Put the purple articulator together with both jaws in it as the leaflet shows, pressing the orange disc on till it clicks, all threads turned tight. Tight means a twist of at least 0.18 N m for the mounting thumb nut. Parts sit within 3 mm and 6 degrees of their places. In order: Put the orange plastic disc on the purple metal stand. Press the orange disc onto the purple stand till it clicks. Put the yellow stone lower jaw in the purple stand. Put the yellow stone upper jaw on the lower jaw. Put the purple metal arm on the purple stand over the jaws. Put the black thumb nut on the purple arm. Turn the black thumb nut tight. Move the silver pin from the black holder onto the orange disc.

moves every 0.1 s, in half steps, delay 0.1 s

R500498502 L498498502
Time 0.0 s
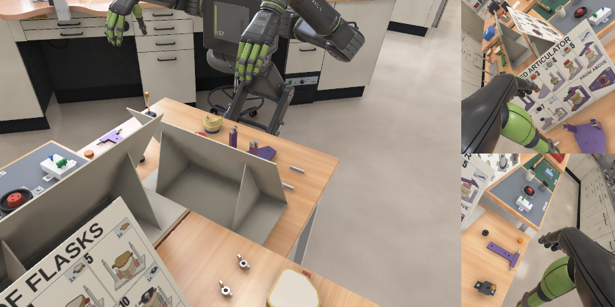C538 R429588518500600500446500416096t515488623i521606624m504606625r487607622l472604602e400569598 L521584457500600500554500584096t515512623i521394624m504394625r487393622l472396602e592582497

B501503503
B504512512
R502498502 L502498502 B507525524
B510537535
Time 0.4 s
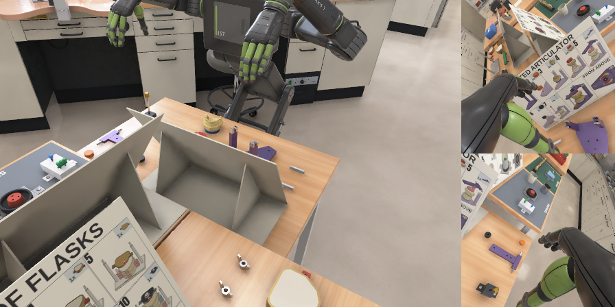C538 R434588512501600499449500414096t515488623i521606624m504606625r487607622l472604602e404569589 L528583454500600500551500586096t515512623i521394624m504394625r487393622l472396602e599582496

B513546543
B515552549
B515555552
B515555552
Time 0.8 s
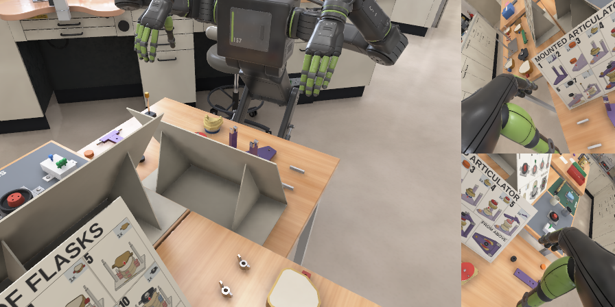C538 R466588482500600500462500407096t515488623i521606624m504606625r487607622l472604602e424569556 L568585439500600500538500593096t515512623i521394624m504394625r487393622l472396602e630582491

L498494508 B514553550
B512547545
B510539537
B508529527
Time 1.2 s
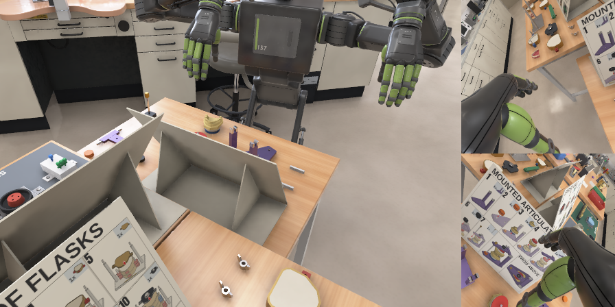C538 R500588461500600500475500403096t515488623i521606624m504606625r487607622l472604602e447569528 L606585431499600500525500597096t515512623i521394624m504394625r487393622l472396602e660582492

B505516516
hold
hold
hold
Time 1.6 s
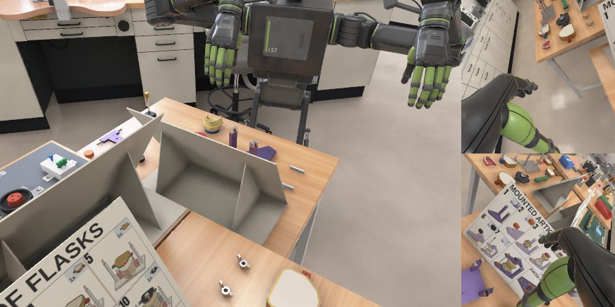C538 R505588458501600500478500402096t515488623i521606624m504606625r487607622l472604602e451569523 L612584431500600500522500597096t515512623i521394624m504394625r487393622l472396602e666582492

hold
hold
hold
hold
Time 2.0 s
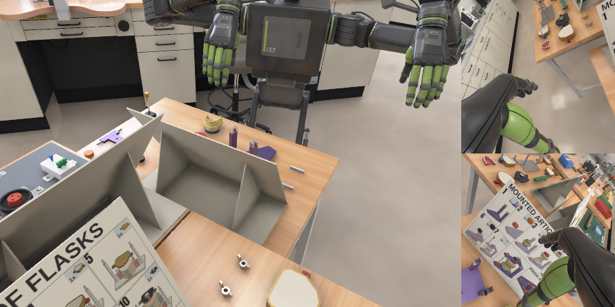C538 R506588457500600500478500402096t515488623i521606624m504606625r487607622l472604602e452569522 L613584431499600500522500598096t515512623i521394624m504394625r487393622l472396602e666582493

R496498503
hold
hold
L500498502 E495500
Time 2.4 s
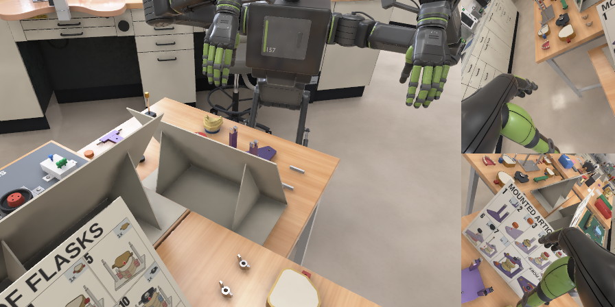C538 R505588457500600500478500402096t515488623i521606624m504606625r487607622l472604602e452569522 L613584431500600500522500598096t515512623i521394624m504394625r487393622l472396602e666582493

E474500
E442500
E409500
E388500
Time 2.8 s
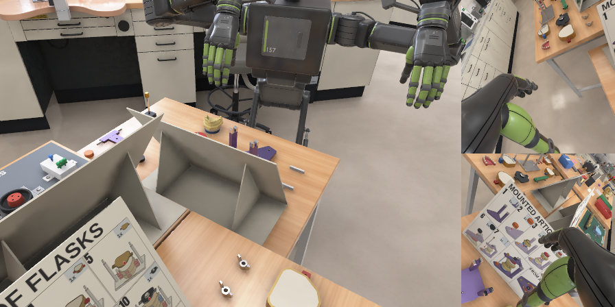C538 R506588457500600500478500402096t515488623i521606624m504606625r487607622l472604602e452569522 L613584431500600500522500598096t515512623i521394624m504394625r487393622l472396602e666582493

E382500
E395500
E425500
hold
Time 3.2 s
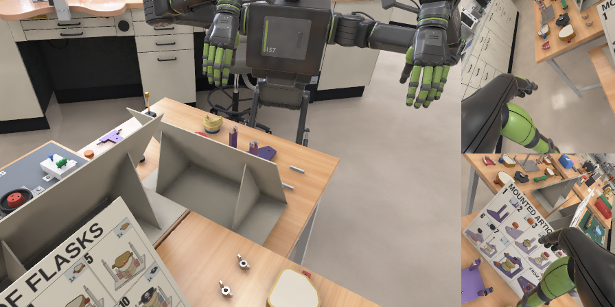C538 R506588457500600500478500402096t515488623i521606624m504606625r487607622l472604602e452569522 L613584431500600500522500598096t515512623i521394624m504394625r487393622l472396602e666582493

hold
hold
hold
hold
hold
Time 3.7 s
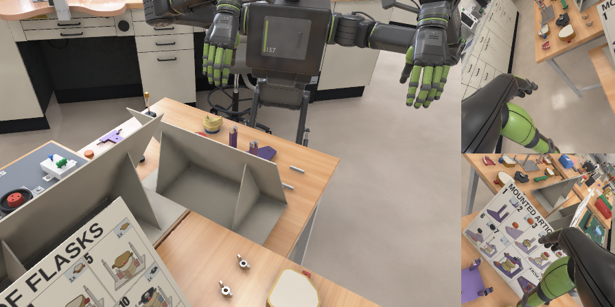C538 R506588457500600500478500402096t515488623i521606624m504606625r487607622l472604602e452569522 L613584431500600500522500598096t515512623i521394624m504394625r487393622l472396602e666582493

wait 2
Ri501500500r500492501l500499501
Ri502500500m501500500r500462496l502480507
Rm502500500r502438470l505448498
Ri502500500m502500500r502449450l507439471
Rr503477453l505462452
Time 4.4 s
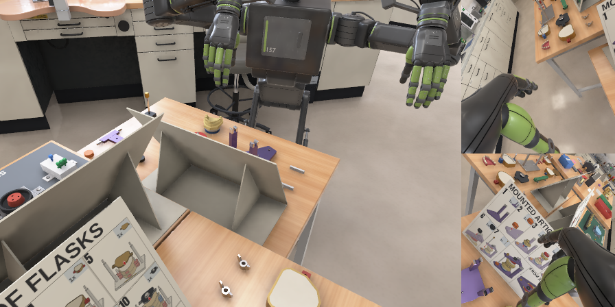C538 R506588457500600500478500402096t515488623i523605624m506606625r489543591l477550598e452569522 L613584431500600500522500598096t515512623i521394624m504394625r487393622l472396602e666582493

Rl502489465
Rl500501484
Rr500500498
R477508505500504500500t500511501i500485501m500488500l500500497 L482514505499512503500t500489501i500511501m500512500r500512500l500509504
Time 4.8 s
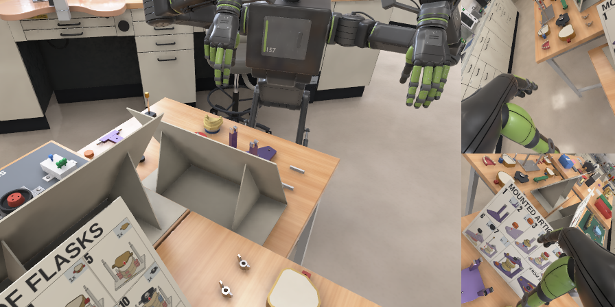C538 R506588457500600500478500402096t515488623i524605624m506606625r490540567l479539561e452569522 L613584431500600500522500598096t515512623i521394624m504394625r487393622l472396602e666582493

R435526510500514500500t500512501 L453542509497532509500
R405542513500520500500t500514501i500488500m500488500 L432564514496546515500t500486501i500513500m500512500r500511500l500506503
R396546514500522500500t500512500i500489500m500488500 L423570515497550517500t500488500i500511500m500512500r500512500l501508503
R397544515500522500500t500512500i500488500m500488500 L425570514499552517500t500488500i500512500m500512500r500512500l501514503
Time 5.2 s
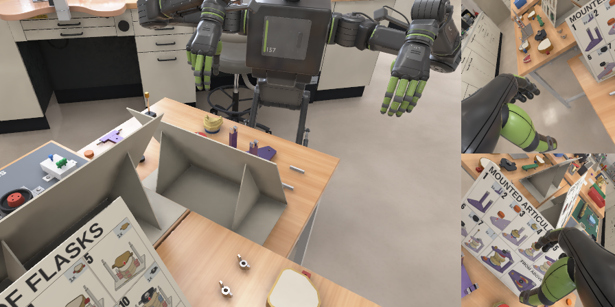C538 R488596459500600500466500406069t515504625i524587626m506590625r490540566l478539559e443575531 L600597433491600499550505587070t515496625i521411625m504410625r488409622l472406607e668590494

R399542514500522500500t500512500i500489500m500488500 L427570513501552519500t500488500i500512500m500512500r500512500l500511502
R401544513500522500500t500509500i500495500m500495500 L428568511502552518500t500496500i500502500m500501500r500506500l500506500
R399544514500522500500t500503500i500498500m500495500 L427570510504552517500t501483498i500508499m500504499r500505500l500504500
R399544514500522500500t500502500m500496500 L426572508504552517500t500498500i500503500m500504500
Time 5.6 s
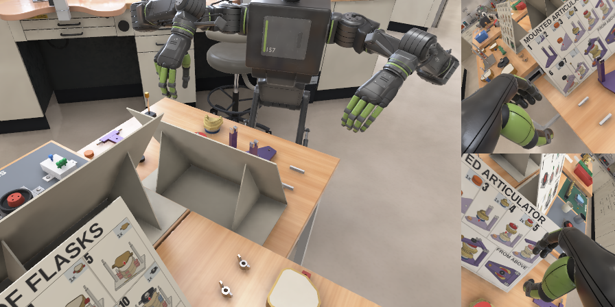C538 R466606462501600500450500413047t515516625i524577626m506579625r490540566l478539559e435581543 L583612435480598507579512561049t515483624i521421625m504419625r488421622l473418609e664600491

R401544513501522502500t500506499i499495499m500495499r500500499 L426570508507550517500t500495500i500505500m500504500
R401544513499522503500t500501500i500499500m500499500 L427570510508552516500t499505500i500499500m500502500l500501500
R401542513498522501500i500501500 L427570510509552513500i500499500
R402544515500522500500t500498500 L431572508508550512500t500503500e415536465
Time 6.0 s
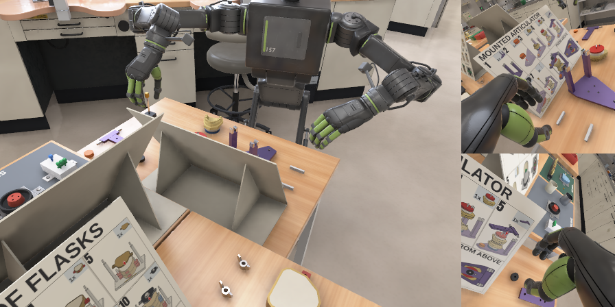C538 R444616464500600500437500423043t515518624i524575625m506576625r490540566l478539559e431586553 L567628437474594523594519527044t515482624i521424625m504423625r488422622l473421609e650611484

R402544515500522500500 L435574507508546512500e406532467
R401542513498522501500 L451558506506536508500e422522477
R402542515499522503500 L479528504502518503500
R405542515501522502500 L498504501
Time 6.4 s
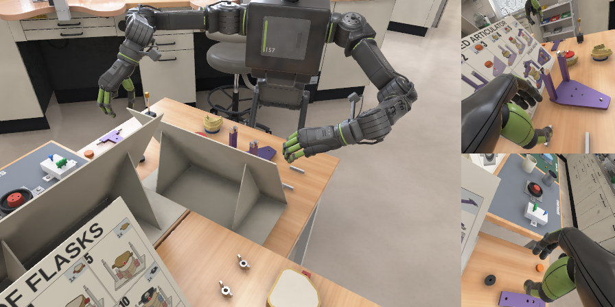C538 R422626467501600500425501434044t515517624i524576625m506576625r490540566l478539559e429589559 L556640438476591534597524503045t515483624i521423625m504423625r488422622l473421609e635615480

R406540514498522501500
R407546511498524501500
R411556511499526503500
R422568509499530503500
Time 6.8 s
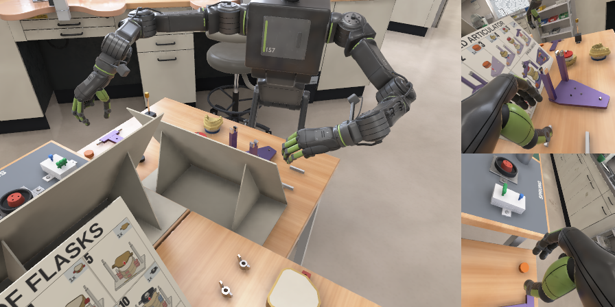C538 R401638470500600500414501449044t515517624i524576625m506576625r490540566l478539559e429592559 L556640438476591533597524503045t515483624i521423625m504423625r488422622l473421609e635615479

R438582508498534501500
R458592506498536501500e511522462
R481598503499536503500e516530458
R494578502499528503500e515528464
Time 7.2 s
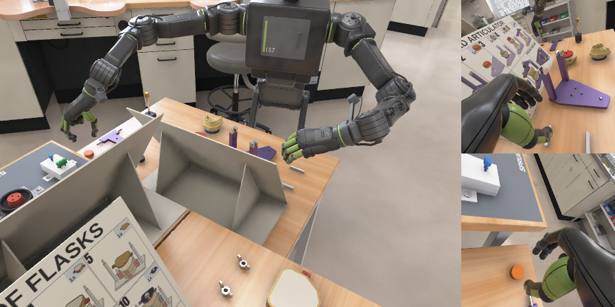C538 R390658471500600500404500473044t515517624i524576625m506576625r490540566l478539559e431598553 L556640438476591533597524503045t515483624i521423625m504423625r488422622l473421609e635615479

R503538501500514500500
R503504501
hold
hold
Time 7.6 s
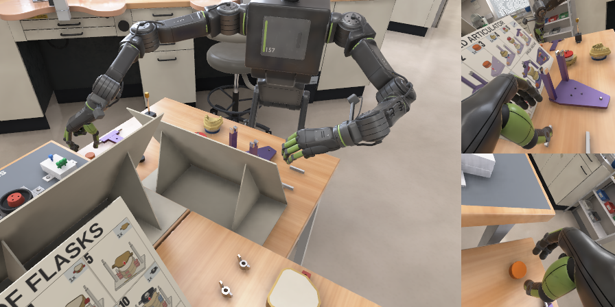C538 R390663471501600500402501479044t515517624i524576625m506576625r490540566l478539559e432599550 L556640438476591533597524503045t515483624i521423625m504423625r488422622l473421609e635615480

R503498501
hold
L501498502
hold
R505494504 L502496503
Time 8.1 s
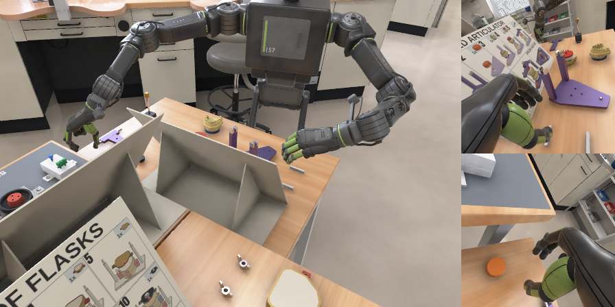C538 R390663470501600500402501479044t515517624i524576625m506576625r490540566l478539559e432600550 L556640438476591533597524503045t515483624i521423625m504423625r488422622l473421609e635615479

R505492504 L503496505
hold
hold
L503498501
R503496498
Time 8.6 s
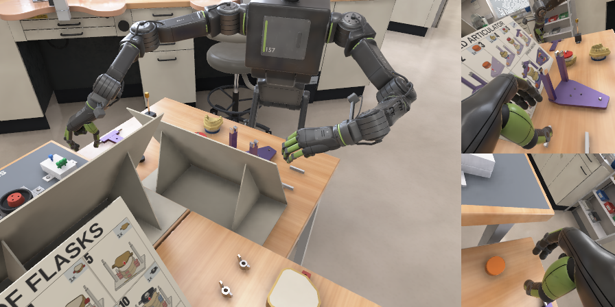C538 R391663471501600500402501479044t515517624i524576625m506576625r490540566l478539559e432599551 L556640438476591533597524503045t515483624i521423625m504423625r488422622l473421609e635615480

R516480480498510501500
R529462461498520501500
R536458452501524502500
R535468455501526502500
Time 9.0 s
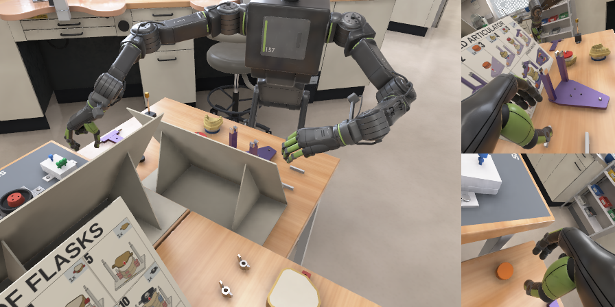C538 R395657464500600500400500491044t515517624i524576625m506576625r490540566l478539559e435598542 L556640438476591533597524503045t515483624i521423625m504423625r488422622l473421609e635615480

R527500465500524500500
R517532479500518500500
R509532492501510502500
R504512499499504503500
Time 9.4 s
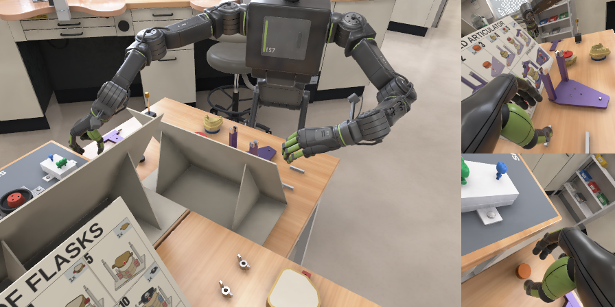C538 R399661458500600500400500505044t515517624i524576625m506576625r490540566l478539559e441601532 L556640438476591533597524503045t515483624i521423625m504423625r488422622l473421609e635615480

R501500502
hold
hold
hold
R503512501t500503500i500499500m500498500
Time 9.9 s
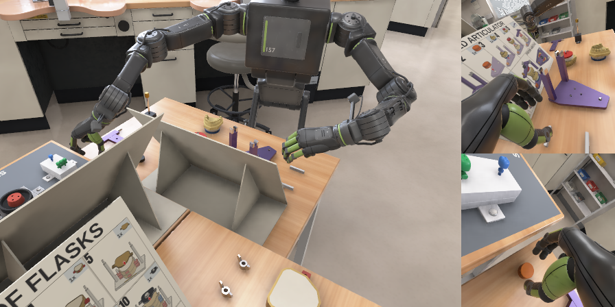C538 R399661458500600500400500505044t515517624i524576625m506576625r490540566l478539559e442601532 L557640438476591533597524503045t515483624i521423625m504423625r488422622l473421609e635615480

R504526499t500508499i500496499m500496499r500501499l501501499
R504532499t500504500i500498500m500498500r500501500l501500500
R503528501t500498500m500501500r500500501
R501514502l500500501
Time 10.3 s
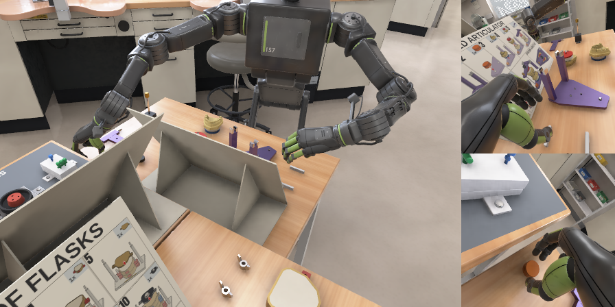C538 R399668457500600500400500505037t515522624i524574625m506574625r490541565l479539559e443604530 L556640438476591533597524503045t515483624i521423625m504423625r488422622l473421609e635615480

Rm500501500
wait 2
R502500503
R502504503
hold
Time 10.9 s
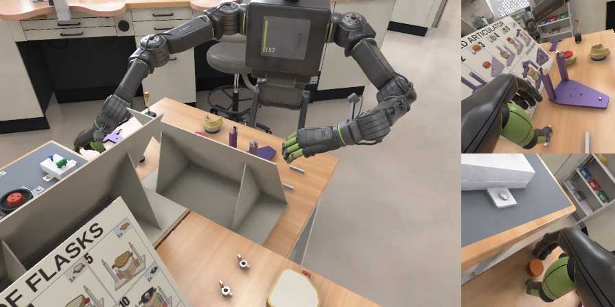C538 R399669458500600500400500505041t515519624i524574625m506575625r490540566l479539560e443604530 L557640438476591533597524503045t515483624i521423625m504423625r488422622l473421609e635615480

Rt500500501
hold
hold
R501500502t500511500i500488500m500488500
R501498502t500512500
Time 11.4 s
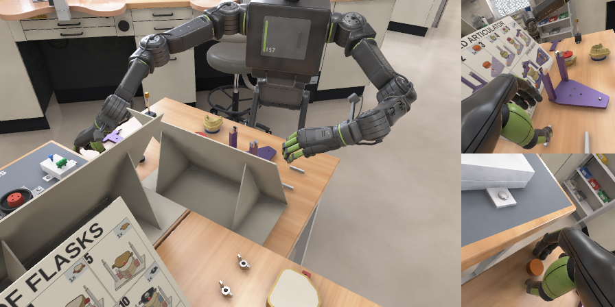C538 R399669458500600500400500505040t515519625i524574625m506575625r490540566l479539560e443604530 L557640438476591533597524503045t515483624i521423625m504423625r488422622l473421609e635615480

R501498502500502500500t500513500i500489500m500488500
Rt500501500i500497500m500499500
Rt501506498i499499499m500498498r500500499l500500499
Rt501511496i499497498m500496497r500500497l500500497
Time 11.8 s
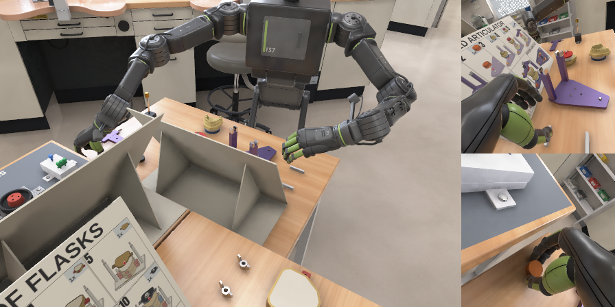C538 R399669457500600499400500506025t515525625i524563626m506566626r490540566l479539560e444604530 L556640438476591533597524503045t515483624i521423625m504423625r488422622l473421609e635615480

R502498503501498502500t501514496i499496498m500494497
Rt501512497m500494498r500500497l501500497
R501498502500500500500i499495499r500500497
R501498502r500500497l501501498
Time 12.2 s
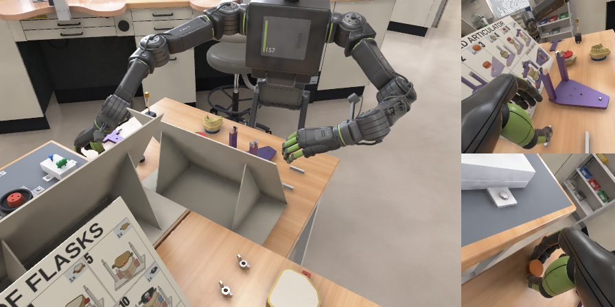C538 R399669458500600500400500505023t515527624i524564625m506566625r490540563l479539556e443604530 L556640438476591533597524503045t515483624i521423625m504423625r488422622l473421609e635615480

Rr500500497l500500498
R501490502
R502452503500498500500r500500497l500500498
R504410502500496500500
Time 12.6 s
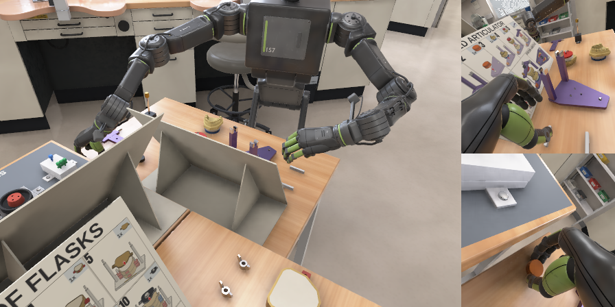C538 R399668458500600500400500505023t515527624i523564625m506566625r491540559l479539554e442602531 L556640438476591533597524503045t515483624i521423625m504423625r488422622l473421609e635615480

R511390505500496500500
R520392508500496500500r499501499l500501499
R536400515500496500500
R554412520500494500500
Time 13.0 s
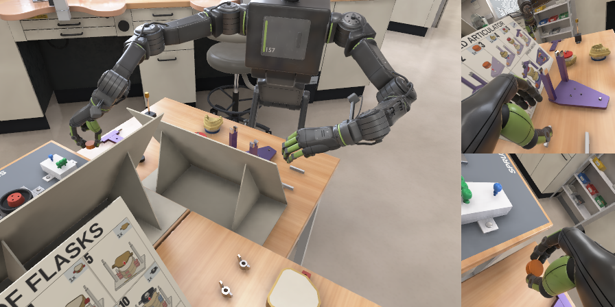C538 R402645459500600500400500502023t515527624i523564625m506566625r490540557l479540552e438593536 L557640438476591533597524503045t515483624i521423625m504423625r488422622l473421609e635615480

R573430526t500511498r500501499l500501499
R587448533502496499500
R596470537502496499500
R601486536502496499500t500511497r500502499
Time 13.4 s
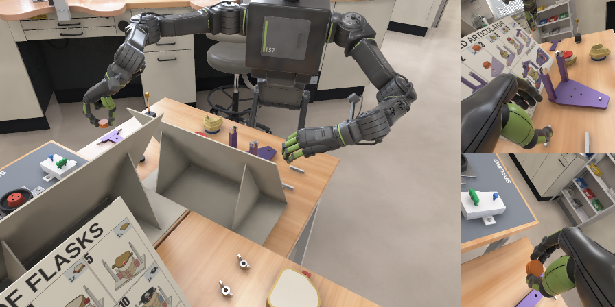C538 R418632465499600500400499498023t515527625i523564625m506566625r490541556l478541551e434589543 L556640438476591533597524503045t515483624i521423625m504423625r488422622l473421609e635615480

R604502537
R605512539501498497500
R602514538e502486496 Le496500498
R601516536502498499500e506468487 Le496500498
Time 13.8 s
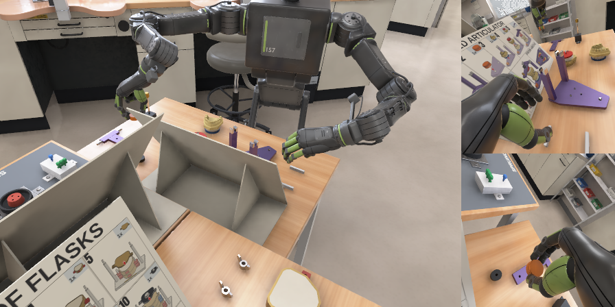C538 R440632473500600499400500496023t515527624i523564625m506566625r490543556l478542551e434589544 L557640438476591533597524503045t515483624i521423625m504423625r488422622l473421609e635615480

R602518538502496499500e513462477
R602518538e519462468
R602518538501498497500e525460462
R603518535e532454455
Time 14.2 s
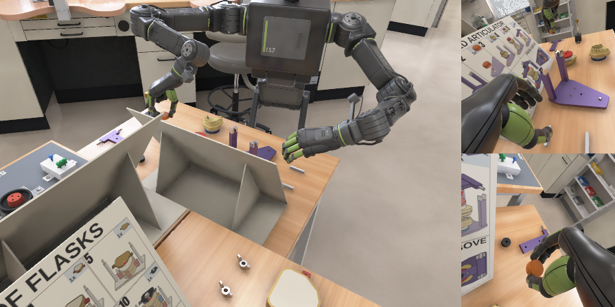C538 R462636481499600500400499494023t515527624i523564625m506566625r490543556l478542551e437580538 L557640438476591533597524503045t515483624i521423625m504423625r488422622l473421609e635615480

R603518535502498499500e545450444
R604516534502498499500e557446438
R606516526e573446430
R605518517500498500500e581464427
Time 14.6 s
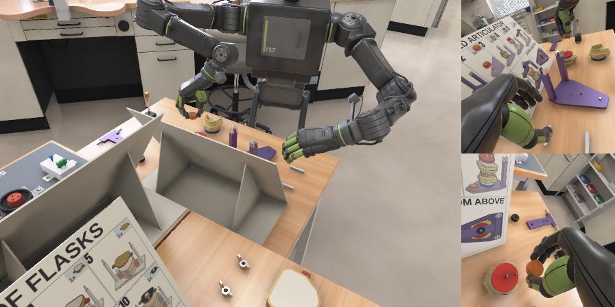C538 R484641488500600500400500492023t515527624i523564625m506566625r490543556l478542551e449569525 L557640438476591533597524503045t515483624i521423625m504423625r488422622l473421609e635615480

R605518502e583496426
R605518492
R603516482501498497500
R602518476
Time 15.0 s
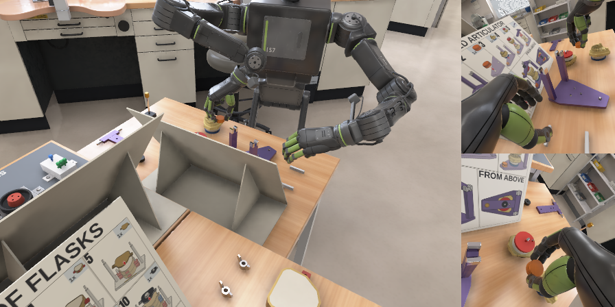C538 R506645487499600500400499491023t515527624i523564625m506566625r490543556l478542551e468570509 L557640438476591533597524503045t515483624i521423625m504423625r488422622l473421609e635615480

R602518473
R602516473500498500500
R599518472500496500500
R593526474499496498500e586542474
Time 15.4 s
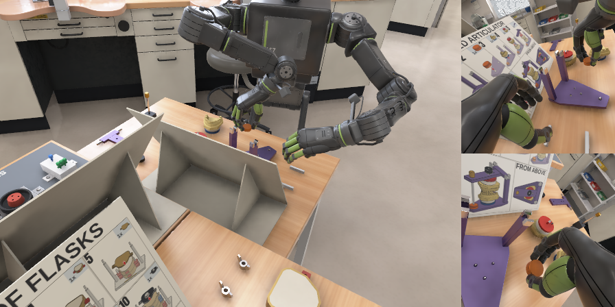C538 R529649481499600501401499490023t515527624i523564625m506566625r490543556l478542551e489575500 L557640438476591533597524503045t515483624i521423625m504423625r488422622l473421609e635615480

R570550480499494498500e557578481
R544570487499490498500e532600491 Le496500498
R519552497e511578498
R506518501e503538501
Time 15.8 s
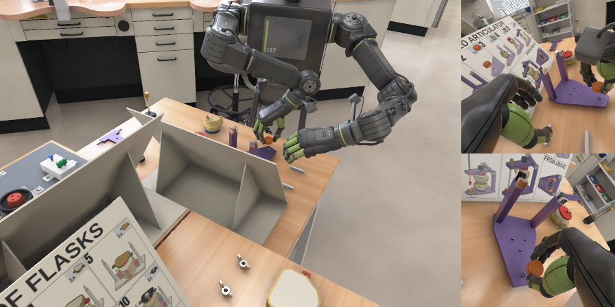C538 R543660477500600501401500485023t515527624i523564625m506566625r490543556l478542551e498592497 L557640438476591533597524503045t515483624i521423625m504423625r488422622l473421609e635615480

Re500512500
hold
hold
hold
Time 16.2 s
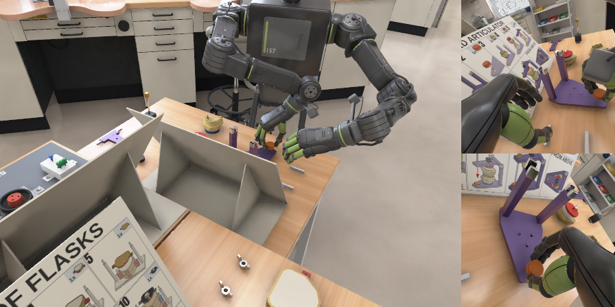C538 R543661477500600500401500485023t515527624i523564625m506566625r490543556l478542551e498594497 L557640438476591533597524503045t515483624i521423625m504423625r488422622l473421609e635616480

hold
hold
R497498502
R494500502
hold
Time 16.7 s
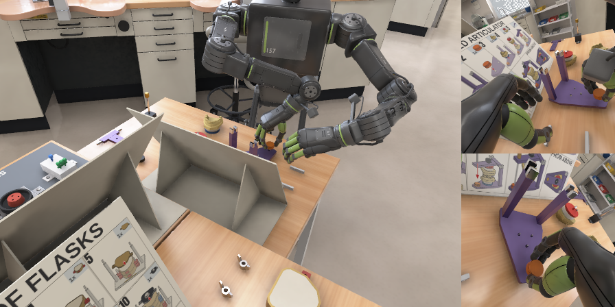C538 R543661477500600500401500485023t515527624i523564625m506566625r490543556l478542551e498594497 L557640438476591533597524503045t515483624i521423625m504423625r488422622l473421609e635616480

hold
R498498504
R499500506
R499504506e497520502
R501506504502498499500e497524502
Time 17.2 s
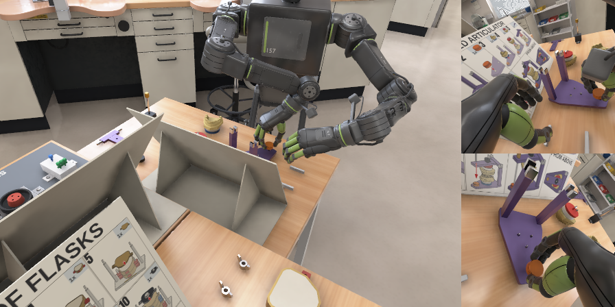C538 R543662477500600500401500485023t515527624i523564625m506566625r490543556l478542551e497595498 L557640438476591533597524503045t515483624i521423625m504423625r488422622l473421609e635615480

R499508503e497520502
R499510503500500500500e501518502
R499508503e501512502
R499508503e501514502
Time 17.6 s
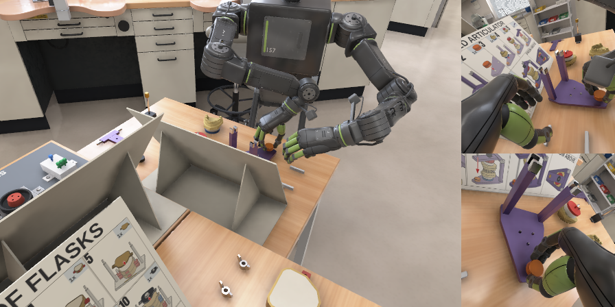C538 R543664477500600501401501484023t515527624i523564625m506566625r490543556l478542551e497599498 L557640438476591533597524503045t515483624i521423625m504423625r488422622l473421609e635615480

R497508502e501516502
R497508502e497514502
hold
hold
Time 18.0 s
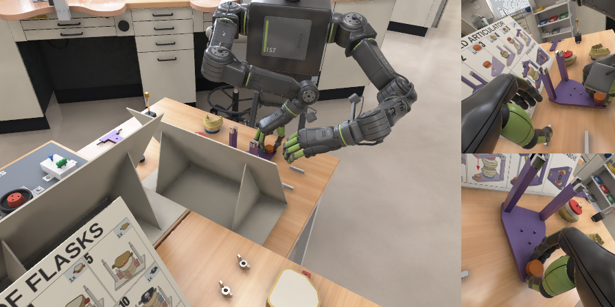C538 R543665477500600501401501484023t515527624i523563625m506565625r490543556l478542551e497601498 L557640438476591533597524503045t515483624i521423625m504423625r488422622l473421609e635615480

R498498501
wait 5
R498500504t501506499i500498499m500497499
R498500504500502500500t501500500i500499500m500499500
Rt500498500i500502500m500502500
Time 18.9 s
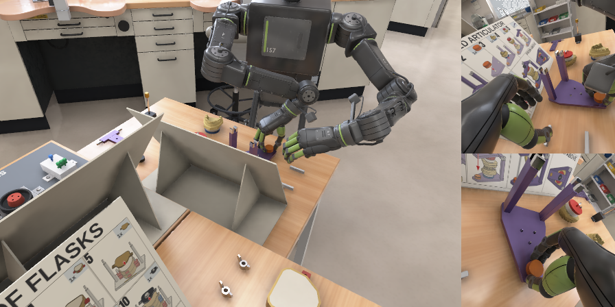C538 R543665477500600501401500485024t515525625i524563625m506565625r490543556l478542551e497601498 L557640438476591533597524503045t515483624i521423625m504423625r488422622l473421609e635615480

R499496503500500500500t499496500i500505500m500505500
R495480503497498499500t499493500i500511500m500509500r500499502l500499501
R485466503t500494500m500507500r500497503l501497503e484470498
R468474502t500497500i500505500r500498506l501498505e471456500
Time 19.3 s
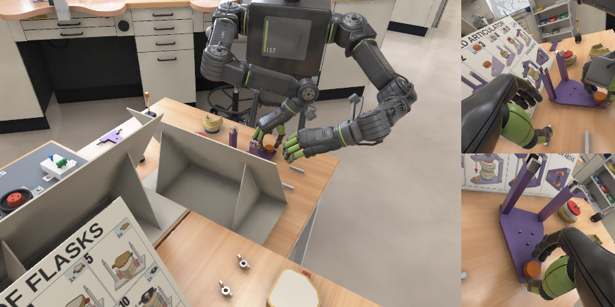C538 R541662478500600500401500484039t514519625i524573625m506574625r490541558l478540552e495598498 L557640438476591533597524503045t515483624i521423625m504423625r488422622l473421609e635615480

R455492501r500499504e468458502
R465506502t500501500l500500502e478476503
R485514503r500500502l500500502e496490501
R497518502e506494498
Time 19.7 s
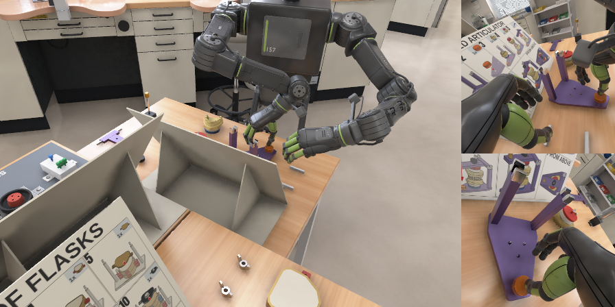C538 R535662478501600500401501484041t514519624i524574625m506575625r490540562l479539556e490592499 L557640438476591533597524503045t515483624i521423625m504423625r488422622l473421609e635615480

R497522502t501501500r500500502l500500502e511500498
R497524502r500500502e511502498
Rr500500502l500500502e509508499
Rr500500502
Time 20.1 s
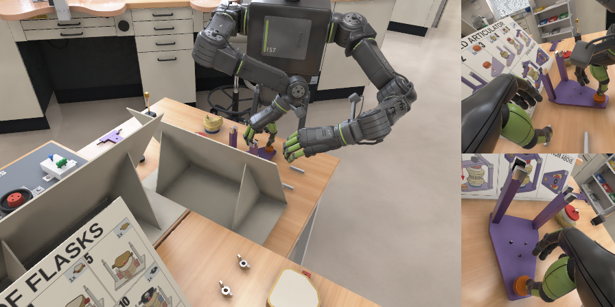C538 R535663477503600499401502484041t514519624i524574625m506575625r490540565l478539559e490590498 L557640439476591533597524503045t515483624i521423625m504423625r488422622l473421609e635615480

Rt502501501
R499518506
R503502505e517492496
R511488505t503501501e524484496
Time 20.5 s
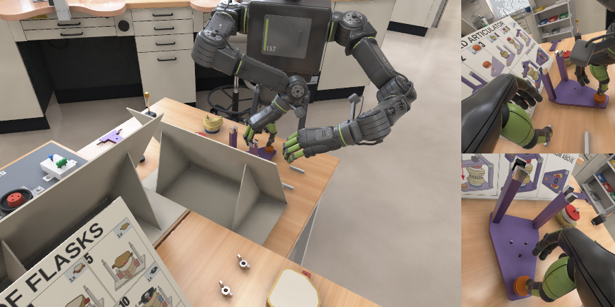C538 R535662478503600500401503484040t515520624i524574625m506575625r490540566l478539560e491589498 L557640438476591533597524503045t515483624i521423625m504423625r488422622l473421609e635615480

R530486502e536498493
R545494503e540530495
R534516504t499500499e528552498
R511530502e511552502
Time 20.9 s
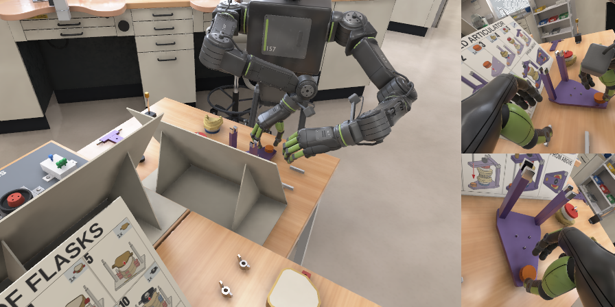C538 R543663478500600500401501484040t516520625i524574625m506575625r490540566l478539560e498594497 L557640438476591533597524503045t515483624i521423625m504423625r488422622l473421609e635615480

R499522503t499499500e504534502
hold
hold
Rt500506500i500495500m500495500
R498498501t500513500i500489500m500489500
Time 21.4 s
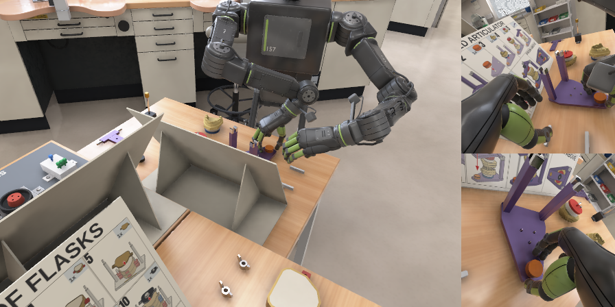C538 R543666478500600500401500484040t515519625i524574625m506574625r490540566l478539560e498598498 L557640438476591533597524503045t515483624i521423625m504423625r488422622l473421609e635615480

Ri500489500m500488500
Rt500503499i499500500m500499500
Rt501507497i499502499m500501498r500500498l501500498
Rt501512496i499499499m500499498r500500497
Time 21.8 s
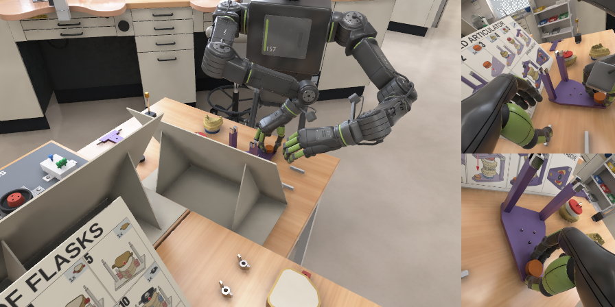C538 R543666478501600500401501484027t515525625i523566625m506567625r490540566l478539560e498598498 L557640438476591533597524503045t515483624i521423625m504423625r488422622l473421609e635615480

Rt501511497l501501497
Rr500500497
R498498501498502501500r500500497l501500498e501514502
Rr500500497l500500498e499520503
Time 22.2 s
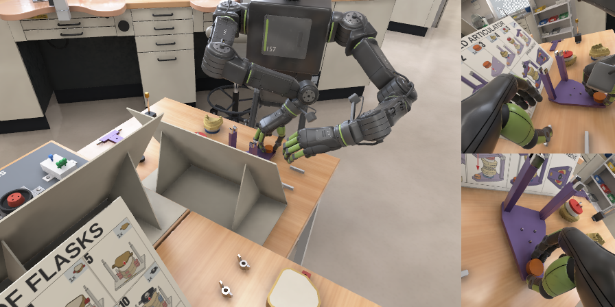C538 R543666478500600500401500484026t515526624i523567625m506568624r490540562l479540556e498599498 L557640438476591533597524503045t515483624i521423625m504423625r488422622l473421609e635615480

R497498502500500500500r500500497l500500498
R497496502l500500498e497510502
R498494501r500501497l500501498
R498494501l500501498
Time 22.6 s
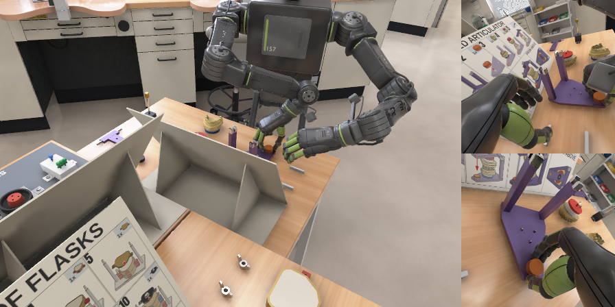C538 R543665478500600500401500485026t514526624i523567625m506568625r491540559l479540554e497601498 L557640438476591533597524503045t515483624i521423625m504423625r488422622l473421609e635615480

hold
Rr499501499l500501499
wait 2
Rt501506499i500500499m500499500r500500502l500500501
R498498501t501498500i501504500m500503500r500499504l501499504
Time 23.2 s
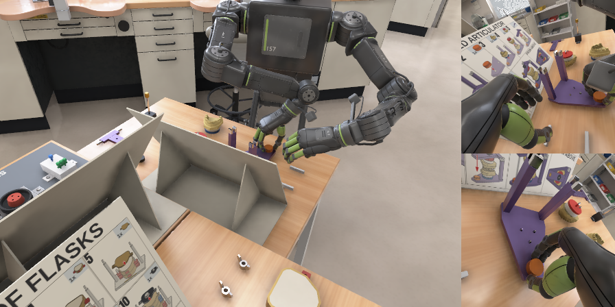C538 R543665478500600500401500485026t514526624i523567625m506568625r490542557l478542552e497601498 L557640438476591533597524503045t515483624i521423625m504423625r488422622l473421609e635615480

Rt501494500i501507500m500506500r500499508l501498507
R496494505t500492501i500507501m500506501r500499506
R478470517502504499500t500482501i500516501m500516501r500499504l500499504e483460497
R457444529504508499500t500478500i500521500m500521500r500500502e465416497
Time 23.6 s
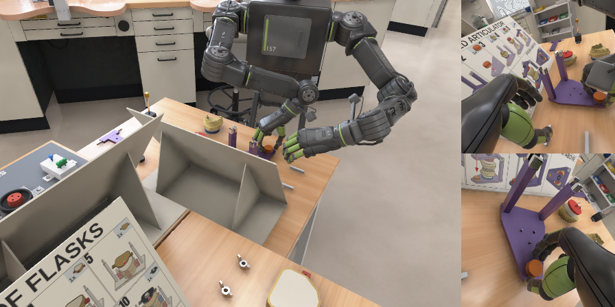C538 R542664478500600500401500485040t515520625i524575625m506575625r490540564l479539558e495598498 L557640438476591533597524503045t515483624i521423625m504423625r488422622l473421609e635615480

R432448543507512500500e448406505 Le496500498
R416464554510516501500e441412515
R406472557510520501500e433418525
R406472560512520499500e424436534
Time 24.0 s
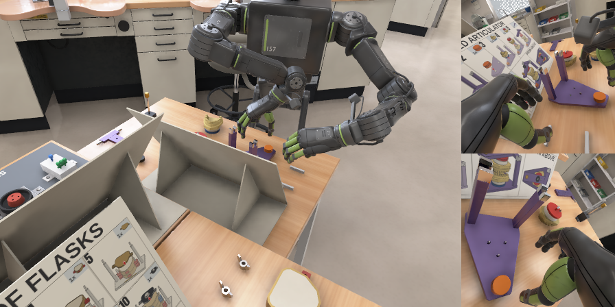C538 R527655488500600505400500495079t515500624i524594625m507594625r490540566l479539560e482578501 L557640438476591533597524503045t515483624i521423625m504423625r488422622l473421609e635615480

R407472559512518499500e424440541
R407474559512518499500e423454546
R407476559512520499500e414474555
R409484558512520499500e414488559
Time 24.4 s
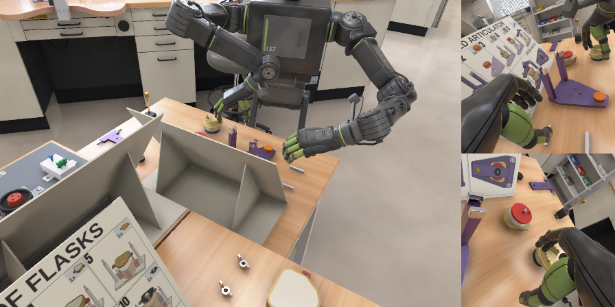C538 R507649500502599512400501509080t515499624i524594625m507594625r490540566l479539560e464569512 L557640438476591533597524503045t515483624i521423625m504423625r488422622l473421609e635615480

R424518548512518499500
R447548535512518499500
R472540519507512500500
R490514507
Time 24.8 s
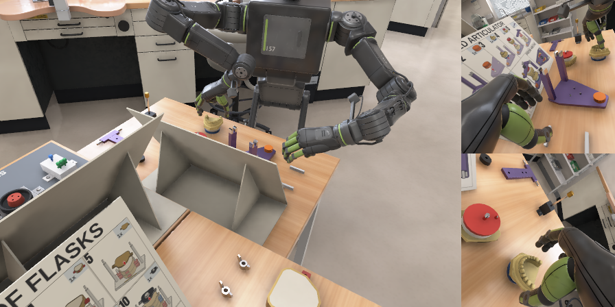C538 R493655509505598520403501522080t515499624i524594625m507594625r490540566l479539560e454573519 L557640438476591533597524503045t515483624i521423625m504423625r488422622l473421609e635615480

hold
hold
hold
hold
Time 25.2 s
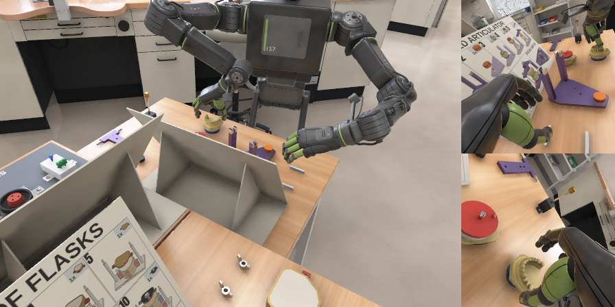C538 R492655510505598520403501523080t515499624i524594625m507594625r490540566l479539560e454573519 L557640438476591533597524503045t515483624i521423625m504423625r488422622l473421609e635615480

hold
hold
R503498501
hold
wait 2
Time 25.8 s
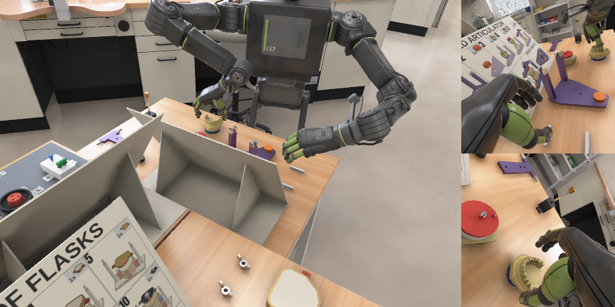C538 R492655509505598520403500523080t515499624i524594625m507594625r490540566l479539560e454573518 L557640438476591533597524503045t515483624i521423625m504423625r488422622l473421609e635615480

R502512506500496500500t500501500i500499500m500499500
R502526511501492502500
R501528509
R501526504500498500500
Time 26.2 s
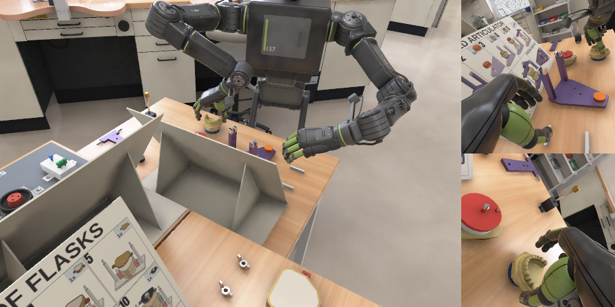C538 R493660511504598520402500519078t515500624i524593625m507593625r490540566l479539560e455576517 L557640438476591533597524503045t515483624i521423625m504423625r488422622l473421609e635615480

R499526503
R499524503
R499514503
hold
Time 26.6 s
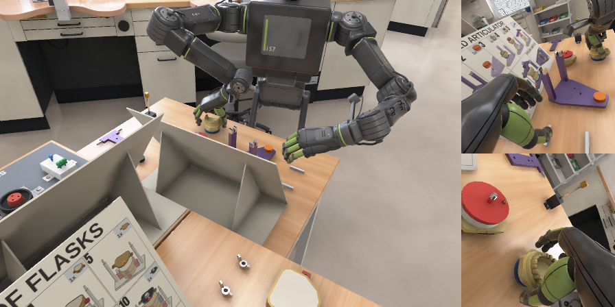C538 R492665511504598521402500519078t515500624i524593625m507593625r490540566l479539560e456579516 L557640438476591533597524503045t515483624i521423625m504423625r488422622l473421609e635615480

R501498502
Rt500507500i500493500m500494500
Rt500513500i500487500m500488500
Rt500513500i500487500m500488500
Rt500503500i500498500m500499500
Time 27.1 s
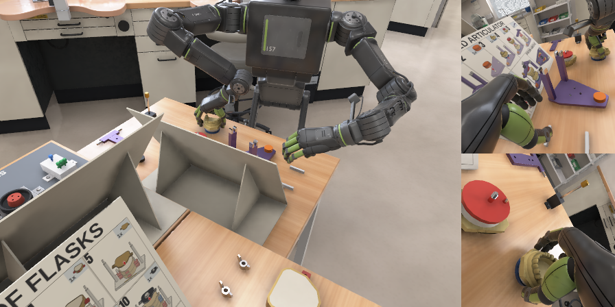C538 R493665511504598521402500519060t515509624i524582625m507585625r490540566l479539560e456579516 L557640438476591533597524503045t515483624i521423625m504423625r488422622l473421609e635615480

Rt500507500i500499500m500498499r500500499l500500499
Rt500513499i499497500m500495499r500500497l501500497
Rt500514499i499495500m500493499
Rt500515499i499492500m499490499r500500497l501501497
Rr500500497
Rl500500498
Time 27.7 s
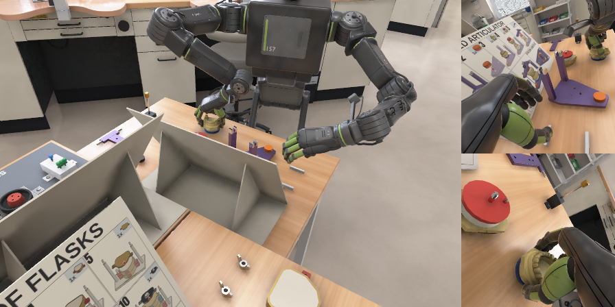C538 R493665511504598521402500519058t515511624i523581625m506585625r490540562l479540556e456579516 L557640438476591533597524503045t515483624i521423625m504423625r488422622l473421609e635615480

Ri500493499m500491499r500500497l500500498
hold
Rr500501497l500501498
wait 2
R503452498500492500500t500516499r500501498l500501498
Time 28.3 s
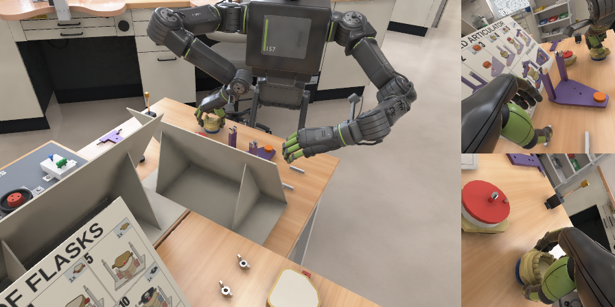C538 R493665511504598521402500519058t515510624i524581625m506585625r490541557l478541553e456579516 L557640438476591533597524503045t515483624i521423625m504423625r488422622l473421609e635615480

R509408492500484500500
R520400480500468500500
R534420468500452500500r499502499e537428495
R542440458500444500500e552430487
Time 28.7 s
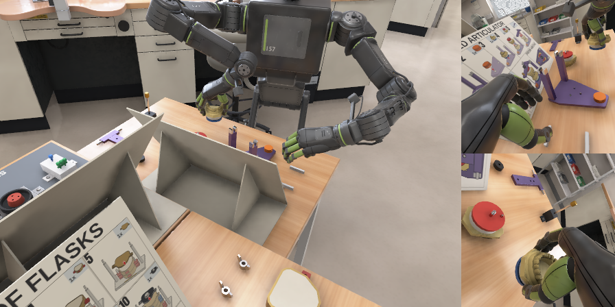C538 R497646506499598520400500495058t515510625i524581625m506585625r490542556l478542551e459565517 L557640439476591533597524503045t515483624i521423625m504423625r488422622l473421609e635615480

R545456456501442502500e546450486
R544464454500442500500e537468490
R542466455500442500500
R543464457500440500500
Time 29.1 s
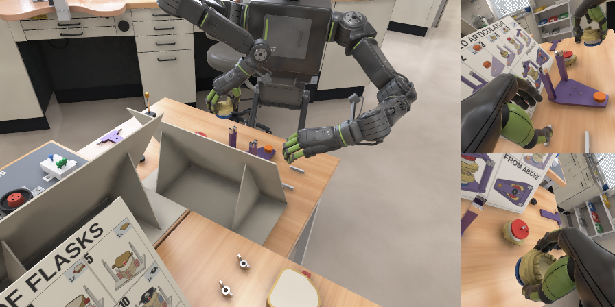C538 R506638496490598519412500453058t515510625i524581625m506585625r490543555l478542551e467557515 L557640438476591533597524503045t515483624i521423625m504423625r488422622l473421609e635615480

R545464456499440498500
R543464457499442498500
R543464457500442500500
R541468456500442500500
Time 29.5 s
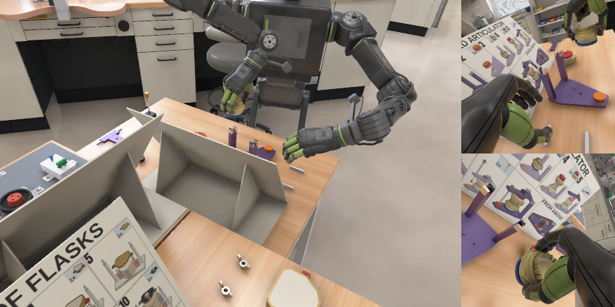C538 R515631486483598513441500419058t515510625i524581625m506585625r490543555l478542551e470553515 L557640438476591533597524503045t515483624i521423625m504423625r488422622l473421609e635615480

R540474459499442498500
R538482463499440498500
R534492465499440498500
R531506467499442498500
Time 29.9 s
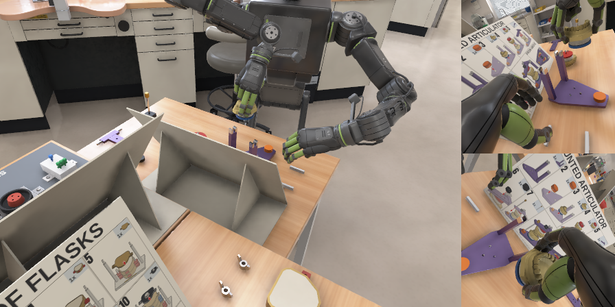C538 R524627476479598504482500402058t515510625i524581625m506585625r490543555l478542551e468553517 L557640438476591533597524503045t515483624i521423625m504423625r488422622l473421609e635615480

R528518470499442498500
R524534475500440500500
R518552481500440500500
R514572488501442497500
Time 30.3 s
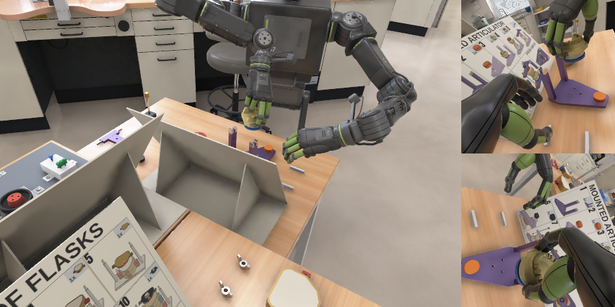C538 R530634469479598494527500404058t515510625i524581625m506585625r490543555l478542551e463560516 L557640438476591533597524503045t515483624i521423625m504423625r488422622l473421609e635615480

R509590492501444497500
R503602498499446498500
R499600503500454500500
R497566507502472499500
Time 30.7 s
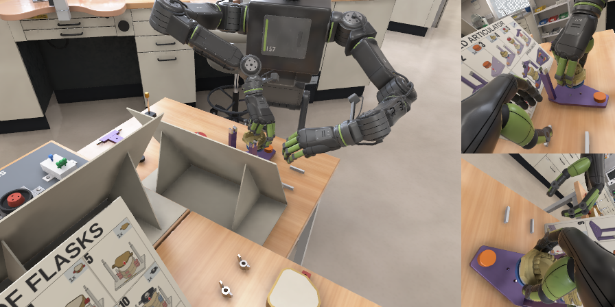C538 R531655467483598487562500421058t515510625i524581625m506585625r490543555l478542551e458574515 L557640438476591533597524503045t515483624i521423625m504423625r488422622l473421609e635615480

R499524506
R499502503
hold
hold
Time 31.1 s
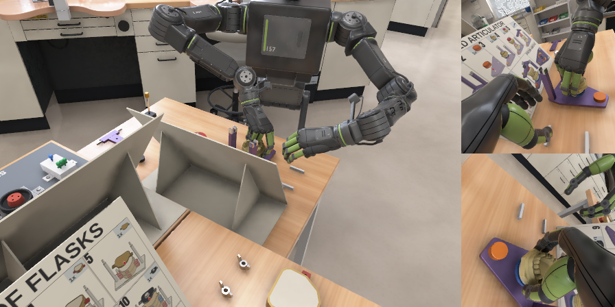C538 R531658468485598487565500424058t515510625i524581625m506585625r490543555l478542551e457577515 L557640438476591533597524503045t515483624i521423625m504423625r488422622l473421609e635615480

hold
R499500503498498501500
R499502503495496503500
R499504503
R499506503498498501500
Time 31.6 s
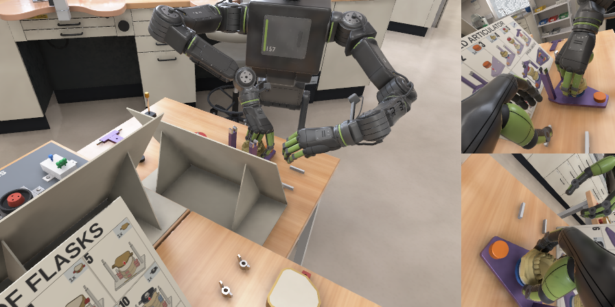C538 R531659468483597485566499425058t515510625i524581625m506585625r490543555l478542551e457578515 L557640438476591533597524503045t515483624i521423625m504423625r488422622l473421609e635615480

R498506501
R498506501
R501506502
R501506502
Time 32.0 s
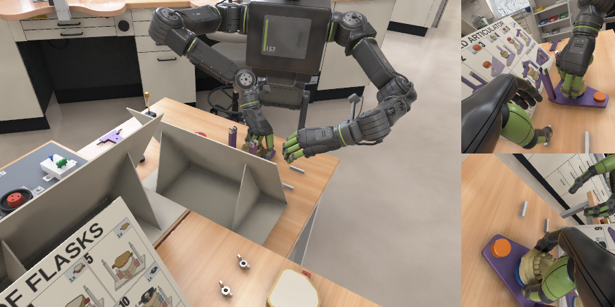C538 R531661468483597484567499425058t515510625i524581625m506585625r490543555l478542551e457579515 L557640438476591533597524503045t515483624i521423625m504423625r488422622l473421609e635615480

R499504503
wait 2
Rt501512499i500496500m500493499
R499500503500502500500t500504500i500499500m500498500
Rt500499500i500501500m500501500
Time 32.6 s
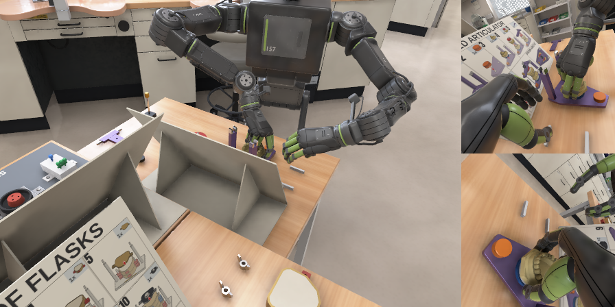C538 R531661468483597484567499425058t515510625i524581625m506585625r490543555l478542551e457580515 L557640438476591533597524503045t515483624i521423625m504423625r488422622l473421609e635615480

R499492503t500497500i500503500m500503500
R498454501502510499500t500495500i500505500m500505500
R500412500501522497500t500493500i500510500m500507500r500498504l500498504
R500392500501530497500t500495500i500507500m500504500l500499503e506426513
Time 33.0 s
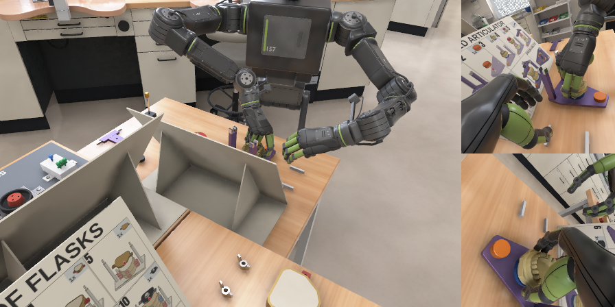C538 R531655467483598486562499422067t514506625i524586625m506589625r490543556l478542551e457574516 L557640438476591533597524503045t515483624i521423625m504423625r488422622l473421609e635615480

R497390502502532496500m500501500r500498507l501498506
R492392503502536496500r500500504l501499504
R483396504502542496500r500500502l500500503
R476406507504548495500r500500502l500500502
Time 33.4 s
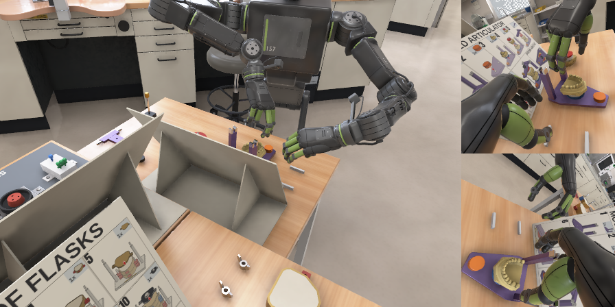C538 R529632468483598491540499408075t514502625i524591625m506592625r490541563l478539557e458559520 L557640438476591533597524503045t515483624i521423625m504423625r488422622l473421609e635615480

R467420508503554493500t501502500i500498500m500498500r500499503l501500502e507450524
R458446509501556494500t501503500i500497500e503462522
R451470513501556494500i500499500m500498500e498478518
R443496516500556493500t500504500i500497500m500497500e492494513
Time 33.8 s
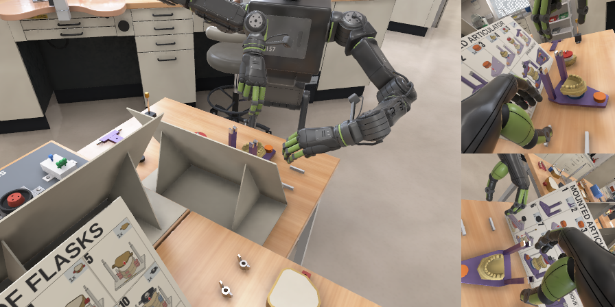C538 R522618470486599499500499400071t515504625i524589625m506590625r490540565l479539559e459551525 L557640438476591533597524503045t515483624i521423625m504423625r488422622l473421609e635615480

R438518515498556494500t500500499i500501500m500499500r500500501
R432538516498556494500t500499500i500501500
R430552520498556494500m500501500
R428562521497556495500
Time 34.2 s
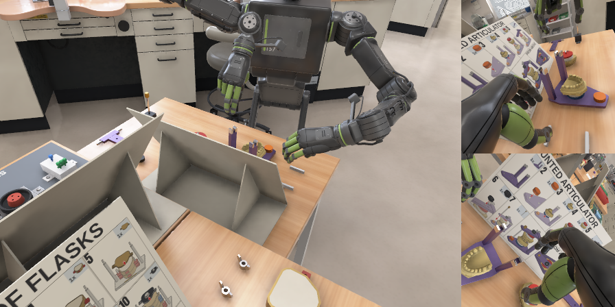C538 R508623473493600503459500409070t515504624i524589625m506589625r490540566l479539559e454554527 L557640438476591533597524503045t515483624i521423625m504423625r488422622l473421609e635615480

R425568521497556495500
R425572521497556495500
R428572521495556496500e481538501
R432572521494552499500
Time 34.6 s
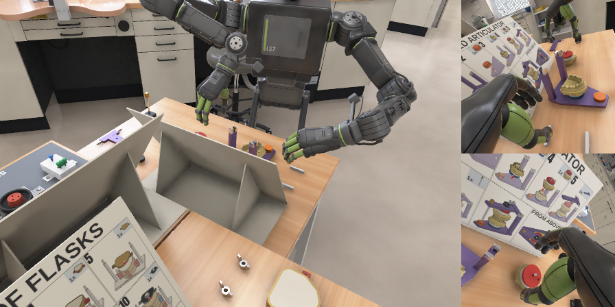C538 R492639478499600503425501434070t515504625i524589625m506589625r490540566l479539559e449563528 L557640438476591533597524503045t515483624i521423625m504423625r488422622l473421609e635615480

R440568518494544499500
R464544512497528499500
R487514506
hold
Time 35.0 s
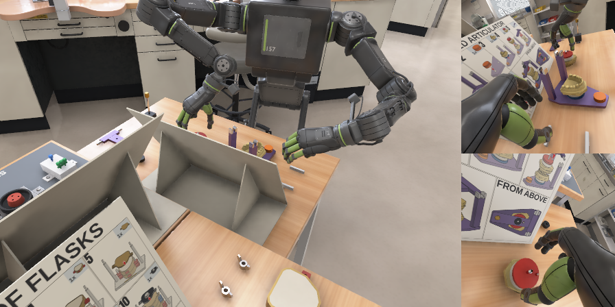C538 R482651480500600500410500457070t515504625i524589625m506589625r490540566l479539559e446569528 L557640438476591533597524503045t515483624i521423625m504423625r488422622l473421609e635615480

R501496502500500500500
hold
R501498502
R501500502
R503512505500494500500
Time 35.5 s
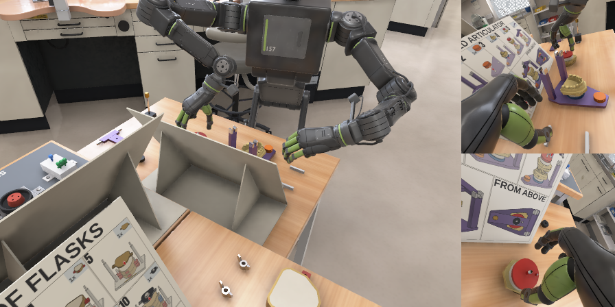C538 R482650480500600500410500457070t515504625i524589625m506589625r490540566l479539559e446569528 L557640438476591533597524503045t515483624i521423625m504423625r488422622l473421609e635615480

R504526509500490500500
R504530509500492500500
R501528504
R501528502e498526494
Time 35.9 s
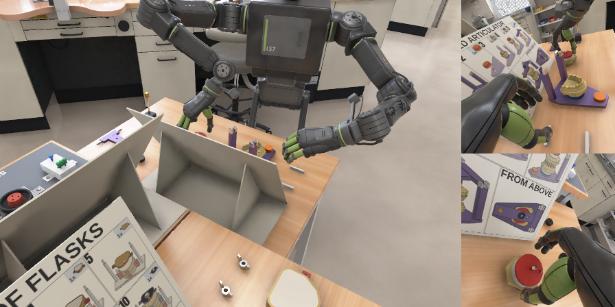C538 R482656482500600500412500453070t515504625i524589625m506589625r490540566l479539559e446573527 L557640438476591533597524503045t515483624i521423625m504423625r488422622l473421609e635615480

R501524502e493536497
R501514502
hold
hold
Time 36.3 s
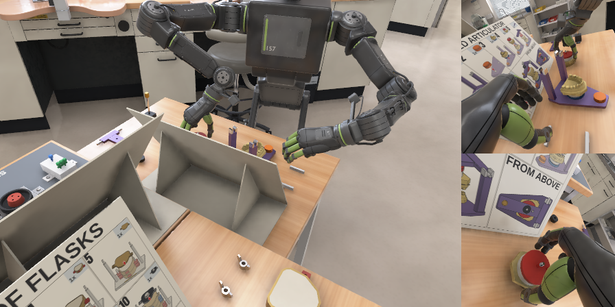C538 R482661481500600500412500453070t515504625i524589625m506589625r490540566l479539559e445577526 L557640438476591533597524503045t515483624i521423625m504423625r488422622l473421609e635615480

Rt500505500i500494500m500494500
Rt500511500i500488500m500488500
Rt500511500i500488500m500488500
Rt500510500i500495500m500495500
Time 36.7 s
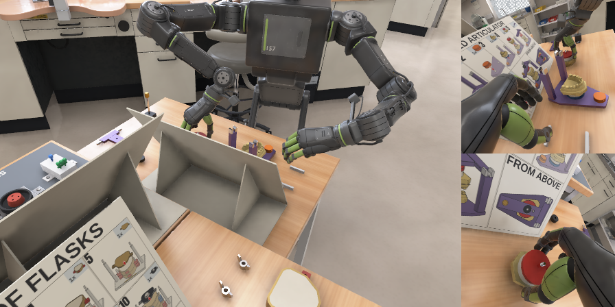C538 R482661481500600500412500453054t515511625i524581625m506581626r490540566l479539559e445577527 L557640438476591533597524503045t515483624i521423625m504423625r488422622l473421609e635615480

Rt500499500i500499500
Rt500505499i499497500m500497499r500500499l500500499
Rt501512498i499493499m500493498r500500497l500500497
Rt501517498i499492499m500492498
Ri499492499r500500497l501501497
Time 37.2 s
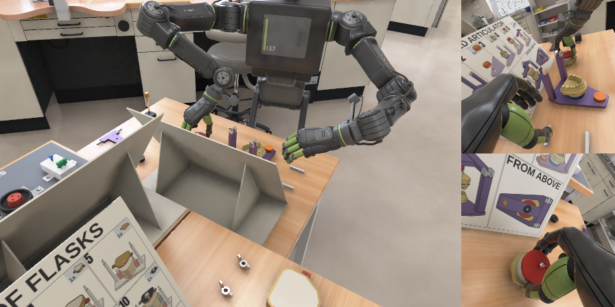C538 R482661481500600500412500453049t515514624i524578625m506578625r490540564l479539557e445577527 L557640438476591533597524503045t515483624i521423625m504423625r488422622l473421609e635615480

Rt501517498i499489499m500490498r500500497
R501498502499502498500l501501498
Rr500500497l500500498
R499498503500500500500l500500498
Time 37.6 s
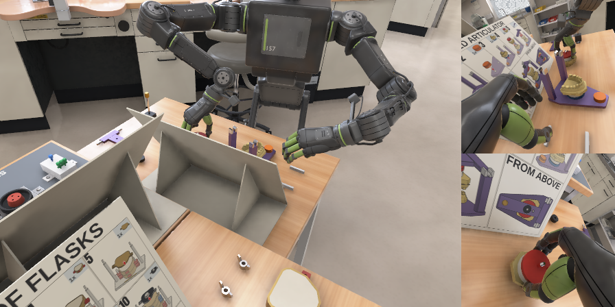C538 R482661481500600500412500453048t515514624i524578626m506577625r490540561l479540555e445577527 L557640438476591533597524503045t515483624i521423625m504423625r488422622l473421609e635615480

Rr500501497l500500498
hold
Rr500501498l500501498
hold
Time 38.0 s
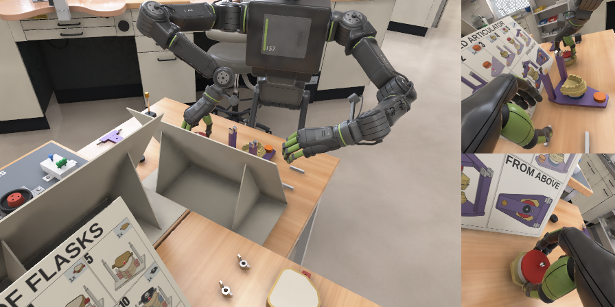C538 R482661481500600500412500453048t515514624i524578626m506577625r490541558l478541552e445577527 L557640438476591533597524503045t515483624i521423625m504423625r488422622l473421609e635615480

R501490502500496500500
R503452501500486500500r500501499
R506408498500476500500
R515388497500468500500
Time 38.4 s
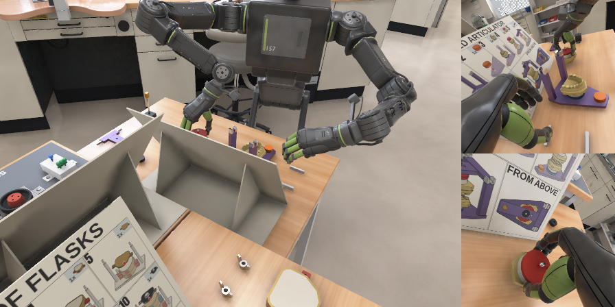C538 R483651481500600500417500445048t515514624i524578626m506577625r490542556l478541551e443572531 L557640438476591533597524503045t515483624i521423625m504423625r488422622l473421609e635615480

R527390494500464500500r499501499
R542398487500462500500
R556404482500458500500
R568414479499456498500e520456501
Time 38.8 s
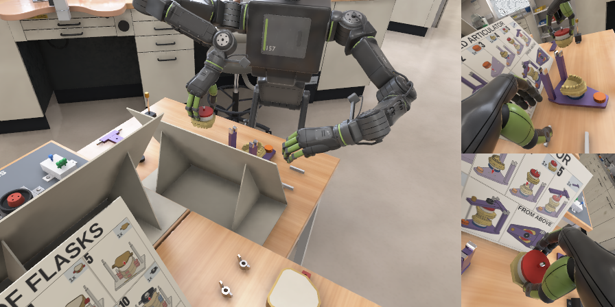C538 R491629479500600500437500423048t515514624i524578626m506577625r489542556l478541551e443561537 L557640438476591533597524503045t515483624i521423625m504423625r488422622l473421609e635615480

R577424478499456498500e529458490
R586432474500456500500
R590440474500454500500
R590458474499448498500
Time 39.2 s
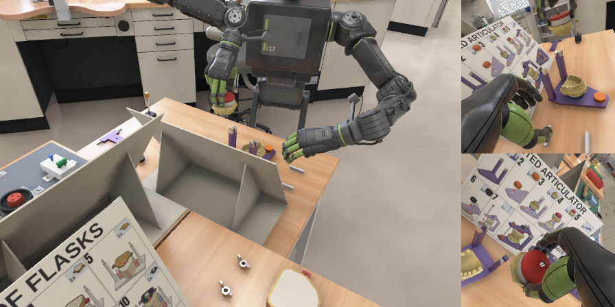C538 R509614473500600500466500406048t515514624i524578626m506577625r489542556l478541551e450554532 L557640438476591533597524503045t515483624i521423625m504423625r488422622l473421609e635615480

R586478474499444498500
R572510479500442500500
R560540482501442497500
R541574490501446497500e498548475
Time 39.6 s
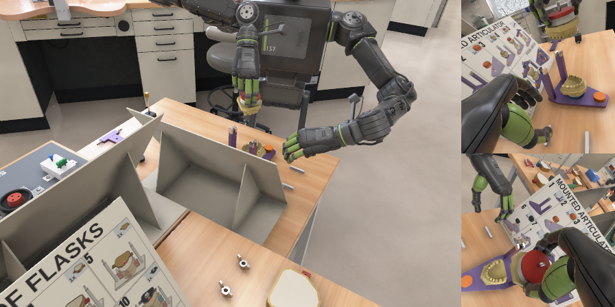C538 R526616468500600500509500400048t515514624i524578626m506577625r489542556l478541551e454557526 L557640438476591533597524503045t515483624i521423625m504423625r488422622l473421609e635615480

R526596495499450498500
R512606499499454498500
R501602502499462498500
R497566502499480498500
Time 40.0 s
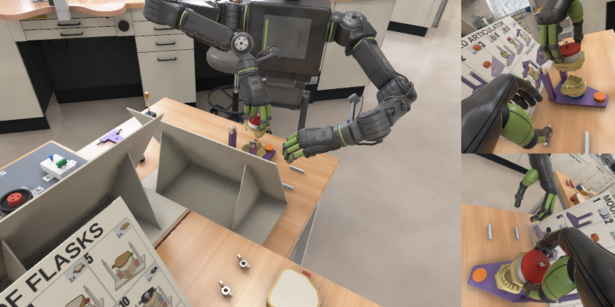C538 R530637466501600500542500409048t515514624i524578626m506577625r489542556l478541551e452570522 L557640438476591533597524503045t515483624i521423625m504423625r488422622l473421609e635615480

R498524504500494500500
R498502504
R499498503500500500500
R499498503
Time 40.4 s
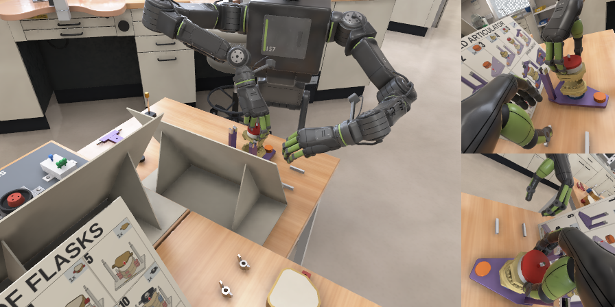C538 R529640466501600500545500410048t515514624i524578626m506577625r489542556l478541551e451572522 L557640438476591533597524503045t515483624i521423625m504423625r488422622l473421609e635615480

hold
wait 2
R501500502497500499500
R501502502494502499500
R501504502
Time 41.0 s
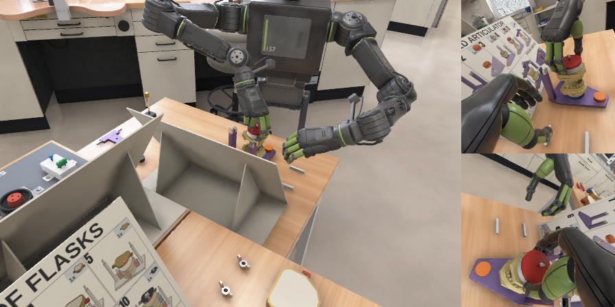C538 R529641466501600499544499410048t515514624i524578626m506577625r489542556l478541551e451573522 L557640438476591533597524503045t515483624i521423625m504423625r488422622l473421609e635615480

R499506503
R499506503
R499506503
R501506502
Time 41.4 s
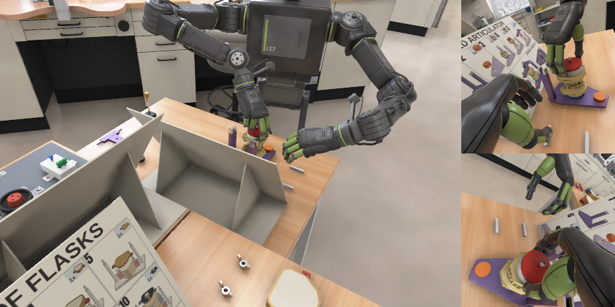C538 R529643466501600498544498410048t515514624i524578626m506577625r489542556l478541551e451574521 L557640438476591533597524503045t515483624i521423625m504423625r488422622l473421609e635615480

R500506500
R500504500
hold
hold
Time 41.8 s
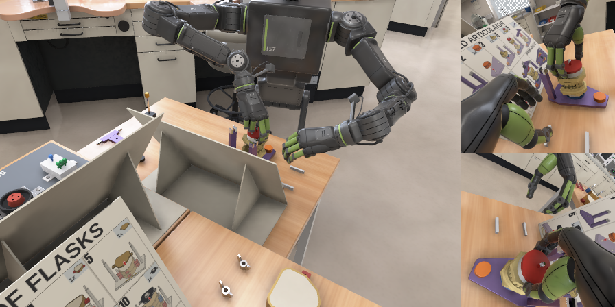C538 R529644466501600498544497410048t515514624i524578626m506577625r489542556l478541551e451575521 L557640438476591533597524503045t515483624i521423625m504423625r488422622l473421609e635615480

R501498502
hold
hold
R499498503
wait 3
R501496502
R501498502t500512499i500493499m500494499
R499500503t500504500i500498500m500498500
Rt500499500i500501500m500501500
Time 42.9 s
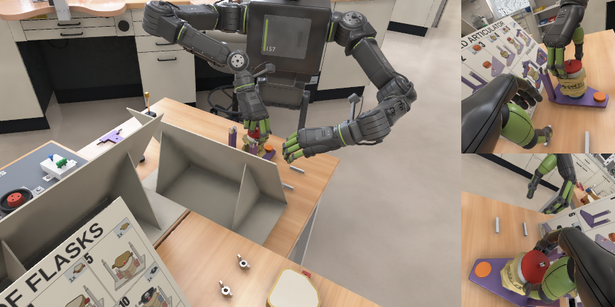C538 R529644466501600498544497410049t515513625i524578626m506577626r489542556l478541551e451575521 L557640438476591533597524503045t515483624i521423625m504423625r488422622l473421609e635615480

Rt500497500i499504500m500503500
Rt500495500i500506500m500506500r500500501
Rt500491500i500509500m500511500r501497503l501498503
Rt500495500m500508500r500498506l501498505
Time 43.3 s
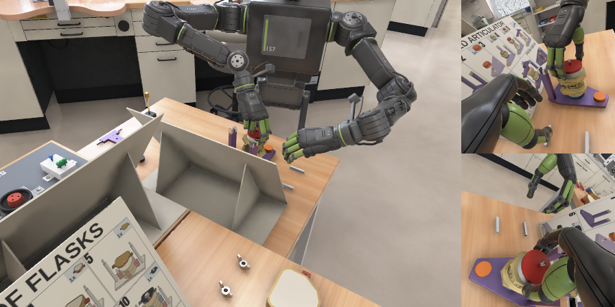C538 R529644466501600498544498410062t515508625i524585626m507585626r490541557l478541552e451575521 L557640438476591533597524503045t515483624i521423625m504423625r488422622l473421609e635615480

Ri500503500m500503500r500499504
Rr500500503
Rr500500502l500500502
Rr500500502
Rr500500502l500500502
R499488503500504500500r500500502l500500502
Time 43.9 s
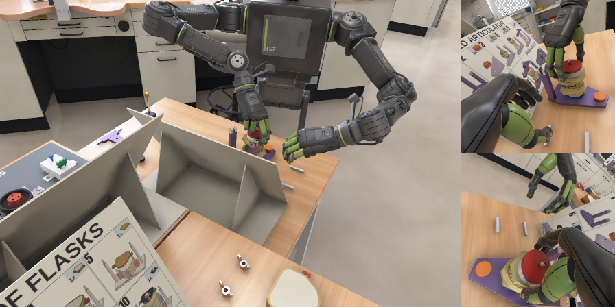C538 R529644466501600498544498410068t515505625i524588626m507588626r490540563l478539557e451575521 L557640438476591533597524503045t515483624i521423625m504423625r488422622l473421609e635615480

R497446502500514500500r500500502
R492408503498526501500t500506500i500494500m500495500r500500502l501500501
R472400509500534500500t500510500i500490500
R448416513500536500500t500504500i500496500m500495500
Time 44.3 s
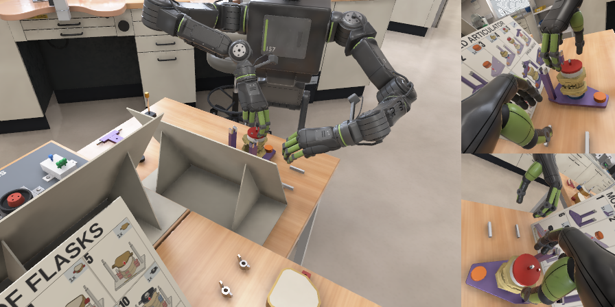C538 R528631467501600497531497405061t515509625i524584626m507585626r490540566l479539559e450567524 L557640438476591533597524503045t515483624i521423625m504423625r488422622l473421609e635615480

R420452517500534500500t500503500i500496500m500495500e466476554
R402488522503530501500m500499500
R395516522503524501500t500507499i499495499m500497499r500500499l500500499
R396530521501520502500t500502499i500498499m500497499r500500499l500500501
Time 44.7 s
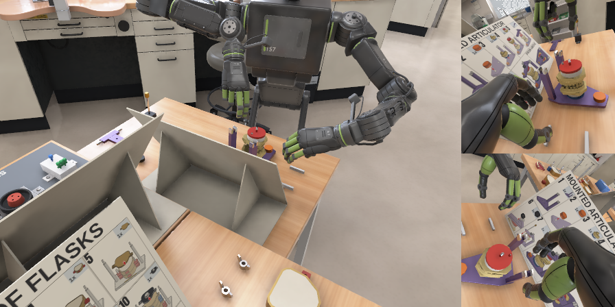C538 R510623470501600498507498400051t515513625i524579626m506581626r490540566l479539559e441566538 L557640438476591533597524503045t515483624i521423625m504423625r488422622l473421609e635615480

R397538523501520502500t501508499i500496499m500493499r500500498l500500499
R399538521500518500500t500499500i500502500m500499500r500500501l500500501
R400540523500518500500t500498501e467534573
R400538523501518502500e474528570
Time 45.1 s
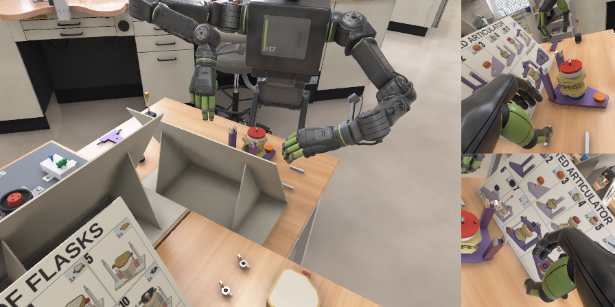C538 R487632475501600498493498400044t515518624i524577625m506576625r490540565l479539559e431575554 L557640438476591533597524503045t515483624i521423625m504423625r488422622l473421609e635615480

R399538521501518502500
R401538520500518500500
R399538521500520500500
R400538523501520502500
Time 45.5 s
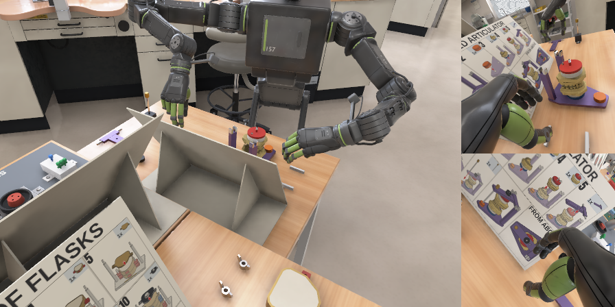C538 R465640479501600499479499402048t515515625i524578625m506578625r490540566l479539560e428582569 L557640438476591533597524503045t515483624i521423625m504423625r488422622l473421609e635615480

R399538521501518502500
R399538521500518500500
R402536522500518500500
R402536522501518502500
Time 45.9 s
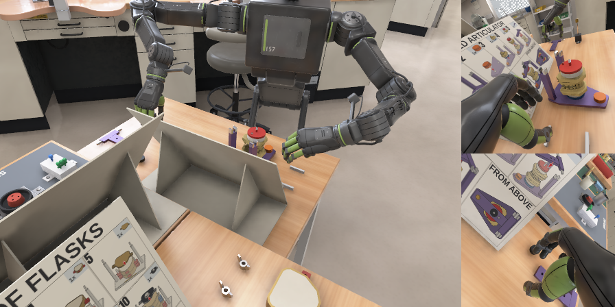C538 R442649483501600499465500406048t515515625i524578625m506578625r490540566l479539560e427587580 L556640438476591533597524503045t515483624i521423625m504423625r488422622l473421609e635615480

R402538522501520502500
R402538522500520500500
R408542520500518500500
R420542517499514503500
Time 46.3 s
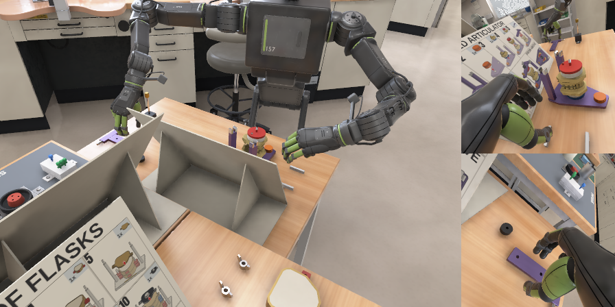C538 R420658488501600500452501412048t515515625i524578625m506578625r490540566l479539560e427589584 L556640438476591533597524503045t515483624i521423625m504423625r488422622l473421609e635615480

R454524511499508503500
R486506504
hold
R503496501
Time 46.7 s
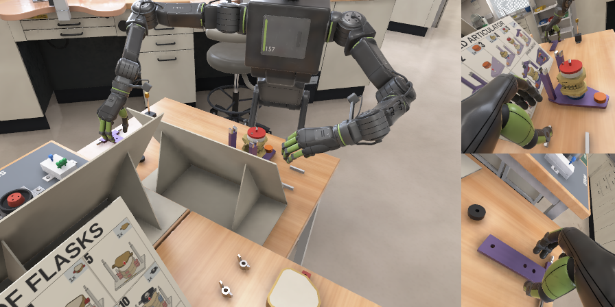C538 R412664490500600500448500415048t515516625i524578625m506578625r490540566l479539560e427589583 L556640438476591533597524503045t515483624i521423625m504423625r488422622l473421609e635615480

R503496501500500500500
hold
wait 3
R503494501
hold
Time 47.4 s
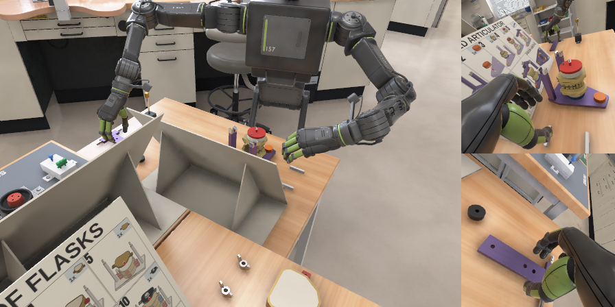C538 R412663490500600500447500415048t515516625i524578625m506578625r490540566l479539560e427589583 L556640438476591533597524503045t515483624i521423625m504423625r488422622l473421609e635615480

hold
R504500502t500499500m500501501
R504510499
R503520498500498500500m500501500
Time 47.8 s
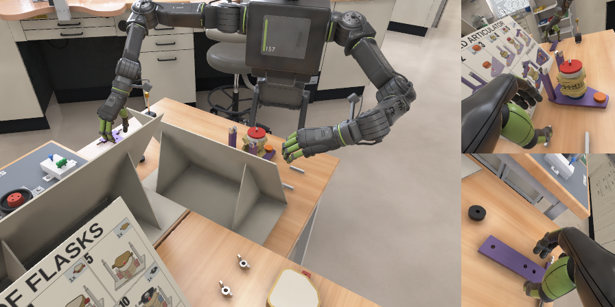C538 R412664489500600500447500415049t515515625i524578625m507579626r490540566l479539560e427589583 L556640439476591533597524503045t515483624i521423625m504423625r488422622l473421609e635615480

R503524498
R503522501
R502512503
hold
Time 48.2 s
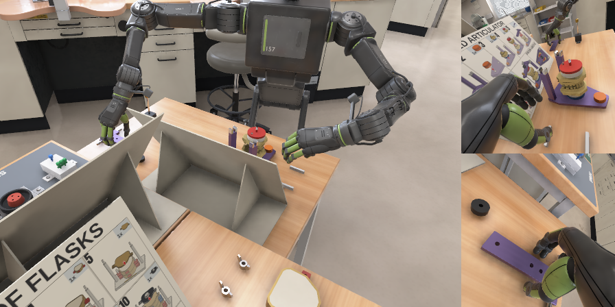C538 R412668489500600500448500414049t515515625i524578625m506579625r490540566l479539560e427590581 L556640438476591533597524503045t515483624i521423625m504423625r488422622l473421609e635615480

R502502503
hold
Rt500506500i500495501m500494501
R502500503t500512500i500488501m500488501
R502500503t500512500i500488500m500488500
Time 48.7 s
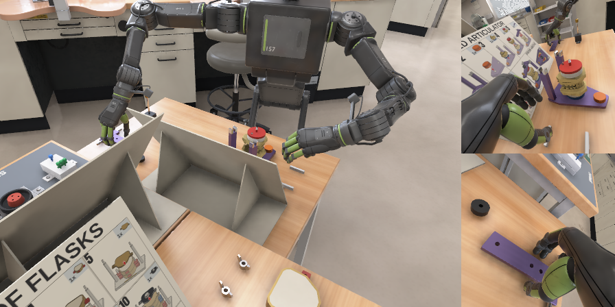C538 R412668489500600499448500414039t515520625i524574626m506574626r490540566l479539560e427590581 L556640438476591533597524503045t515483624i521423625m504423625r488422622l473421609e635615480

Rt500503499i500497499m500497499
Rt501509497i499496498m500497498r500500498l500500498
Rt502517495i499492498m499493497r500500497
Rt502518495i499490498m499491497r500500497l501500497
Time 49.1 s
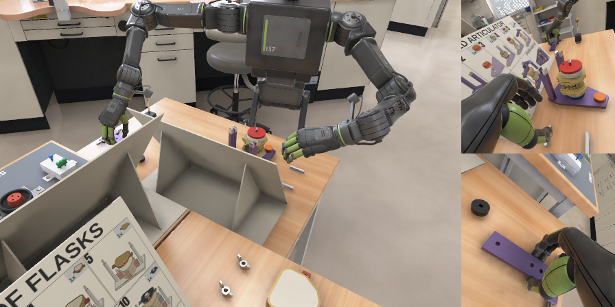C538 R412669489500600500448500414030t515525624i524570625m506570625r490540564l478539558e427590581 L556640438476591533597524503045t515483624i521423625m504423625r488422622l473421609e635615480

Rt501517496i499489498r500500497
Rt501517496m500491497r500500497l501501497
Rr500500497
Rm500491497r500500497l500500498
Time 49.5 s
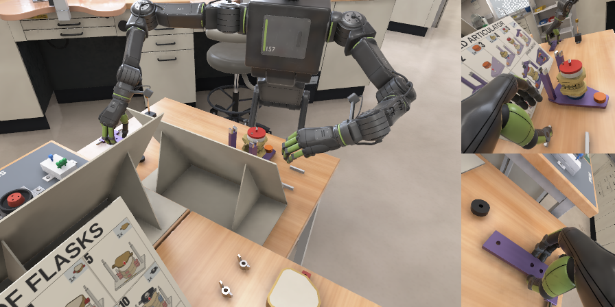C538 R412668489500600499448500414029t515526624i524570625m506570625r490540561l479540555e427590581 L556640438476591533597524503045t515483624i521423625m504423625r488422622l473421609e635615480

R502492503r500501497l500500498
R507454503501496502500
R517414496500490500500t501518495r500501498l500501498
R544404490500482500500
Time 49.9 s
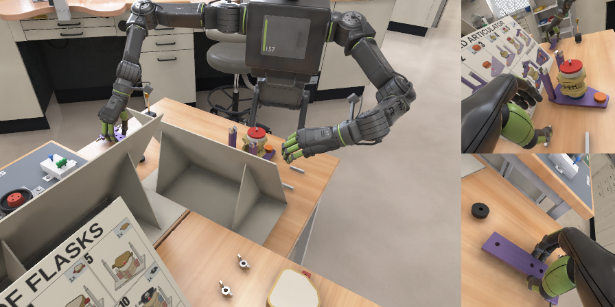C538 R413660489500600500451500413029t515525624i524569625m506569625r490541558l479540553e427589584 L556640438476591533597524503045t515483624i521423625m504423625r488422622l473421609e635615480

R570420487500474500500
R589444482500472500500r499501499l500501499
R599462480499472498500
R604468479499470498500
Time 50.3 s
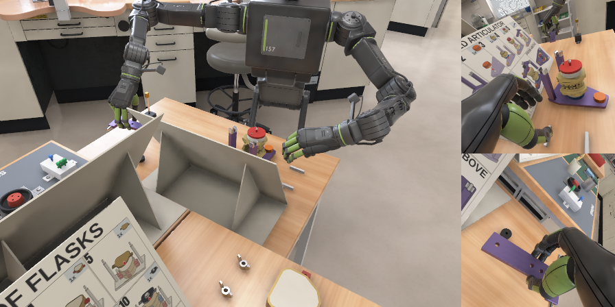C538 R431647485500600500469500405029t514525624i524569625m506569625r490542557l478542551e427588584 L557640438476591533597524503045t515483624i521423625m504423625r488422622l473421609e635615480

R605468481500470500500r500501499e498482468 Le497500499
R605468481500470500500
R604468479500470500500
R604472479502470499500
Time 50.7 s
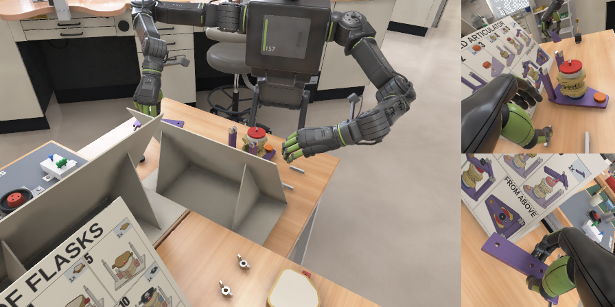C538 R453641481500600500492500400029t514525624i524569625m506569625r490542556l478542551e427585576 L556640438476591533597524503045t515483624i521423625m504423625r488422622l473421609e635615480

R604470479499470498500
R602468480499472498500
R603468482499470498500e511474437
R603470482500470500500e517468431
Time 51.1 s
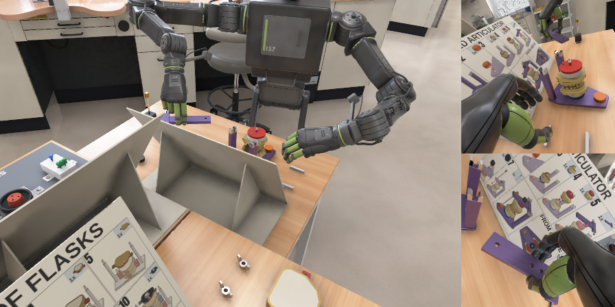C538 R476635476501600500514500401029t514525624i524569625m506569625r490542556l478542551e429580563 L556640438476591533597524503045t515483624i521423625m504423625r488422622l473421609e635615480

R605470481500470500500e522470425
R605468481499470498500e526470427
R602468480499472498500
R602470480500472500500
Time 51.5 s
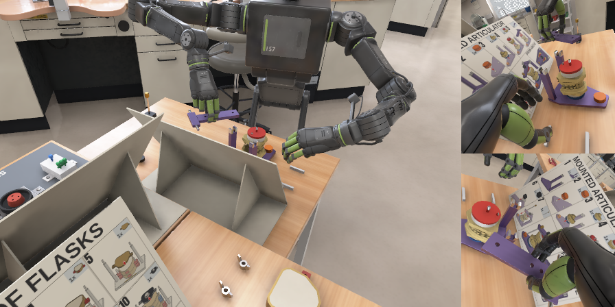C538 R498630471501600500536500407029t514525624i524569625m506569625r490543556l478542551e434573547 L557640438476591533597524503045t515483624i521423625m504423625r488422622l473421609e635615480

R602470480499470498500
R602472480499470498500
R599480482500470500500
R582512486500472500500e544500440
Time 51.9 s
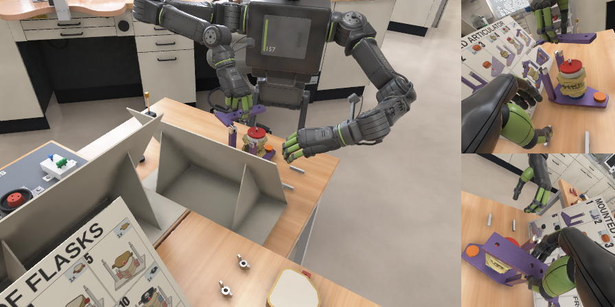C538 R520625467500600501556500417029t514525624i524569625m506569625r490543556l478542551e444569531 L557640438476591533597524503045t515483624i521423625m504423625r488422622l473421609e635615480

R558544490499476498500e531514456
R529540497499486498500e517518475
R507514500
R499500503
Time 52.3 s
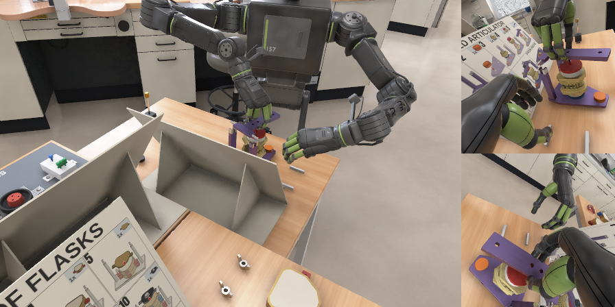C538 R528632465501600500565500424029t514525624i524569625m506569625r490543556l478542551e449572525 L557640438476591533597524503045t515483624i521423625m504423625r488422622l473421609e635615480

hold
hold
hold
R501496502500498500500
hold
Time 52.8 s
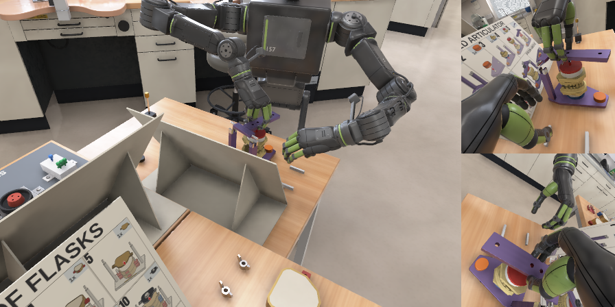C538 R528632465501600500565499424029t514525624i524569625m506569625r490543556l478542551e448572525 L557640438476591533597524503045t515483624i521423625m504423625r488422622l473421609e635615480

R499500503502502499500
R499504503503504501500
R501506502503504501500
R501506502
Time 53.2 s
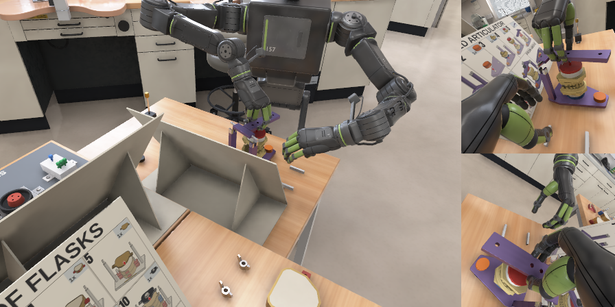C538 R528633465501600502565501424029t514525624i524569625m506569625r490543556l478542551e449572524 L557640438476591533597524503045t515483624i521423625m504423625r488422622l473421609e635615480

R499508503
R499508503
R499506503
R501506502
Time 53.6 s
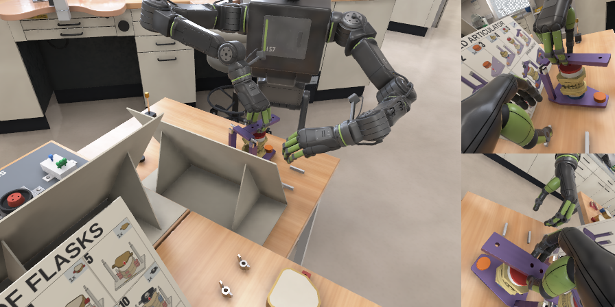C538 R528635465501600502564501423029t514525624i524569625m506569625r490543556l478542551e449573524 L557640438476591533597524503045t515483624i521423625m504423625r488422622l473421609e635615480

R501508502
R499508503
R499508503t503518495r500501500
R499510503
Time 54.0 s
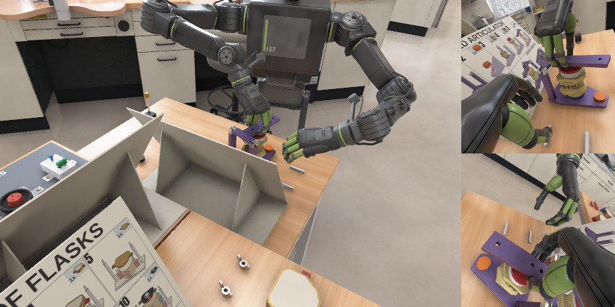C538 R529636465502600502564500423029t514525624i524569625m506569625r490543556l478542551e449574524 L557640438476591533597524503045t515483624i521423625m504423625r488422622l473421609e635615480

R501496502500500500500
hold
R501492502
hold
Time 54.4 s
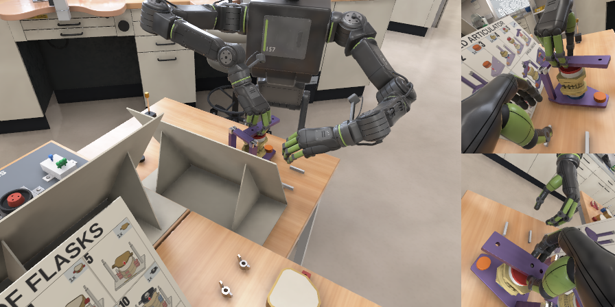C538 R529636465502600502564501423029t515525624i524569625m506569625r490543556l478542551e449574524 L557640438476591533597524503045t515483624i521423625m504423625r488422622l473421609e635615480

hold
hold
R499488503
R499482503
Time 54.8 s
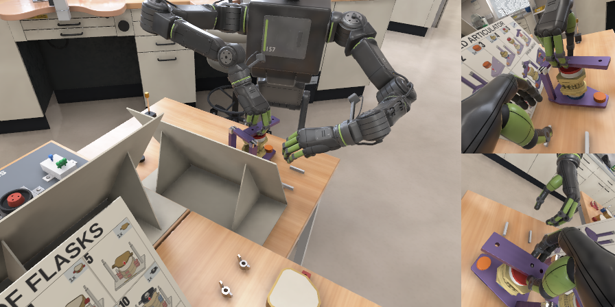C538 R529636465502600502564500423029t515525624i524569625m506569625r490543556l478542551e449574524 L557640438476591533597524503045t515483624i521423625m504423625r488422622l473421609e635615480

R501484502
R501490502
hold
hold
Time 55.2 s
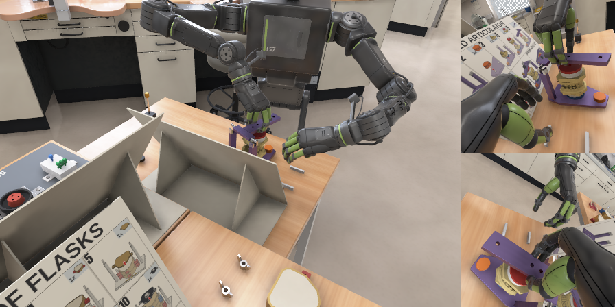C538 R529634465502600502564500423029t515525624i524569625m506569625r490543556l478542551e449573524 L557640438476591533597524503045t515483624i521423625m504423625r488422622l473421609e635615480

hold
hold
R499498503
R498500504
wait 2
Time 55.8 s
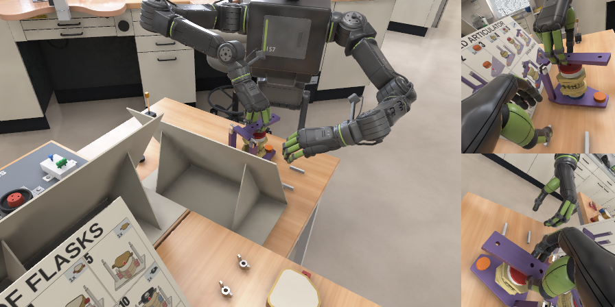C538 R528634465502600502564500423029t515525624i524569625m506569625r490543556l478542551e448574524 L557640438476591533597524503045t515483624i521423625m504423625r488422622l473421609e635615480

hold
R499498503498498501500
R498502501498498504500
R498504501498500504500
R501506502
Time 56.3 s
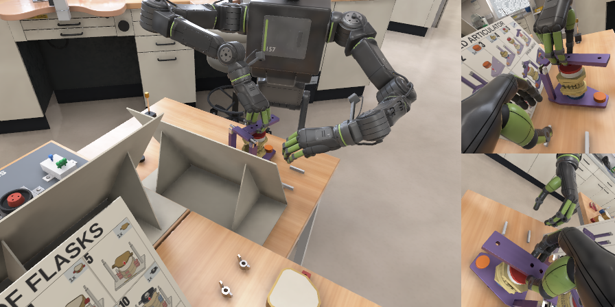C538 R528635465500600501565501424029t515525624i524569625m506569625r490543556l478542551e449574524 L557640438476591533597524503045t515483624i521423625m504423625r488422622l473421609e635615480

R499508503
R499508503
R499506503t501519495m500493498
R499504503498498501500
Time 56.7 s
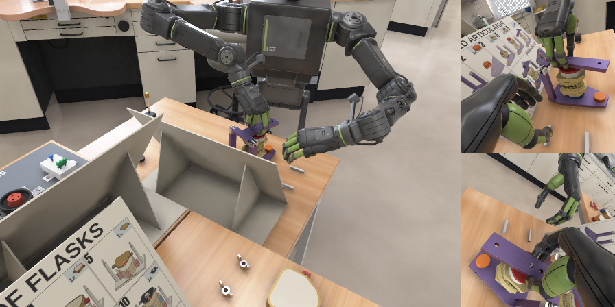C538 R528637465500600500565501424029t515525624i524569625m507569625r490543556l478542551e449575524 L557640438476591533597524503045t515483624i521423625m504423625r488422622l473421609e635615480

R499504503
R499504503500498500500
R499504503
hold
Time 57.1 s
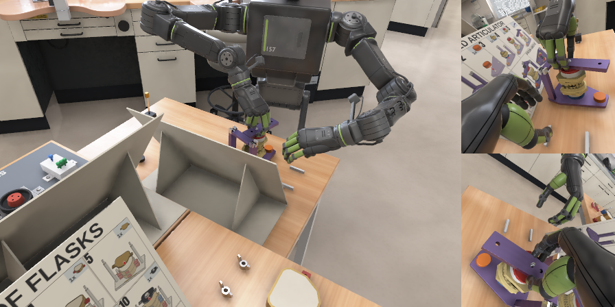C538 R528638465500600500566500425029t515525624i524569625m507569625r490543556l478542551e448575524 L557640438476591533597524503045t515483624i521423625m504423625r488422622l473421609e635615480

hold
Rt501509498i499495499m500496499
R499500503t501500500i500499500m500499500
Rt500498500i500502500m500502500
Rt500496500i500505500m500504500
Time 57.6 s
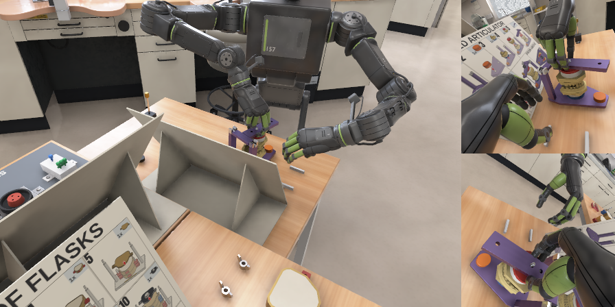C538 R528638465500600500566500425031t515524624i524569626m507570625r490543556l478542551e448575524 L557640438476591533597524503045t515483624i521423625m504423625r488422622l473421609e635615480

Rt500492500i500510500m500509500r500499502l500499501
R495494503500502500500t500498500i500503500m500502500r500500503l500500503
R477472508500514500500t500498500i500504500m500502500r500500504l500500503
R455450515500528500500m499499500r500500504l500499503
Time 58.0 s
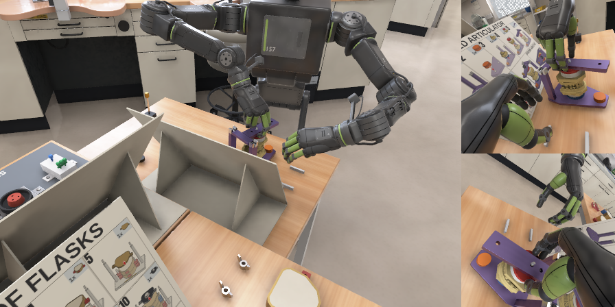C538 R527638466500600500564500423042t515519624i524576625m507576625r490543558l478541553e447574526 L557640438476591533597524503045t515483624i521423625m504423625r488422622l473421609e635615480

R431456522500542500500i500501500r500497504l501498505
R415476528500552500500i500499500r500497504l501498504e460484563
R406486529500558500500r500498503l501499503
R405488527500558500500r500500502
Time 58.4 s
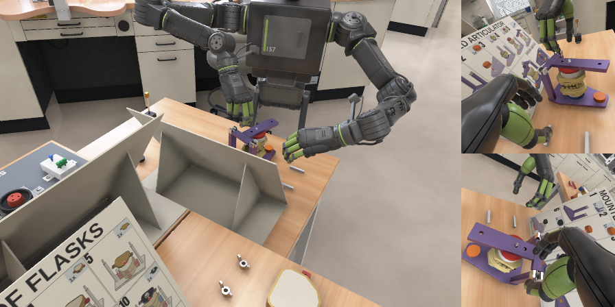C538 R511630470500600500535500406043t515518624i524576625m506576625r490540564l479539558e439571539 L557640439476591533597524503045t515483624i521423625m504423625r488422622l473421609e635615480

R401488520500556500500r500500502
R396486514501552502500
R395486505501548502500r500500501
R396486495501540502500
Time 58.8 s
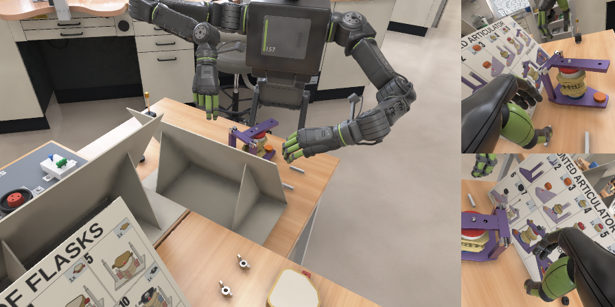C538 R489628474501600500495500400043t515518624i524576625m506575625r490540566l479539559e432574552 L557640438476591533597524503045t515483624i521423625m504423625r488422622l473421609e635615480

R394486484499534503500e488502537
R393486480499530503500
R396488478501528502500
R398496476501526502500
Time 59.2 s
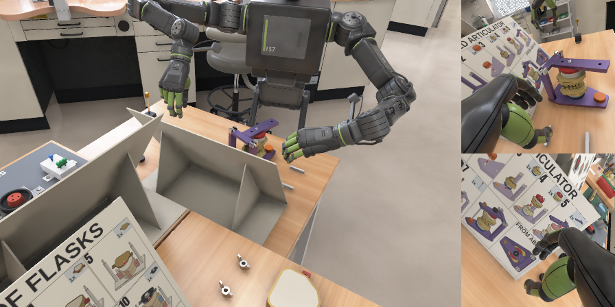C538 R465625470500600500470500405043t515518624i524576625m506575625r490540566l479539559e430575559 L557640438476591533597524503045t515483624i521423625m504423625r488422622l473421609e635615480

R401510477498524501500
R405528479498524501500
R418554482501522502500
R438576486499516503500e501514487
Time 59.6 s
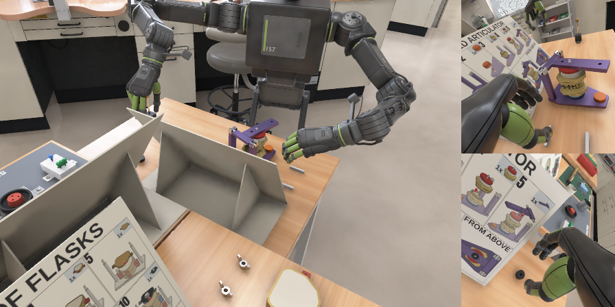C538 R444630465500600500452500412043t515518624i524576625m506575625r490540566l479539559e429578559 L556640438476591533597524503045t515483624i521423625m504423625r488422622l473421609e635615480

R460592490498510501500
R478600496498506501500
R490604499
R498596501
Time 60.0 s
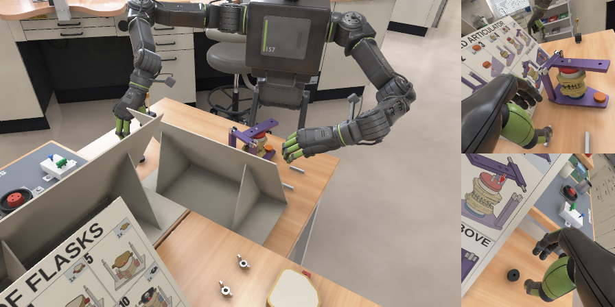C538 R435651463500600501446501416043t515518624i524576625m506575625r490540566l479539559e430584556 L556640438476591533597524503045t515483624i521423625m504423625r488422622l473421609e635615480

R504560502
R504520502
hold
hold
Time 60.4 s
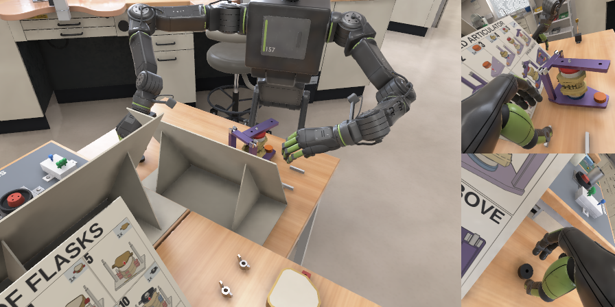C538 R435662463500600500446500416043t515518624i524576625m506575625r490540566l479539559e430586554 L556640438476591533597524503045t515483624i521423625m504423625r488422622l473421609e635615480

hold
hold
R503496501
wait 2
R507510503500502500500t500503500i500499500m500498500
R509526503t501509499i500495500m500495499r500501498l500500499
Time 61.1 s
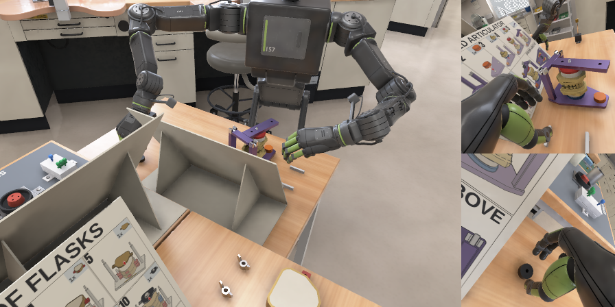C538 R435662463500600500446500416042t515518624i524576625m506575625r490540566l479539559e430587554 L556640438476591533597524503045t515483624i521423625m504423625r488422622l473421609e635615480

R507532503t500504500i500498500m500498500r500501500l500500501
R503528501t500498500m500501500r500500501l500500501
R503514501
Ri500501500
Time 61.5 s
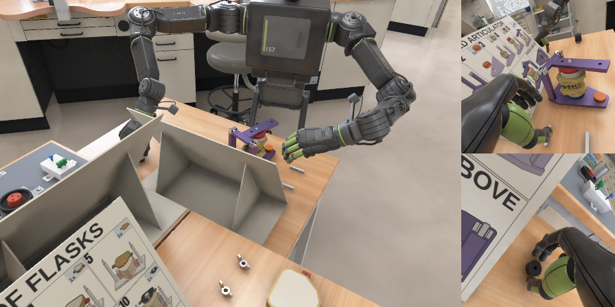C538 R436669463500600500445500416037t515522624i524573625m506573625r490540566l479539560e431589552 L556640438476591533597524503045t515483624i521423625m504423625r488422622l473421609e635615480

hold
R501500502
R501498502t500505500i500494500m500494500
R501494502t500512500i500489500m500488500
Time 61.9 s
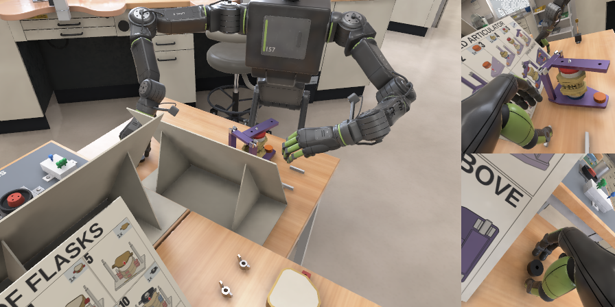C538 R436669463500600500445500416037t515521624i524573625m506573625r490540566l479539560e431589552 L557640438476591533597524503045t515483624i521423625m504423625r488422622l473421609e635615480

R501490502i500488500m500488500
Rt500509500i500495500m500495500
Rt500502499
Rt501510497i499496498m500495497r500500498l500500498
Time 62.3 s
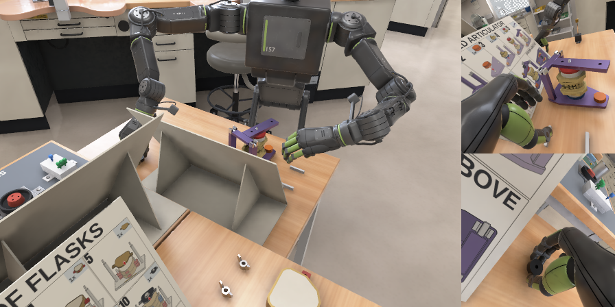C538 R436668463500600500445500416022t515528625i524564626m506565626r490540566l479539560e431589553 L556640438476591533597524503045t515483624i521423625m504423625r488422622l473421609e635615480

Rt502517495i499492497m500491496r500500497l501500497
Rt502519494i499491497m500491496r500500497
Rt501513497i499495499m500494498r500500497l501501497
Rr500500497
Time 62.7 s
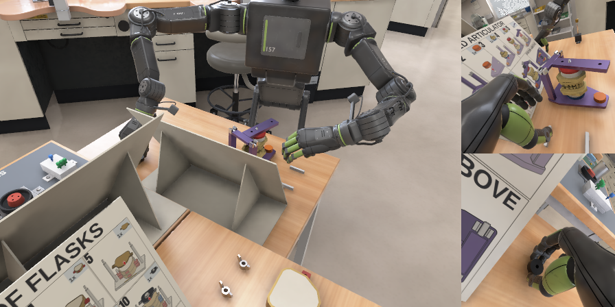C538 R436668463500600500445500416020t515529624i524563625m506564625r490540563l479539557e431589553 L556640438476591533597524503045t515483624i521423625m504423625r488422622l473421609e635615480

Rr500500497l500500498
R503490501t501512496i499494498r500500497l500500498
R504450502
R508408504r500501497l500501498e497466517
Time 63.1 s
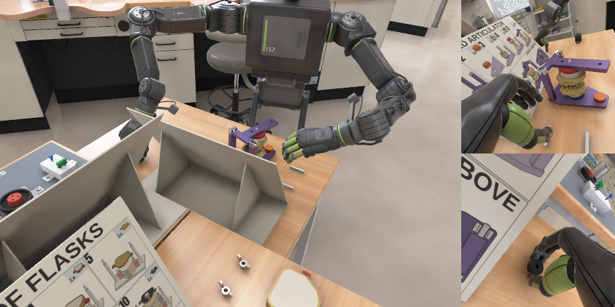C538 R436664463500600500445500416020t515529624i524563625m506564625r490540559l479540554e430587554 L556640438476591533597524503045t515483624i521423625m504423625r488422622l473421609e635615480

R523392509t501513496m500493497l500501498
R540396517t501515496i499493498m500492497
R560410525t501517495i499492498m499491496r499501499l500501499
R577428533t501518495l500501499
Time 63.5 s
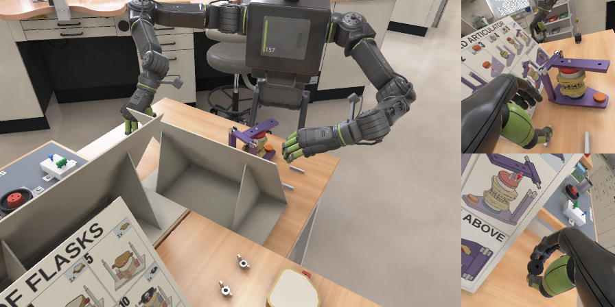C538 R444642467500600500446500416020t515529624i524563625m506564625r490541557l478541552e429581559 L557640439476591533597524503045t515483624i521423625m504423625r488422622l473421609e635616480

R592448537r500501499
R600464542m500491496r500501499
R604474544502500499500e509478475
R605476543e513474465
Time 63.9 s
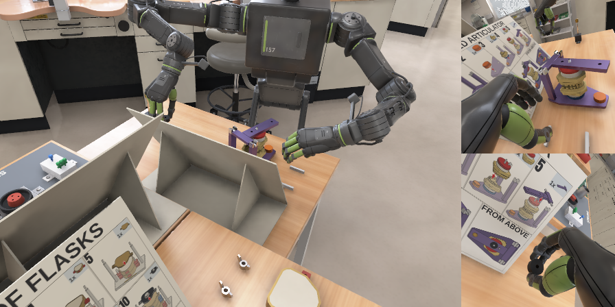C538 R464634475500600500446500416019t515529624i524563625m506564625r490542556l478542551e430577557 L557640438476591533597524503045t515483624i521423625m504423625r488422622l473421609e635615480

R605480543e518474455
R605482543e524472446
R605478539e533468435
R608478532e546464421
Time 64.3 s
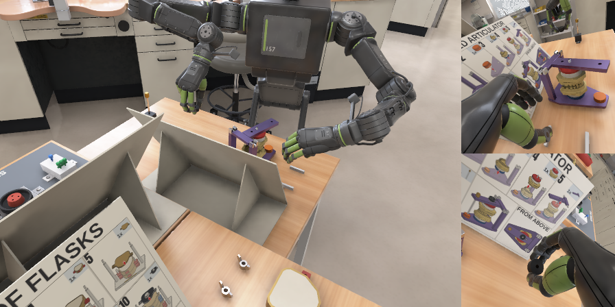C538 R486629484500600500445500416019t515529624i524563625m506564625r490542556l478542551e435570546 L557640438476591533597524503045t515483624i521423625m504423625r488422622l473421609e635615480

R610478514e562462409
R610478492e576460404
R603478467
R594478447
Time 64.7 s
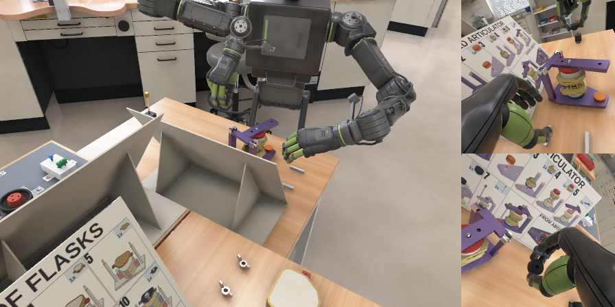C538 R509625483500600501445500416019t515529624i524563625m506564625r490542556l478542551e451562526 L557640438476591533597524503045t515483624i521423625m504423625r488422622l473421609e635615480

R587482435
R579490435
R563522446
R546550460
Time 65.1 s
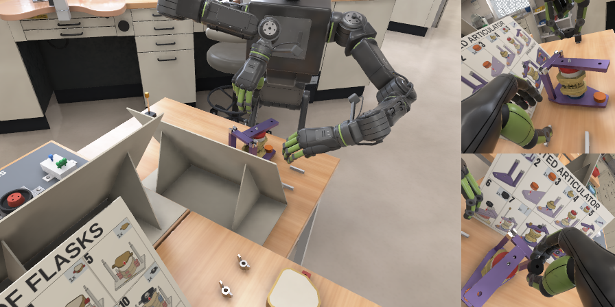C538 R527625469500600502445501416019t515529624i524563625m506564625r490542556l478542551e468562512 L557640438476591533597524503045t515483624i521423625m504423625r488422622l473421609e635615480

R523542480
R506516494
R497500502t502515496i498493498m500492497r500501500
Rt501511497i499495498m500494498
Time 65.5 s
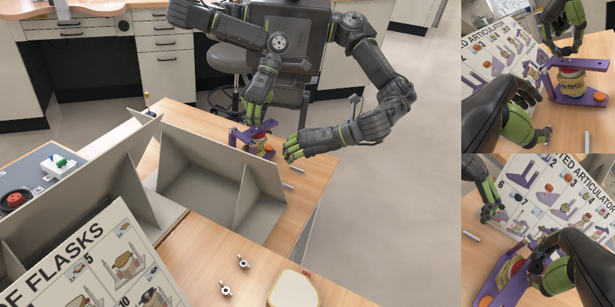C538 R530631466500600501446501416019t515529624i524563625m506564625r490542556l478542551e472565509 L557640438476591533597524503045t515483624i521423625m504423625r488422622l473421609e635615480

hold
hold
hold
hold
hold
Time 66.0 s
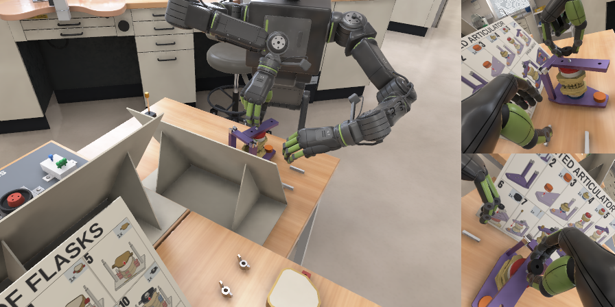C538 R530631466500600501446501416020t515529624i524563625m506564625r490543556l478542551e471565509 L557640438476591533597524503045t515483624i521423625m504423625r488422622l473421609e635615480

R497500502
hold
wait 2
R499504506
R500510507
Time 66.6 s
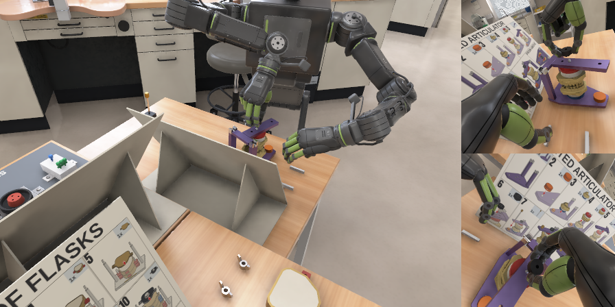C538 R529631466500600501446501416020t515529624i524563625m506564625r490543556l478542551e471566509 L557640438476591533597524503045t515483624i521423625m504423625r488422622l473421609e635615480

R502512506
R501510504
R499508503
R498506501
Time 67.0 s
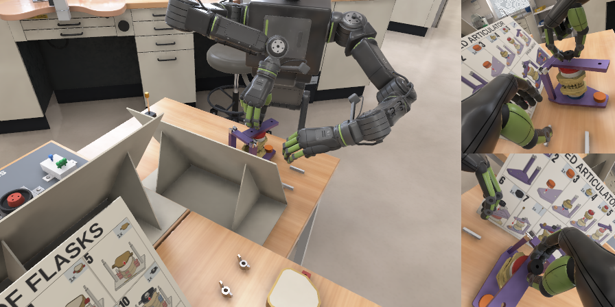C538 R530634467500600501446501416020t515529624i524563625m506564625r490543556l478542551e471567508 L557640438476591533597524503045t515483624i521423625m504423625r488422622l473421609e635615480

R498504501
R499502503
hold
hold
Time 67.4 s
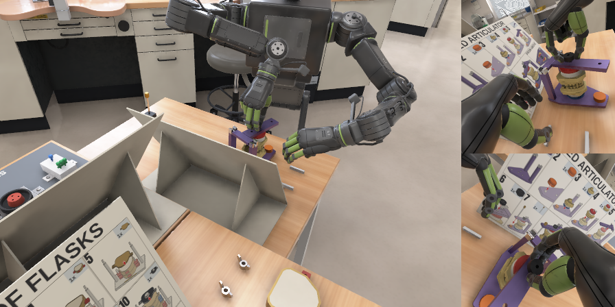C538 R530635467500600501446501416020t515529624i524563625m506564625r490543556l478542551e472568508 L557640438476591533597524503045t515483624i521423625m504423625r488422622l473421609e635615480

R497498502497500499500
R497498502497504499500t501511497i499496499
R497498502498522501500t501510497m500495498
R497498502498544501500
R498498501500570500500t501509497
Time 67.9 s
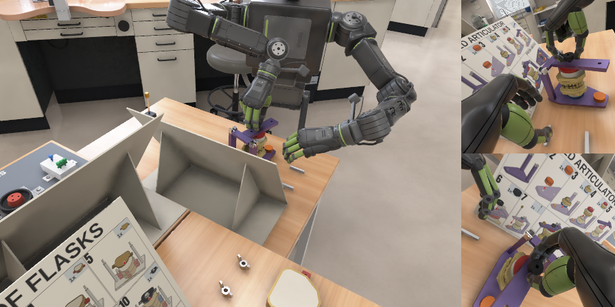C538 R529635467500600500436500423020t515529624i524563625m506564625r490543556l478542551e475568506 L557640438476591533597524503045t515483624i521423625m504423625r488422622l473421609e635615480

R498498501500590500500e573490476
R499498503500598500500e583468484
R499498503498600501500t502510498e580466490
R498496501497602499500t502511497
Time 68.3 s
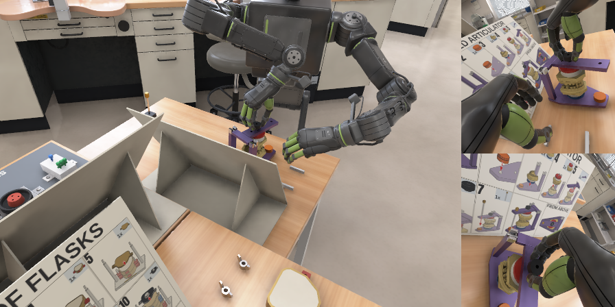C538 R529635467500600500402500479020t515528624i524563625m506564625r490543556l478542551e491564503 L557640438476591533597524503045t515483624i521423625m504423625r488422622l473421609e635615480

R498496501497602499500t502513497i499495499m499494498
R499498503499600498500e518550483
R498498504500600500500t502514497i499494499m500493498
R498498504500600500500m500492497
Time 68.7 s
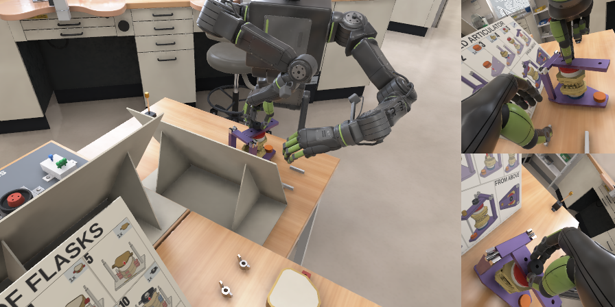C538 R529635466500600500415500553020t515529624i524563625m506564625r490543556l478542551e496571499 L557640438476591533597524503045t515483624i521423625m504423625r488422622l473421609e635615480

R498500504499600498500e497520495
R498500504499600498500e489498502
R498498504497600499500
R499500503497602499500
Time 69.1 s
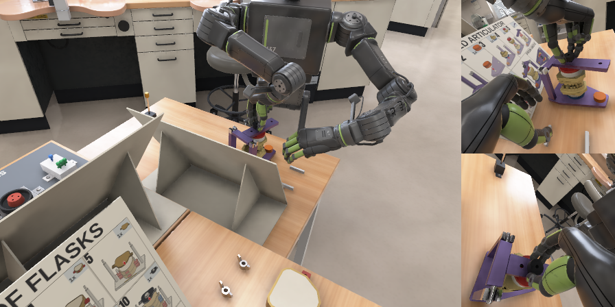C538 R529635466500600500476500597020t516529624i524563626m506564625r490543556l478542551e493573500 L557640438476591533597524503045t515483624i521423625m504423625r488422622l473421609e635615480

R499500503499602498500t501509498i499496499m500495499
R498500504499600498500t501510497m500495498
R498500504499596498500t501512497m500494498
R499500503499580498500t501513496i499495498
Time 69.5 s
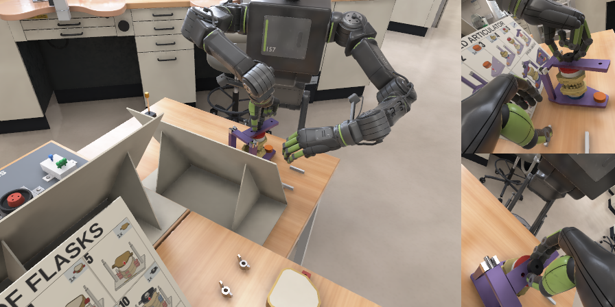C538 R529635467500600500549501587020t515529624i524563626m506564625r490543556l478542551e477573504 L557640438476591533597524503045t515483624i521423625m504423625r488422622l473421609e635615480

R498500501500558500500t501514496i499494498m500493498
R498500501500530500500
R499500503500510500500t501509498i500497499m500495498
Rt502510497i499496499m500494498
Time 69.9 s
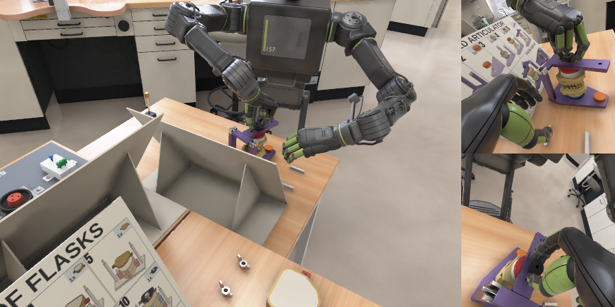C538 R529635467500600500577500564020t515529624i524563625m506564625r490543556l478542551e471572507 L557640438476591533597524503045t515483624i521423625m504423625r488422622l473421609e635615480

Rt502512497
Rt501510497i499496499m500495498
Rt500503499i500499499m500498499
R498498501t500499500i500501500m500501500
R498490501t500497500i500503500m500503500
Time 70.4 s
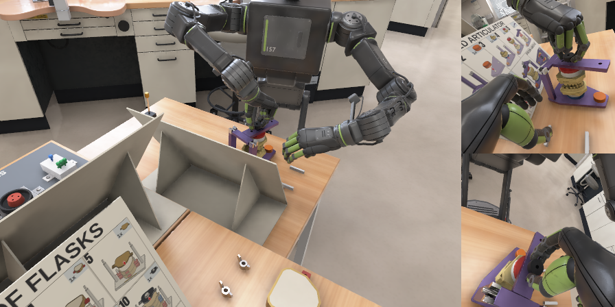C538 R529635467500600500577500563021t515528624i524563625m507564625r490543556l478542551e471572507 L557640438476591533597524503045t515483624i521423625m504423625r488422622l473421609e635615480

R499482503499496498500t500495500i500505500m500505500
R499484503499476498500t500490500i500512500m500511500r500498503l501498502
R499492503500452500500t500493500i500509500m500508500r500497504l501497503
R501498502501424502500r500498506l500499504
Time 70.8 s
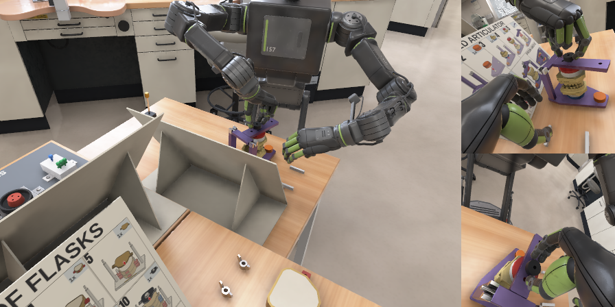C538 R529633467500600500569500573038t515520624i524573625m507573625r490542558l479540552e475572505 L557640438476591533597524503045t515483624i521423625m504423625r488422622l473421609e635615480

R501498502499402503500l500499504
R501498502501392502500
R499498503501390502500r500500502l500500502
R499498503500390500500r500500502l500500502
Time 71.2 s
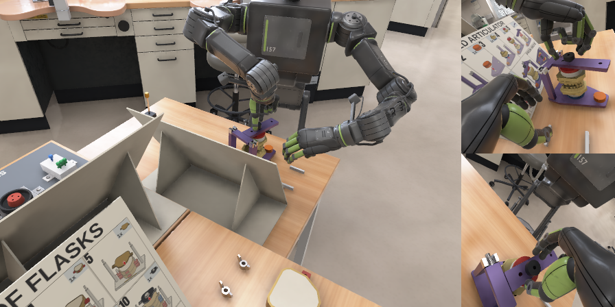C538 R529633466500600500503500600042t515518624i524575625m507575625r490540563l479539557e491574500 L557640438476591533597524503045t515483624i521423625m504423625r488422622l473421609e635615480

R499496503501390502500r500500502
R499496503501390502500r500500502l501500502
R499498503501390502500
R498498501498390501500e499460510
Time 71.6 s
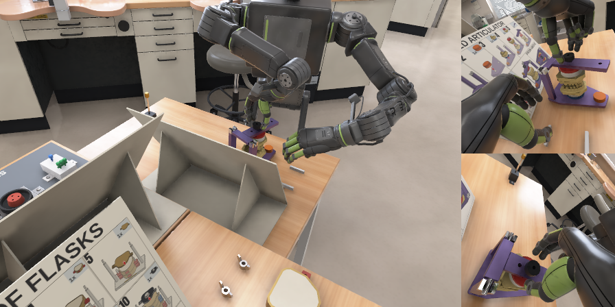C538 R529633466500600500428500570042t515518624i524575625m507575625r490540566l479539559e496570500 L557640438476591533597524503045t515483624i521423625m504423625r488422622l473421609e635615480

R498498501498390501500e499434520
R498498504500390500500e488434525
R498498504503392501500
R497498502503392501500e444480520
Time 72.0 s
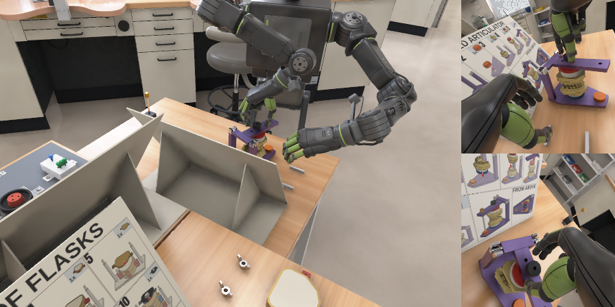C538 R529633467500600500400500494042t515518624i524575625m507575625r490540566l479539560e492558505 L557640438476591533597524503045t515483624i521423625m504423625r488422622l473421609e635615480

R498498501500390500500t500505500i500496500m500495500
R499498503500390500500
R499498503500396500500i500496500
R498498504500416500500t500503500i500499500
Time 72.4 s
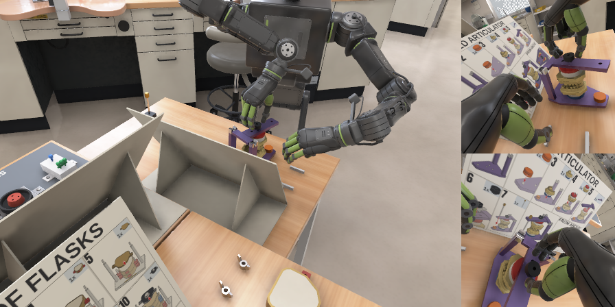C538 R529633466500600500437500422034t515522624i524572625m507571625r490540566l479539560e476555511 L557640438476591533597524503045t515483624i521423625m504423625r488422622l473421609e635615480

R498500504500438500500t500503500i500496500m500495500
R499506503500468500500t500503500
R498512501t500504500i500496500m500495500
R500510500i500496500m500496500
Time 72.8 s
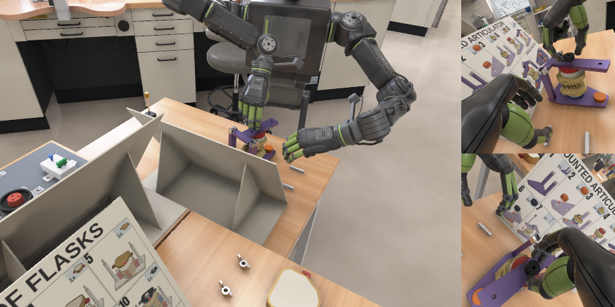C538 R529634467499600500471500404027t515525624i524568625m507566625r490540566l479539560e469557514 L557640438476591533597524503045t515483624i521423625m504423625r488422622l473421609e635615480

R500502500500504500500t500504500i500496500
R499498503500522500500t501500500i500501500m500499500
R499498503499548498500t501505499i500499500m500497499r500500499l500500499
R500498500499576498500t501511497i499496499m499495498r500500497l500500497
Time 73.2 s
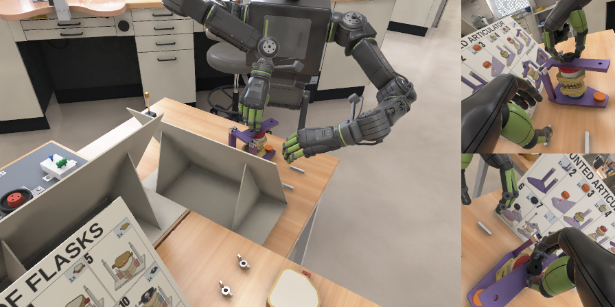C538 R529635467500600500459500409024t515527624i524566625m507564626r490540566l479539559e473557512 L557640438476591533597524503045t515483624i521423625m504423625r488422622l473421609e635615480

R500498500500598500500t501514496i499494498m499494497e579504464
R501498502500610500500r500500497l501500497
R498496501498612501500t503514497i499494499m500494499r500500497
R498496501498610501500r500500497l501501498
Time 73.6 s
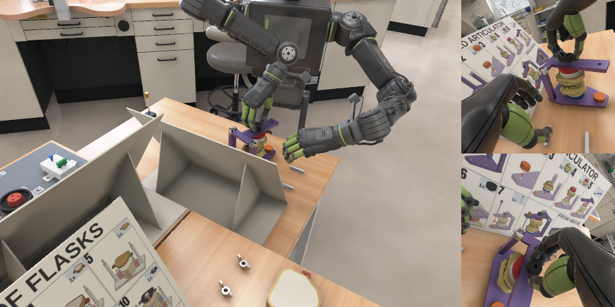C538 R529635467501600500409501459019t513529624i523564625m506562624r490540562l479539556e489560504 L557640438476591533597524503045t515483624i521423625m504423625r488422622l473421609e635615480

R498496501498610501500r500500497l500500498
R498498501499612498500m500495497r500500497l500500498e536546478
R498498501499612498500e514562481
R497500502500612500500t504513496r500501498l500501498
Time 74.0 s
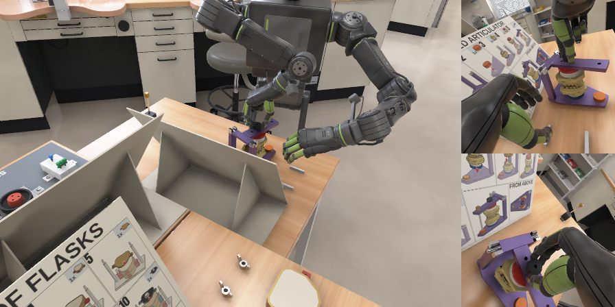C538 R530635467500600500408500540019t513529624i523564625m506562625r491540559l479539553e496570500 L557640438476591533597524503045t515483624i521423625m504423625r488422622l473421609e635615480

R495500503500610500500
R495498503498612501500e492514498
R495498503499612498500i499494498m500495498r499501499l500501499
R496500501499610498500e457506507
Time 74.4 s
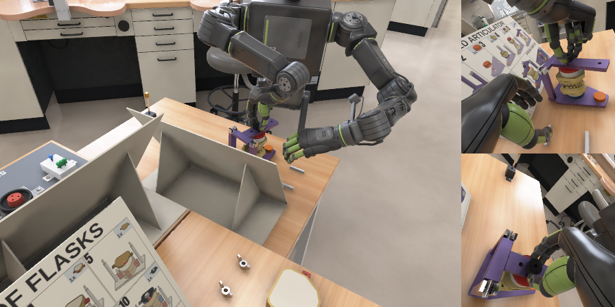C538 R530635467499600500467500594019t514529624i523564625m506562624r491541557l479540552e493574499 L557640438476591533597524503045t515483624i521423625m504423625r488422622l473421609e635615480

R494500502499612498500
R495500503497612499500r500502499l500501500
R495500503499608498500
R497500502501588497500
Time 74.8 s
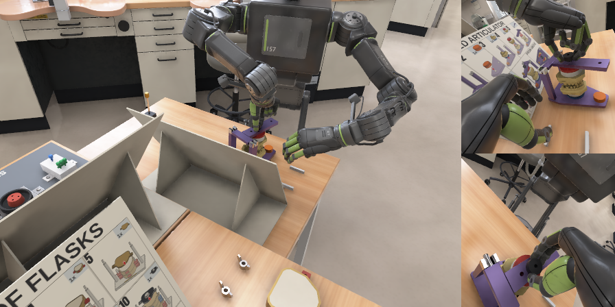C538 R530635466499600499547501588019t514529624i523564625m506562624r490543556l478542551e478574504 L557640438476591533597524503045t515483624i521423625m504423625r488422622l473421609e635615480

R497500502499564498500
R498500504500536500500
hold
hold
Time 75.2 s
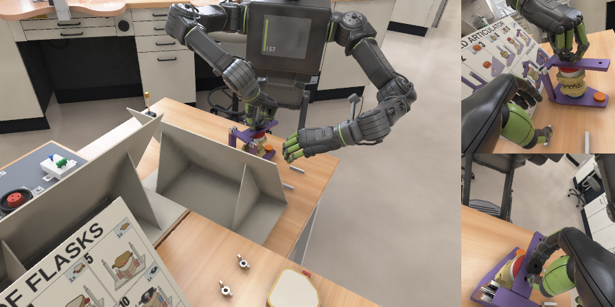C538 R529635466499600500577500563019t514529624i523564625m506562624r490543556l478542551e471573507 L557640438476591533597524503045t515483624i521423625m504423625r488422622l473421609e635615480

R497500502499502498500t503510497i499495498m500496499
Rt501503500i500498500m500499500
R498490504t500499500i500501500m500501500
R498484504500496500500t500497500i500503500m500503500
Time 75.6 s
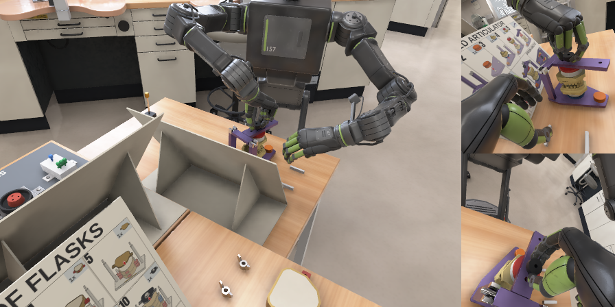C538 R529635466500600500578500563021t514528624i523564625m506562625r490543556l478542551e470573507 L557640438476591533597524503045t515483624i521423625m504423625r488422622l473421609e635615480

R498484501500476500500t500495500i500505500m500505500
R500492500500452500500t501490500i500510500m500512500r500498503l501498502
R501498502500424500500t501493500i500508500m500512500r500497504l500499503
R501498502500402500500m500507500r500498507l500498505
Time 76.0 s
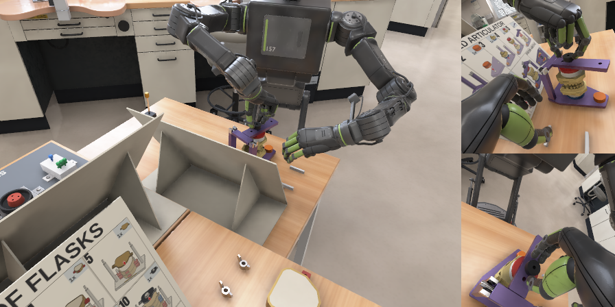C538 R529633466500600500560500580037t514520624i523573625m506572625r490542558l478541552e478574504 L557640438476591533597524503045t515483624i521423625m504423625r488422622l473421609e635615480

R501498502499392503500m500501500
R499498503499390503500r500499503l500500502
R499498503501390502500r500500502l501500502e562488492
R498496504501390502500r500500502
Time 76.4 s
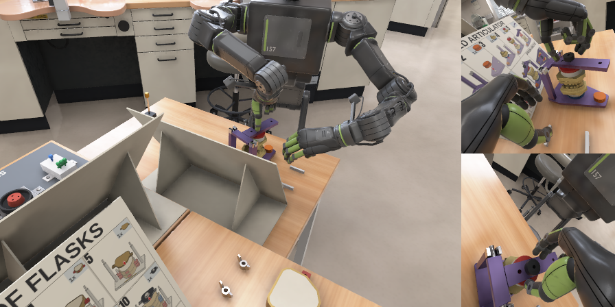C538 R529633466501600500484500599042t515518624i523575625m506576625r490540564l478540557e493573499 L557640438476591533597524503045t515483624i521423625m504423625r488422622l473421609e635615480

R498498504501390502500l500500502
R498498501501390502500r500500501l500500502
R500498500498390501500r500500501e499464510
R499498503500390500500e495444518
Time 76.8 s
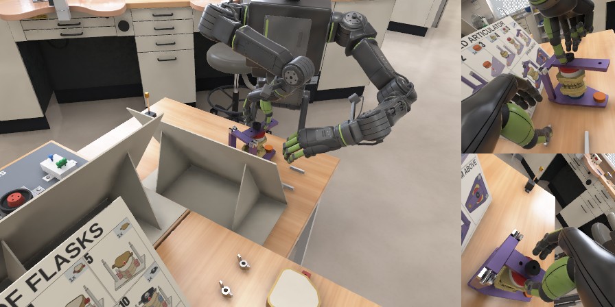C538 R529633466500600500416500554042t515518624i523575625m506576625r490540566l478540559e496567501 L557640438476591533597524503045t515483624i521423625m504423625r488422622l473421609e635615480

R498498504501390502500
R497496502501392502500
R498498501502392499500
R499498503502392499500t500504500i500496500m500496500
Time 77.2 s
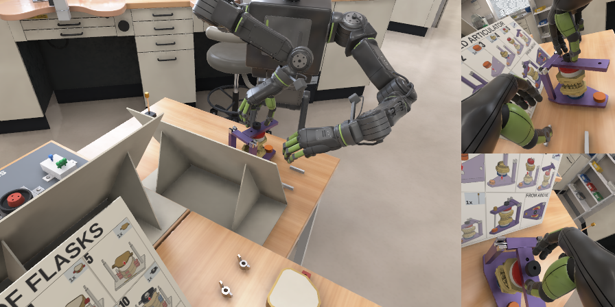C538 R529633466500600500403500474042t515518624i523575625m506576625r490540566l478540560e488558505 L557640438476591533597524503045t515483624i521423625m504423625r488422622l473421609e635615480

R499500503500392500500
R499498503500396500500t500501500i500499500m500499500
R498498504500414500500t501504500i500499500m500499500r500500499l500500499
R498500504500438500500t500503500i500496500m500496500r499500500l500499500
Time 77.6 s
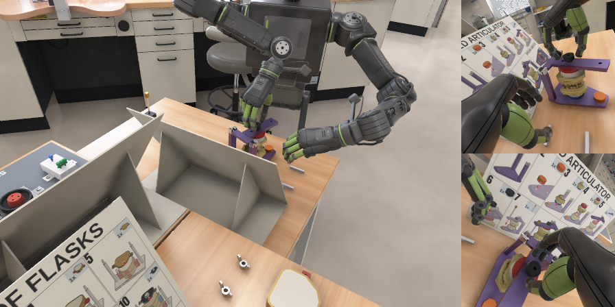C538 R529633466500600500450500413037t515521624i523572625m506573625r490540566l478540560e472557512 L557640438476591533597524503045t515483624i521423625m504423625r488422622l473421609e635615480

R498506501500468500500t500502500i500497500m500498500r499500500
R500512500t500504500i500498500m500497500r500500499l501500500
R501510502t500503500i500496500m500496500r501500500
R499502503500504500500t500504500
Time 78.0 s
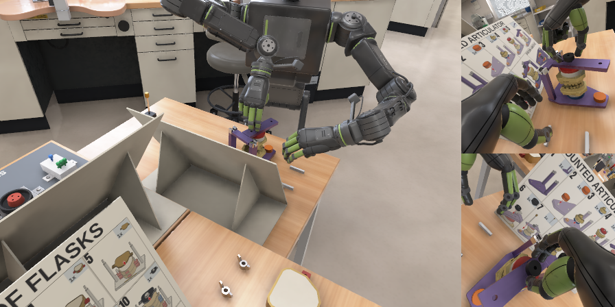C538 R529635466500600500470500405029t515525624i523569625m506569625r490540565l479539559e469558513 L557640438476591533597524503045t515483624i521423625m504423625r488422622l473421609e635615480

R499498503500522500500t500498500i500496500m500496500
R498498501499548498500t500501500i501500500m499500500
R500498500499578498500t500507498i500498499m500498499r500500499
R500498500500600500500t501513497i499495499m500495498r500500497l500500497
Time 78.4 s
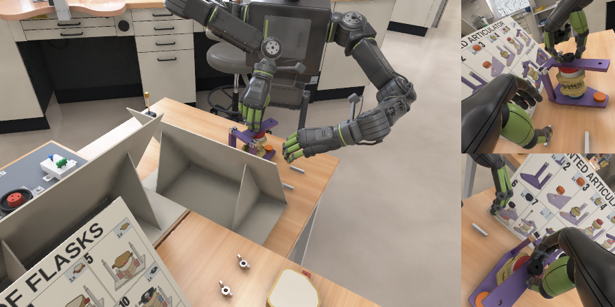C538 R529635466500600500447500415025t515526624i524565625m506566625r490540566l479539559e476559509 L557640438476591533597524503045t515483624i521423625m504423625r488422622l473421609e635615480

R501498502498608501500t502514497i499494499m500494498
R499498503498610501500r500500497
R497498502500610500500t503513497i499494498r500500497l501501498e561524476
R497498502500610500500i499493498m500494498l501501498e556518482
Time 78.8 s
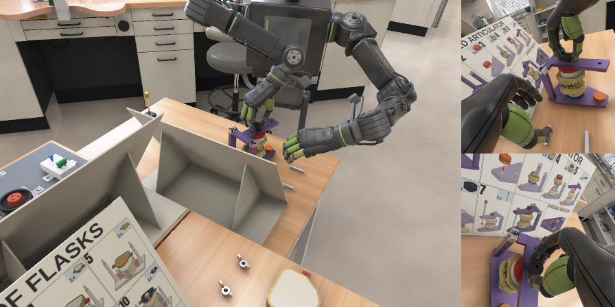C538 R529636467500600500402500480020t514529624i524564625m506564624r491540562l479539556e491563503 L557640438476591533597524503045t515483624i521423625m504423625r488422622l473421609e635615480

R498498501500612500500r500500497l500501498e538538482
R499498503499610498500l500500498e516560480
R497498502499610498500r499500497l500500498
R497498502500610500500
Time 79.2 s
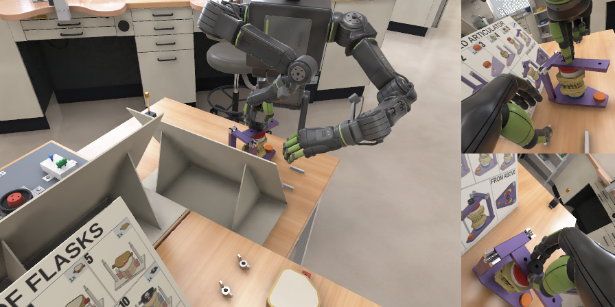C538 R529636466500600500419500559020t514529624i524564625m506564624r491540559l479540553e496572499 L557640438476591533597524503045t515483624i521423625m504423625r488422622l473421609e635615480

R498498504498610501500t504513497r500501498l500501498e492520496
R498500504497610499500
R497500502497610499500
R497500502499610498500r499502499
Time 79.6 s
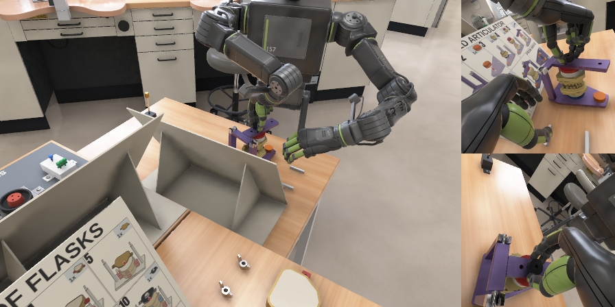C538 R530635466500600500489500599020t515529624i524564625m506563624r491541557l479541551e490576500 L557640438476591533597524503045t515483624i521423625m504423625r488422622l473421609e635615480

R497500502499610498500
R498500504499606498500
R498500504499586498500
R498500504499562498500
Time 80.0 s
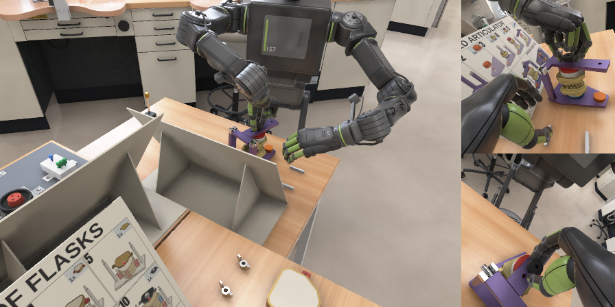C538 R529635466500600500563500577020t515529624i524564625m506563624r490542556l478541551e473576505 L557640438476591533597524503045t515483624i521423625m504423625r488422622l473421609e635615480

R499500503497534499500
hold
R499500503500502500500t503511497i499494498m500496499r500501500
R498500504500500500500t503509498i499495499m500497500
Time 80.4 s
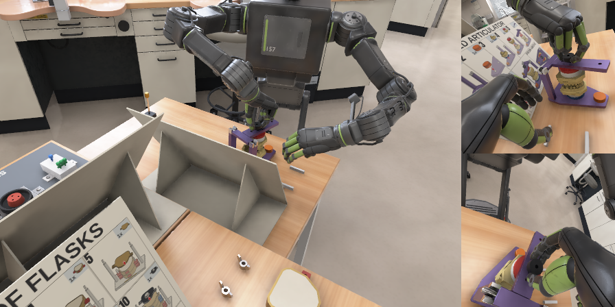C538 R529635466500600500578500562020t515529624i524564625m506563624r490542556l478541551e469575507 L557640438476591533597524503045t515483624i521423625m504423625r488422622l473421609e635615480

Rt502508498i499496499m500498499
Rt501503500i500499500m500499500
Rt500499500i500501500m500501500r500499500
R498492501t500497500i500503500m500503500
R498484501500496500500t500495500i500505500m500505500
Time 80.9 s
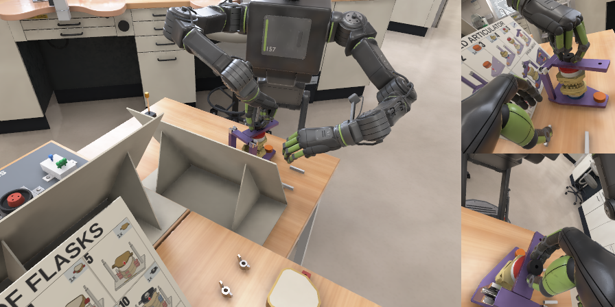C538 R529635466500600500578500562024t514527624i524566625m506565625r490542556l478541551e469575507 L557640438476591533597524503045t515483624i521423625m504423625r488422622l473421609e635615480

R499484503500478500500t501491500i500510500m500511500r500498503l500500503
R499492503500452500500i500508500m500509500r500499506l500499503
R501498502500424500500m500505500l500498506
R501498502500402500500t500499500r500500503
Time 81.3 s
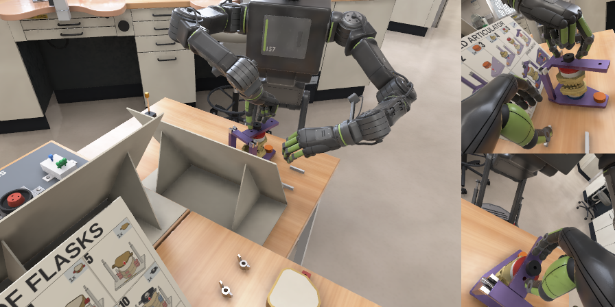C538 R529633466500600500553500585042t515518624i524575625m506575625r490541561l478540555e477576503 L557640438476591533597524503045t515483624i521423625m504423625r488422622l473421609e635615480

R501496502500392500500r500500502l500500503
R502496503501390502500r500500502l501500502
R499498503499390503500r500500502e570474490
R499498503499388503500r500500502
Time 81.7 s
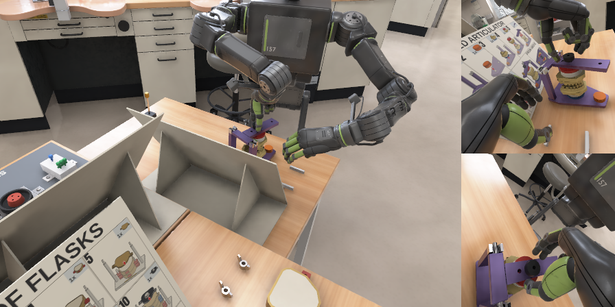C538 R529633466500600500474500597042t515518624i524575625m506575625r490540564l479539559e493574499 L557640438476591533597524503045t515483624i521423625m504423625r488422622l473421609e635615480

R498496504501390502500r500500502l500500501
R498498504501390502500
R498498501500390500500
R500498500500390500500e498440518
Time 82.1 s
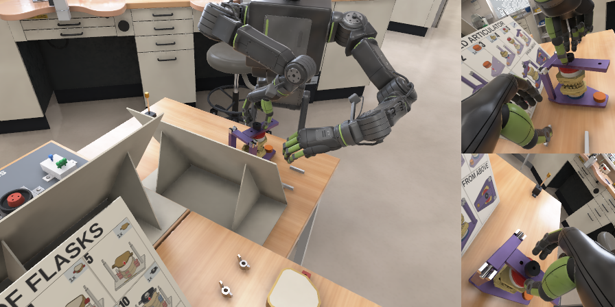C538 R529633466500600500411500545042t515518624i524575625m506575625r490540566l479539560e495568500 L557640438476591533597524503045t515483624i521423625m504423625r488422622l473421609e635615480

R498496501500392500500e492432524
R498496504501392502500
R498500504503392501500
R499498503502392499500t500505500i500495500m500496500e432488521
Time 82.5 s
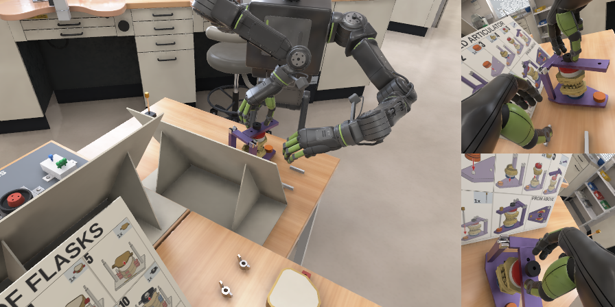C538 R529634466500600500406500465042t515518624i524575625m506575625r490540566l479539560e489557506 L557640438476591533597524503045t515483624i521423625m504423625r488422622l473421609e635615480

R499498503500392500500
R498500504500396500500t500501500i500499500m500499500
R498500504500414500500t500505499i499498500m500498500r500500499l500500499
R498500501500438500500t500504500i500495500m500496500r500499500l501500500
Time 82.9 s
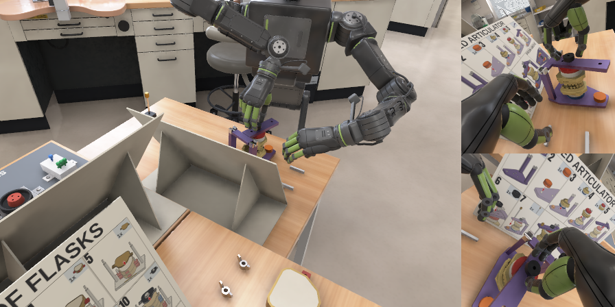C538 R529634467500600500456500410034t515523624i524572625m506572625r490540566l479539560e473556512 L557640438476591533597524503045t515483624i521423625m504423625r488422622l473421609e635615480

R498506501500468500500t500504500i500495500m500490500
R499512503t500503500i500495500m500496500r500500501
R501508502t500498500i500495500m500496500
R500502500500504500500t500502500i500499500m500500499
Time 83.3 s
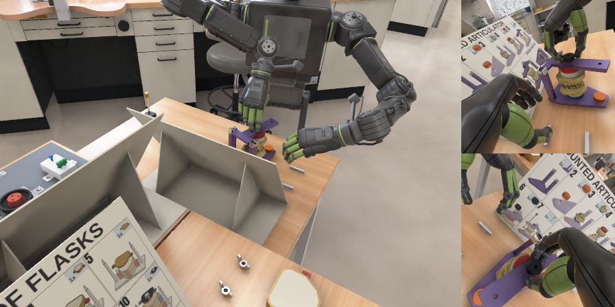C538 R529635467500600500469500405024t515526624i524565625m506565625r490540566l479539560e469558513 L557640438476591533597524503045t515483624i521423625m504423625r488422622l473421609e635615480

R498498501500524500500t500508498i500498499m500497499r500500498l500500498
R499498503499548498500t501514496i499496498m500496498r500500497
R500498500499576498500t501514496m500495498r500500497l500500497
R500498500500598500500t502513497i499494499m499494498r500500497e581506466
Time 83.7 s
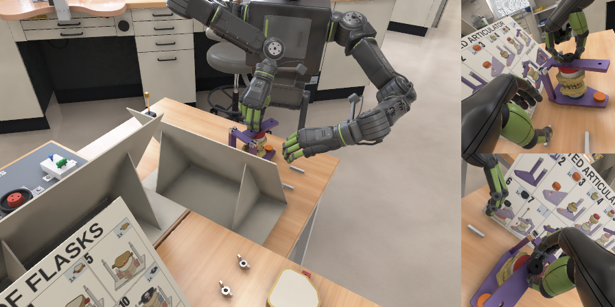C538 R529636467501600500439500421021t514528624i524564625m507564624r490540564l479539557e477558509 L557640439476591533597524503045t515483624i521423625m504423625r488422622l473421609e635615480

R500498500498608501500i499495499r500500497l501500498
R498496501498610501500r500500497l501501498
R497498502500612500500t503513497r500500497l500500498
R497498502500612500500r500500497l500500498
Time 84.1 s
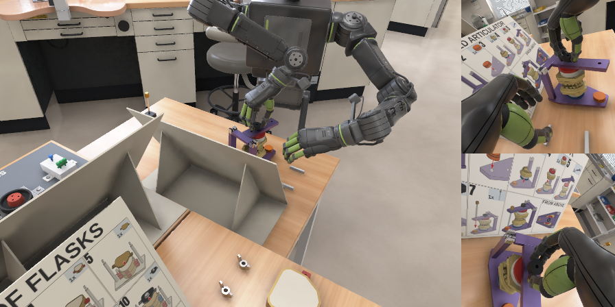C538 R529636466500600500400500491021t514528624i523564625m506564624r490540560l479540555e492562503 L557640438476591533597524503045t515483624i521423625m504423625r488422622l473421609e635615480

R499498503500610500500
R499498503500612500500r500501498l500501498e518560481
R497498502499610498500
R497498502497608499500
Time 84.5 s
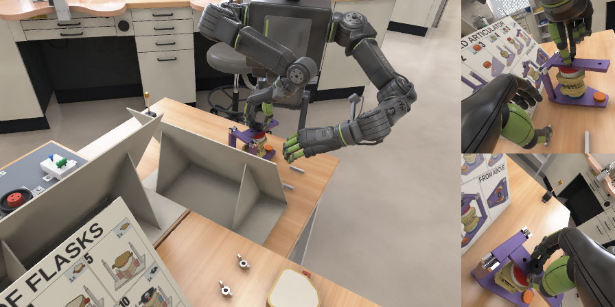C538 R530636466500600500426500567021t514529624i523564625m506564624r491540557l479541552e496573499 L557640438476591533597524503045t515483624i521423625m504423625r488422622l473421609e635615480

R498500504498610501500i499494498r499501499l500501499e493510500
R497500502500610500500
R497498502499610498500
R497500502497610499500r500502499
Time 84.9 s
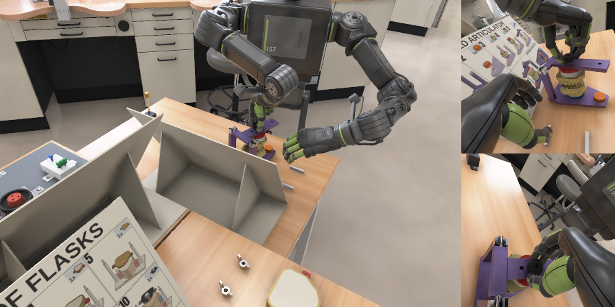C538 R530636466500600500499500600020t515528624i523564625m506563624r490541557l478542551e490575500 L557640438476591533597524503045t515483624i521423625m504423625r488422622l473421609e635615480

R498500504497612499500
R498500504499606498500
R498500504499588498500
R498500504499562498500
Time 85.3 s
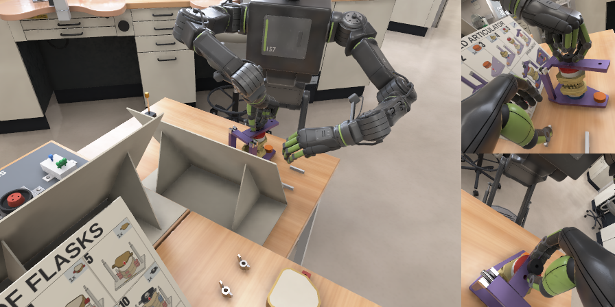C538 R529636466499600501569500573020t514528624i523564625m506563624r490543556l478542551e474575505 L557640438476591533597524503045t515483624i521423625m504423625r488422622l473421609e635615480

R499500503499534498500
hold
R499500503497502499500
hold
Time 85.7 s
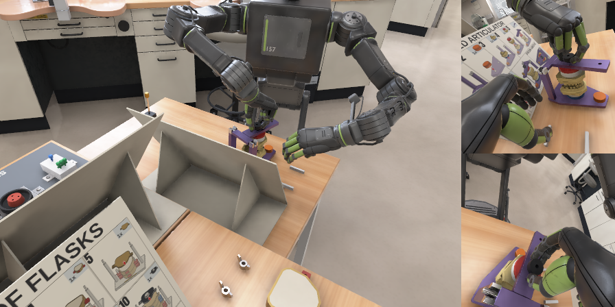C538 R529636466500600500579500561020t514528624i523564625m506563624r490543556l478542551e470574507 L557640438476591533597524503045t515483624i521423625m504423625r488422622l473421609e635615480

hold
Rt502509498i500496499m500496499
R499498503t501503500i500499500m500498500
R499490503t500499500i500501500m500501500
R499482503500496500500t500497500i500503500m500503500
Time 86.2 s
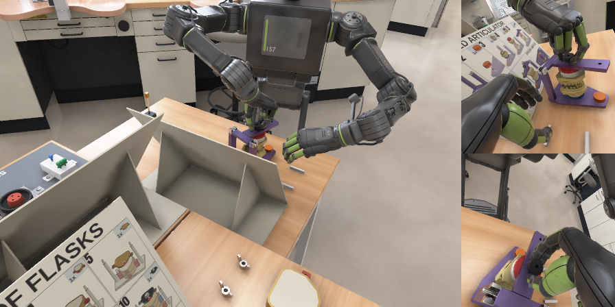C538 R529635466500600500579500561023t514527625i523565625m506564625r490543556l478542551e469574508 L557640438476591533597524503045t515483624i521423625m504423625r488422622l473421609e635615480

R499484503500476500500t500496500i500505500m500505500
R498492501500452500500t500491499i500509500m500510500r500498504l500499501
R499498503500424500500t501493500r500499504l500498505
R501498502500402500500t501496500i500505500r500498507l500499504
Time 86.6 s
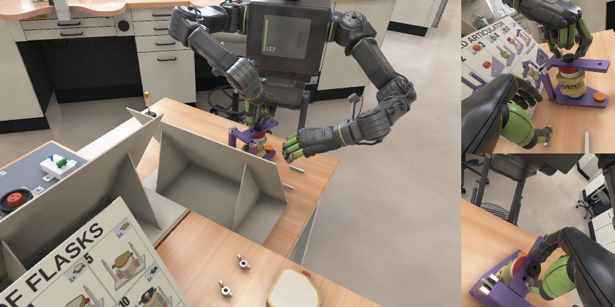C538 R529633466500600500553500585039t514519624i523573625m506574625r490541559l478540553e477575504 L557640438476591533597524503045t515483624i521423625m504423625r488422622l473421609e635615480

R501498502501392502500
R501498502501390502500r500499505l501500502
R499496503501390502500r500500502e568480491
R498496504499390503500m501500500r500500502l500500502
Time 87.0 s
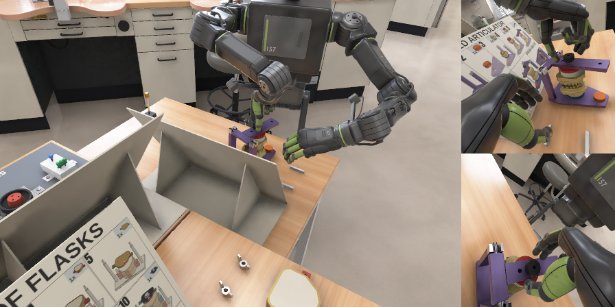C538 R529633466501600500475500597042t515518624i523575625m506575625r490540565l479540557e493574499 L557640438476591533597524503045t515483624i521423625m504423625r488422622l473421609e635615480

R498498504499390503500l500500502
R499500503501390502500e507488503
R500498500500390500500e498470508
R498498501500392500500l500499501e497444517
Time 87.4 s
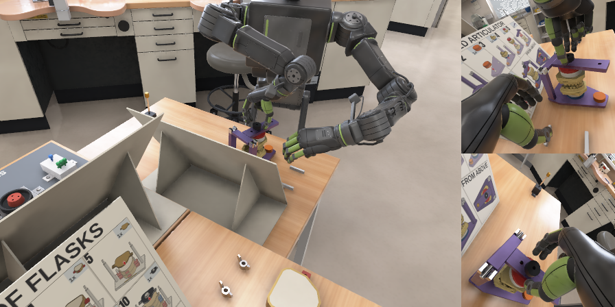C538 R529634466500600499412501547042t515518624i523575625m507575625r490540566l478540559e496568500 L557640438476591533597524503045t515483624i521423625m504423625r488422622l473421609e635615480

R498496504501390502500
R498496504501392502500
R499498503502392499500
R498500501502392499500t500505500i500496500m500496500
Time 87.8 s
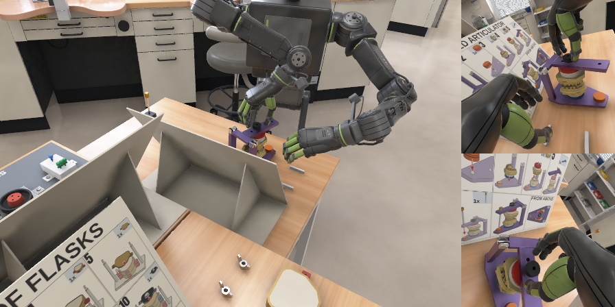C538 R529633466500600500406500467042t515518624i523575625m507575625r490540566l478539560e488559505 L557640438476591533597524503045t515483624i521423625m504423625r488422622l473421609e635615480

R498500501500390500500l501500500
R499498503500396500500
R499498506500414500500t500503499r500500499
R498500504500438500500t500503500i500497500m500497500r500501500
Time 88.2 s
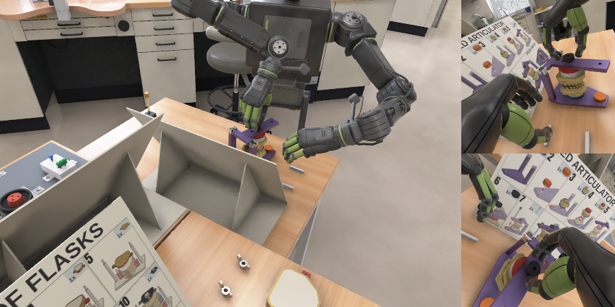C538 R529634467500600500455500411033t515523624i523571625m507571625r490540566l479539559e473557512 L557640438476591533597524503045t515483624i521423625m504423625r488422622l473421609e635615480

R498506501500468500500t500499500i500501500m500500501r500501500
R498512501t500504500i500498500m500498500r500500499l500500499
R501510502t500503500i500497500m500496500r500499500l500500501
R501502502500504500500m500495500l500500501
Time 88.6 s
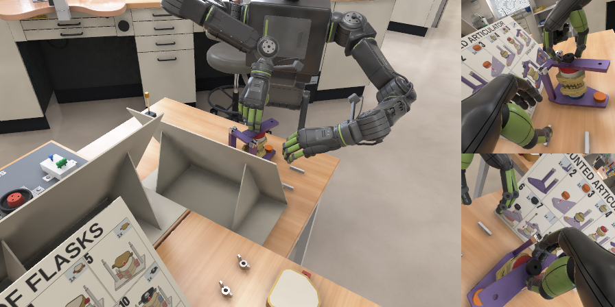C538 R529636466500600500468500405027t515526624i523569625m506568625r490540566l479539559e469559513 L557640438476591533597524503045t515483624i521423625m504423625r488422622l473421609e635615480

R498498501500524500500t500503500i500497500m500496500
R498496501499548498500t500498500i500497500m500496500
R500498500499576498500i500497500
R501498502498598501500t501500500i500499500m500501500
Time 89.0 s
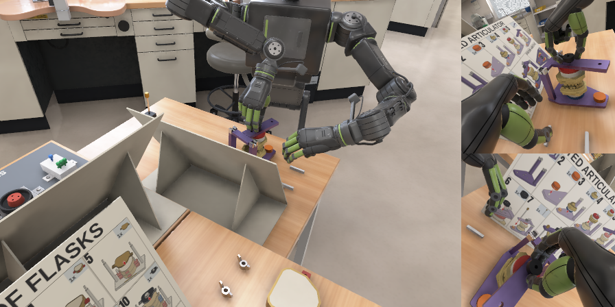C538 R529636466501600500438500422024t515525624i523565625m507563625r490540566l479539560e477559509 L557640438476591533597524503045t515483624i521423625m504423625r488422622l473421609e635615480

R501498502498608501500t501507499m500499499r500501499l500500499
R499498503500610500500t501513497i500498499m500496498r500500497l500500497
R498498504500610500500t501514497i499496499m499493498l501500497e564522477
R498498504500610500500r500500497l501501497
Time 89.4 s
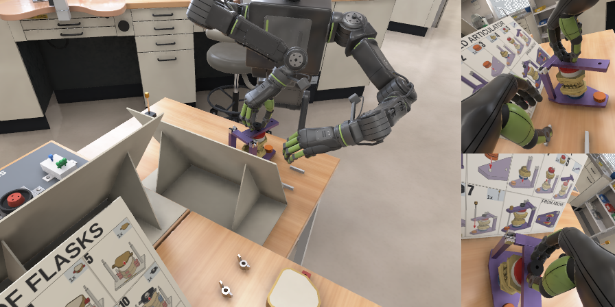C538 R529636466500600500400500492021t515529624i523564625m507565625r490540564l479539558e491563502 L557640438476591533597524503045t515483624i521423625m504423625r488422622l473421609e635615480

R499498503500610500500t501512497i499496499m499492497r500500497l501501497
R499498503500610500500t501512497i500495499m500491497r500500497e517560482
R498500504497608499500r500500497l500500498
R496500505497608499500t500512497r500500497l500500498e497532492
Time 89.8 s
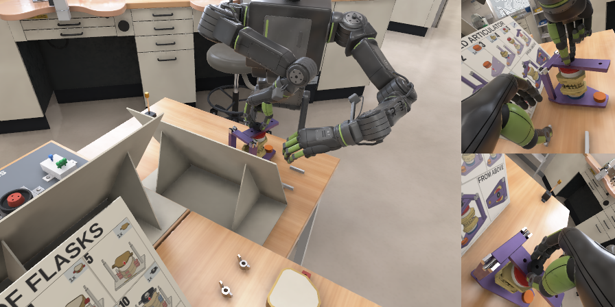C538 R529636466500600500427500568020t516529624i523563625m506564625r490540560l479540554e496573499 L557640438476591533597524503045t515483624i521423625m504423625r488422622l473421609e635615480

R498500504500610500500e494504502
R498500501499610498500t500513496r500501498l500501498
R498500501497610499500
R497500502497610499500
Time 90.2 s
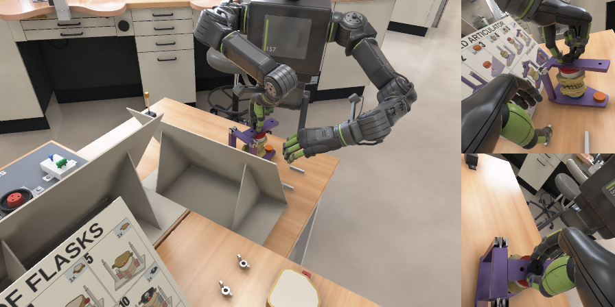C538 R529636466500600500501500600020t516529624i524563625m506564625r491541557l479541552e490575500 L557640438476591533597524503045t515483624i521423625m504423625r488422622l473421609e635615480

R497502502499610498500r499501499l500501499
R498502501499604498500
R498500501499586498500
R498500501497562499500r500502499e450484526
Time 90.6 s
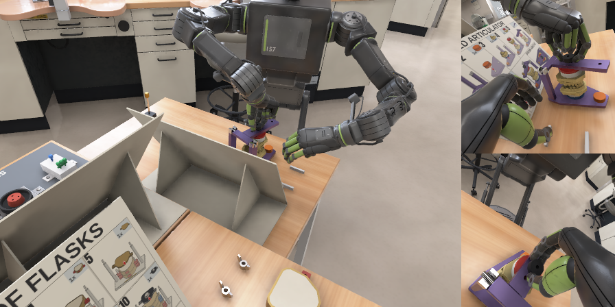C538 R529635466500600501569499572019t515529624i524563625m506564625r490541556l478542551e473574505 L557640438476591533597524503045t515483624i521423625m504423625r488422622l473421609e635615480

R498500501498534501500
hold
hold
hold
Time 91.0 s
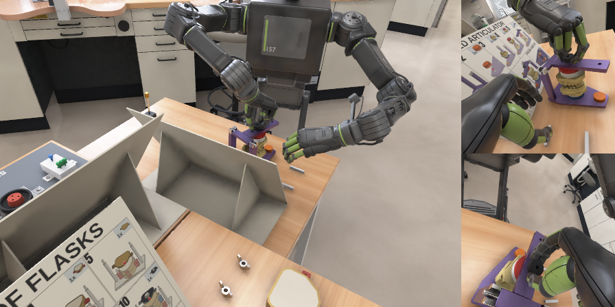C538 R529635466500600500579500561019t515529624i524563625m506564625r490543556l478542551e470572508 L557640438476591533597524503045t515483624i521423625m504423625r488422622l473421609e635615480

Rt500510498i499497499m500493498
Rt500503499i500499499m500498499
R499492503t500499500i500501500m500501500
R499484503500496500500t500497500i500503500m500503500
R499484503500478500500t500495500i500505500m500505500
R499490503500452500500t500490500i500511500m500511499r500498504l501498502
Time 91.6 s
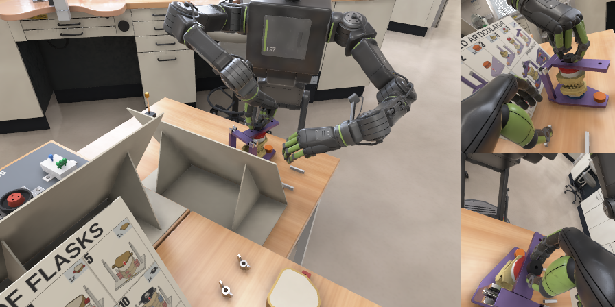C538 R529634466500600500577500563025t515527624i524565625m507567626r490543556l478542551e472572507 L557640438476591533597524503045t515483624i521423625m504423625r488422622l473421609e635615480

R499498503500424500500t500493500m500508500r500499504l501497503
R501498502500402500500r500498507l500499504
R501498502501392502500l500499504
R501498504501390502500r500500503
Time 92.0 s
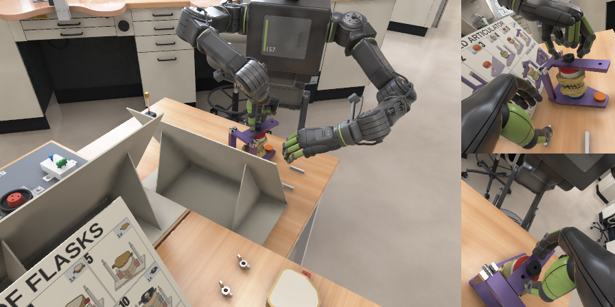C538 R529633466501600500527500596042t515519624i524575625m507576625r490541562l478540555e487574501 L557640438476591533597524503045t515483624i521423625m504423625r488422622l473421609e635615480

R501498504501388502500i500500501r500500502
R499496503501390502500r500500502l500500502
R497498502501390502500
R497498502500390500500r500500501
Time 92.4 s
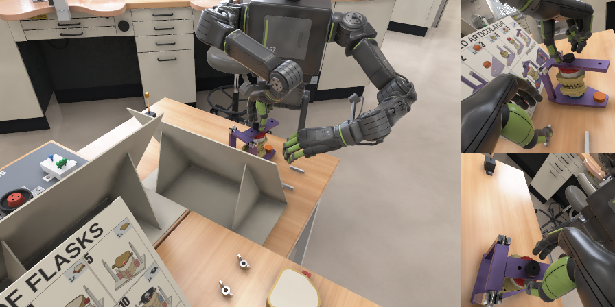C538 R529633466500600500447500585043t515518624i524576626m507576625r490540565l478539558e496572499 L557640438476591533597524503045t515483624i521423625m504423625r488422622l473421609e635615480

R499498503498390501500r500500501l501500501e498466508
R499498503498390501500e496446515
R499498503501390502500
R498498501503392501500
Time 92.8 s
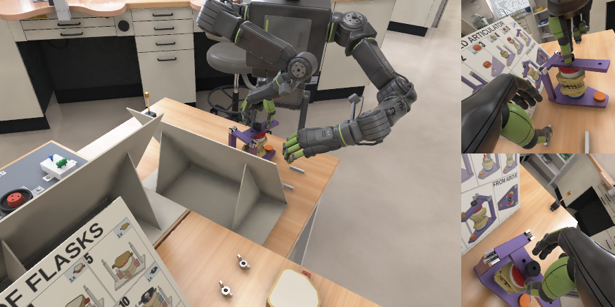C538 R529634466500600499402500518042t515518624i524576626m507576625r490540566l479539559e494562502 L557640438476591533597524503045t515483624i521423625m504423625r488422622l473421609e635615480

R498498501502392499500
R497498502500392500500t500504501i500495500m500495500e441472527
R498498504500392500500
R501498504500394500500t500501500i500498500m500499500
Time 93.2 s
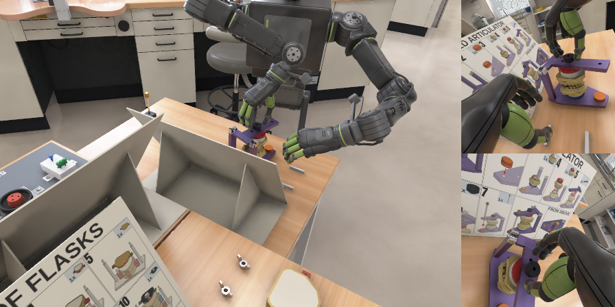C538 R529634466500600500420500440038t515520625i524573626m507573625r490540566l479539559e481557508 L557640438476591533597524503045t515483624i521423625m504423625r488422622l473421609e635615480

R501498504500414500500t500506499i500496499m500497499r500500499
R499500503500438500500i500493500m500495500r500499500
R498506501500468500500t500504500i500494500
R498512501t500503500i500495500m500495500
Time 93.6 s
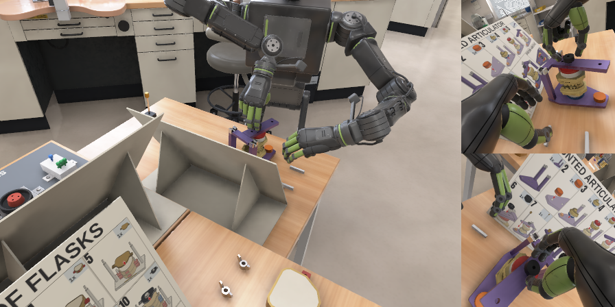C538 R529634466500600500466500406027t515526624i524567626m507568625r490540566l479539559e470557513 L557640438476591533597524503045t515483624i521423625m504423625r488422622l473421609e635615480

R498510501m500495500
R499504503500504500500t499500500m500499500r500501500
R499498503500524500500t500505499i499496499m500499499r500501499
R499498503500548500500t501511497i499494498m499497498r500500497l500500498
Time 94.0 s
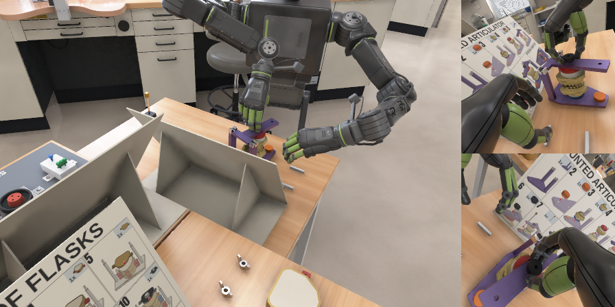C538 R529636466500600500464500407023t515526624i524564626m507565625r490540566l479539559e471558512 L557640438476591533597524503045t515483624i521423625m504423625r488422622l473421609e635615480

R500498500499576498500t502514497i499493498m499495498r500500497e565498471
R500498500499598498500t503512497i499493498r500500497l501500497
R498496501498608501500t503513497i499492498m500496499r500500497
R498498501498610501500r500500497l501501497
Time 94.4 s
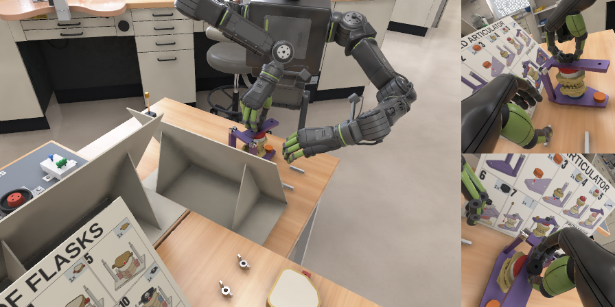C538 R529636467501600500417500444020t514528624i524563625m506562624r490540562l479539556e486560505 L557640438476591533597524503045t515483624i521423625m504423625r488422622l473421609e635615480

R498498501500610500500r500500497
R498498501500612500500
R498498501500612500500t505513497r500501497l500500498
R498498501497610499500e515556483
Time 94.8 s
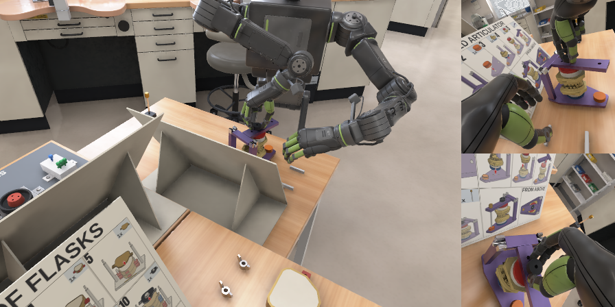C538 R530636467500600500403500524019t513529624i524563625m506562624r491540559l479540554e496567501 L557640438476591533597524503045t515483624i521423625m504423625r488422622l473421609e635615480

R497498502497610499500
R495500503500610500500r499501499l500501499
R497500502500612500500e493510500
R496500501499612498500
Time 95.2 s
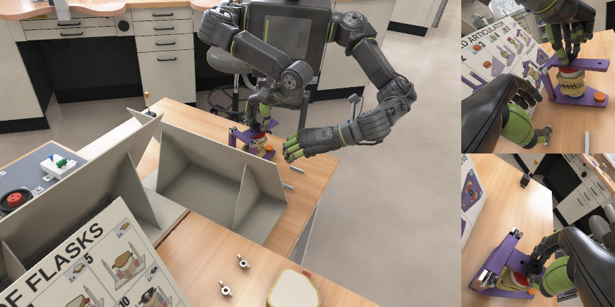C538 R530636467499600500451500587019t514529624i524563626m506562624r490541557l479540552e495575499 L557640438476591533597524503045t515483624i521423625m504423625r488422622l473421609e635615480

R496500501497612499500r500501499l500501499
R495500503499610498500
R495500503499610498500
R497500502499608498500
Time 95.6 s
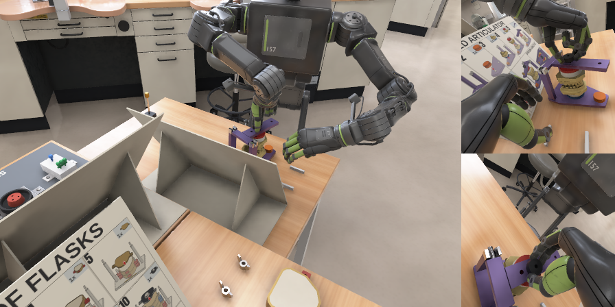C538 R530636466499600500532500595019t514529624i524563626m506562624r490542556l478541551e482575502 L557640438476591533597524503045t515483624i521423625m504423625r488422622l473421609e635615480

R497500502499588498500
R497500502499564498500t505513496i498491497r500501499
R497500502499536498500
hold
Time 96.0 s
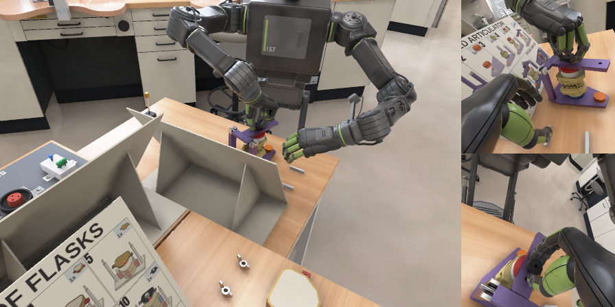C538 R529636466500600501579500562019t514529624i524563625m506562624r490543556l478541551e470574507 L557640438476591533597524503045t515483624i521423625m504423625r488422622l473421609e635615480

hold
Rt504510498i499493498m500497499
R498498504497502499500t501503500i500498500m500499500
R498490504t500499500i500501500m500501500
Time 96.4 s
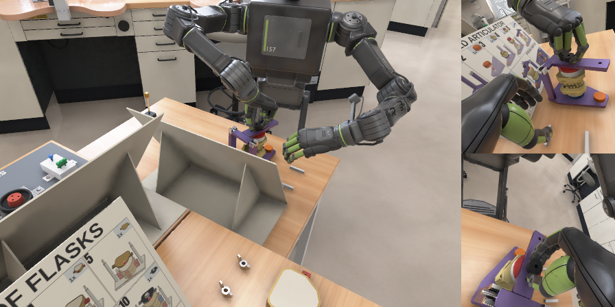C538 R529636466500600500580500560020t515528624i524563625m506562624r490543556l478541551e469574508 L557640438476591533597524503045t515483624i521423625m504423625r488422622l473421609e635615480

R497484502500496500500t500497500i500503500m500503500
R498484501500476500500t500495500i500505500m500505500
R501492502500452500500t500491500i500511499m500511500r500498504l500500503
R501498502500424500500t500493500m500511500r500499503l500499503
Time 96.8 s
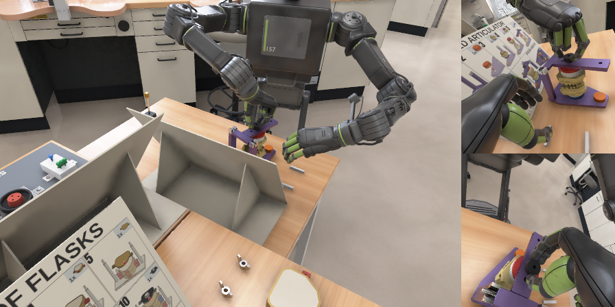C538 R529633466500600500572500569029t514524624i524568626m506567625r490543556l478542551e473574506 L557640438476591533597524503045t515483624i521423625m504423625r488422622l473421609e635615480

R501498502501402502500i499505500m500506501r500498506l501498506
R501498502501392502500l500499503
R502498503501390502500
R499496503500390500500r500500502l500500502e567482489
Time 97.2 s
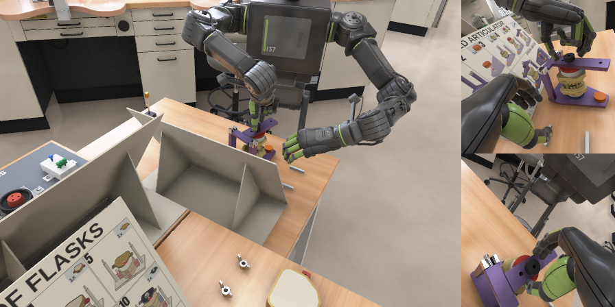C538 R529634466500600500508500600042t514518624i523576625m506575626r490540562l478540556e490576500 L557640438476591533597524503045t515483624i521423625m504423625r488422622l473421609e635615480

R498496504500390500500r500500502
R498498504499390503500r500500502
R499500503499390503500r500500502l500500501e513486501
R498498501501390502500l500500501
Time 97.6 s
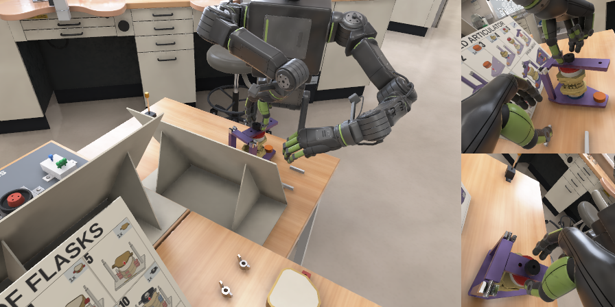C538 R529634466500600500432500573043t514518624i523576626m506575626r490540564l478540558e496571500 L557640438476591533597524503045t515483624i521423625m504423625r488422622l473421609e635615480

R498496501500392500500e496446515
R498498501500392500500
R498498504501390502500l501499501e469452523
R498500504503390501500
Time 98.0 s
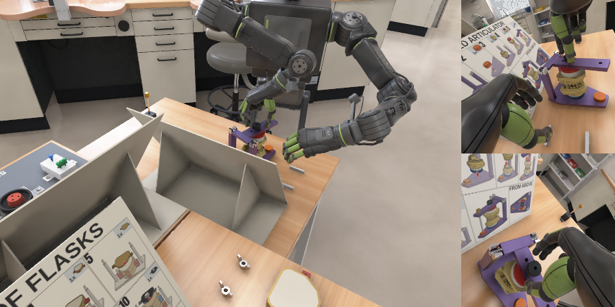C538 R529634466500600500400500499043t514518624i523576626m506575626r490540565l478540559e492560503 L557640438476591533597524503045t515483624i521423625m504423625r488422622l473421609e635615480

R499498503502392499500t501505500i500495500m500495500e433486523
R499498503500392500500
R499498503500396500500t500501500i500499500m500499500
R499498503500414500500t500505499i500498499m500497499l500500499
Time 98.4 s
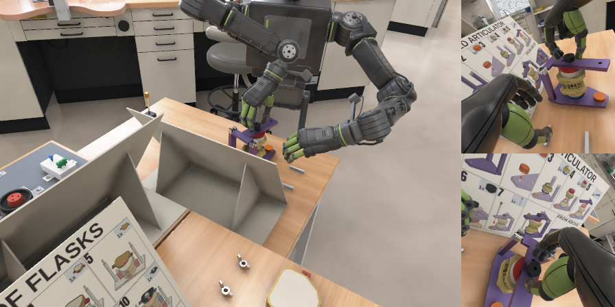C538 R529634466500600500433500426034t515522624i523571626m506571626r490540566l479539560e477557510 L557640438476591533597524503045t515483624i521423625m504423625r488422622l473421609e635615480

R499500503500438500500t500503500i500495500m500494500l500501500
R498506501500468500500t500509500i500496500m500495500
R498512501t500502500i500496500m500495500
Rt500498500i500495500m500496500
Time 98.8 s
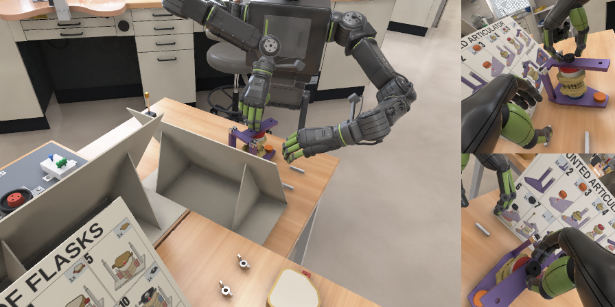C538 R529635467499600500466500406026t515527624i523568625m506566625r490540566l479540560e470559513 L557640438476591533597524503045t515483624i521423625m504423625r488422622l473421609e635615480

R498502501500504500500l500499500
R498500501499522498500t500503500i500501500m500499500
R499500503499546498500t500508499i500500499m500498499r500500499l500500498
R501498502500576500500t501514498i500497499m500495498r500500497l501500497
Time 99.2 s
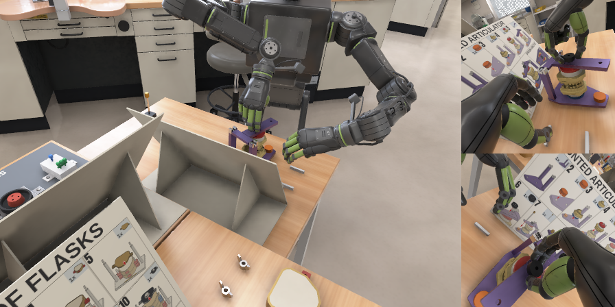C538 R529636466500600500455500411024t515526624i523565625m506564626r490540566l479539560e473559510 L557640438476591533597524503045t515483624i521423625m504423625r488422622l473421609e635615480

R501498502500600500500t501514497i500495499m500493497e578508465
R501498502498610501500i499495499m500492497r500500497l501500497
R498498501498610501500t502514496i499494498m500490496r500500497
R499498503500610500500l500500498e561526476
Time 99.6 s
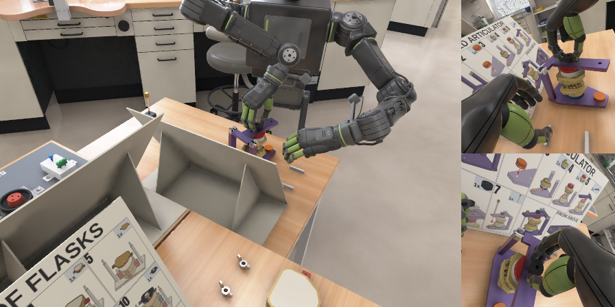C538 R529636466500600500407500463020t514528624i523563625m507564625r491540562l479539556e489563503 L557640438476591533597524503045t515483624i521423625m504423625r488422622l473421609e635615480

R499496503500610500500i500495499r499500497l500500498e553524482
R499496503499610498500l500500498e534538482
R499498503497610499500m499490496r500501497l500501498e512560482
R498498504500610500500
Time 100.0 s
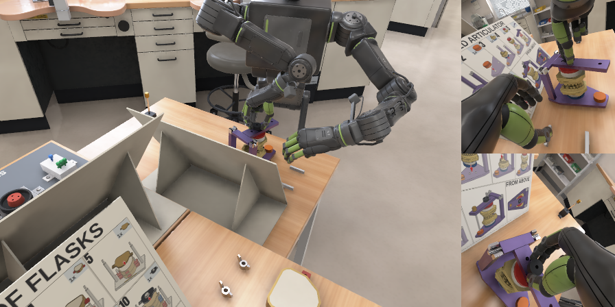C538 R529636466500600500410500545020t515529624i524562625m507564625r490540559l479539553e496571500 L557640438476591533597524503045t515483624i521423625m504423625r488422622l473421609e635615480

R498498504500608500500e501528494
R498498504498610501500r499501499l500501499e491508501
R498498504497610499500
R497498502499610498500
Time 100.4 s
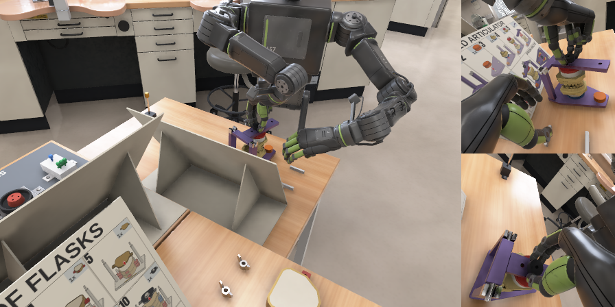C538 R529636466499600500472500596020t515528624i524562625m507563625r490541557l478541552e493575499 L557640438476591533597524503045t515483624i521423625m504423625r488422622l473421609e635615480

R497500502499610498500t502514496r500502499l500501499e435502514
R498500501497610499500
R497500502497604499500
R497500502499586498500
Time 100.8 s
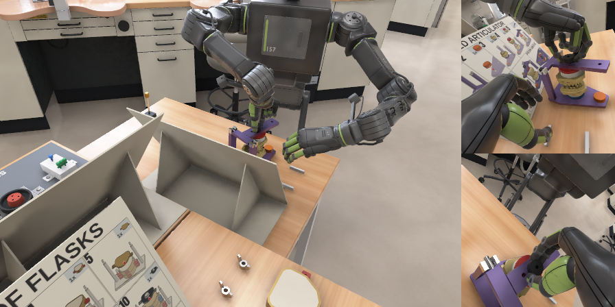C538 R530636466499600500552500585019t516528624i524562625m506563625r490543556l478542551e477574504 L557640438476591533597524503045t515483624i521423625m504423625r488422622l473421609e635615480

R497500502499562498500
R497500502500534500500
hold
R499500503
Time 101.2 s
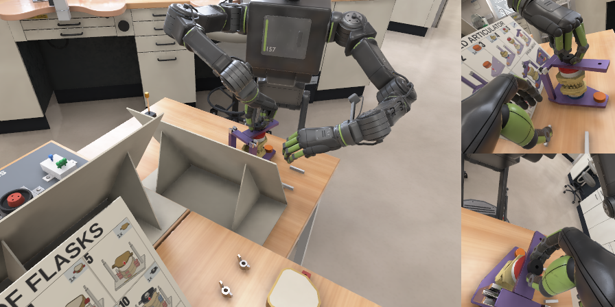C538 R529636466500600501581499559019t516529624i524562625m506563625r490543556l478542551e470573508 L557640438476591533597524503045t515483624i521423625m504423625r488422622l473421609e635615480

R499500503497500499500
hold
hold
Rt501510498i499496499m500493498
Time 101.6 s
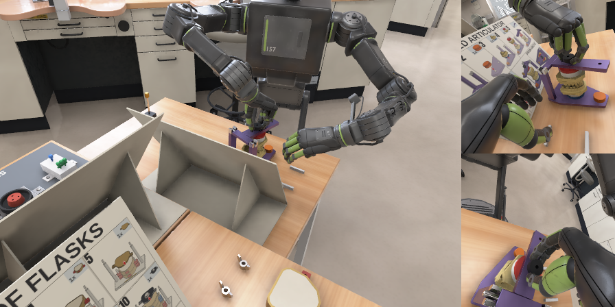C538 R530636466500600500581500559019t516528624i524562625m506563625r490543556l478542551e469573508 L557640438476591533597524503045t515483624i521423625m504423625r488422622l473421609e635615480

R497498502t500504499i500499499m500498499
R497490502t500499500i500501500m500501500
R498482501500496500500t500497500i500503500m500503500
R499482503500476500500t500495500i500505500m500504500
R499490503498452501500t500490500i500512500m500511499r500498503l500498504
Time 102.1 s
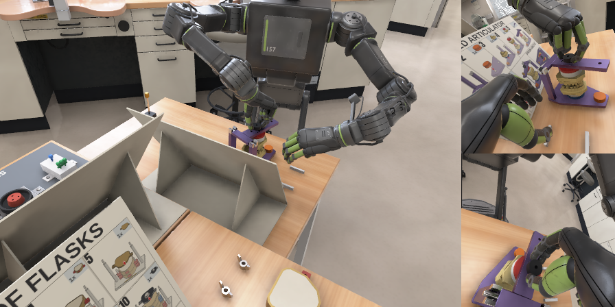C538 R529634466500600500579500562025t516526624i524565625m507566626r490543556l478542551e471572507 L557640438476591533597524503045t515483624i521423625m504423625r488422622l473421609e635615480

R501498502500424500500t500493500i500510500r500497504l500499503
R501500502501402502500t499496500i500506500m500505500r500498507l501498505
R502498503501392502500l501500503
R502496503501390502500r500499503l500500503
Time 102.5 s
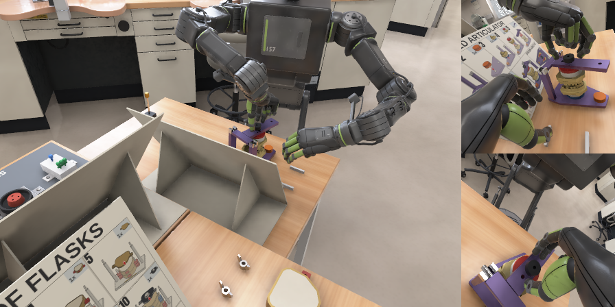C538 R529634466500600499528500596043t515518624i524576625m507576625r490540562l478540556e486575501 L557640438476591533597524503045t515483624i521423625m504423625r488422622l473421609e635615480

R499498503501392502500r500500502l500500502e567488489
R498498504501390502500r500500502
R498498504501390502500l501500501e528488498
R499498503501390502500r500500501l501500501
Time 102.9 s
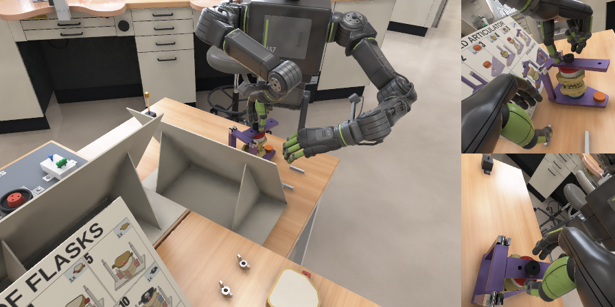C538 R529634466500600500449500586043t515518624i524576625m507575625r490540565l478540558e496572499 L557640438476591533597524503045t515483624i521423625m504423625r488422622l473421609e635615480

R501498502498390501500r500500501
R499498503498390501500l500499501e496446515
R497498502500390500500
R497496502503392501500e468456521
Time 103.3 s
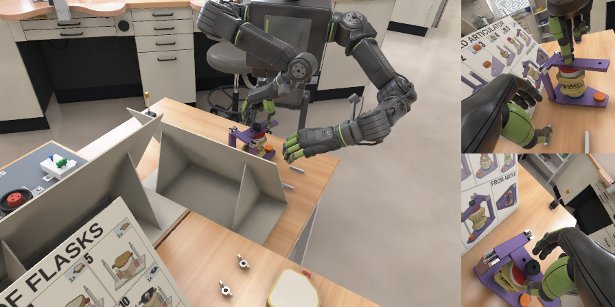C538 R529634466500600499402500520043t515518624i524576625m507575625r490540566l479539559e494563502 L557640438476591533597524503045t515483624i521423625m504423625r488422622l473421609e635615480

R499498503503392501500
R498500501500392500500t500505500i499496500m500495500
R499500503500392500500
R499498503500396500500i500496500
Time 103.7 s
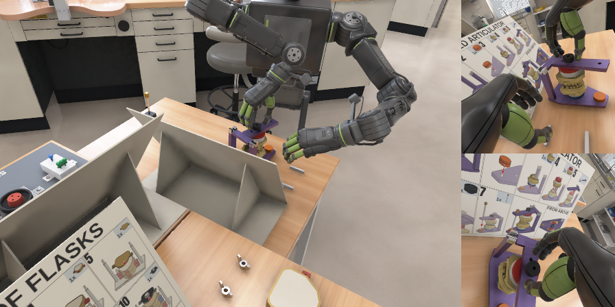C538 R529634466500600500419500442038t515521624i524573625m507573625r490540566l479539559e481557508 L557640438476591533597524503045t515483624i521423625m504423625r488422622l473421609e635615480

R499496503500412500500t500504499i500499500m500498499
R498498504500438500500t501511497i500496499m499495498r500501498l500501498
R498500504500468500500t500503499i500499500m500498499r500501500l501500500
Rt500506499i500497500m500497500r500500498l501500499
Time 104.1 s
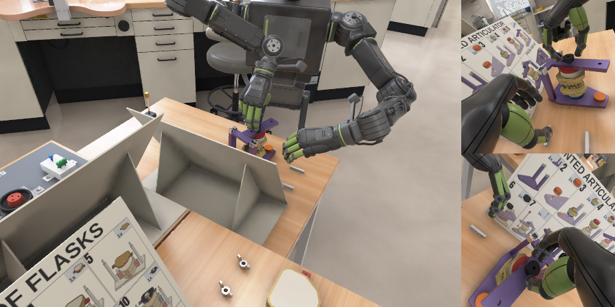C538 R529634467500600500464499407025t516529623i524569624m506568624r490541565l478539558e470557513 L557640438476591533597524503045t515483624i521423625m504423625r488422622l473421609e635615480

R500498500t499493502i500501501m500503501r500500501l500500501
Rm500503501l500500501
R498500501t500495501i500496500m500495501r500500501
R499506503500502500500t500501500i500495500m500497500
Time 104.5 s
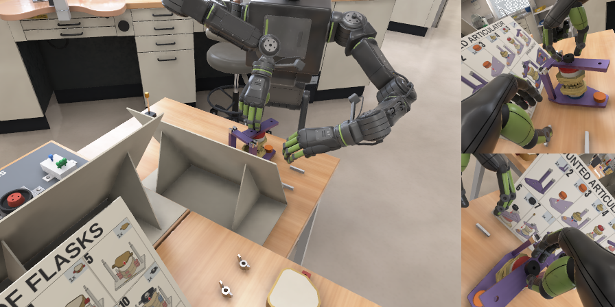C538 R529634466500600500465500406031t515523624i524570625m506569625r490541566l479539559e470557513 L557640438476591533597524503045t515483624i521423625m504423625r488422622l473421609e635615480

R499510503500504500500t501510498i500497499m500497499r500500499l500500499
R499508503t502521495i499494498m500495497r500500497l500500497
Rt503527491i498489497m499490496
Rt503525491i498488497m499489496r500500497l501501497
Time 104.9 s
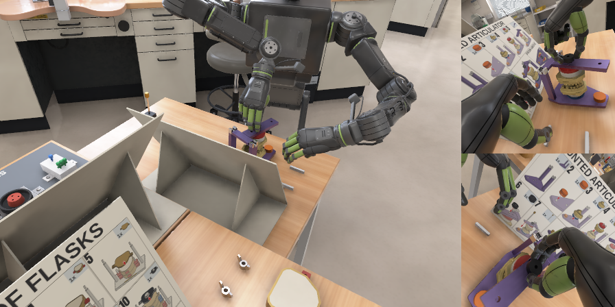C538 R529636467500600500464500407020t515530623i523565625m506565624r490540564l479539558e470558512 L557640438476591533597524503045t515483624i521423625m504423625r488422622l473421609e635615480

R498500501500498500500i498487496r500500497
Rt503524491m500489496r500500497l501501498
Rr500500497l500500498
Rl500500498
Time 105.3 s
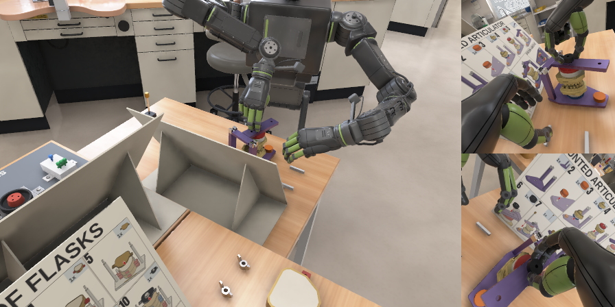C538 R529636467500600500465500406019t515531623i523565625m505564624r490540560l479540555e470558512 L557640438476591533597524503045t515483624i521423625m504423625r488422622l473421609e635615480

Rt502525491r500501497l500500498
R498500501500510500500e512494497
R498500501500524500500m500490496l500501498
R498500501500542500500r499501499
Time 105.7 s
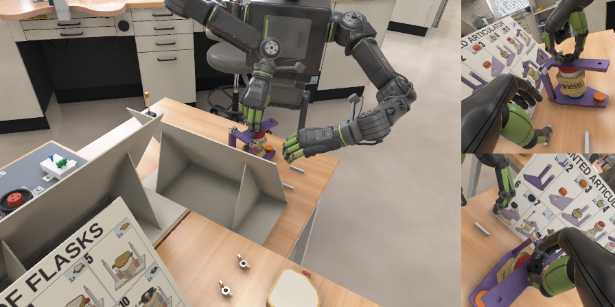C538 R529636467500600500457500410019t514531624i523565625m506564624r490541557l479541552e473557512 L557640438476591533597524503045t515483624i521423625m504423625r488422622l473421609e635615480

R498500501500554500500
R498500501500558500500
R498500501500558500500r500501499l500501500
R497500502498560501500
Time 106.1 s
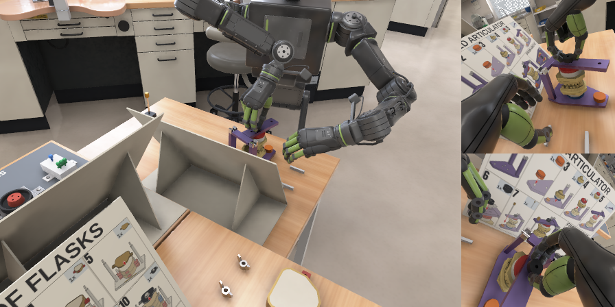C538 R530636467500600500425500434019t514531623i523564625m506564624r490542556l478542551e482558507 L557640438476591533597524503045t515483624i521423625m504423625r488422622l473421609e635615480

R497500502498560501500
R497500502500558500500
R497498502499558498500
R497498502500560500500
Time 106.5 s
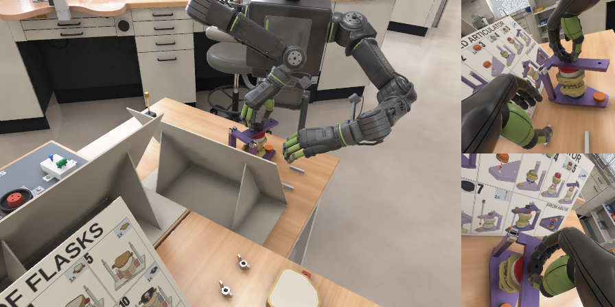C538 R529636466500600500404500473019t514530624i523564625m506564624r490543556l478542551e489561504 L557640438476591533597524503045t515483624i521423625m504423625r488422622l473421609e635615480

R497500502500558500500
R497500502500558500500
R498498504500558500500
R499498503498558501500
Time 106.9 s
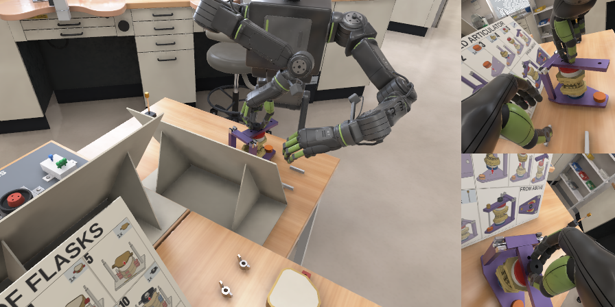C538 R529636466500600500401500517019t513531623i523565625m506564624r490543556l478542551e494565501 L557640438476591533597524503045t515483624i521423625m504423625r488422622l473421609e635615480

R499500503498558501500
R499498503499558498500t505525491e505534489
R499498503499558498500e498544489
R497500502499558498500
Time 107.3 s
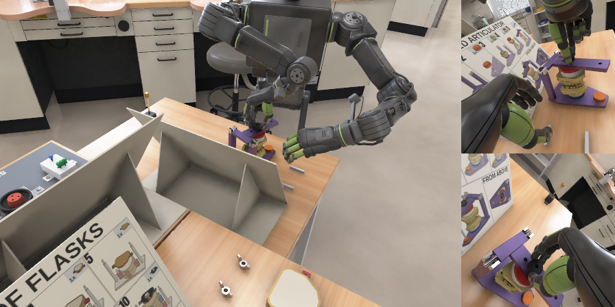C538 R529636466500600500418500558019t514531623i523565625m506564624r490543556l478542551e496572499 L557640438476591533597524503045t515483624i521423625m504423625r488422622l473421609e635615480

R498500504500556500500
R499500503500556500500
R499500503499558498500e500500500
R498500504499558498500e497490502
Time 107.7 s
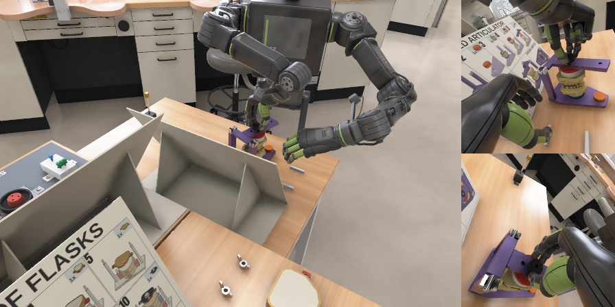C538 R529636466500600500450500587018t512531623i523565625m506564624r490543556l478542551e495575499 L557640438476591533597524503045t515483624i521423625m504423625r488422622l473421609e635615480

R498498504498558501500t507524491i498487496
R499498503500558500500
R499500503499556498500
R498500504499542498500
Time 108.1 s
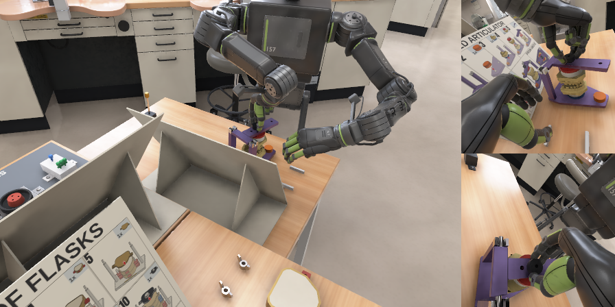C538 R529636466499600500491500600018t511531623i523564625m506564624r490543556l478542551e492575499 L557640438476591533597524503045t515483624i521423625m504423625r488422622l473421609e635615480

R498500504499528498500t509524491
R499500503500520500500
R499498503500496500500t512525491m500489495
hold
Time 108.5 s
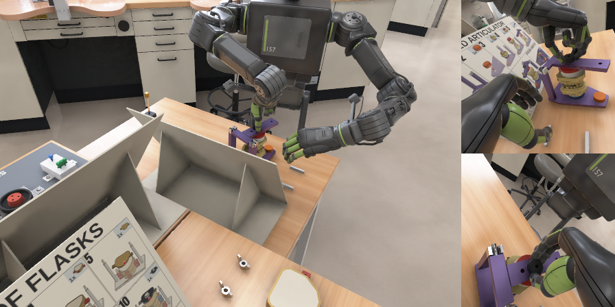C538 R529636466500600500502500600018t511531623i523564625m506564624r490543556l478542551e490576500 L557640438476591533597524503045t515483624i521423625m504423625r488422622l473421609e635615480

hold
hold
hold
R498500504500508500500
R498500504499516498500
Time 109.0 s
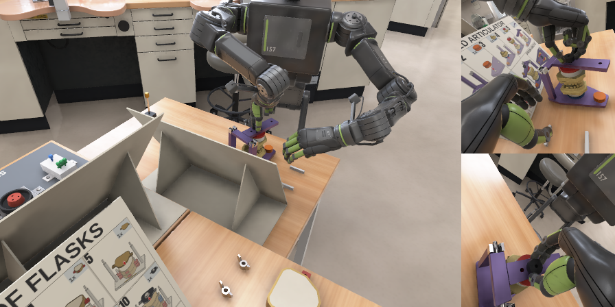C538 R529636466500600500500500600018t512531623i523564625m506564624r490543556l478542551e490575500 L557640438476591533597524503045t515483624i521423625m504423625r488422622l473421609e635615480

R498500504499524498500t512525490
R498500504500532500500
R498500504500536500500
R498500504500534500500
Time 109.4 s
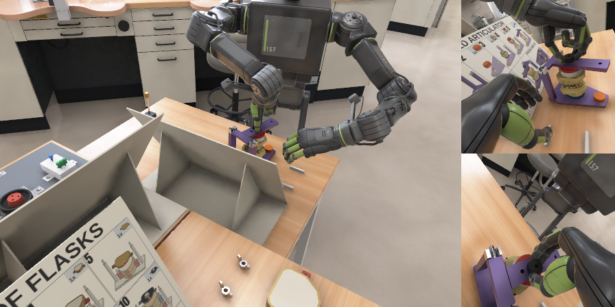C538 R529636466500600500519500598018t512531623i523564625m507564624r490543556l478542551e485576501 L557640438476591533597524503045t515483624i521423625m504423625r488422622l473421609e635615480

R498500504500528500500
R498500504500522500500t513526490
hold
hold
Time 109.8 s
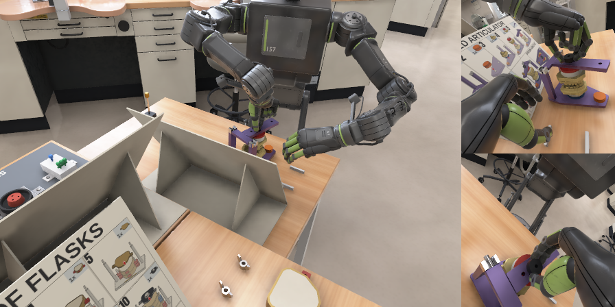C538 R529636466500600500536500593018t511531623i523564625m507564624r490543556l478542551e482576502 L557640438476591533597524503045t515483624i521423625m504423625r488422622l473421609e635615480

R499498503500500500500t515526490
hold
hold
R498498504
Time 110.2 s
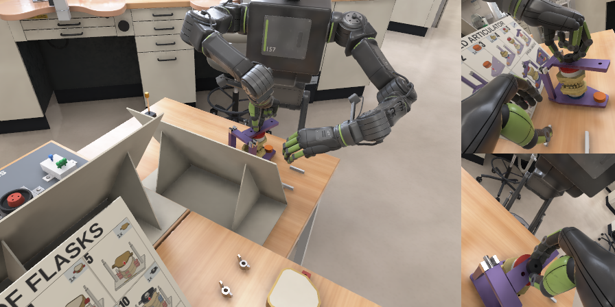C538 R529636466500600500535500594018t512531623i524564625m507564624r490543556l478542551e483576502 L557640438476591533597524503045t515483624i521423625m504423625r488422622l473421609e635615480

R499498503500500500500
Rt515526490
hold
R498498504
Rt515526489i498487495m499490496
R498498504499496498500
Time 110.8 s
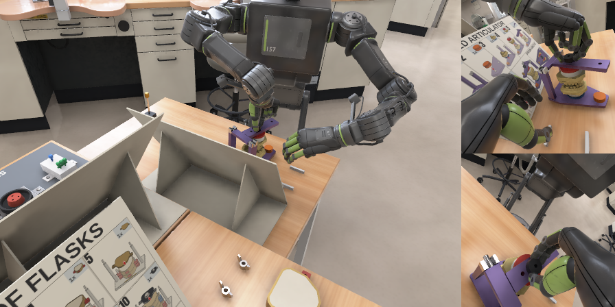C538 R529636466500600500535500594018t513531624i524564625m507564624r490543556l478542551e483576501 L557640438476591533597524503045t515483624i521423625m504423625r488422622l473421609e635615480

R498500504499482498500
R497502502500480500500
R497500502500490500500
R497500502
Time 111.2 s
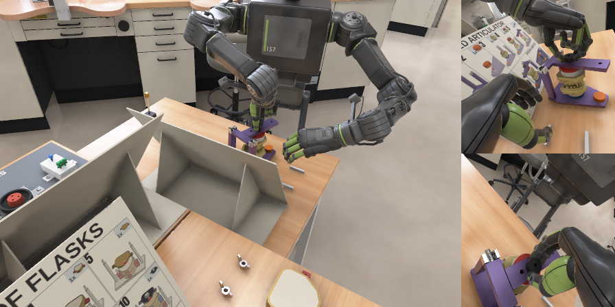C538 R530636466500600500523500597018t516531623i524565625m506563624r490543556l478542551e485576501 L557640438476591533597524503045t515483624i521423625m504423625r488422622l473421609e635615480

Rt512524491m499492497
R497500502t506512496i498493498m500496498
Rt500499500i500501500m501500500
R497498502t500498500i500502500m500502500
Rt501496500i500504500m500504500
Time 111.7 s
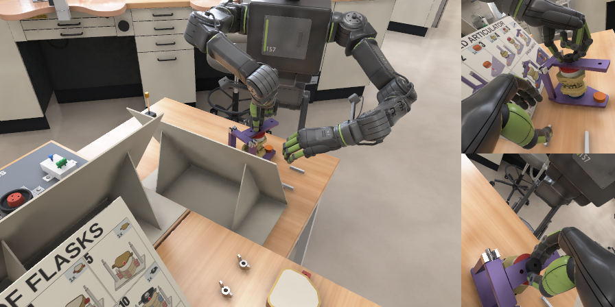C538 R530636466500600500523500597021t515529624i524566625m506564624r490543556l478542551e486576501 L557640438476591533597524503045t515483624i521423625m504423625r488422622l473421609e635615480

R498498501t501490500i500509500m500510500r500499502l500499502
Rt500490500m500509501r500497503l500499503
Rt499494500i500503500r500498506l501498505
R499498503t499498501r500499504l501499503
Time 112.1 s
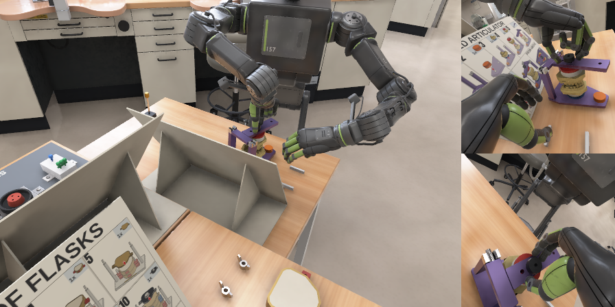C538 R529636466500600500524500597040t516520624i524575625m506573625r490540559l478541553e486576501 L557640438476591533597524503045t515483624i521423625m504423625r488422622l473421609e635615480

Rl500500502
Rr500500502l500500502
Rr500500502
Rr500500502l500500502
Rr500500502l500500501
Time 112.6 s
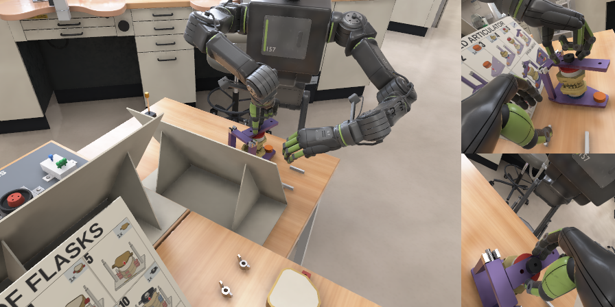C538 R530636466500600500524500597040t515519625i524574625m506574625r490540565l478540558e486576501 L557640438476591533597524503045t515483624i521423625m504423625r488422622l473421609e635615480

Rr500500502
Rl501499501
hold
Rt500502500
Rt500513500i499489501m500489501
hold
Rt500505500i500495500m500495500
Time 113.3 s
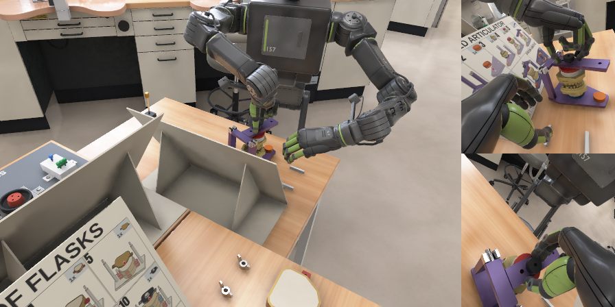C538 R530636466500600500524500597023t515528625i524567626m506566626r490540566l479539559e486576501 L557640438476591533597524503045t515483624i521423625m504423625r488422622l473421609e635615480

Rt501507498i500497498m500498498r500500499
Rt502517494i499492497m500494496r500500497l500500498
Rt503526490i498487496m500489495
Rt502516494i498491497m500494497r500500497l501500497
Rt502514495r500500497
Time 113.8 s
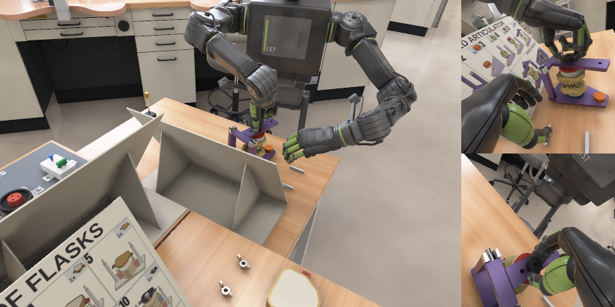C538 R530636466500600500524500597018t515532623i524567625m506564624r490540563l479539557e486576501 L557640438476591533597524503045t515483624i521423625m504423625r488422622l473421609e635615480

Rr500500497l501501498
R499496503m500495498r500500497l500500498
R501496502
R502496499r500500498l500500498
Rt501507498i500496499m500498499r500500499l500501499
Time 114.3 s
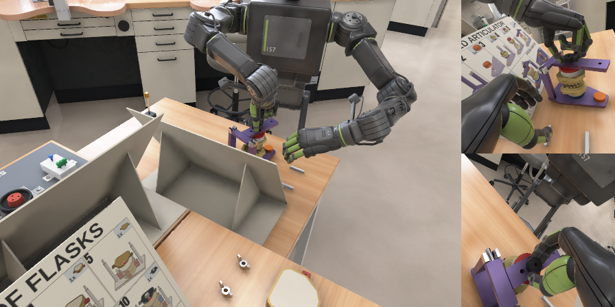C538 R530636466500600500524500597019t515531623i523566625m506564624r490540559l479540554e486576500 L557640438476591533597524503045t515483624i521423625m504423625r488422622l473421609e635615480

Rt500499500i500501500m499500500r500500501l500500501
R499494503t500497500i500502500m500502500
Rt500496500i500504500m500504500
Rt500491500i500507500m501508500r500500502l501500502
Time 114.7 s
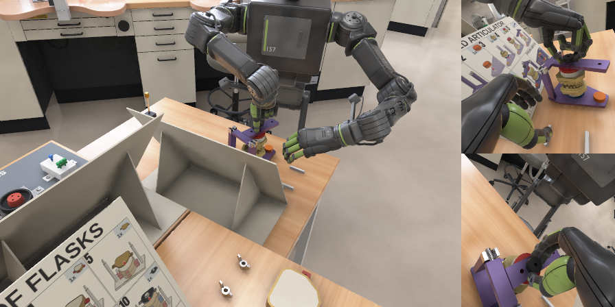C538 R530635466500600500524500597023t514529624i524569625m506566624r490540560l478540554e486576500 L557640438476591533597524503045t515483624i521423625m504423625r488422622l473421609e635615480

Rm500507501
Rt500494501i500502500r500500502l500500502
Rm500502501r500500502l500500502
Rr500500502
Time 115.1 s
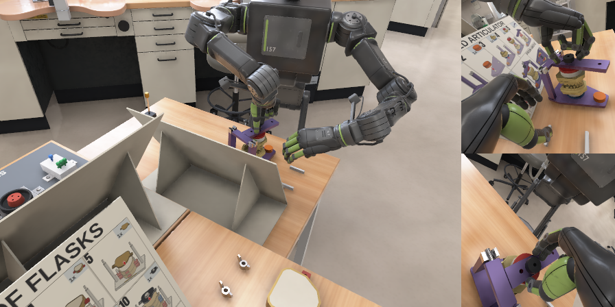C538 R530635466500600500524500597039t514520624i524574625m506574625r490539563l479540557e486576500 L557640438476591533597524503045t515483624i521423625m504423625r488422622l473421609e635615480

Rt501499500r500500502l500500502
Rr500500502
hold
Rr500501501
Rl501499501
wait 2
R475476517500512500500t500501500m500499500
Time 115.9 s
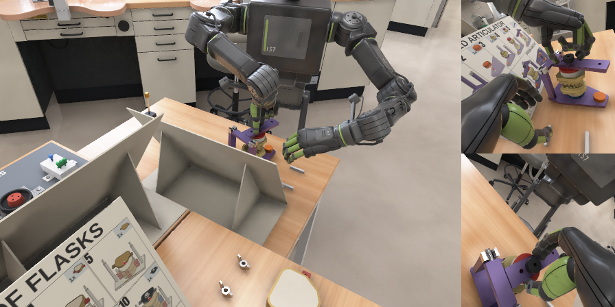C538 R530635466500600500524500597040t515519624i524574625m506574625r490540566l479539560e486576500 L557640438476591533597524503045t515483624i521423625m504423625r488422622l473421609e635615480

R449456532500528500500t500506499i500498500m500497499r500500499l500501499
R423466544500540500500t500501500i500501500m499500500r499500500l500501500
R410490552500548500500i500500501m500501500
R405502556500552500500r500500501
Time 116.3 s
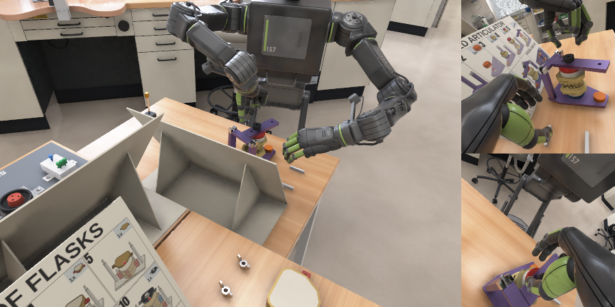C538 R515630474500600500550501587038t515521624i524574625m506573625r490540566l479540560e465571511 L557640438476591533597524503045t515483624i521423625m504423625r488422622l473421609e635615480

R406502557502554499500i500499500l500499500
R408502556501554497500e401498597
R408502556500552500500
R408500556500552500500
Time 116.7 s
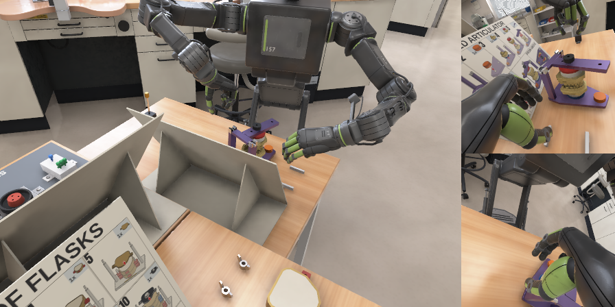C538 R495631486500600500580500560038t515521624i524573625m506574625r490540566l479539560e443571532 L557640438476591533597524503045t515483624i521423625m504423625r488422622l473421609e635615480

R407500555500552500500
R407502555502552499500
R408502556502552499500
R408502556501552502500
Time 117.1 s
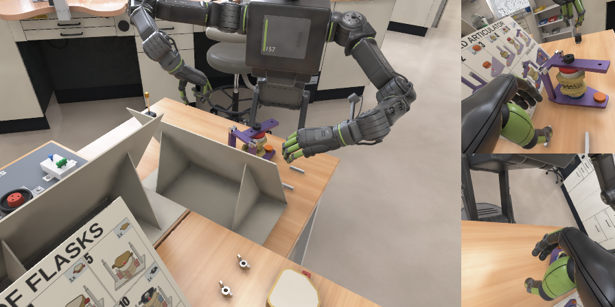C538 R474631498501600500597499524038t515521624i524573625m506574625r490540566l479539560e430576559 L556640438476591533597524503045t515483624i521423625m504423625r488422622l473421609e635615480

R408502554501552502500
R408502554500552500500
R409502555500552500500
R409500555501552502500
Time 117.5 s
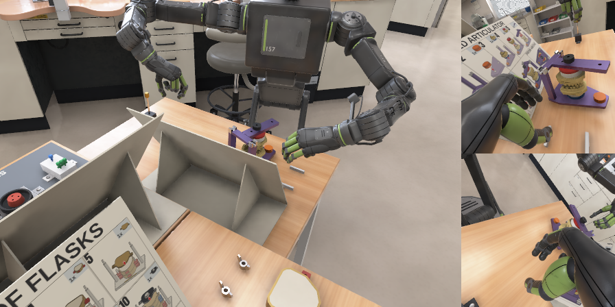C538 R453632510501600499599499484038t515521624i524573625m506574625r490540566l479539560e427586584 L556640439476591533597524503045t515483624i521423625m504423625r488422622l473421609e635615480

R411502554501552502500
R414510552501550502500e520550573
R423514546501544502500e519542562
R454510528501528502500e512522533
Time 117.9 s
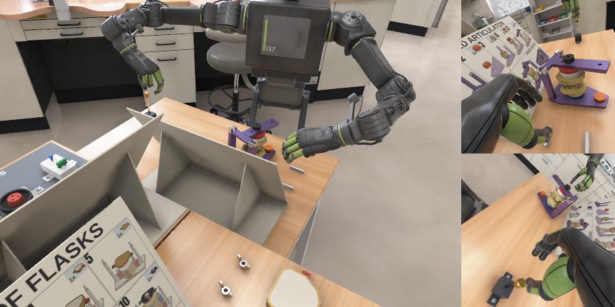C538 R434634521501600499586499449038t515521624i524573625m506574625r490540566l479539560e431596601 L556640439476591533597524503045t515483624i521423625m504423625r488422622l473421609e635615480

R483504511
hold
hold
R504496502500500500500
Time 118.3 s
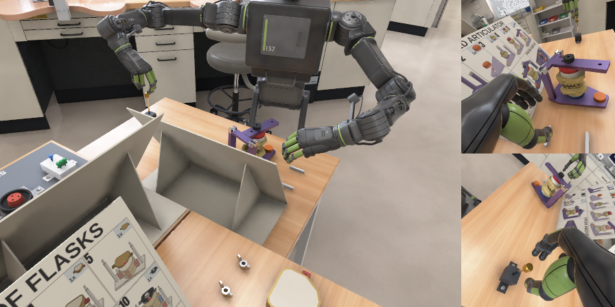C538 R432635522500600500584500445038t515520624i524573625m506574625r490540566l479539560e432596602 L557640438476591533597524503045t515483624i521423625m504423625r488422622l473421609e635615480

hold
R502500503t500505500i500495500m500496500
R504510502
R506520501m500496500
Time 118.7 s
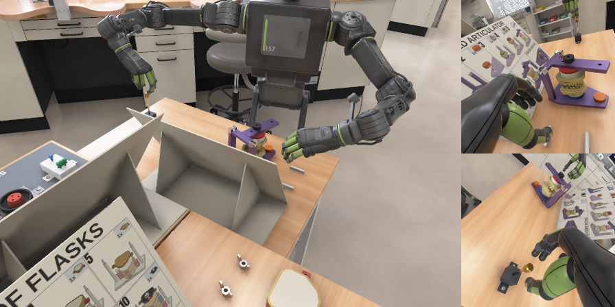C538 R432636522500600500584500445031t515524624i524569625m506571625r490540566l479539560e432597603 L556640439476591533597524503045t515483624i521423625m504423625r488422622l473421609e635615480

R504524502t500502500m500499500
R502522503t500507498i500496499m500497499r500500498l500501498
Rt500502500i500498500m500499500r500500499l500501500
Rt500506499i499497500m500497500r500500499l500500499
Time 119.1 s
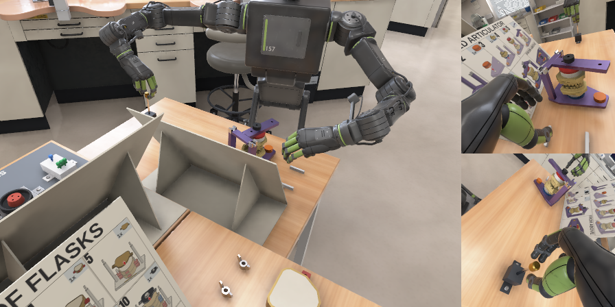C538 R432641522500600500584500445023t515529623i524566625m506568624r490540565l478539559e432597603 L556640438476591533597524503045t515483624i521423625m504423625r488422622l473421609e635615480

R503498501t500497501i500502501m500500501r500500501l501500501
Rt500502500i500496500m500496500
Rt500502501i500495500m500496500l500500501
Ri500494500m500495500
Rt500503500i500495500m500496500
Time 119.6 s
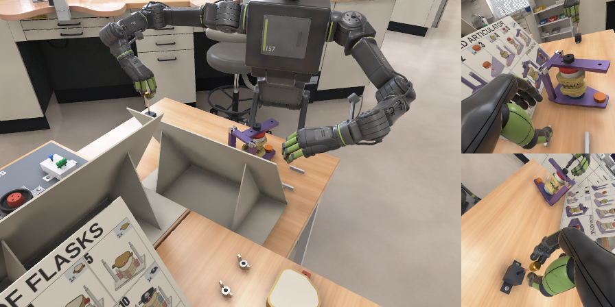C538 R432641522500600500584500445017t515531624i523562626m506564625r490540566l479539560e432597603 L556640438476591533597524503045t515483624i521423625m504423625r488422622l473421609e635615480

Rt500505500i500494500m500495500
Ri500494500m500495500
Rt500499500i500494500m500498500
Rt500505498i499498499m500498499
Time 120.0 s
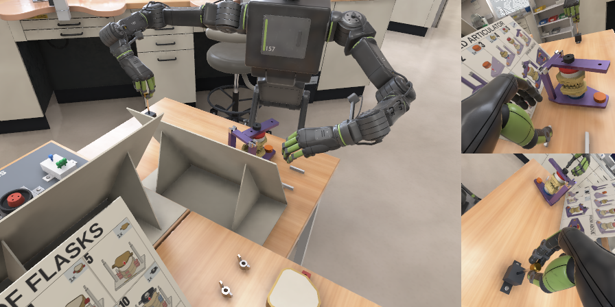C538 R432641522500600500584500445010t515533625i524556626m506559626r490540566l478539560e432597603 L556640438476591533597524503045t515483624i521423625m504423625r488422622l473421609e635615480

Rt501512496i499497498m500497498r500500497l501500498
Rt501515496i499497498m500496498
Rt501512496i499495497r500500497l501500497
Rt501511496i499493497m499493497r500500497
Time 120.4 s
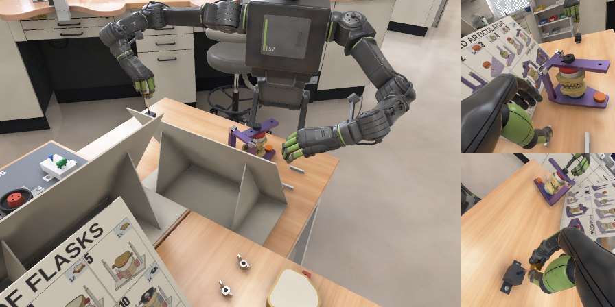C538 R432641522500600500584500445008t515536624i524556626m507560625r490540563l479539558e432597603 L556640438476591533597524503045t515483624i521423625m504423625r488422622l473421609e635615480

Rr500500497l501500498
Rt501512496r500500497l500500498
Rr500500497l500500498
Rm500493497l500500498
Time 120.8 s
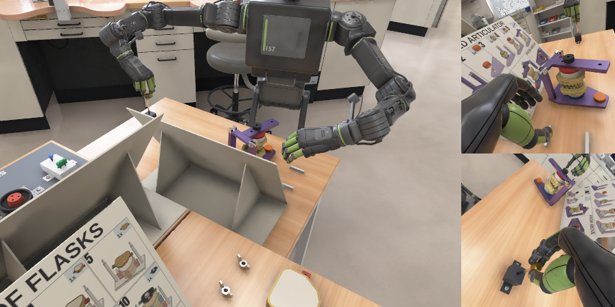C538 R432641522500600500584500445007t515535624i524555625m506559625r491540560l479539555e432597603 L556640439476591533597524503045t515483624i521423625m504423625r488422622l473421609e635615480

Rt502513496r500501498l500501498
Rl500501498
hold
Rr499501499l500501499
hold
R506496501
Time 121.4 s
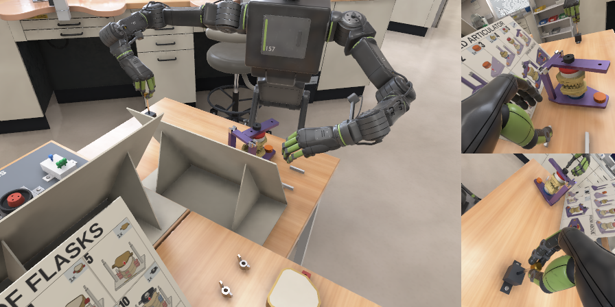C538 R432641522500600500584500445007t515536624i524555625m506559625r490541557l478541552e432597603 L556640438476591533597524503045t515483624i521423625m504423625r488422622l473421609e635615480

Rm500492497r500501499l500501499
hold
hold
R503476501
R503456501
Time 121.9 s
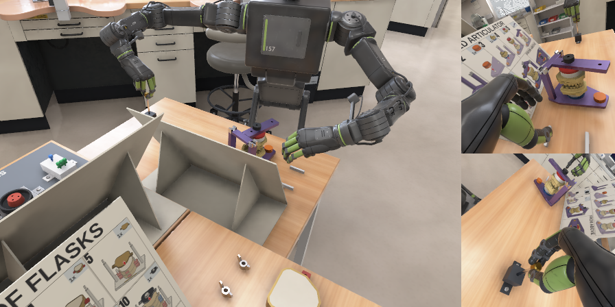C538 R433641522500600500584500445007t515536624i524555625m506559625r490542556l478542551e432597603 L556640438476591533597524503045t515483624i521423625m504423625r488422622l473421609e635615480

R503448501
R507448500
R529442490500496500500
R556440480500492500500
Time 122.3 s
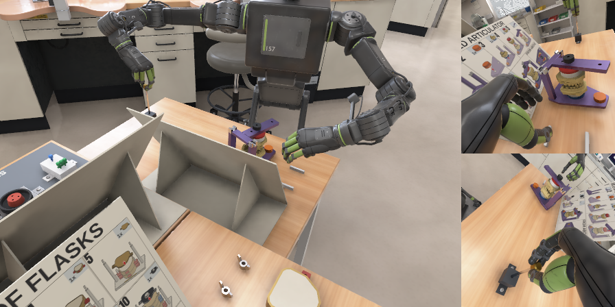C538 R434630522500600500584500445007t515536624i524555625m506559625r490542556l478542551e431595601 L556640439476591533597524503045t515483624i521423625m504423625r488422622l473421609e635615480

R578450470500490500500
R594464464500488500500
R602470461500488500500
R600472463499488498500
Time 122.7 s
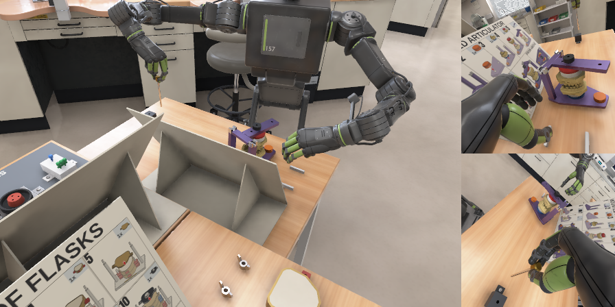C538 R452620515500600500588500453007t515536624i524555625m506559625r490542556l478542551e429589593 L557640438476591533597524503045t515483624i521423625m504423625r488422622l473421609e635615480

R600472463499488498500
R600472463499488498500
R600472462499488498500e500450431
R600472460499488498500
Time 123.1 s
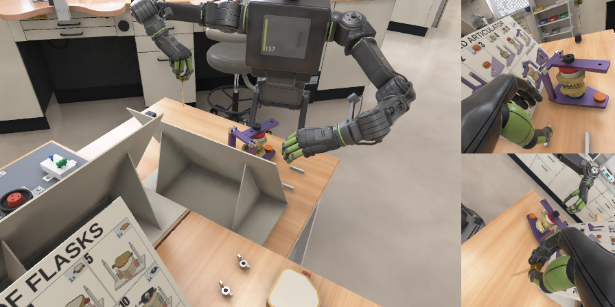C538 R473615506501600500592500461007t515536624i524555625m506559625r490542556l478542551e427581580 L556640438476591533597524503045t515483624i521423625m504423625r488422622l473421609e635615480

R599470461499488498500
R600472463499488498500
R600472463499488498500
R599472461499488498500
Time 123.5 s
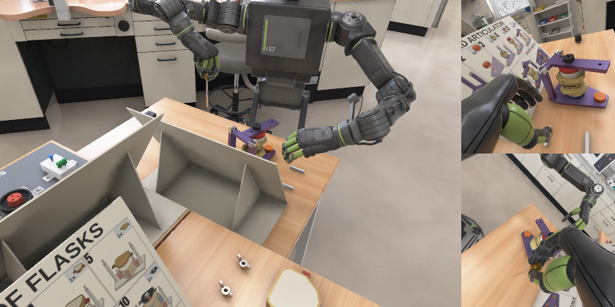C538 R495609497501600501595499470007t515536624i524555625m506559625r490542556l478542551e431569561 L556640438476591533597524503045t515483624i521423625m504423625r488422622l473421609e635615480

R599472461499488498500e542448412
R599472461499488498500
R599472461499488498500
R600472462499488498500t503513496i498494498m500491496r500501500
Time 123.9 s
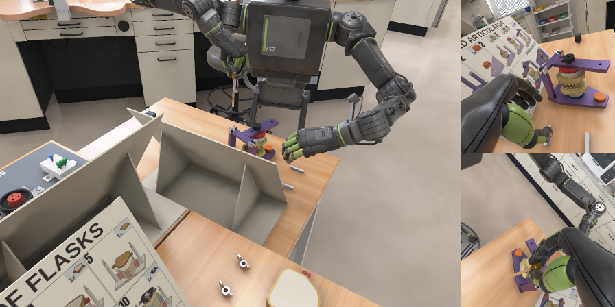C538 R516604488501600501598499479007t515536624i524555625m506559625r490542556l478542551e441559542 L557640438476591533597524503045t515483624i521423625m504423625r488422622l473421609e635615480

R600472462498488501500
R595482463498488501500
R578516470499486498500
R554548481499486498500
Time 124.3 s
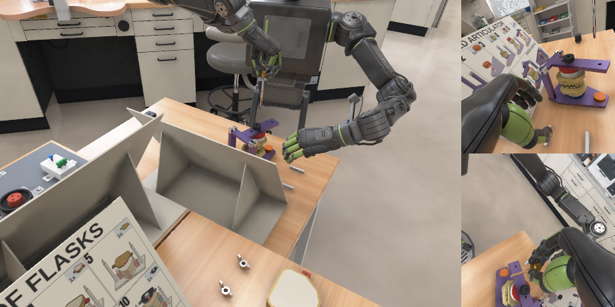C538 R537600480501600501599499489007t516535624i524555625m507559625r490543556l478542551e456555525 L557640438476591533597524503045t515483624i521423625m504423625r488422622l473421609e635615480

R528540491499490498500
R509514499
hold
R498498504
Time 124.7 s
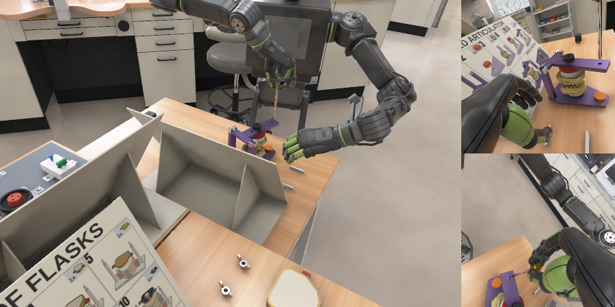C538 R543607477502600501600499495007t516535624i524555625m507559625r490543556l478542551e459557521 L557640438476591533597524503045t515483624i521423625m504423625r488422622l473421609e635615480

hold
hold
hold
Rt501513496i498494498m499492496
R498498504
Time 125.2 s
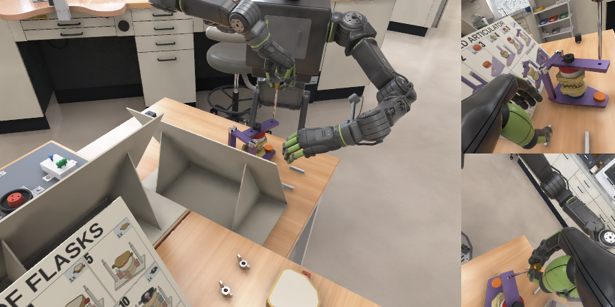C538 R543607477502600501600498495007t516535624i524555625m507559625r490543556l478542551e458557521 L557640438476591533597524503045t515483624i521423625m504423625r488422622l473421609e635615480

R496498505
hold
hold
hold
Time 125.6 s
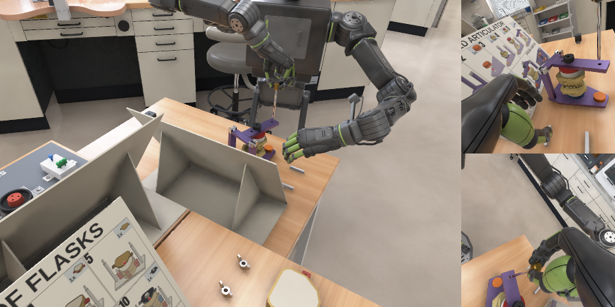C538 R542607478502600501600498495007t516535624i523555625m506559625r490543556l478542551e458557522 L557640438476591533597524503045t515483624i521423625m504423625r488422622l473421609e635615480

R499500503
R497502507
R497504509
R497506507t500513496
R499508503
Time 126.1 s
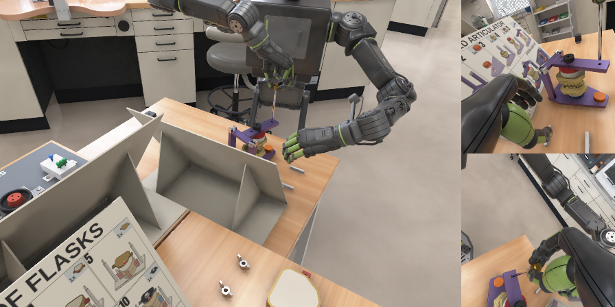C538 R542608479502600501600498494007t516535624i523555625m506559625r490543556l478542551e457558522 L557640438476591533597524503045t515483624i521423625m504423625r488422622l473421609e635615480

R499510503
R499510503
R499508503
R499508503
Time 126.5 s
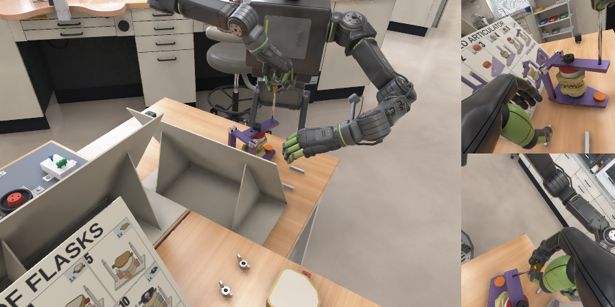C538 R542610479502600501600498495007t515535624i523555625m506559625r490543556l478542551e457559522 L557640438476591533597524503045t515483624i521423625m504423625r488422622l473421609e635615480

R499508503
R501510502
R501510502
R499506503
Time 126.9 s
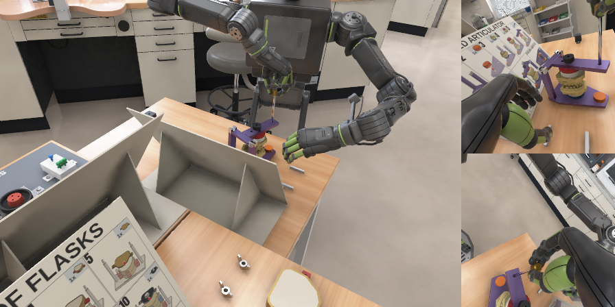C538 R542613479502600501600498494007t515535624i523555625m506559625r490543556l478542551e457560521 L557640438476591533597524503045t515483624i521423625m504423625r488422622l473421609e635615480

hold
hold
hold
R501520502
R500542500
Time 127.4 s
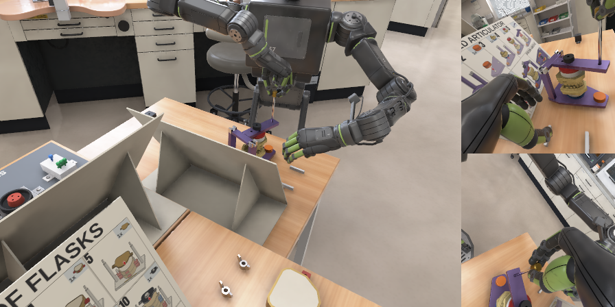C538 R542614479502600501600498494007t515535624i523555625m506559625r490543556l478542551e457561521 L557640438476591533597524503045t515483624i521423625m504423625r488422622l473421609e635615480

R500552500
R500550500
R501550502
R501548502i499495498
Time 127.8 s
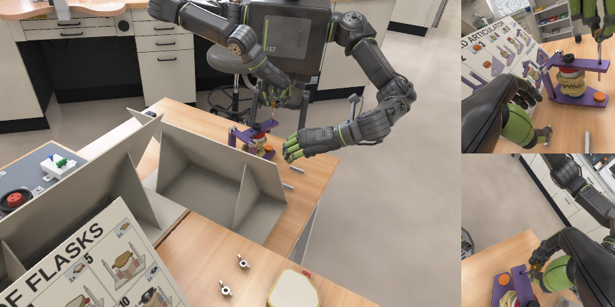C538 R542625478502600501600498494007t515535624i523555625m506559625r490543556l478542551e457566519 L557640438476591533597524503045t515483624i521423625m504423625r488422622l473421609e635615480

R501542502
R500538500
R501528502
R499518503
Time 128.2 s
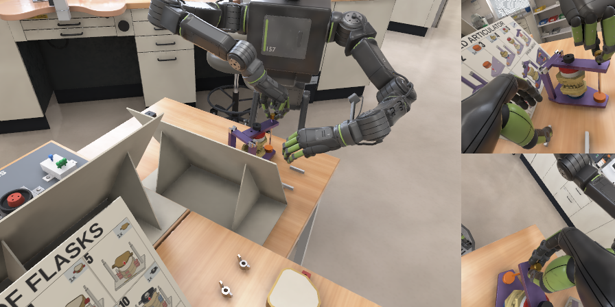C538 R542635478502600501600498494007t515535624i524555625m506559625r490543556l478542551e457570517 L557640438476591533597524503045t515483624i521423625m504423625r488422622l473421609e635615480

hold
hold
hold
R498500501t500510497i499496499m500494497
R498498501t500503499i500499500m500498499
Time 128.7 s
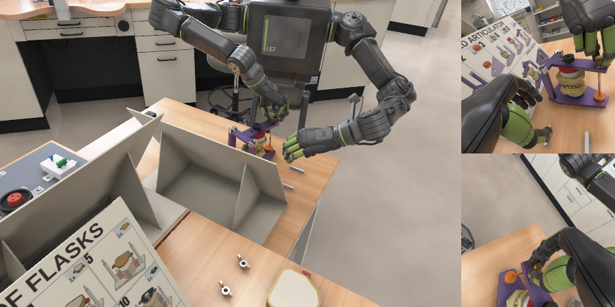C538 R542636478502600501600498494007t515535624i524555625m506559625r490543556l478542551e457570517 L557640438476591533597524503045t515483624i521423625m504423625r488422622l473421609e635615480

Rt500499500i500501500m500501500
R498492501t500497500i500503500m500503500
R497456502t500495500i500505500m500504500
R491416504t500491500i500511500m500508500r500498503l500498504
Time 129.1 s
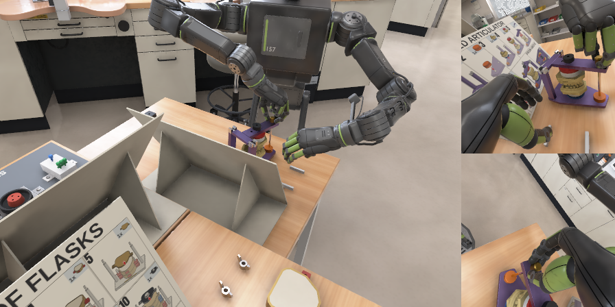C538 R542635478502600501600498494012t515533624i524558625m506562625r490543556l478542551e457568518 L557640438476591533597524503045t515483624i521423625m504423625r488422622l473421609e635615480

R471404510t500494500i500509500m500505500r500497504l500499503
R448416515i500505500r500498506l501498505
R428442519l501500503
R424466519l500500503
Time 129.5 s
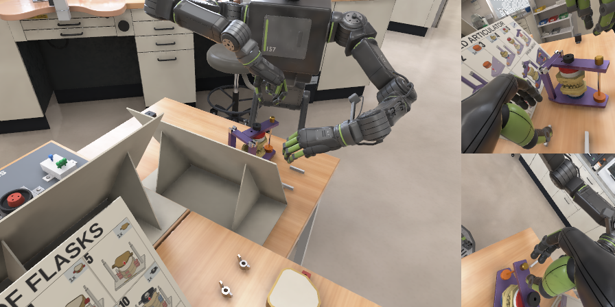C538 R534616480502600500600498494026t515526624i524567626m506567625r490540561l478540555e450563527 L557640438476591533597524503045t515483624i521423625m504423625r488422622l473421609e635615480

R449486514r500500502l500500502
R482494505r500500502
Rr500500502l500500501
Rr500500502l500500501
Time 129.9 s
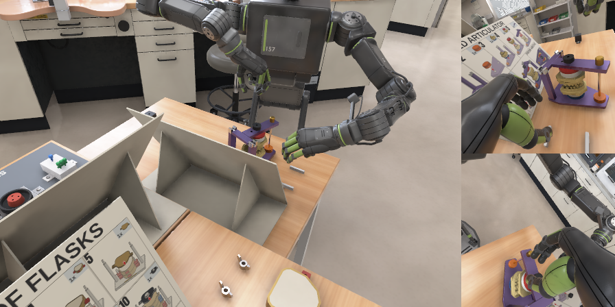C538 R525613482502600501600498494027t515526624i524567625m506567625r490540564l478540558e446564531 L556640438476591533597524503045t515483624i521423625m504423625r488422622l473421609e635615480

hold
hold
Rl501499501
hold
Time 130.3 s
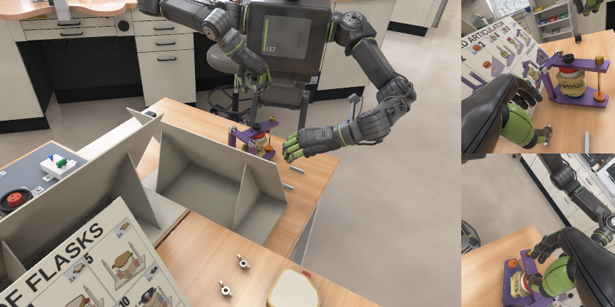C538 R525613482502600501600498495027t515526624i524567625m506567625r490540566l478540559e446564531 L557640438476591533597524503045t515483624i521423625m504423625r488422622l473421609e635615480

hold
hold
hold
hold
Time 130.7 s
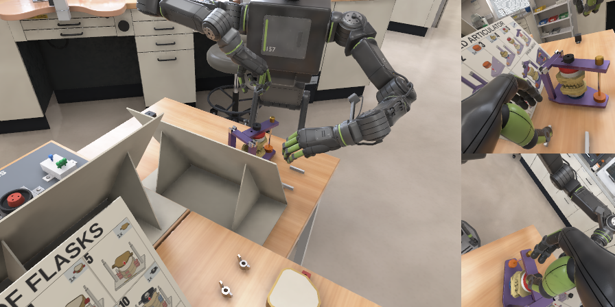C538 R525613482502600501600498494027t515526624i524567625m506567625r490540566l479539560e446564531 L557640438476591533597524503045t515483624i521423625m504423625r488422622l473421609e635615480

hold
hold
hold
hold
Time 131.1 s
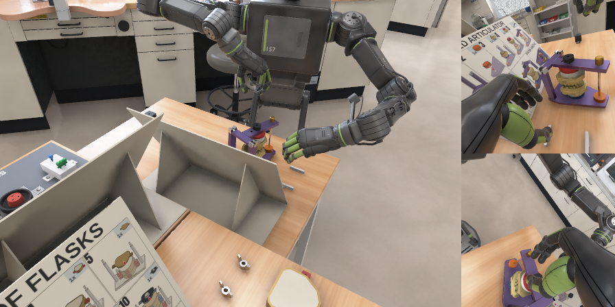C538 R525613482502600501600498494027t515526624i524567625m506567625r490540566l479539560e446564531 L557640438476591533597524503045t515483624i521423625m504423625r488422622l473421609e635615480

done
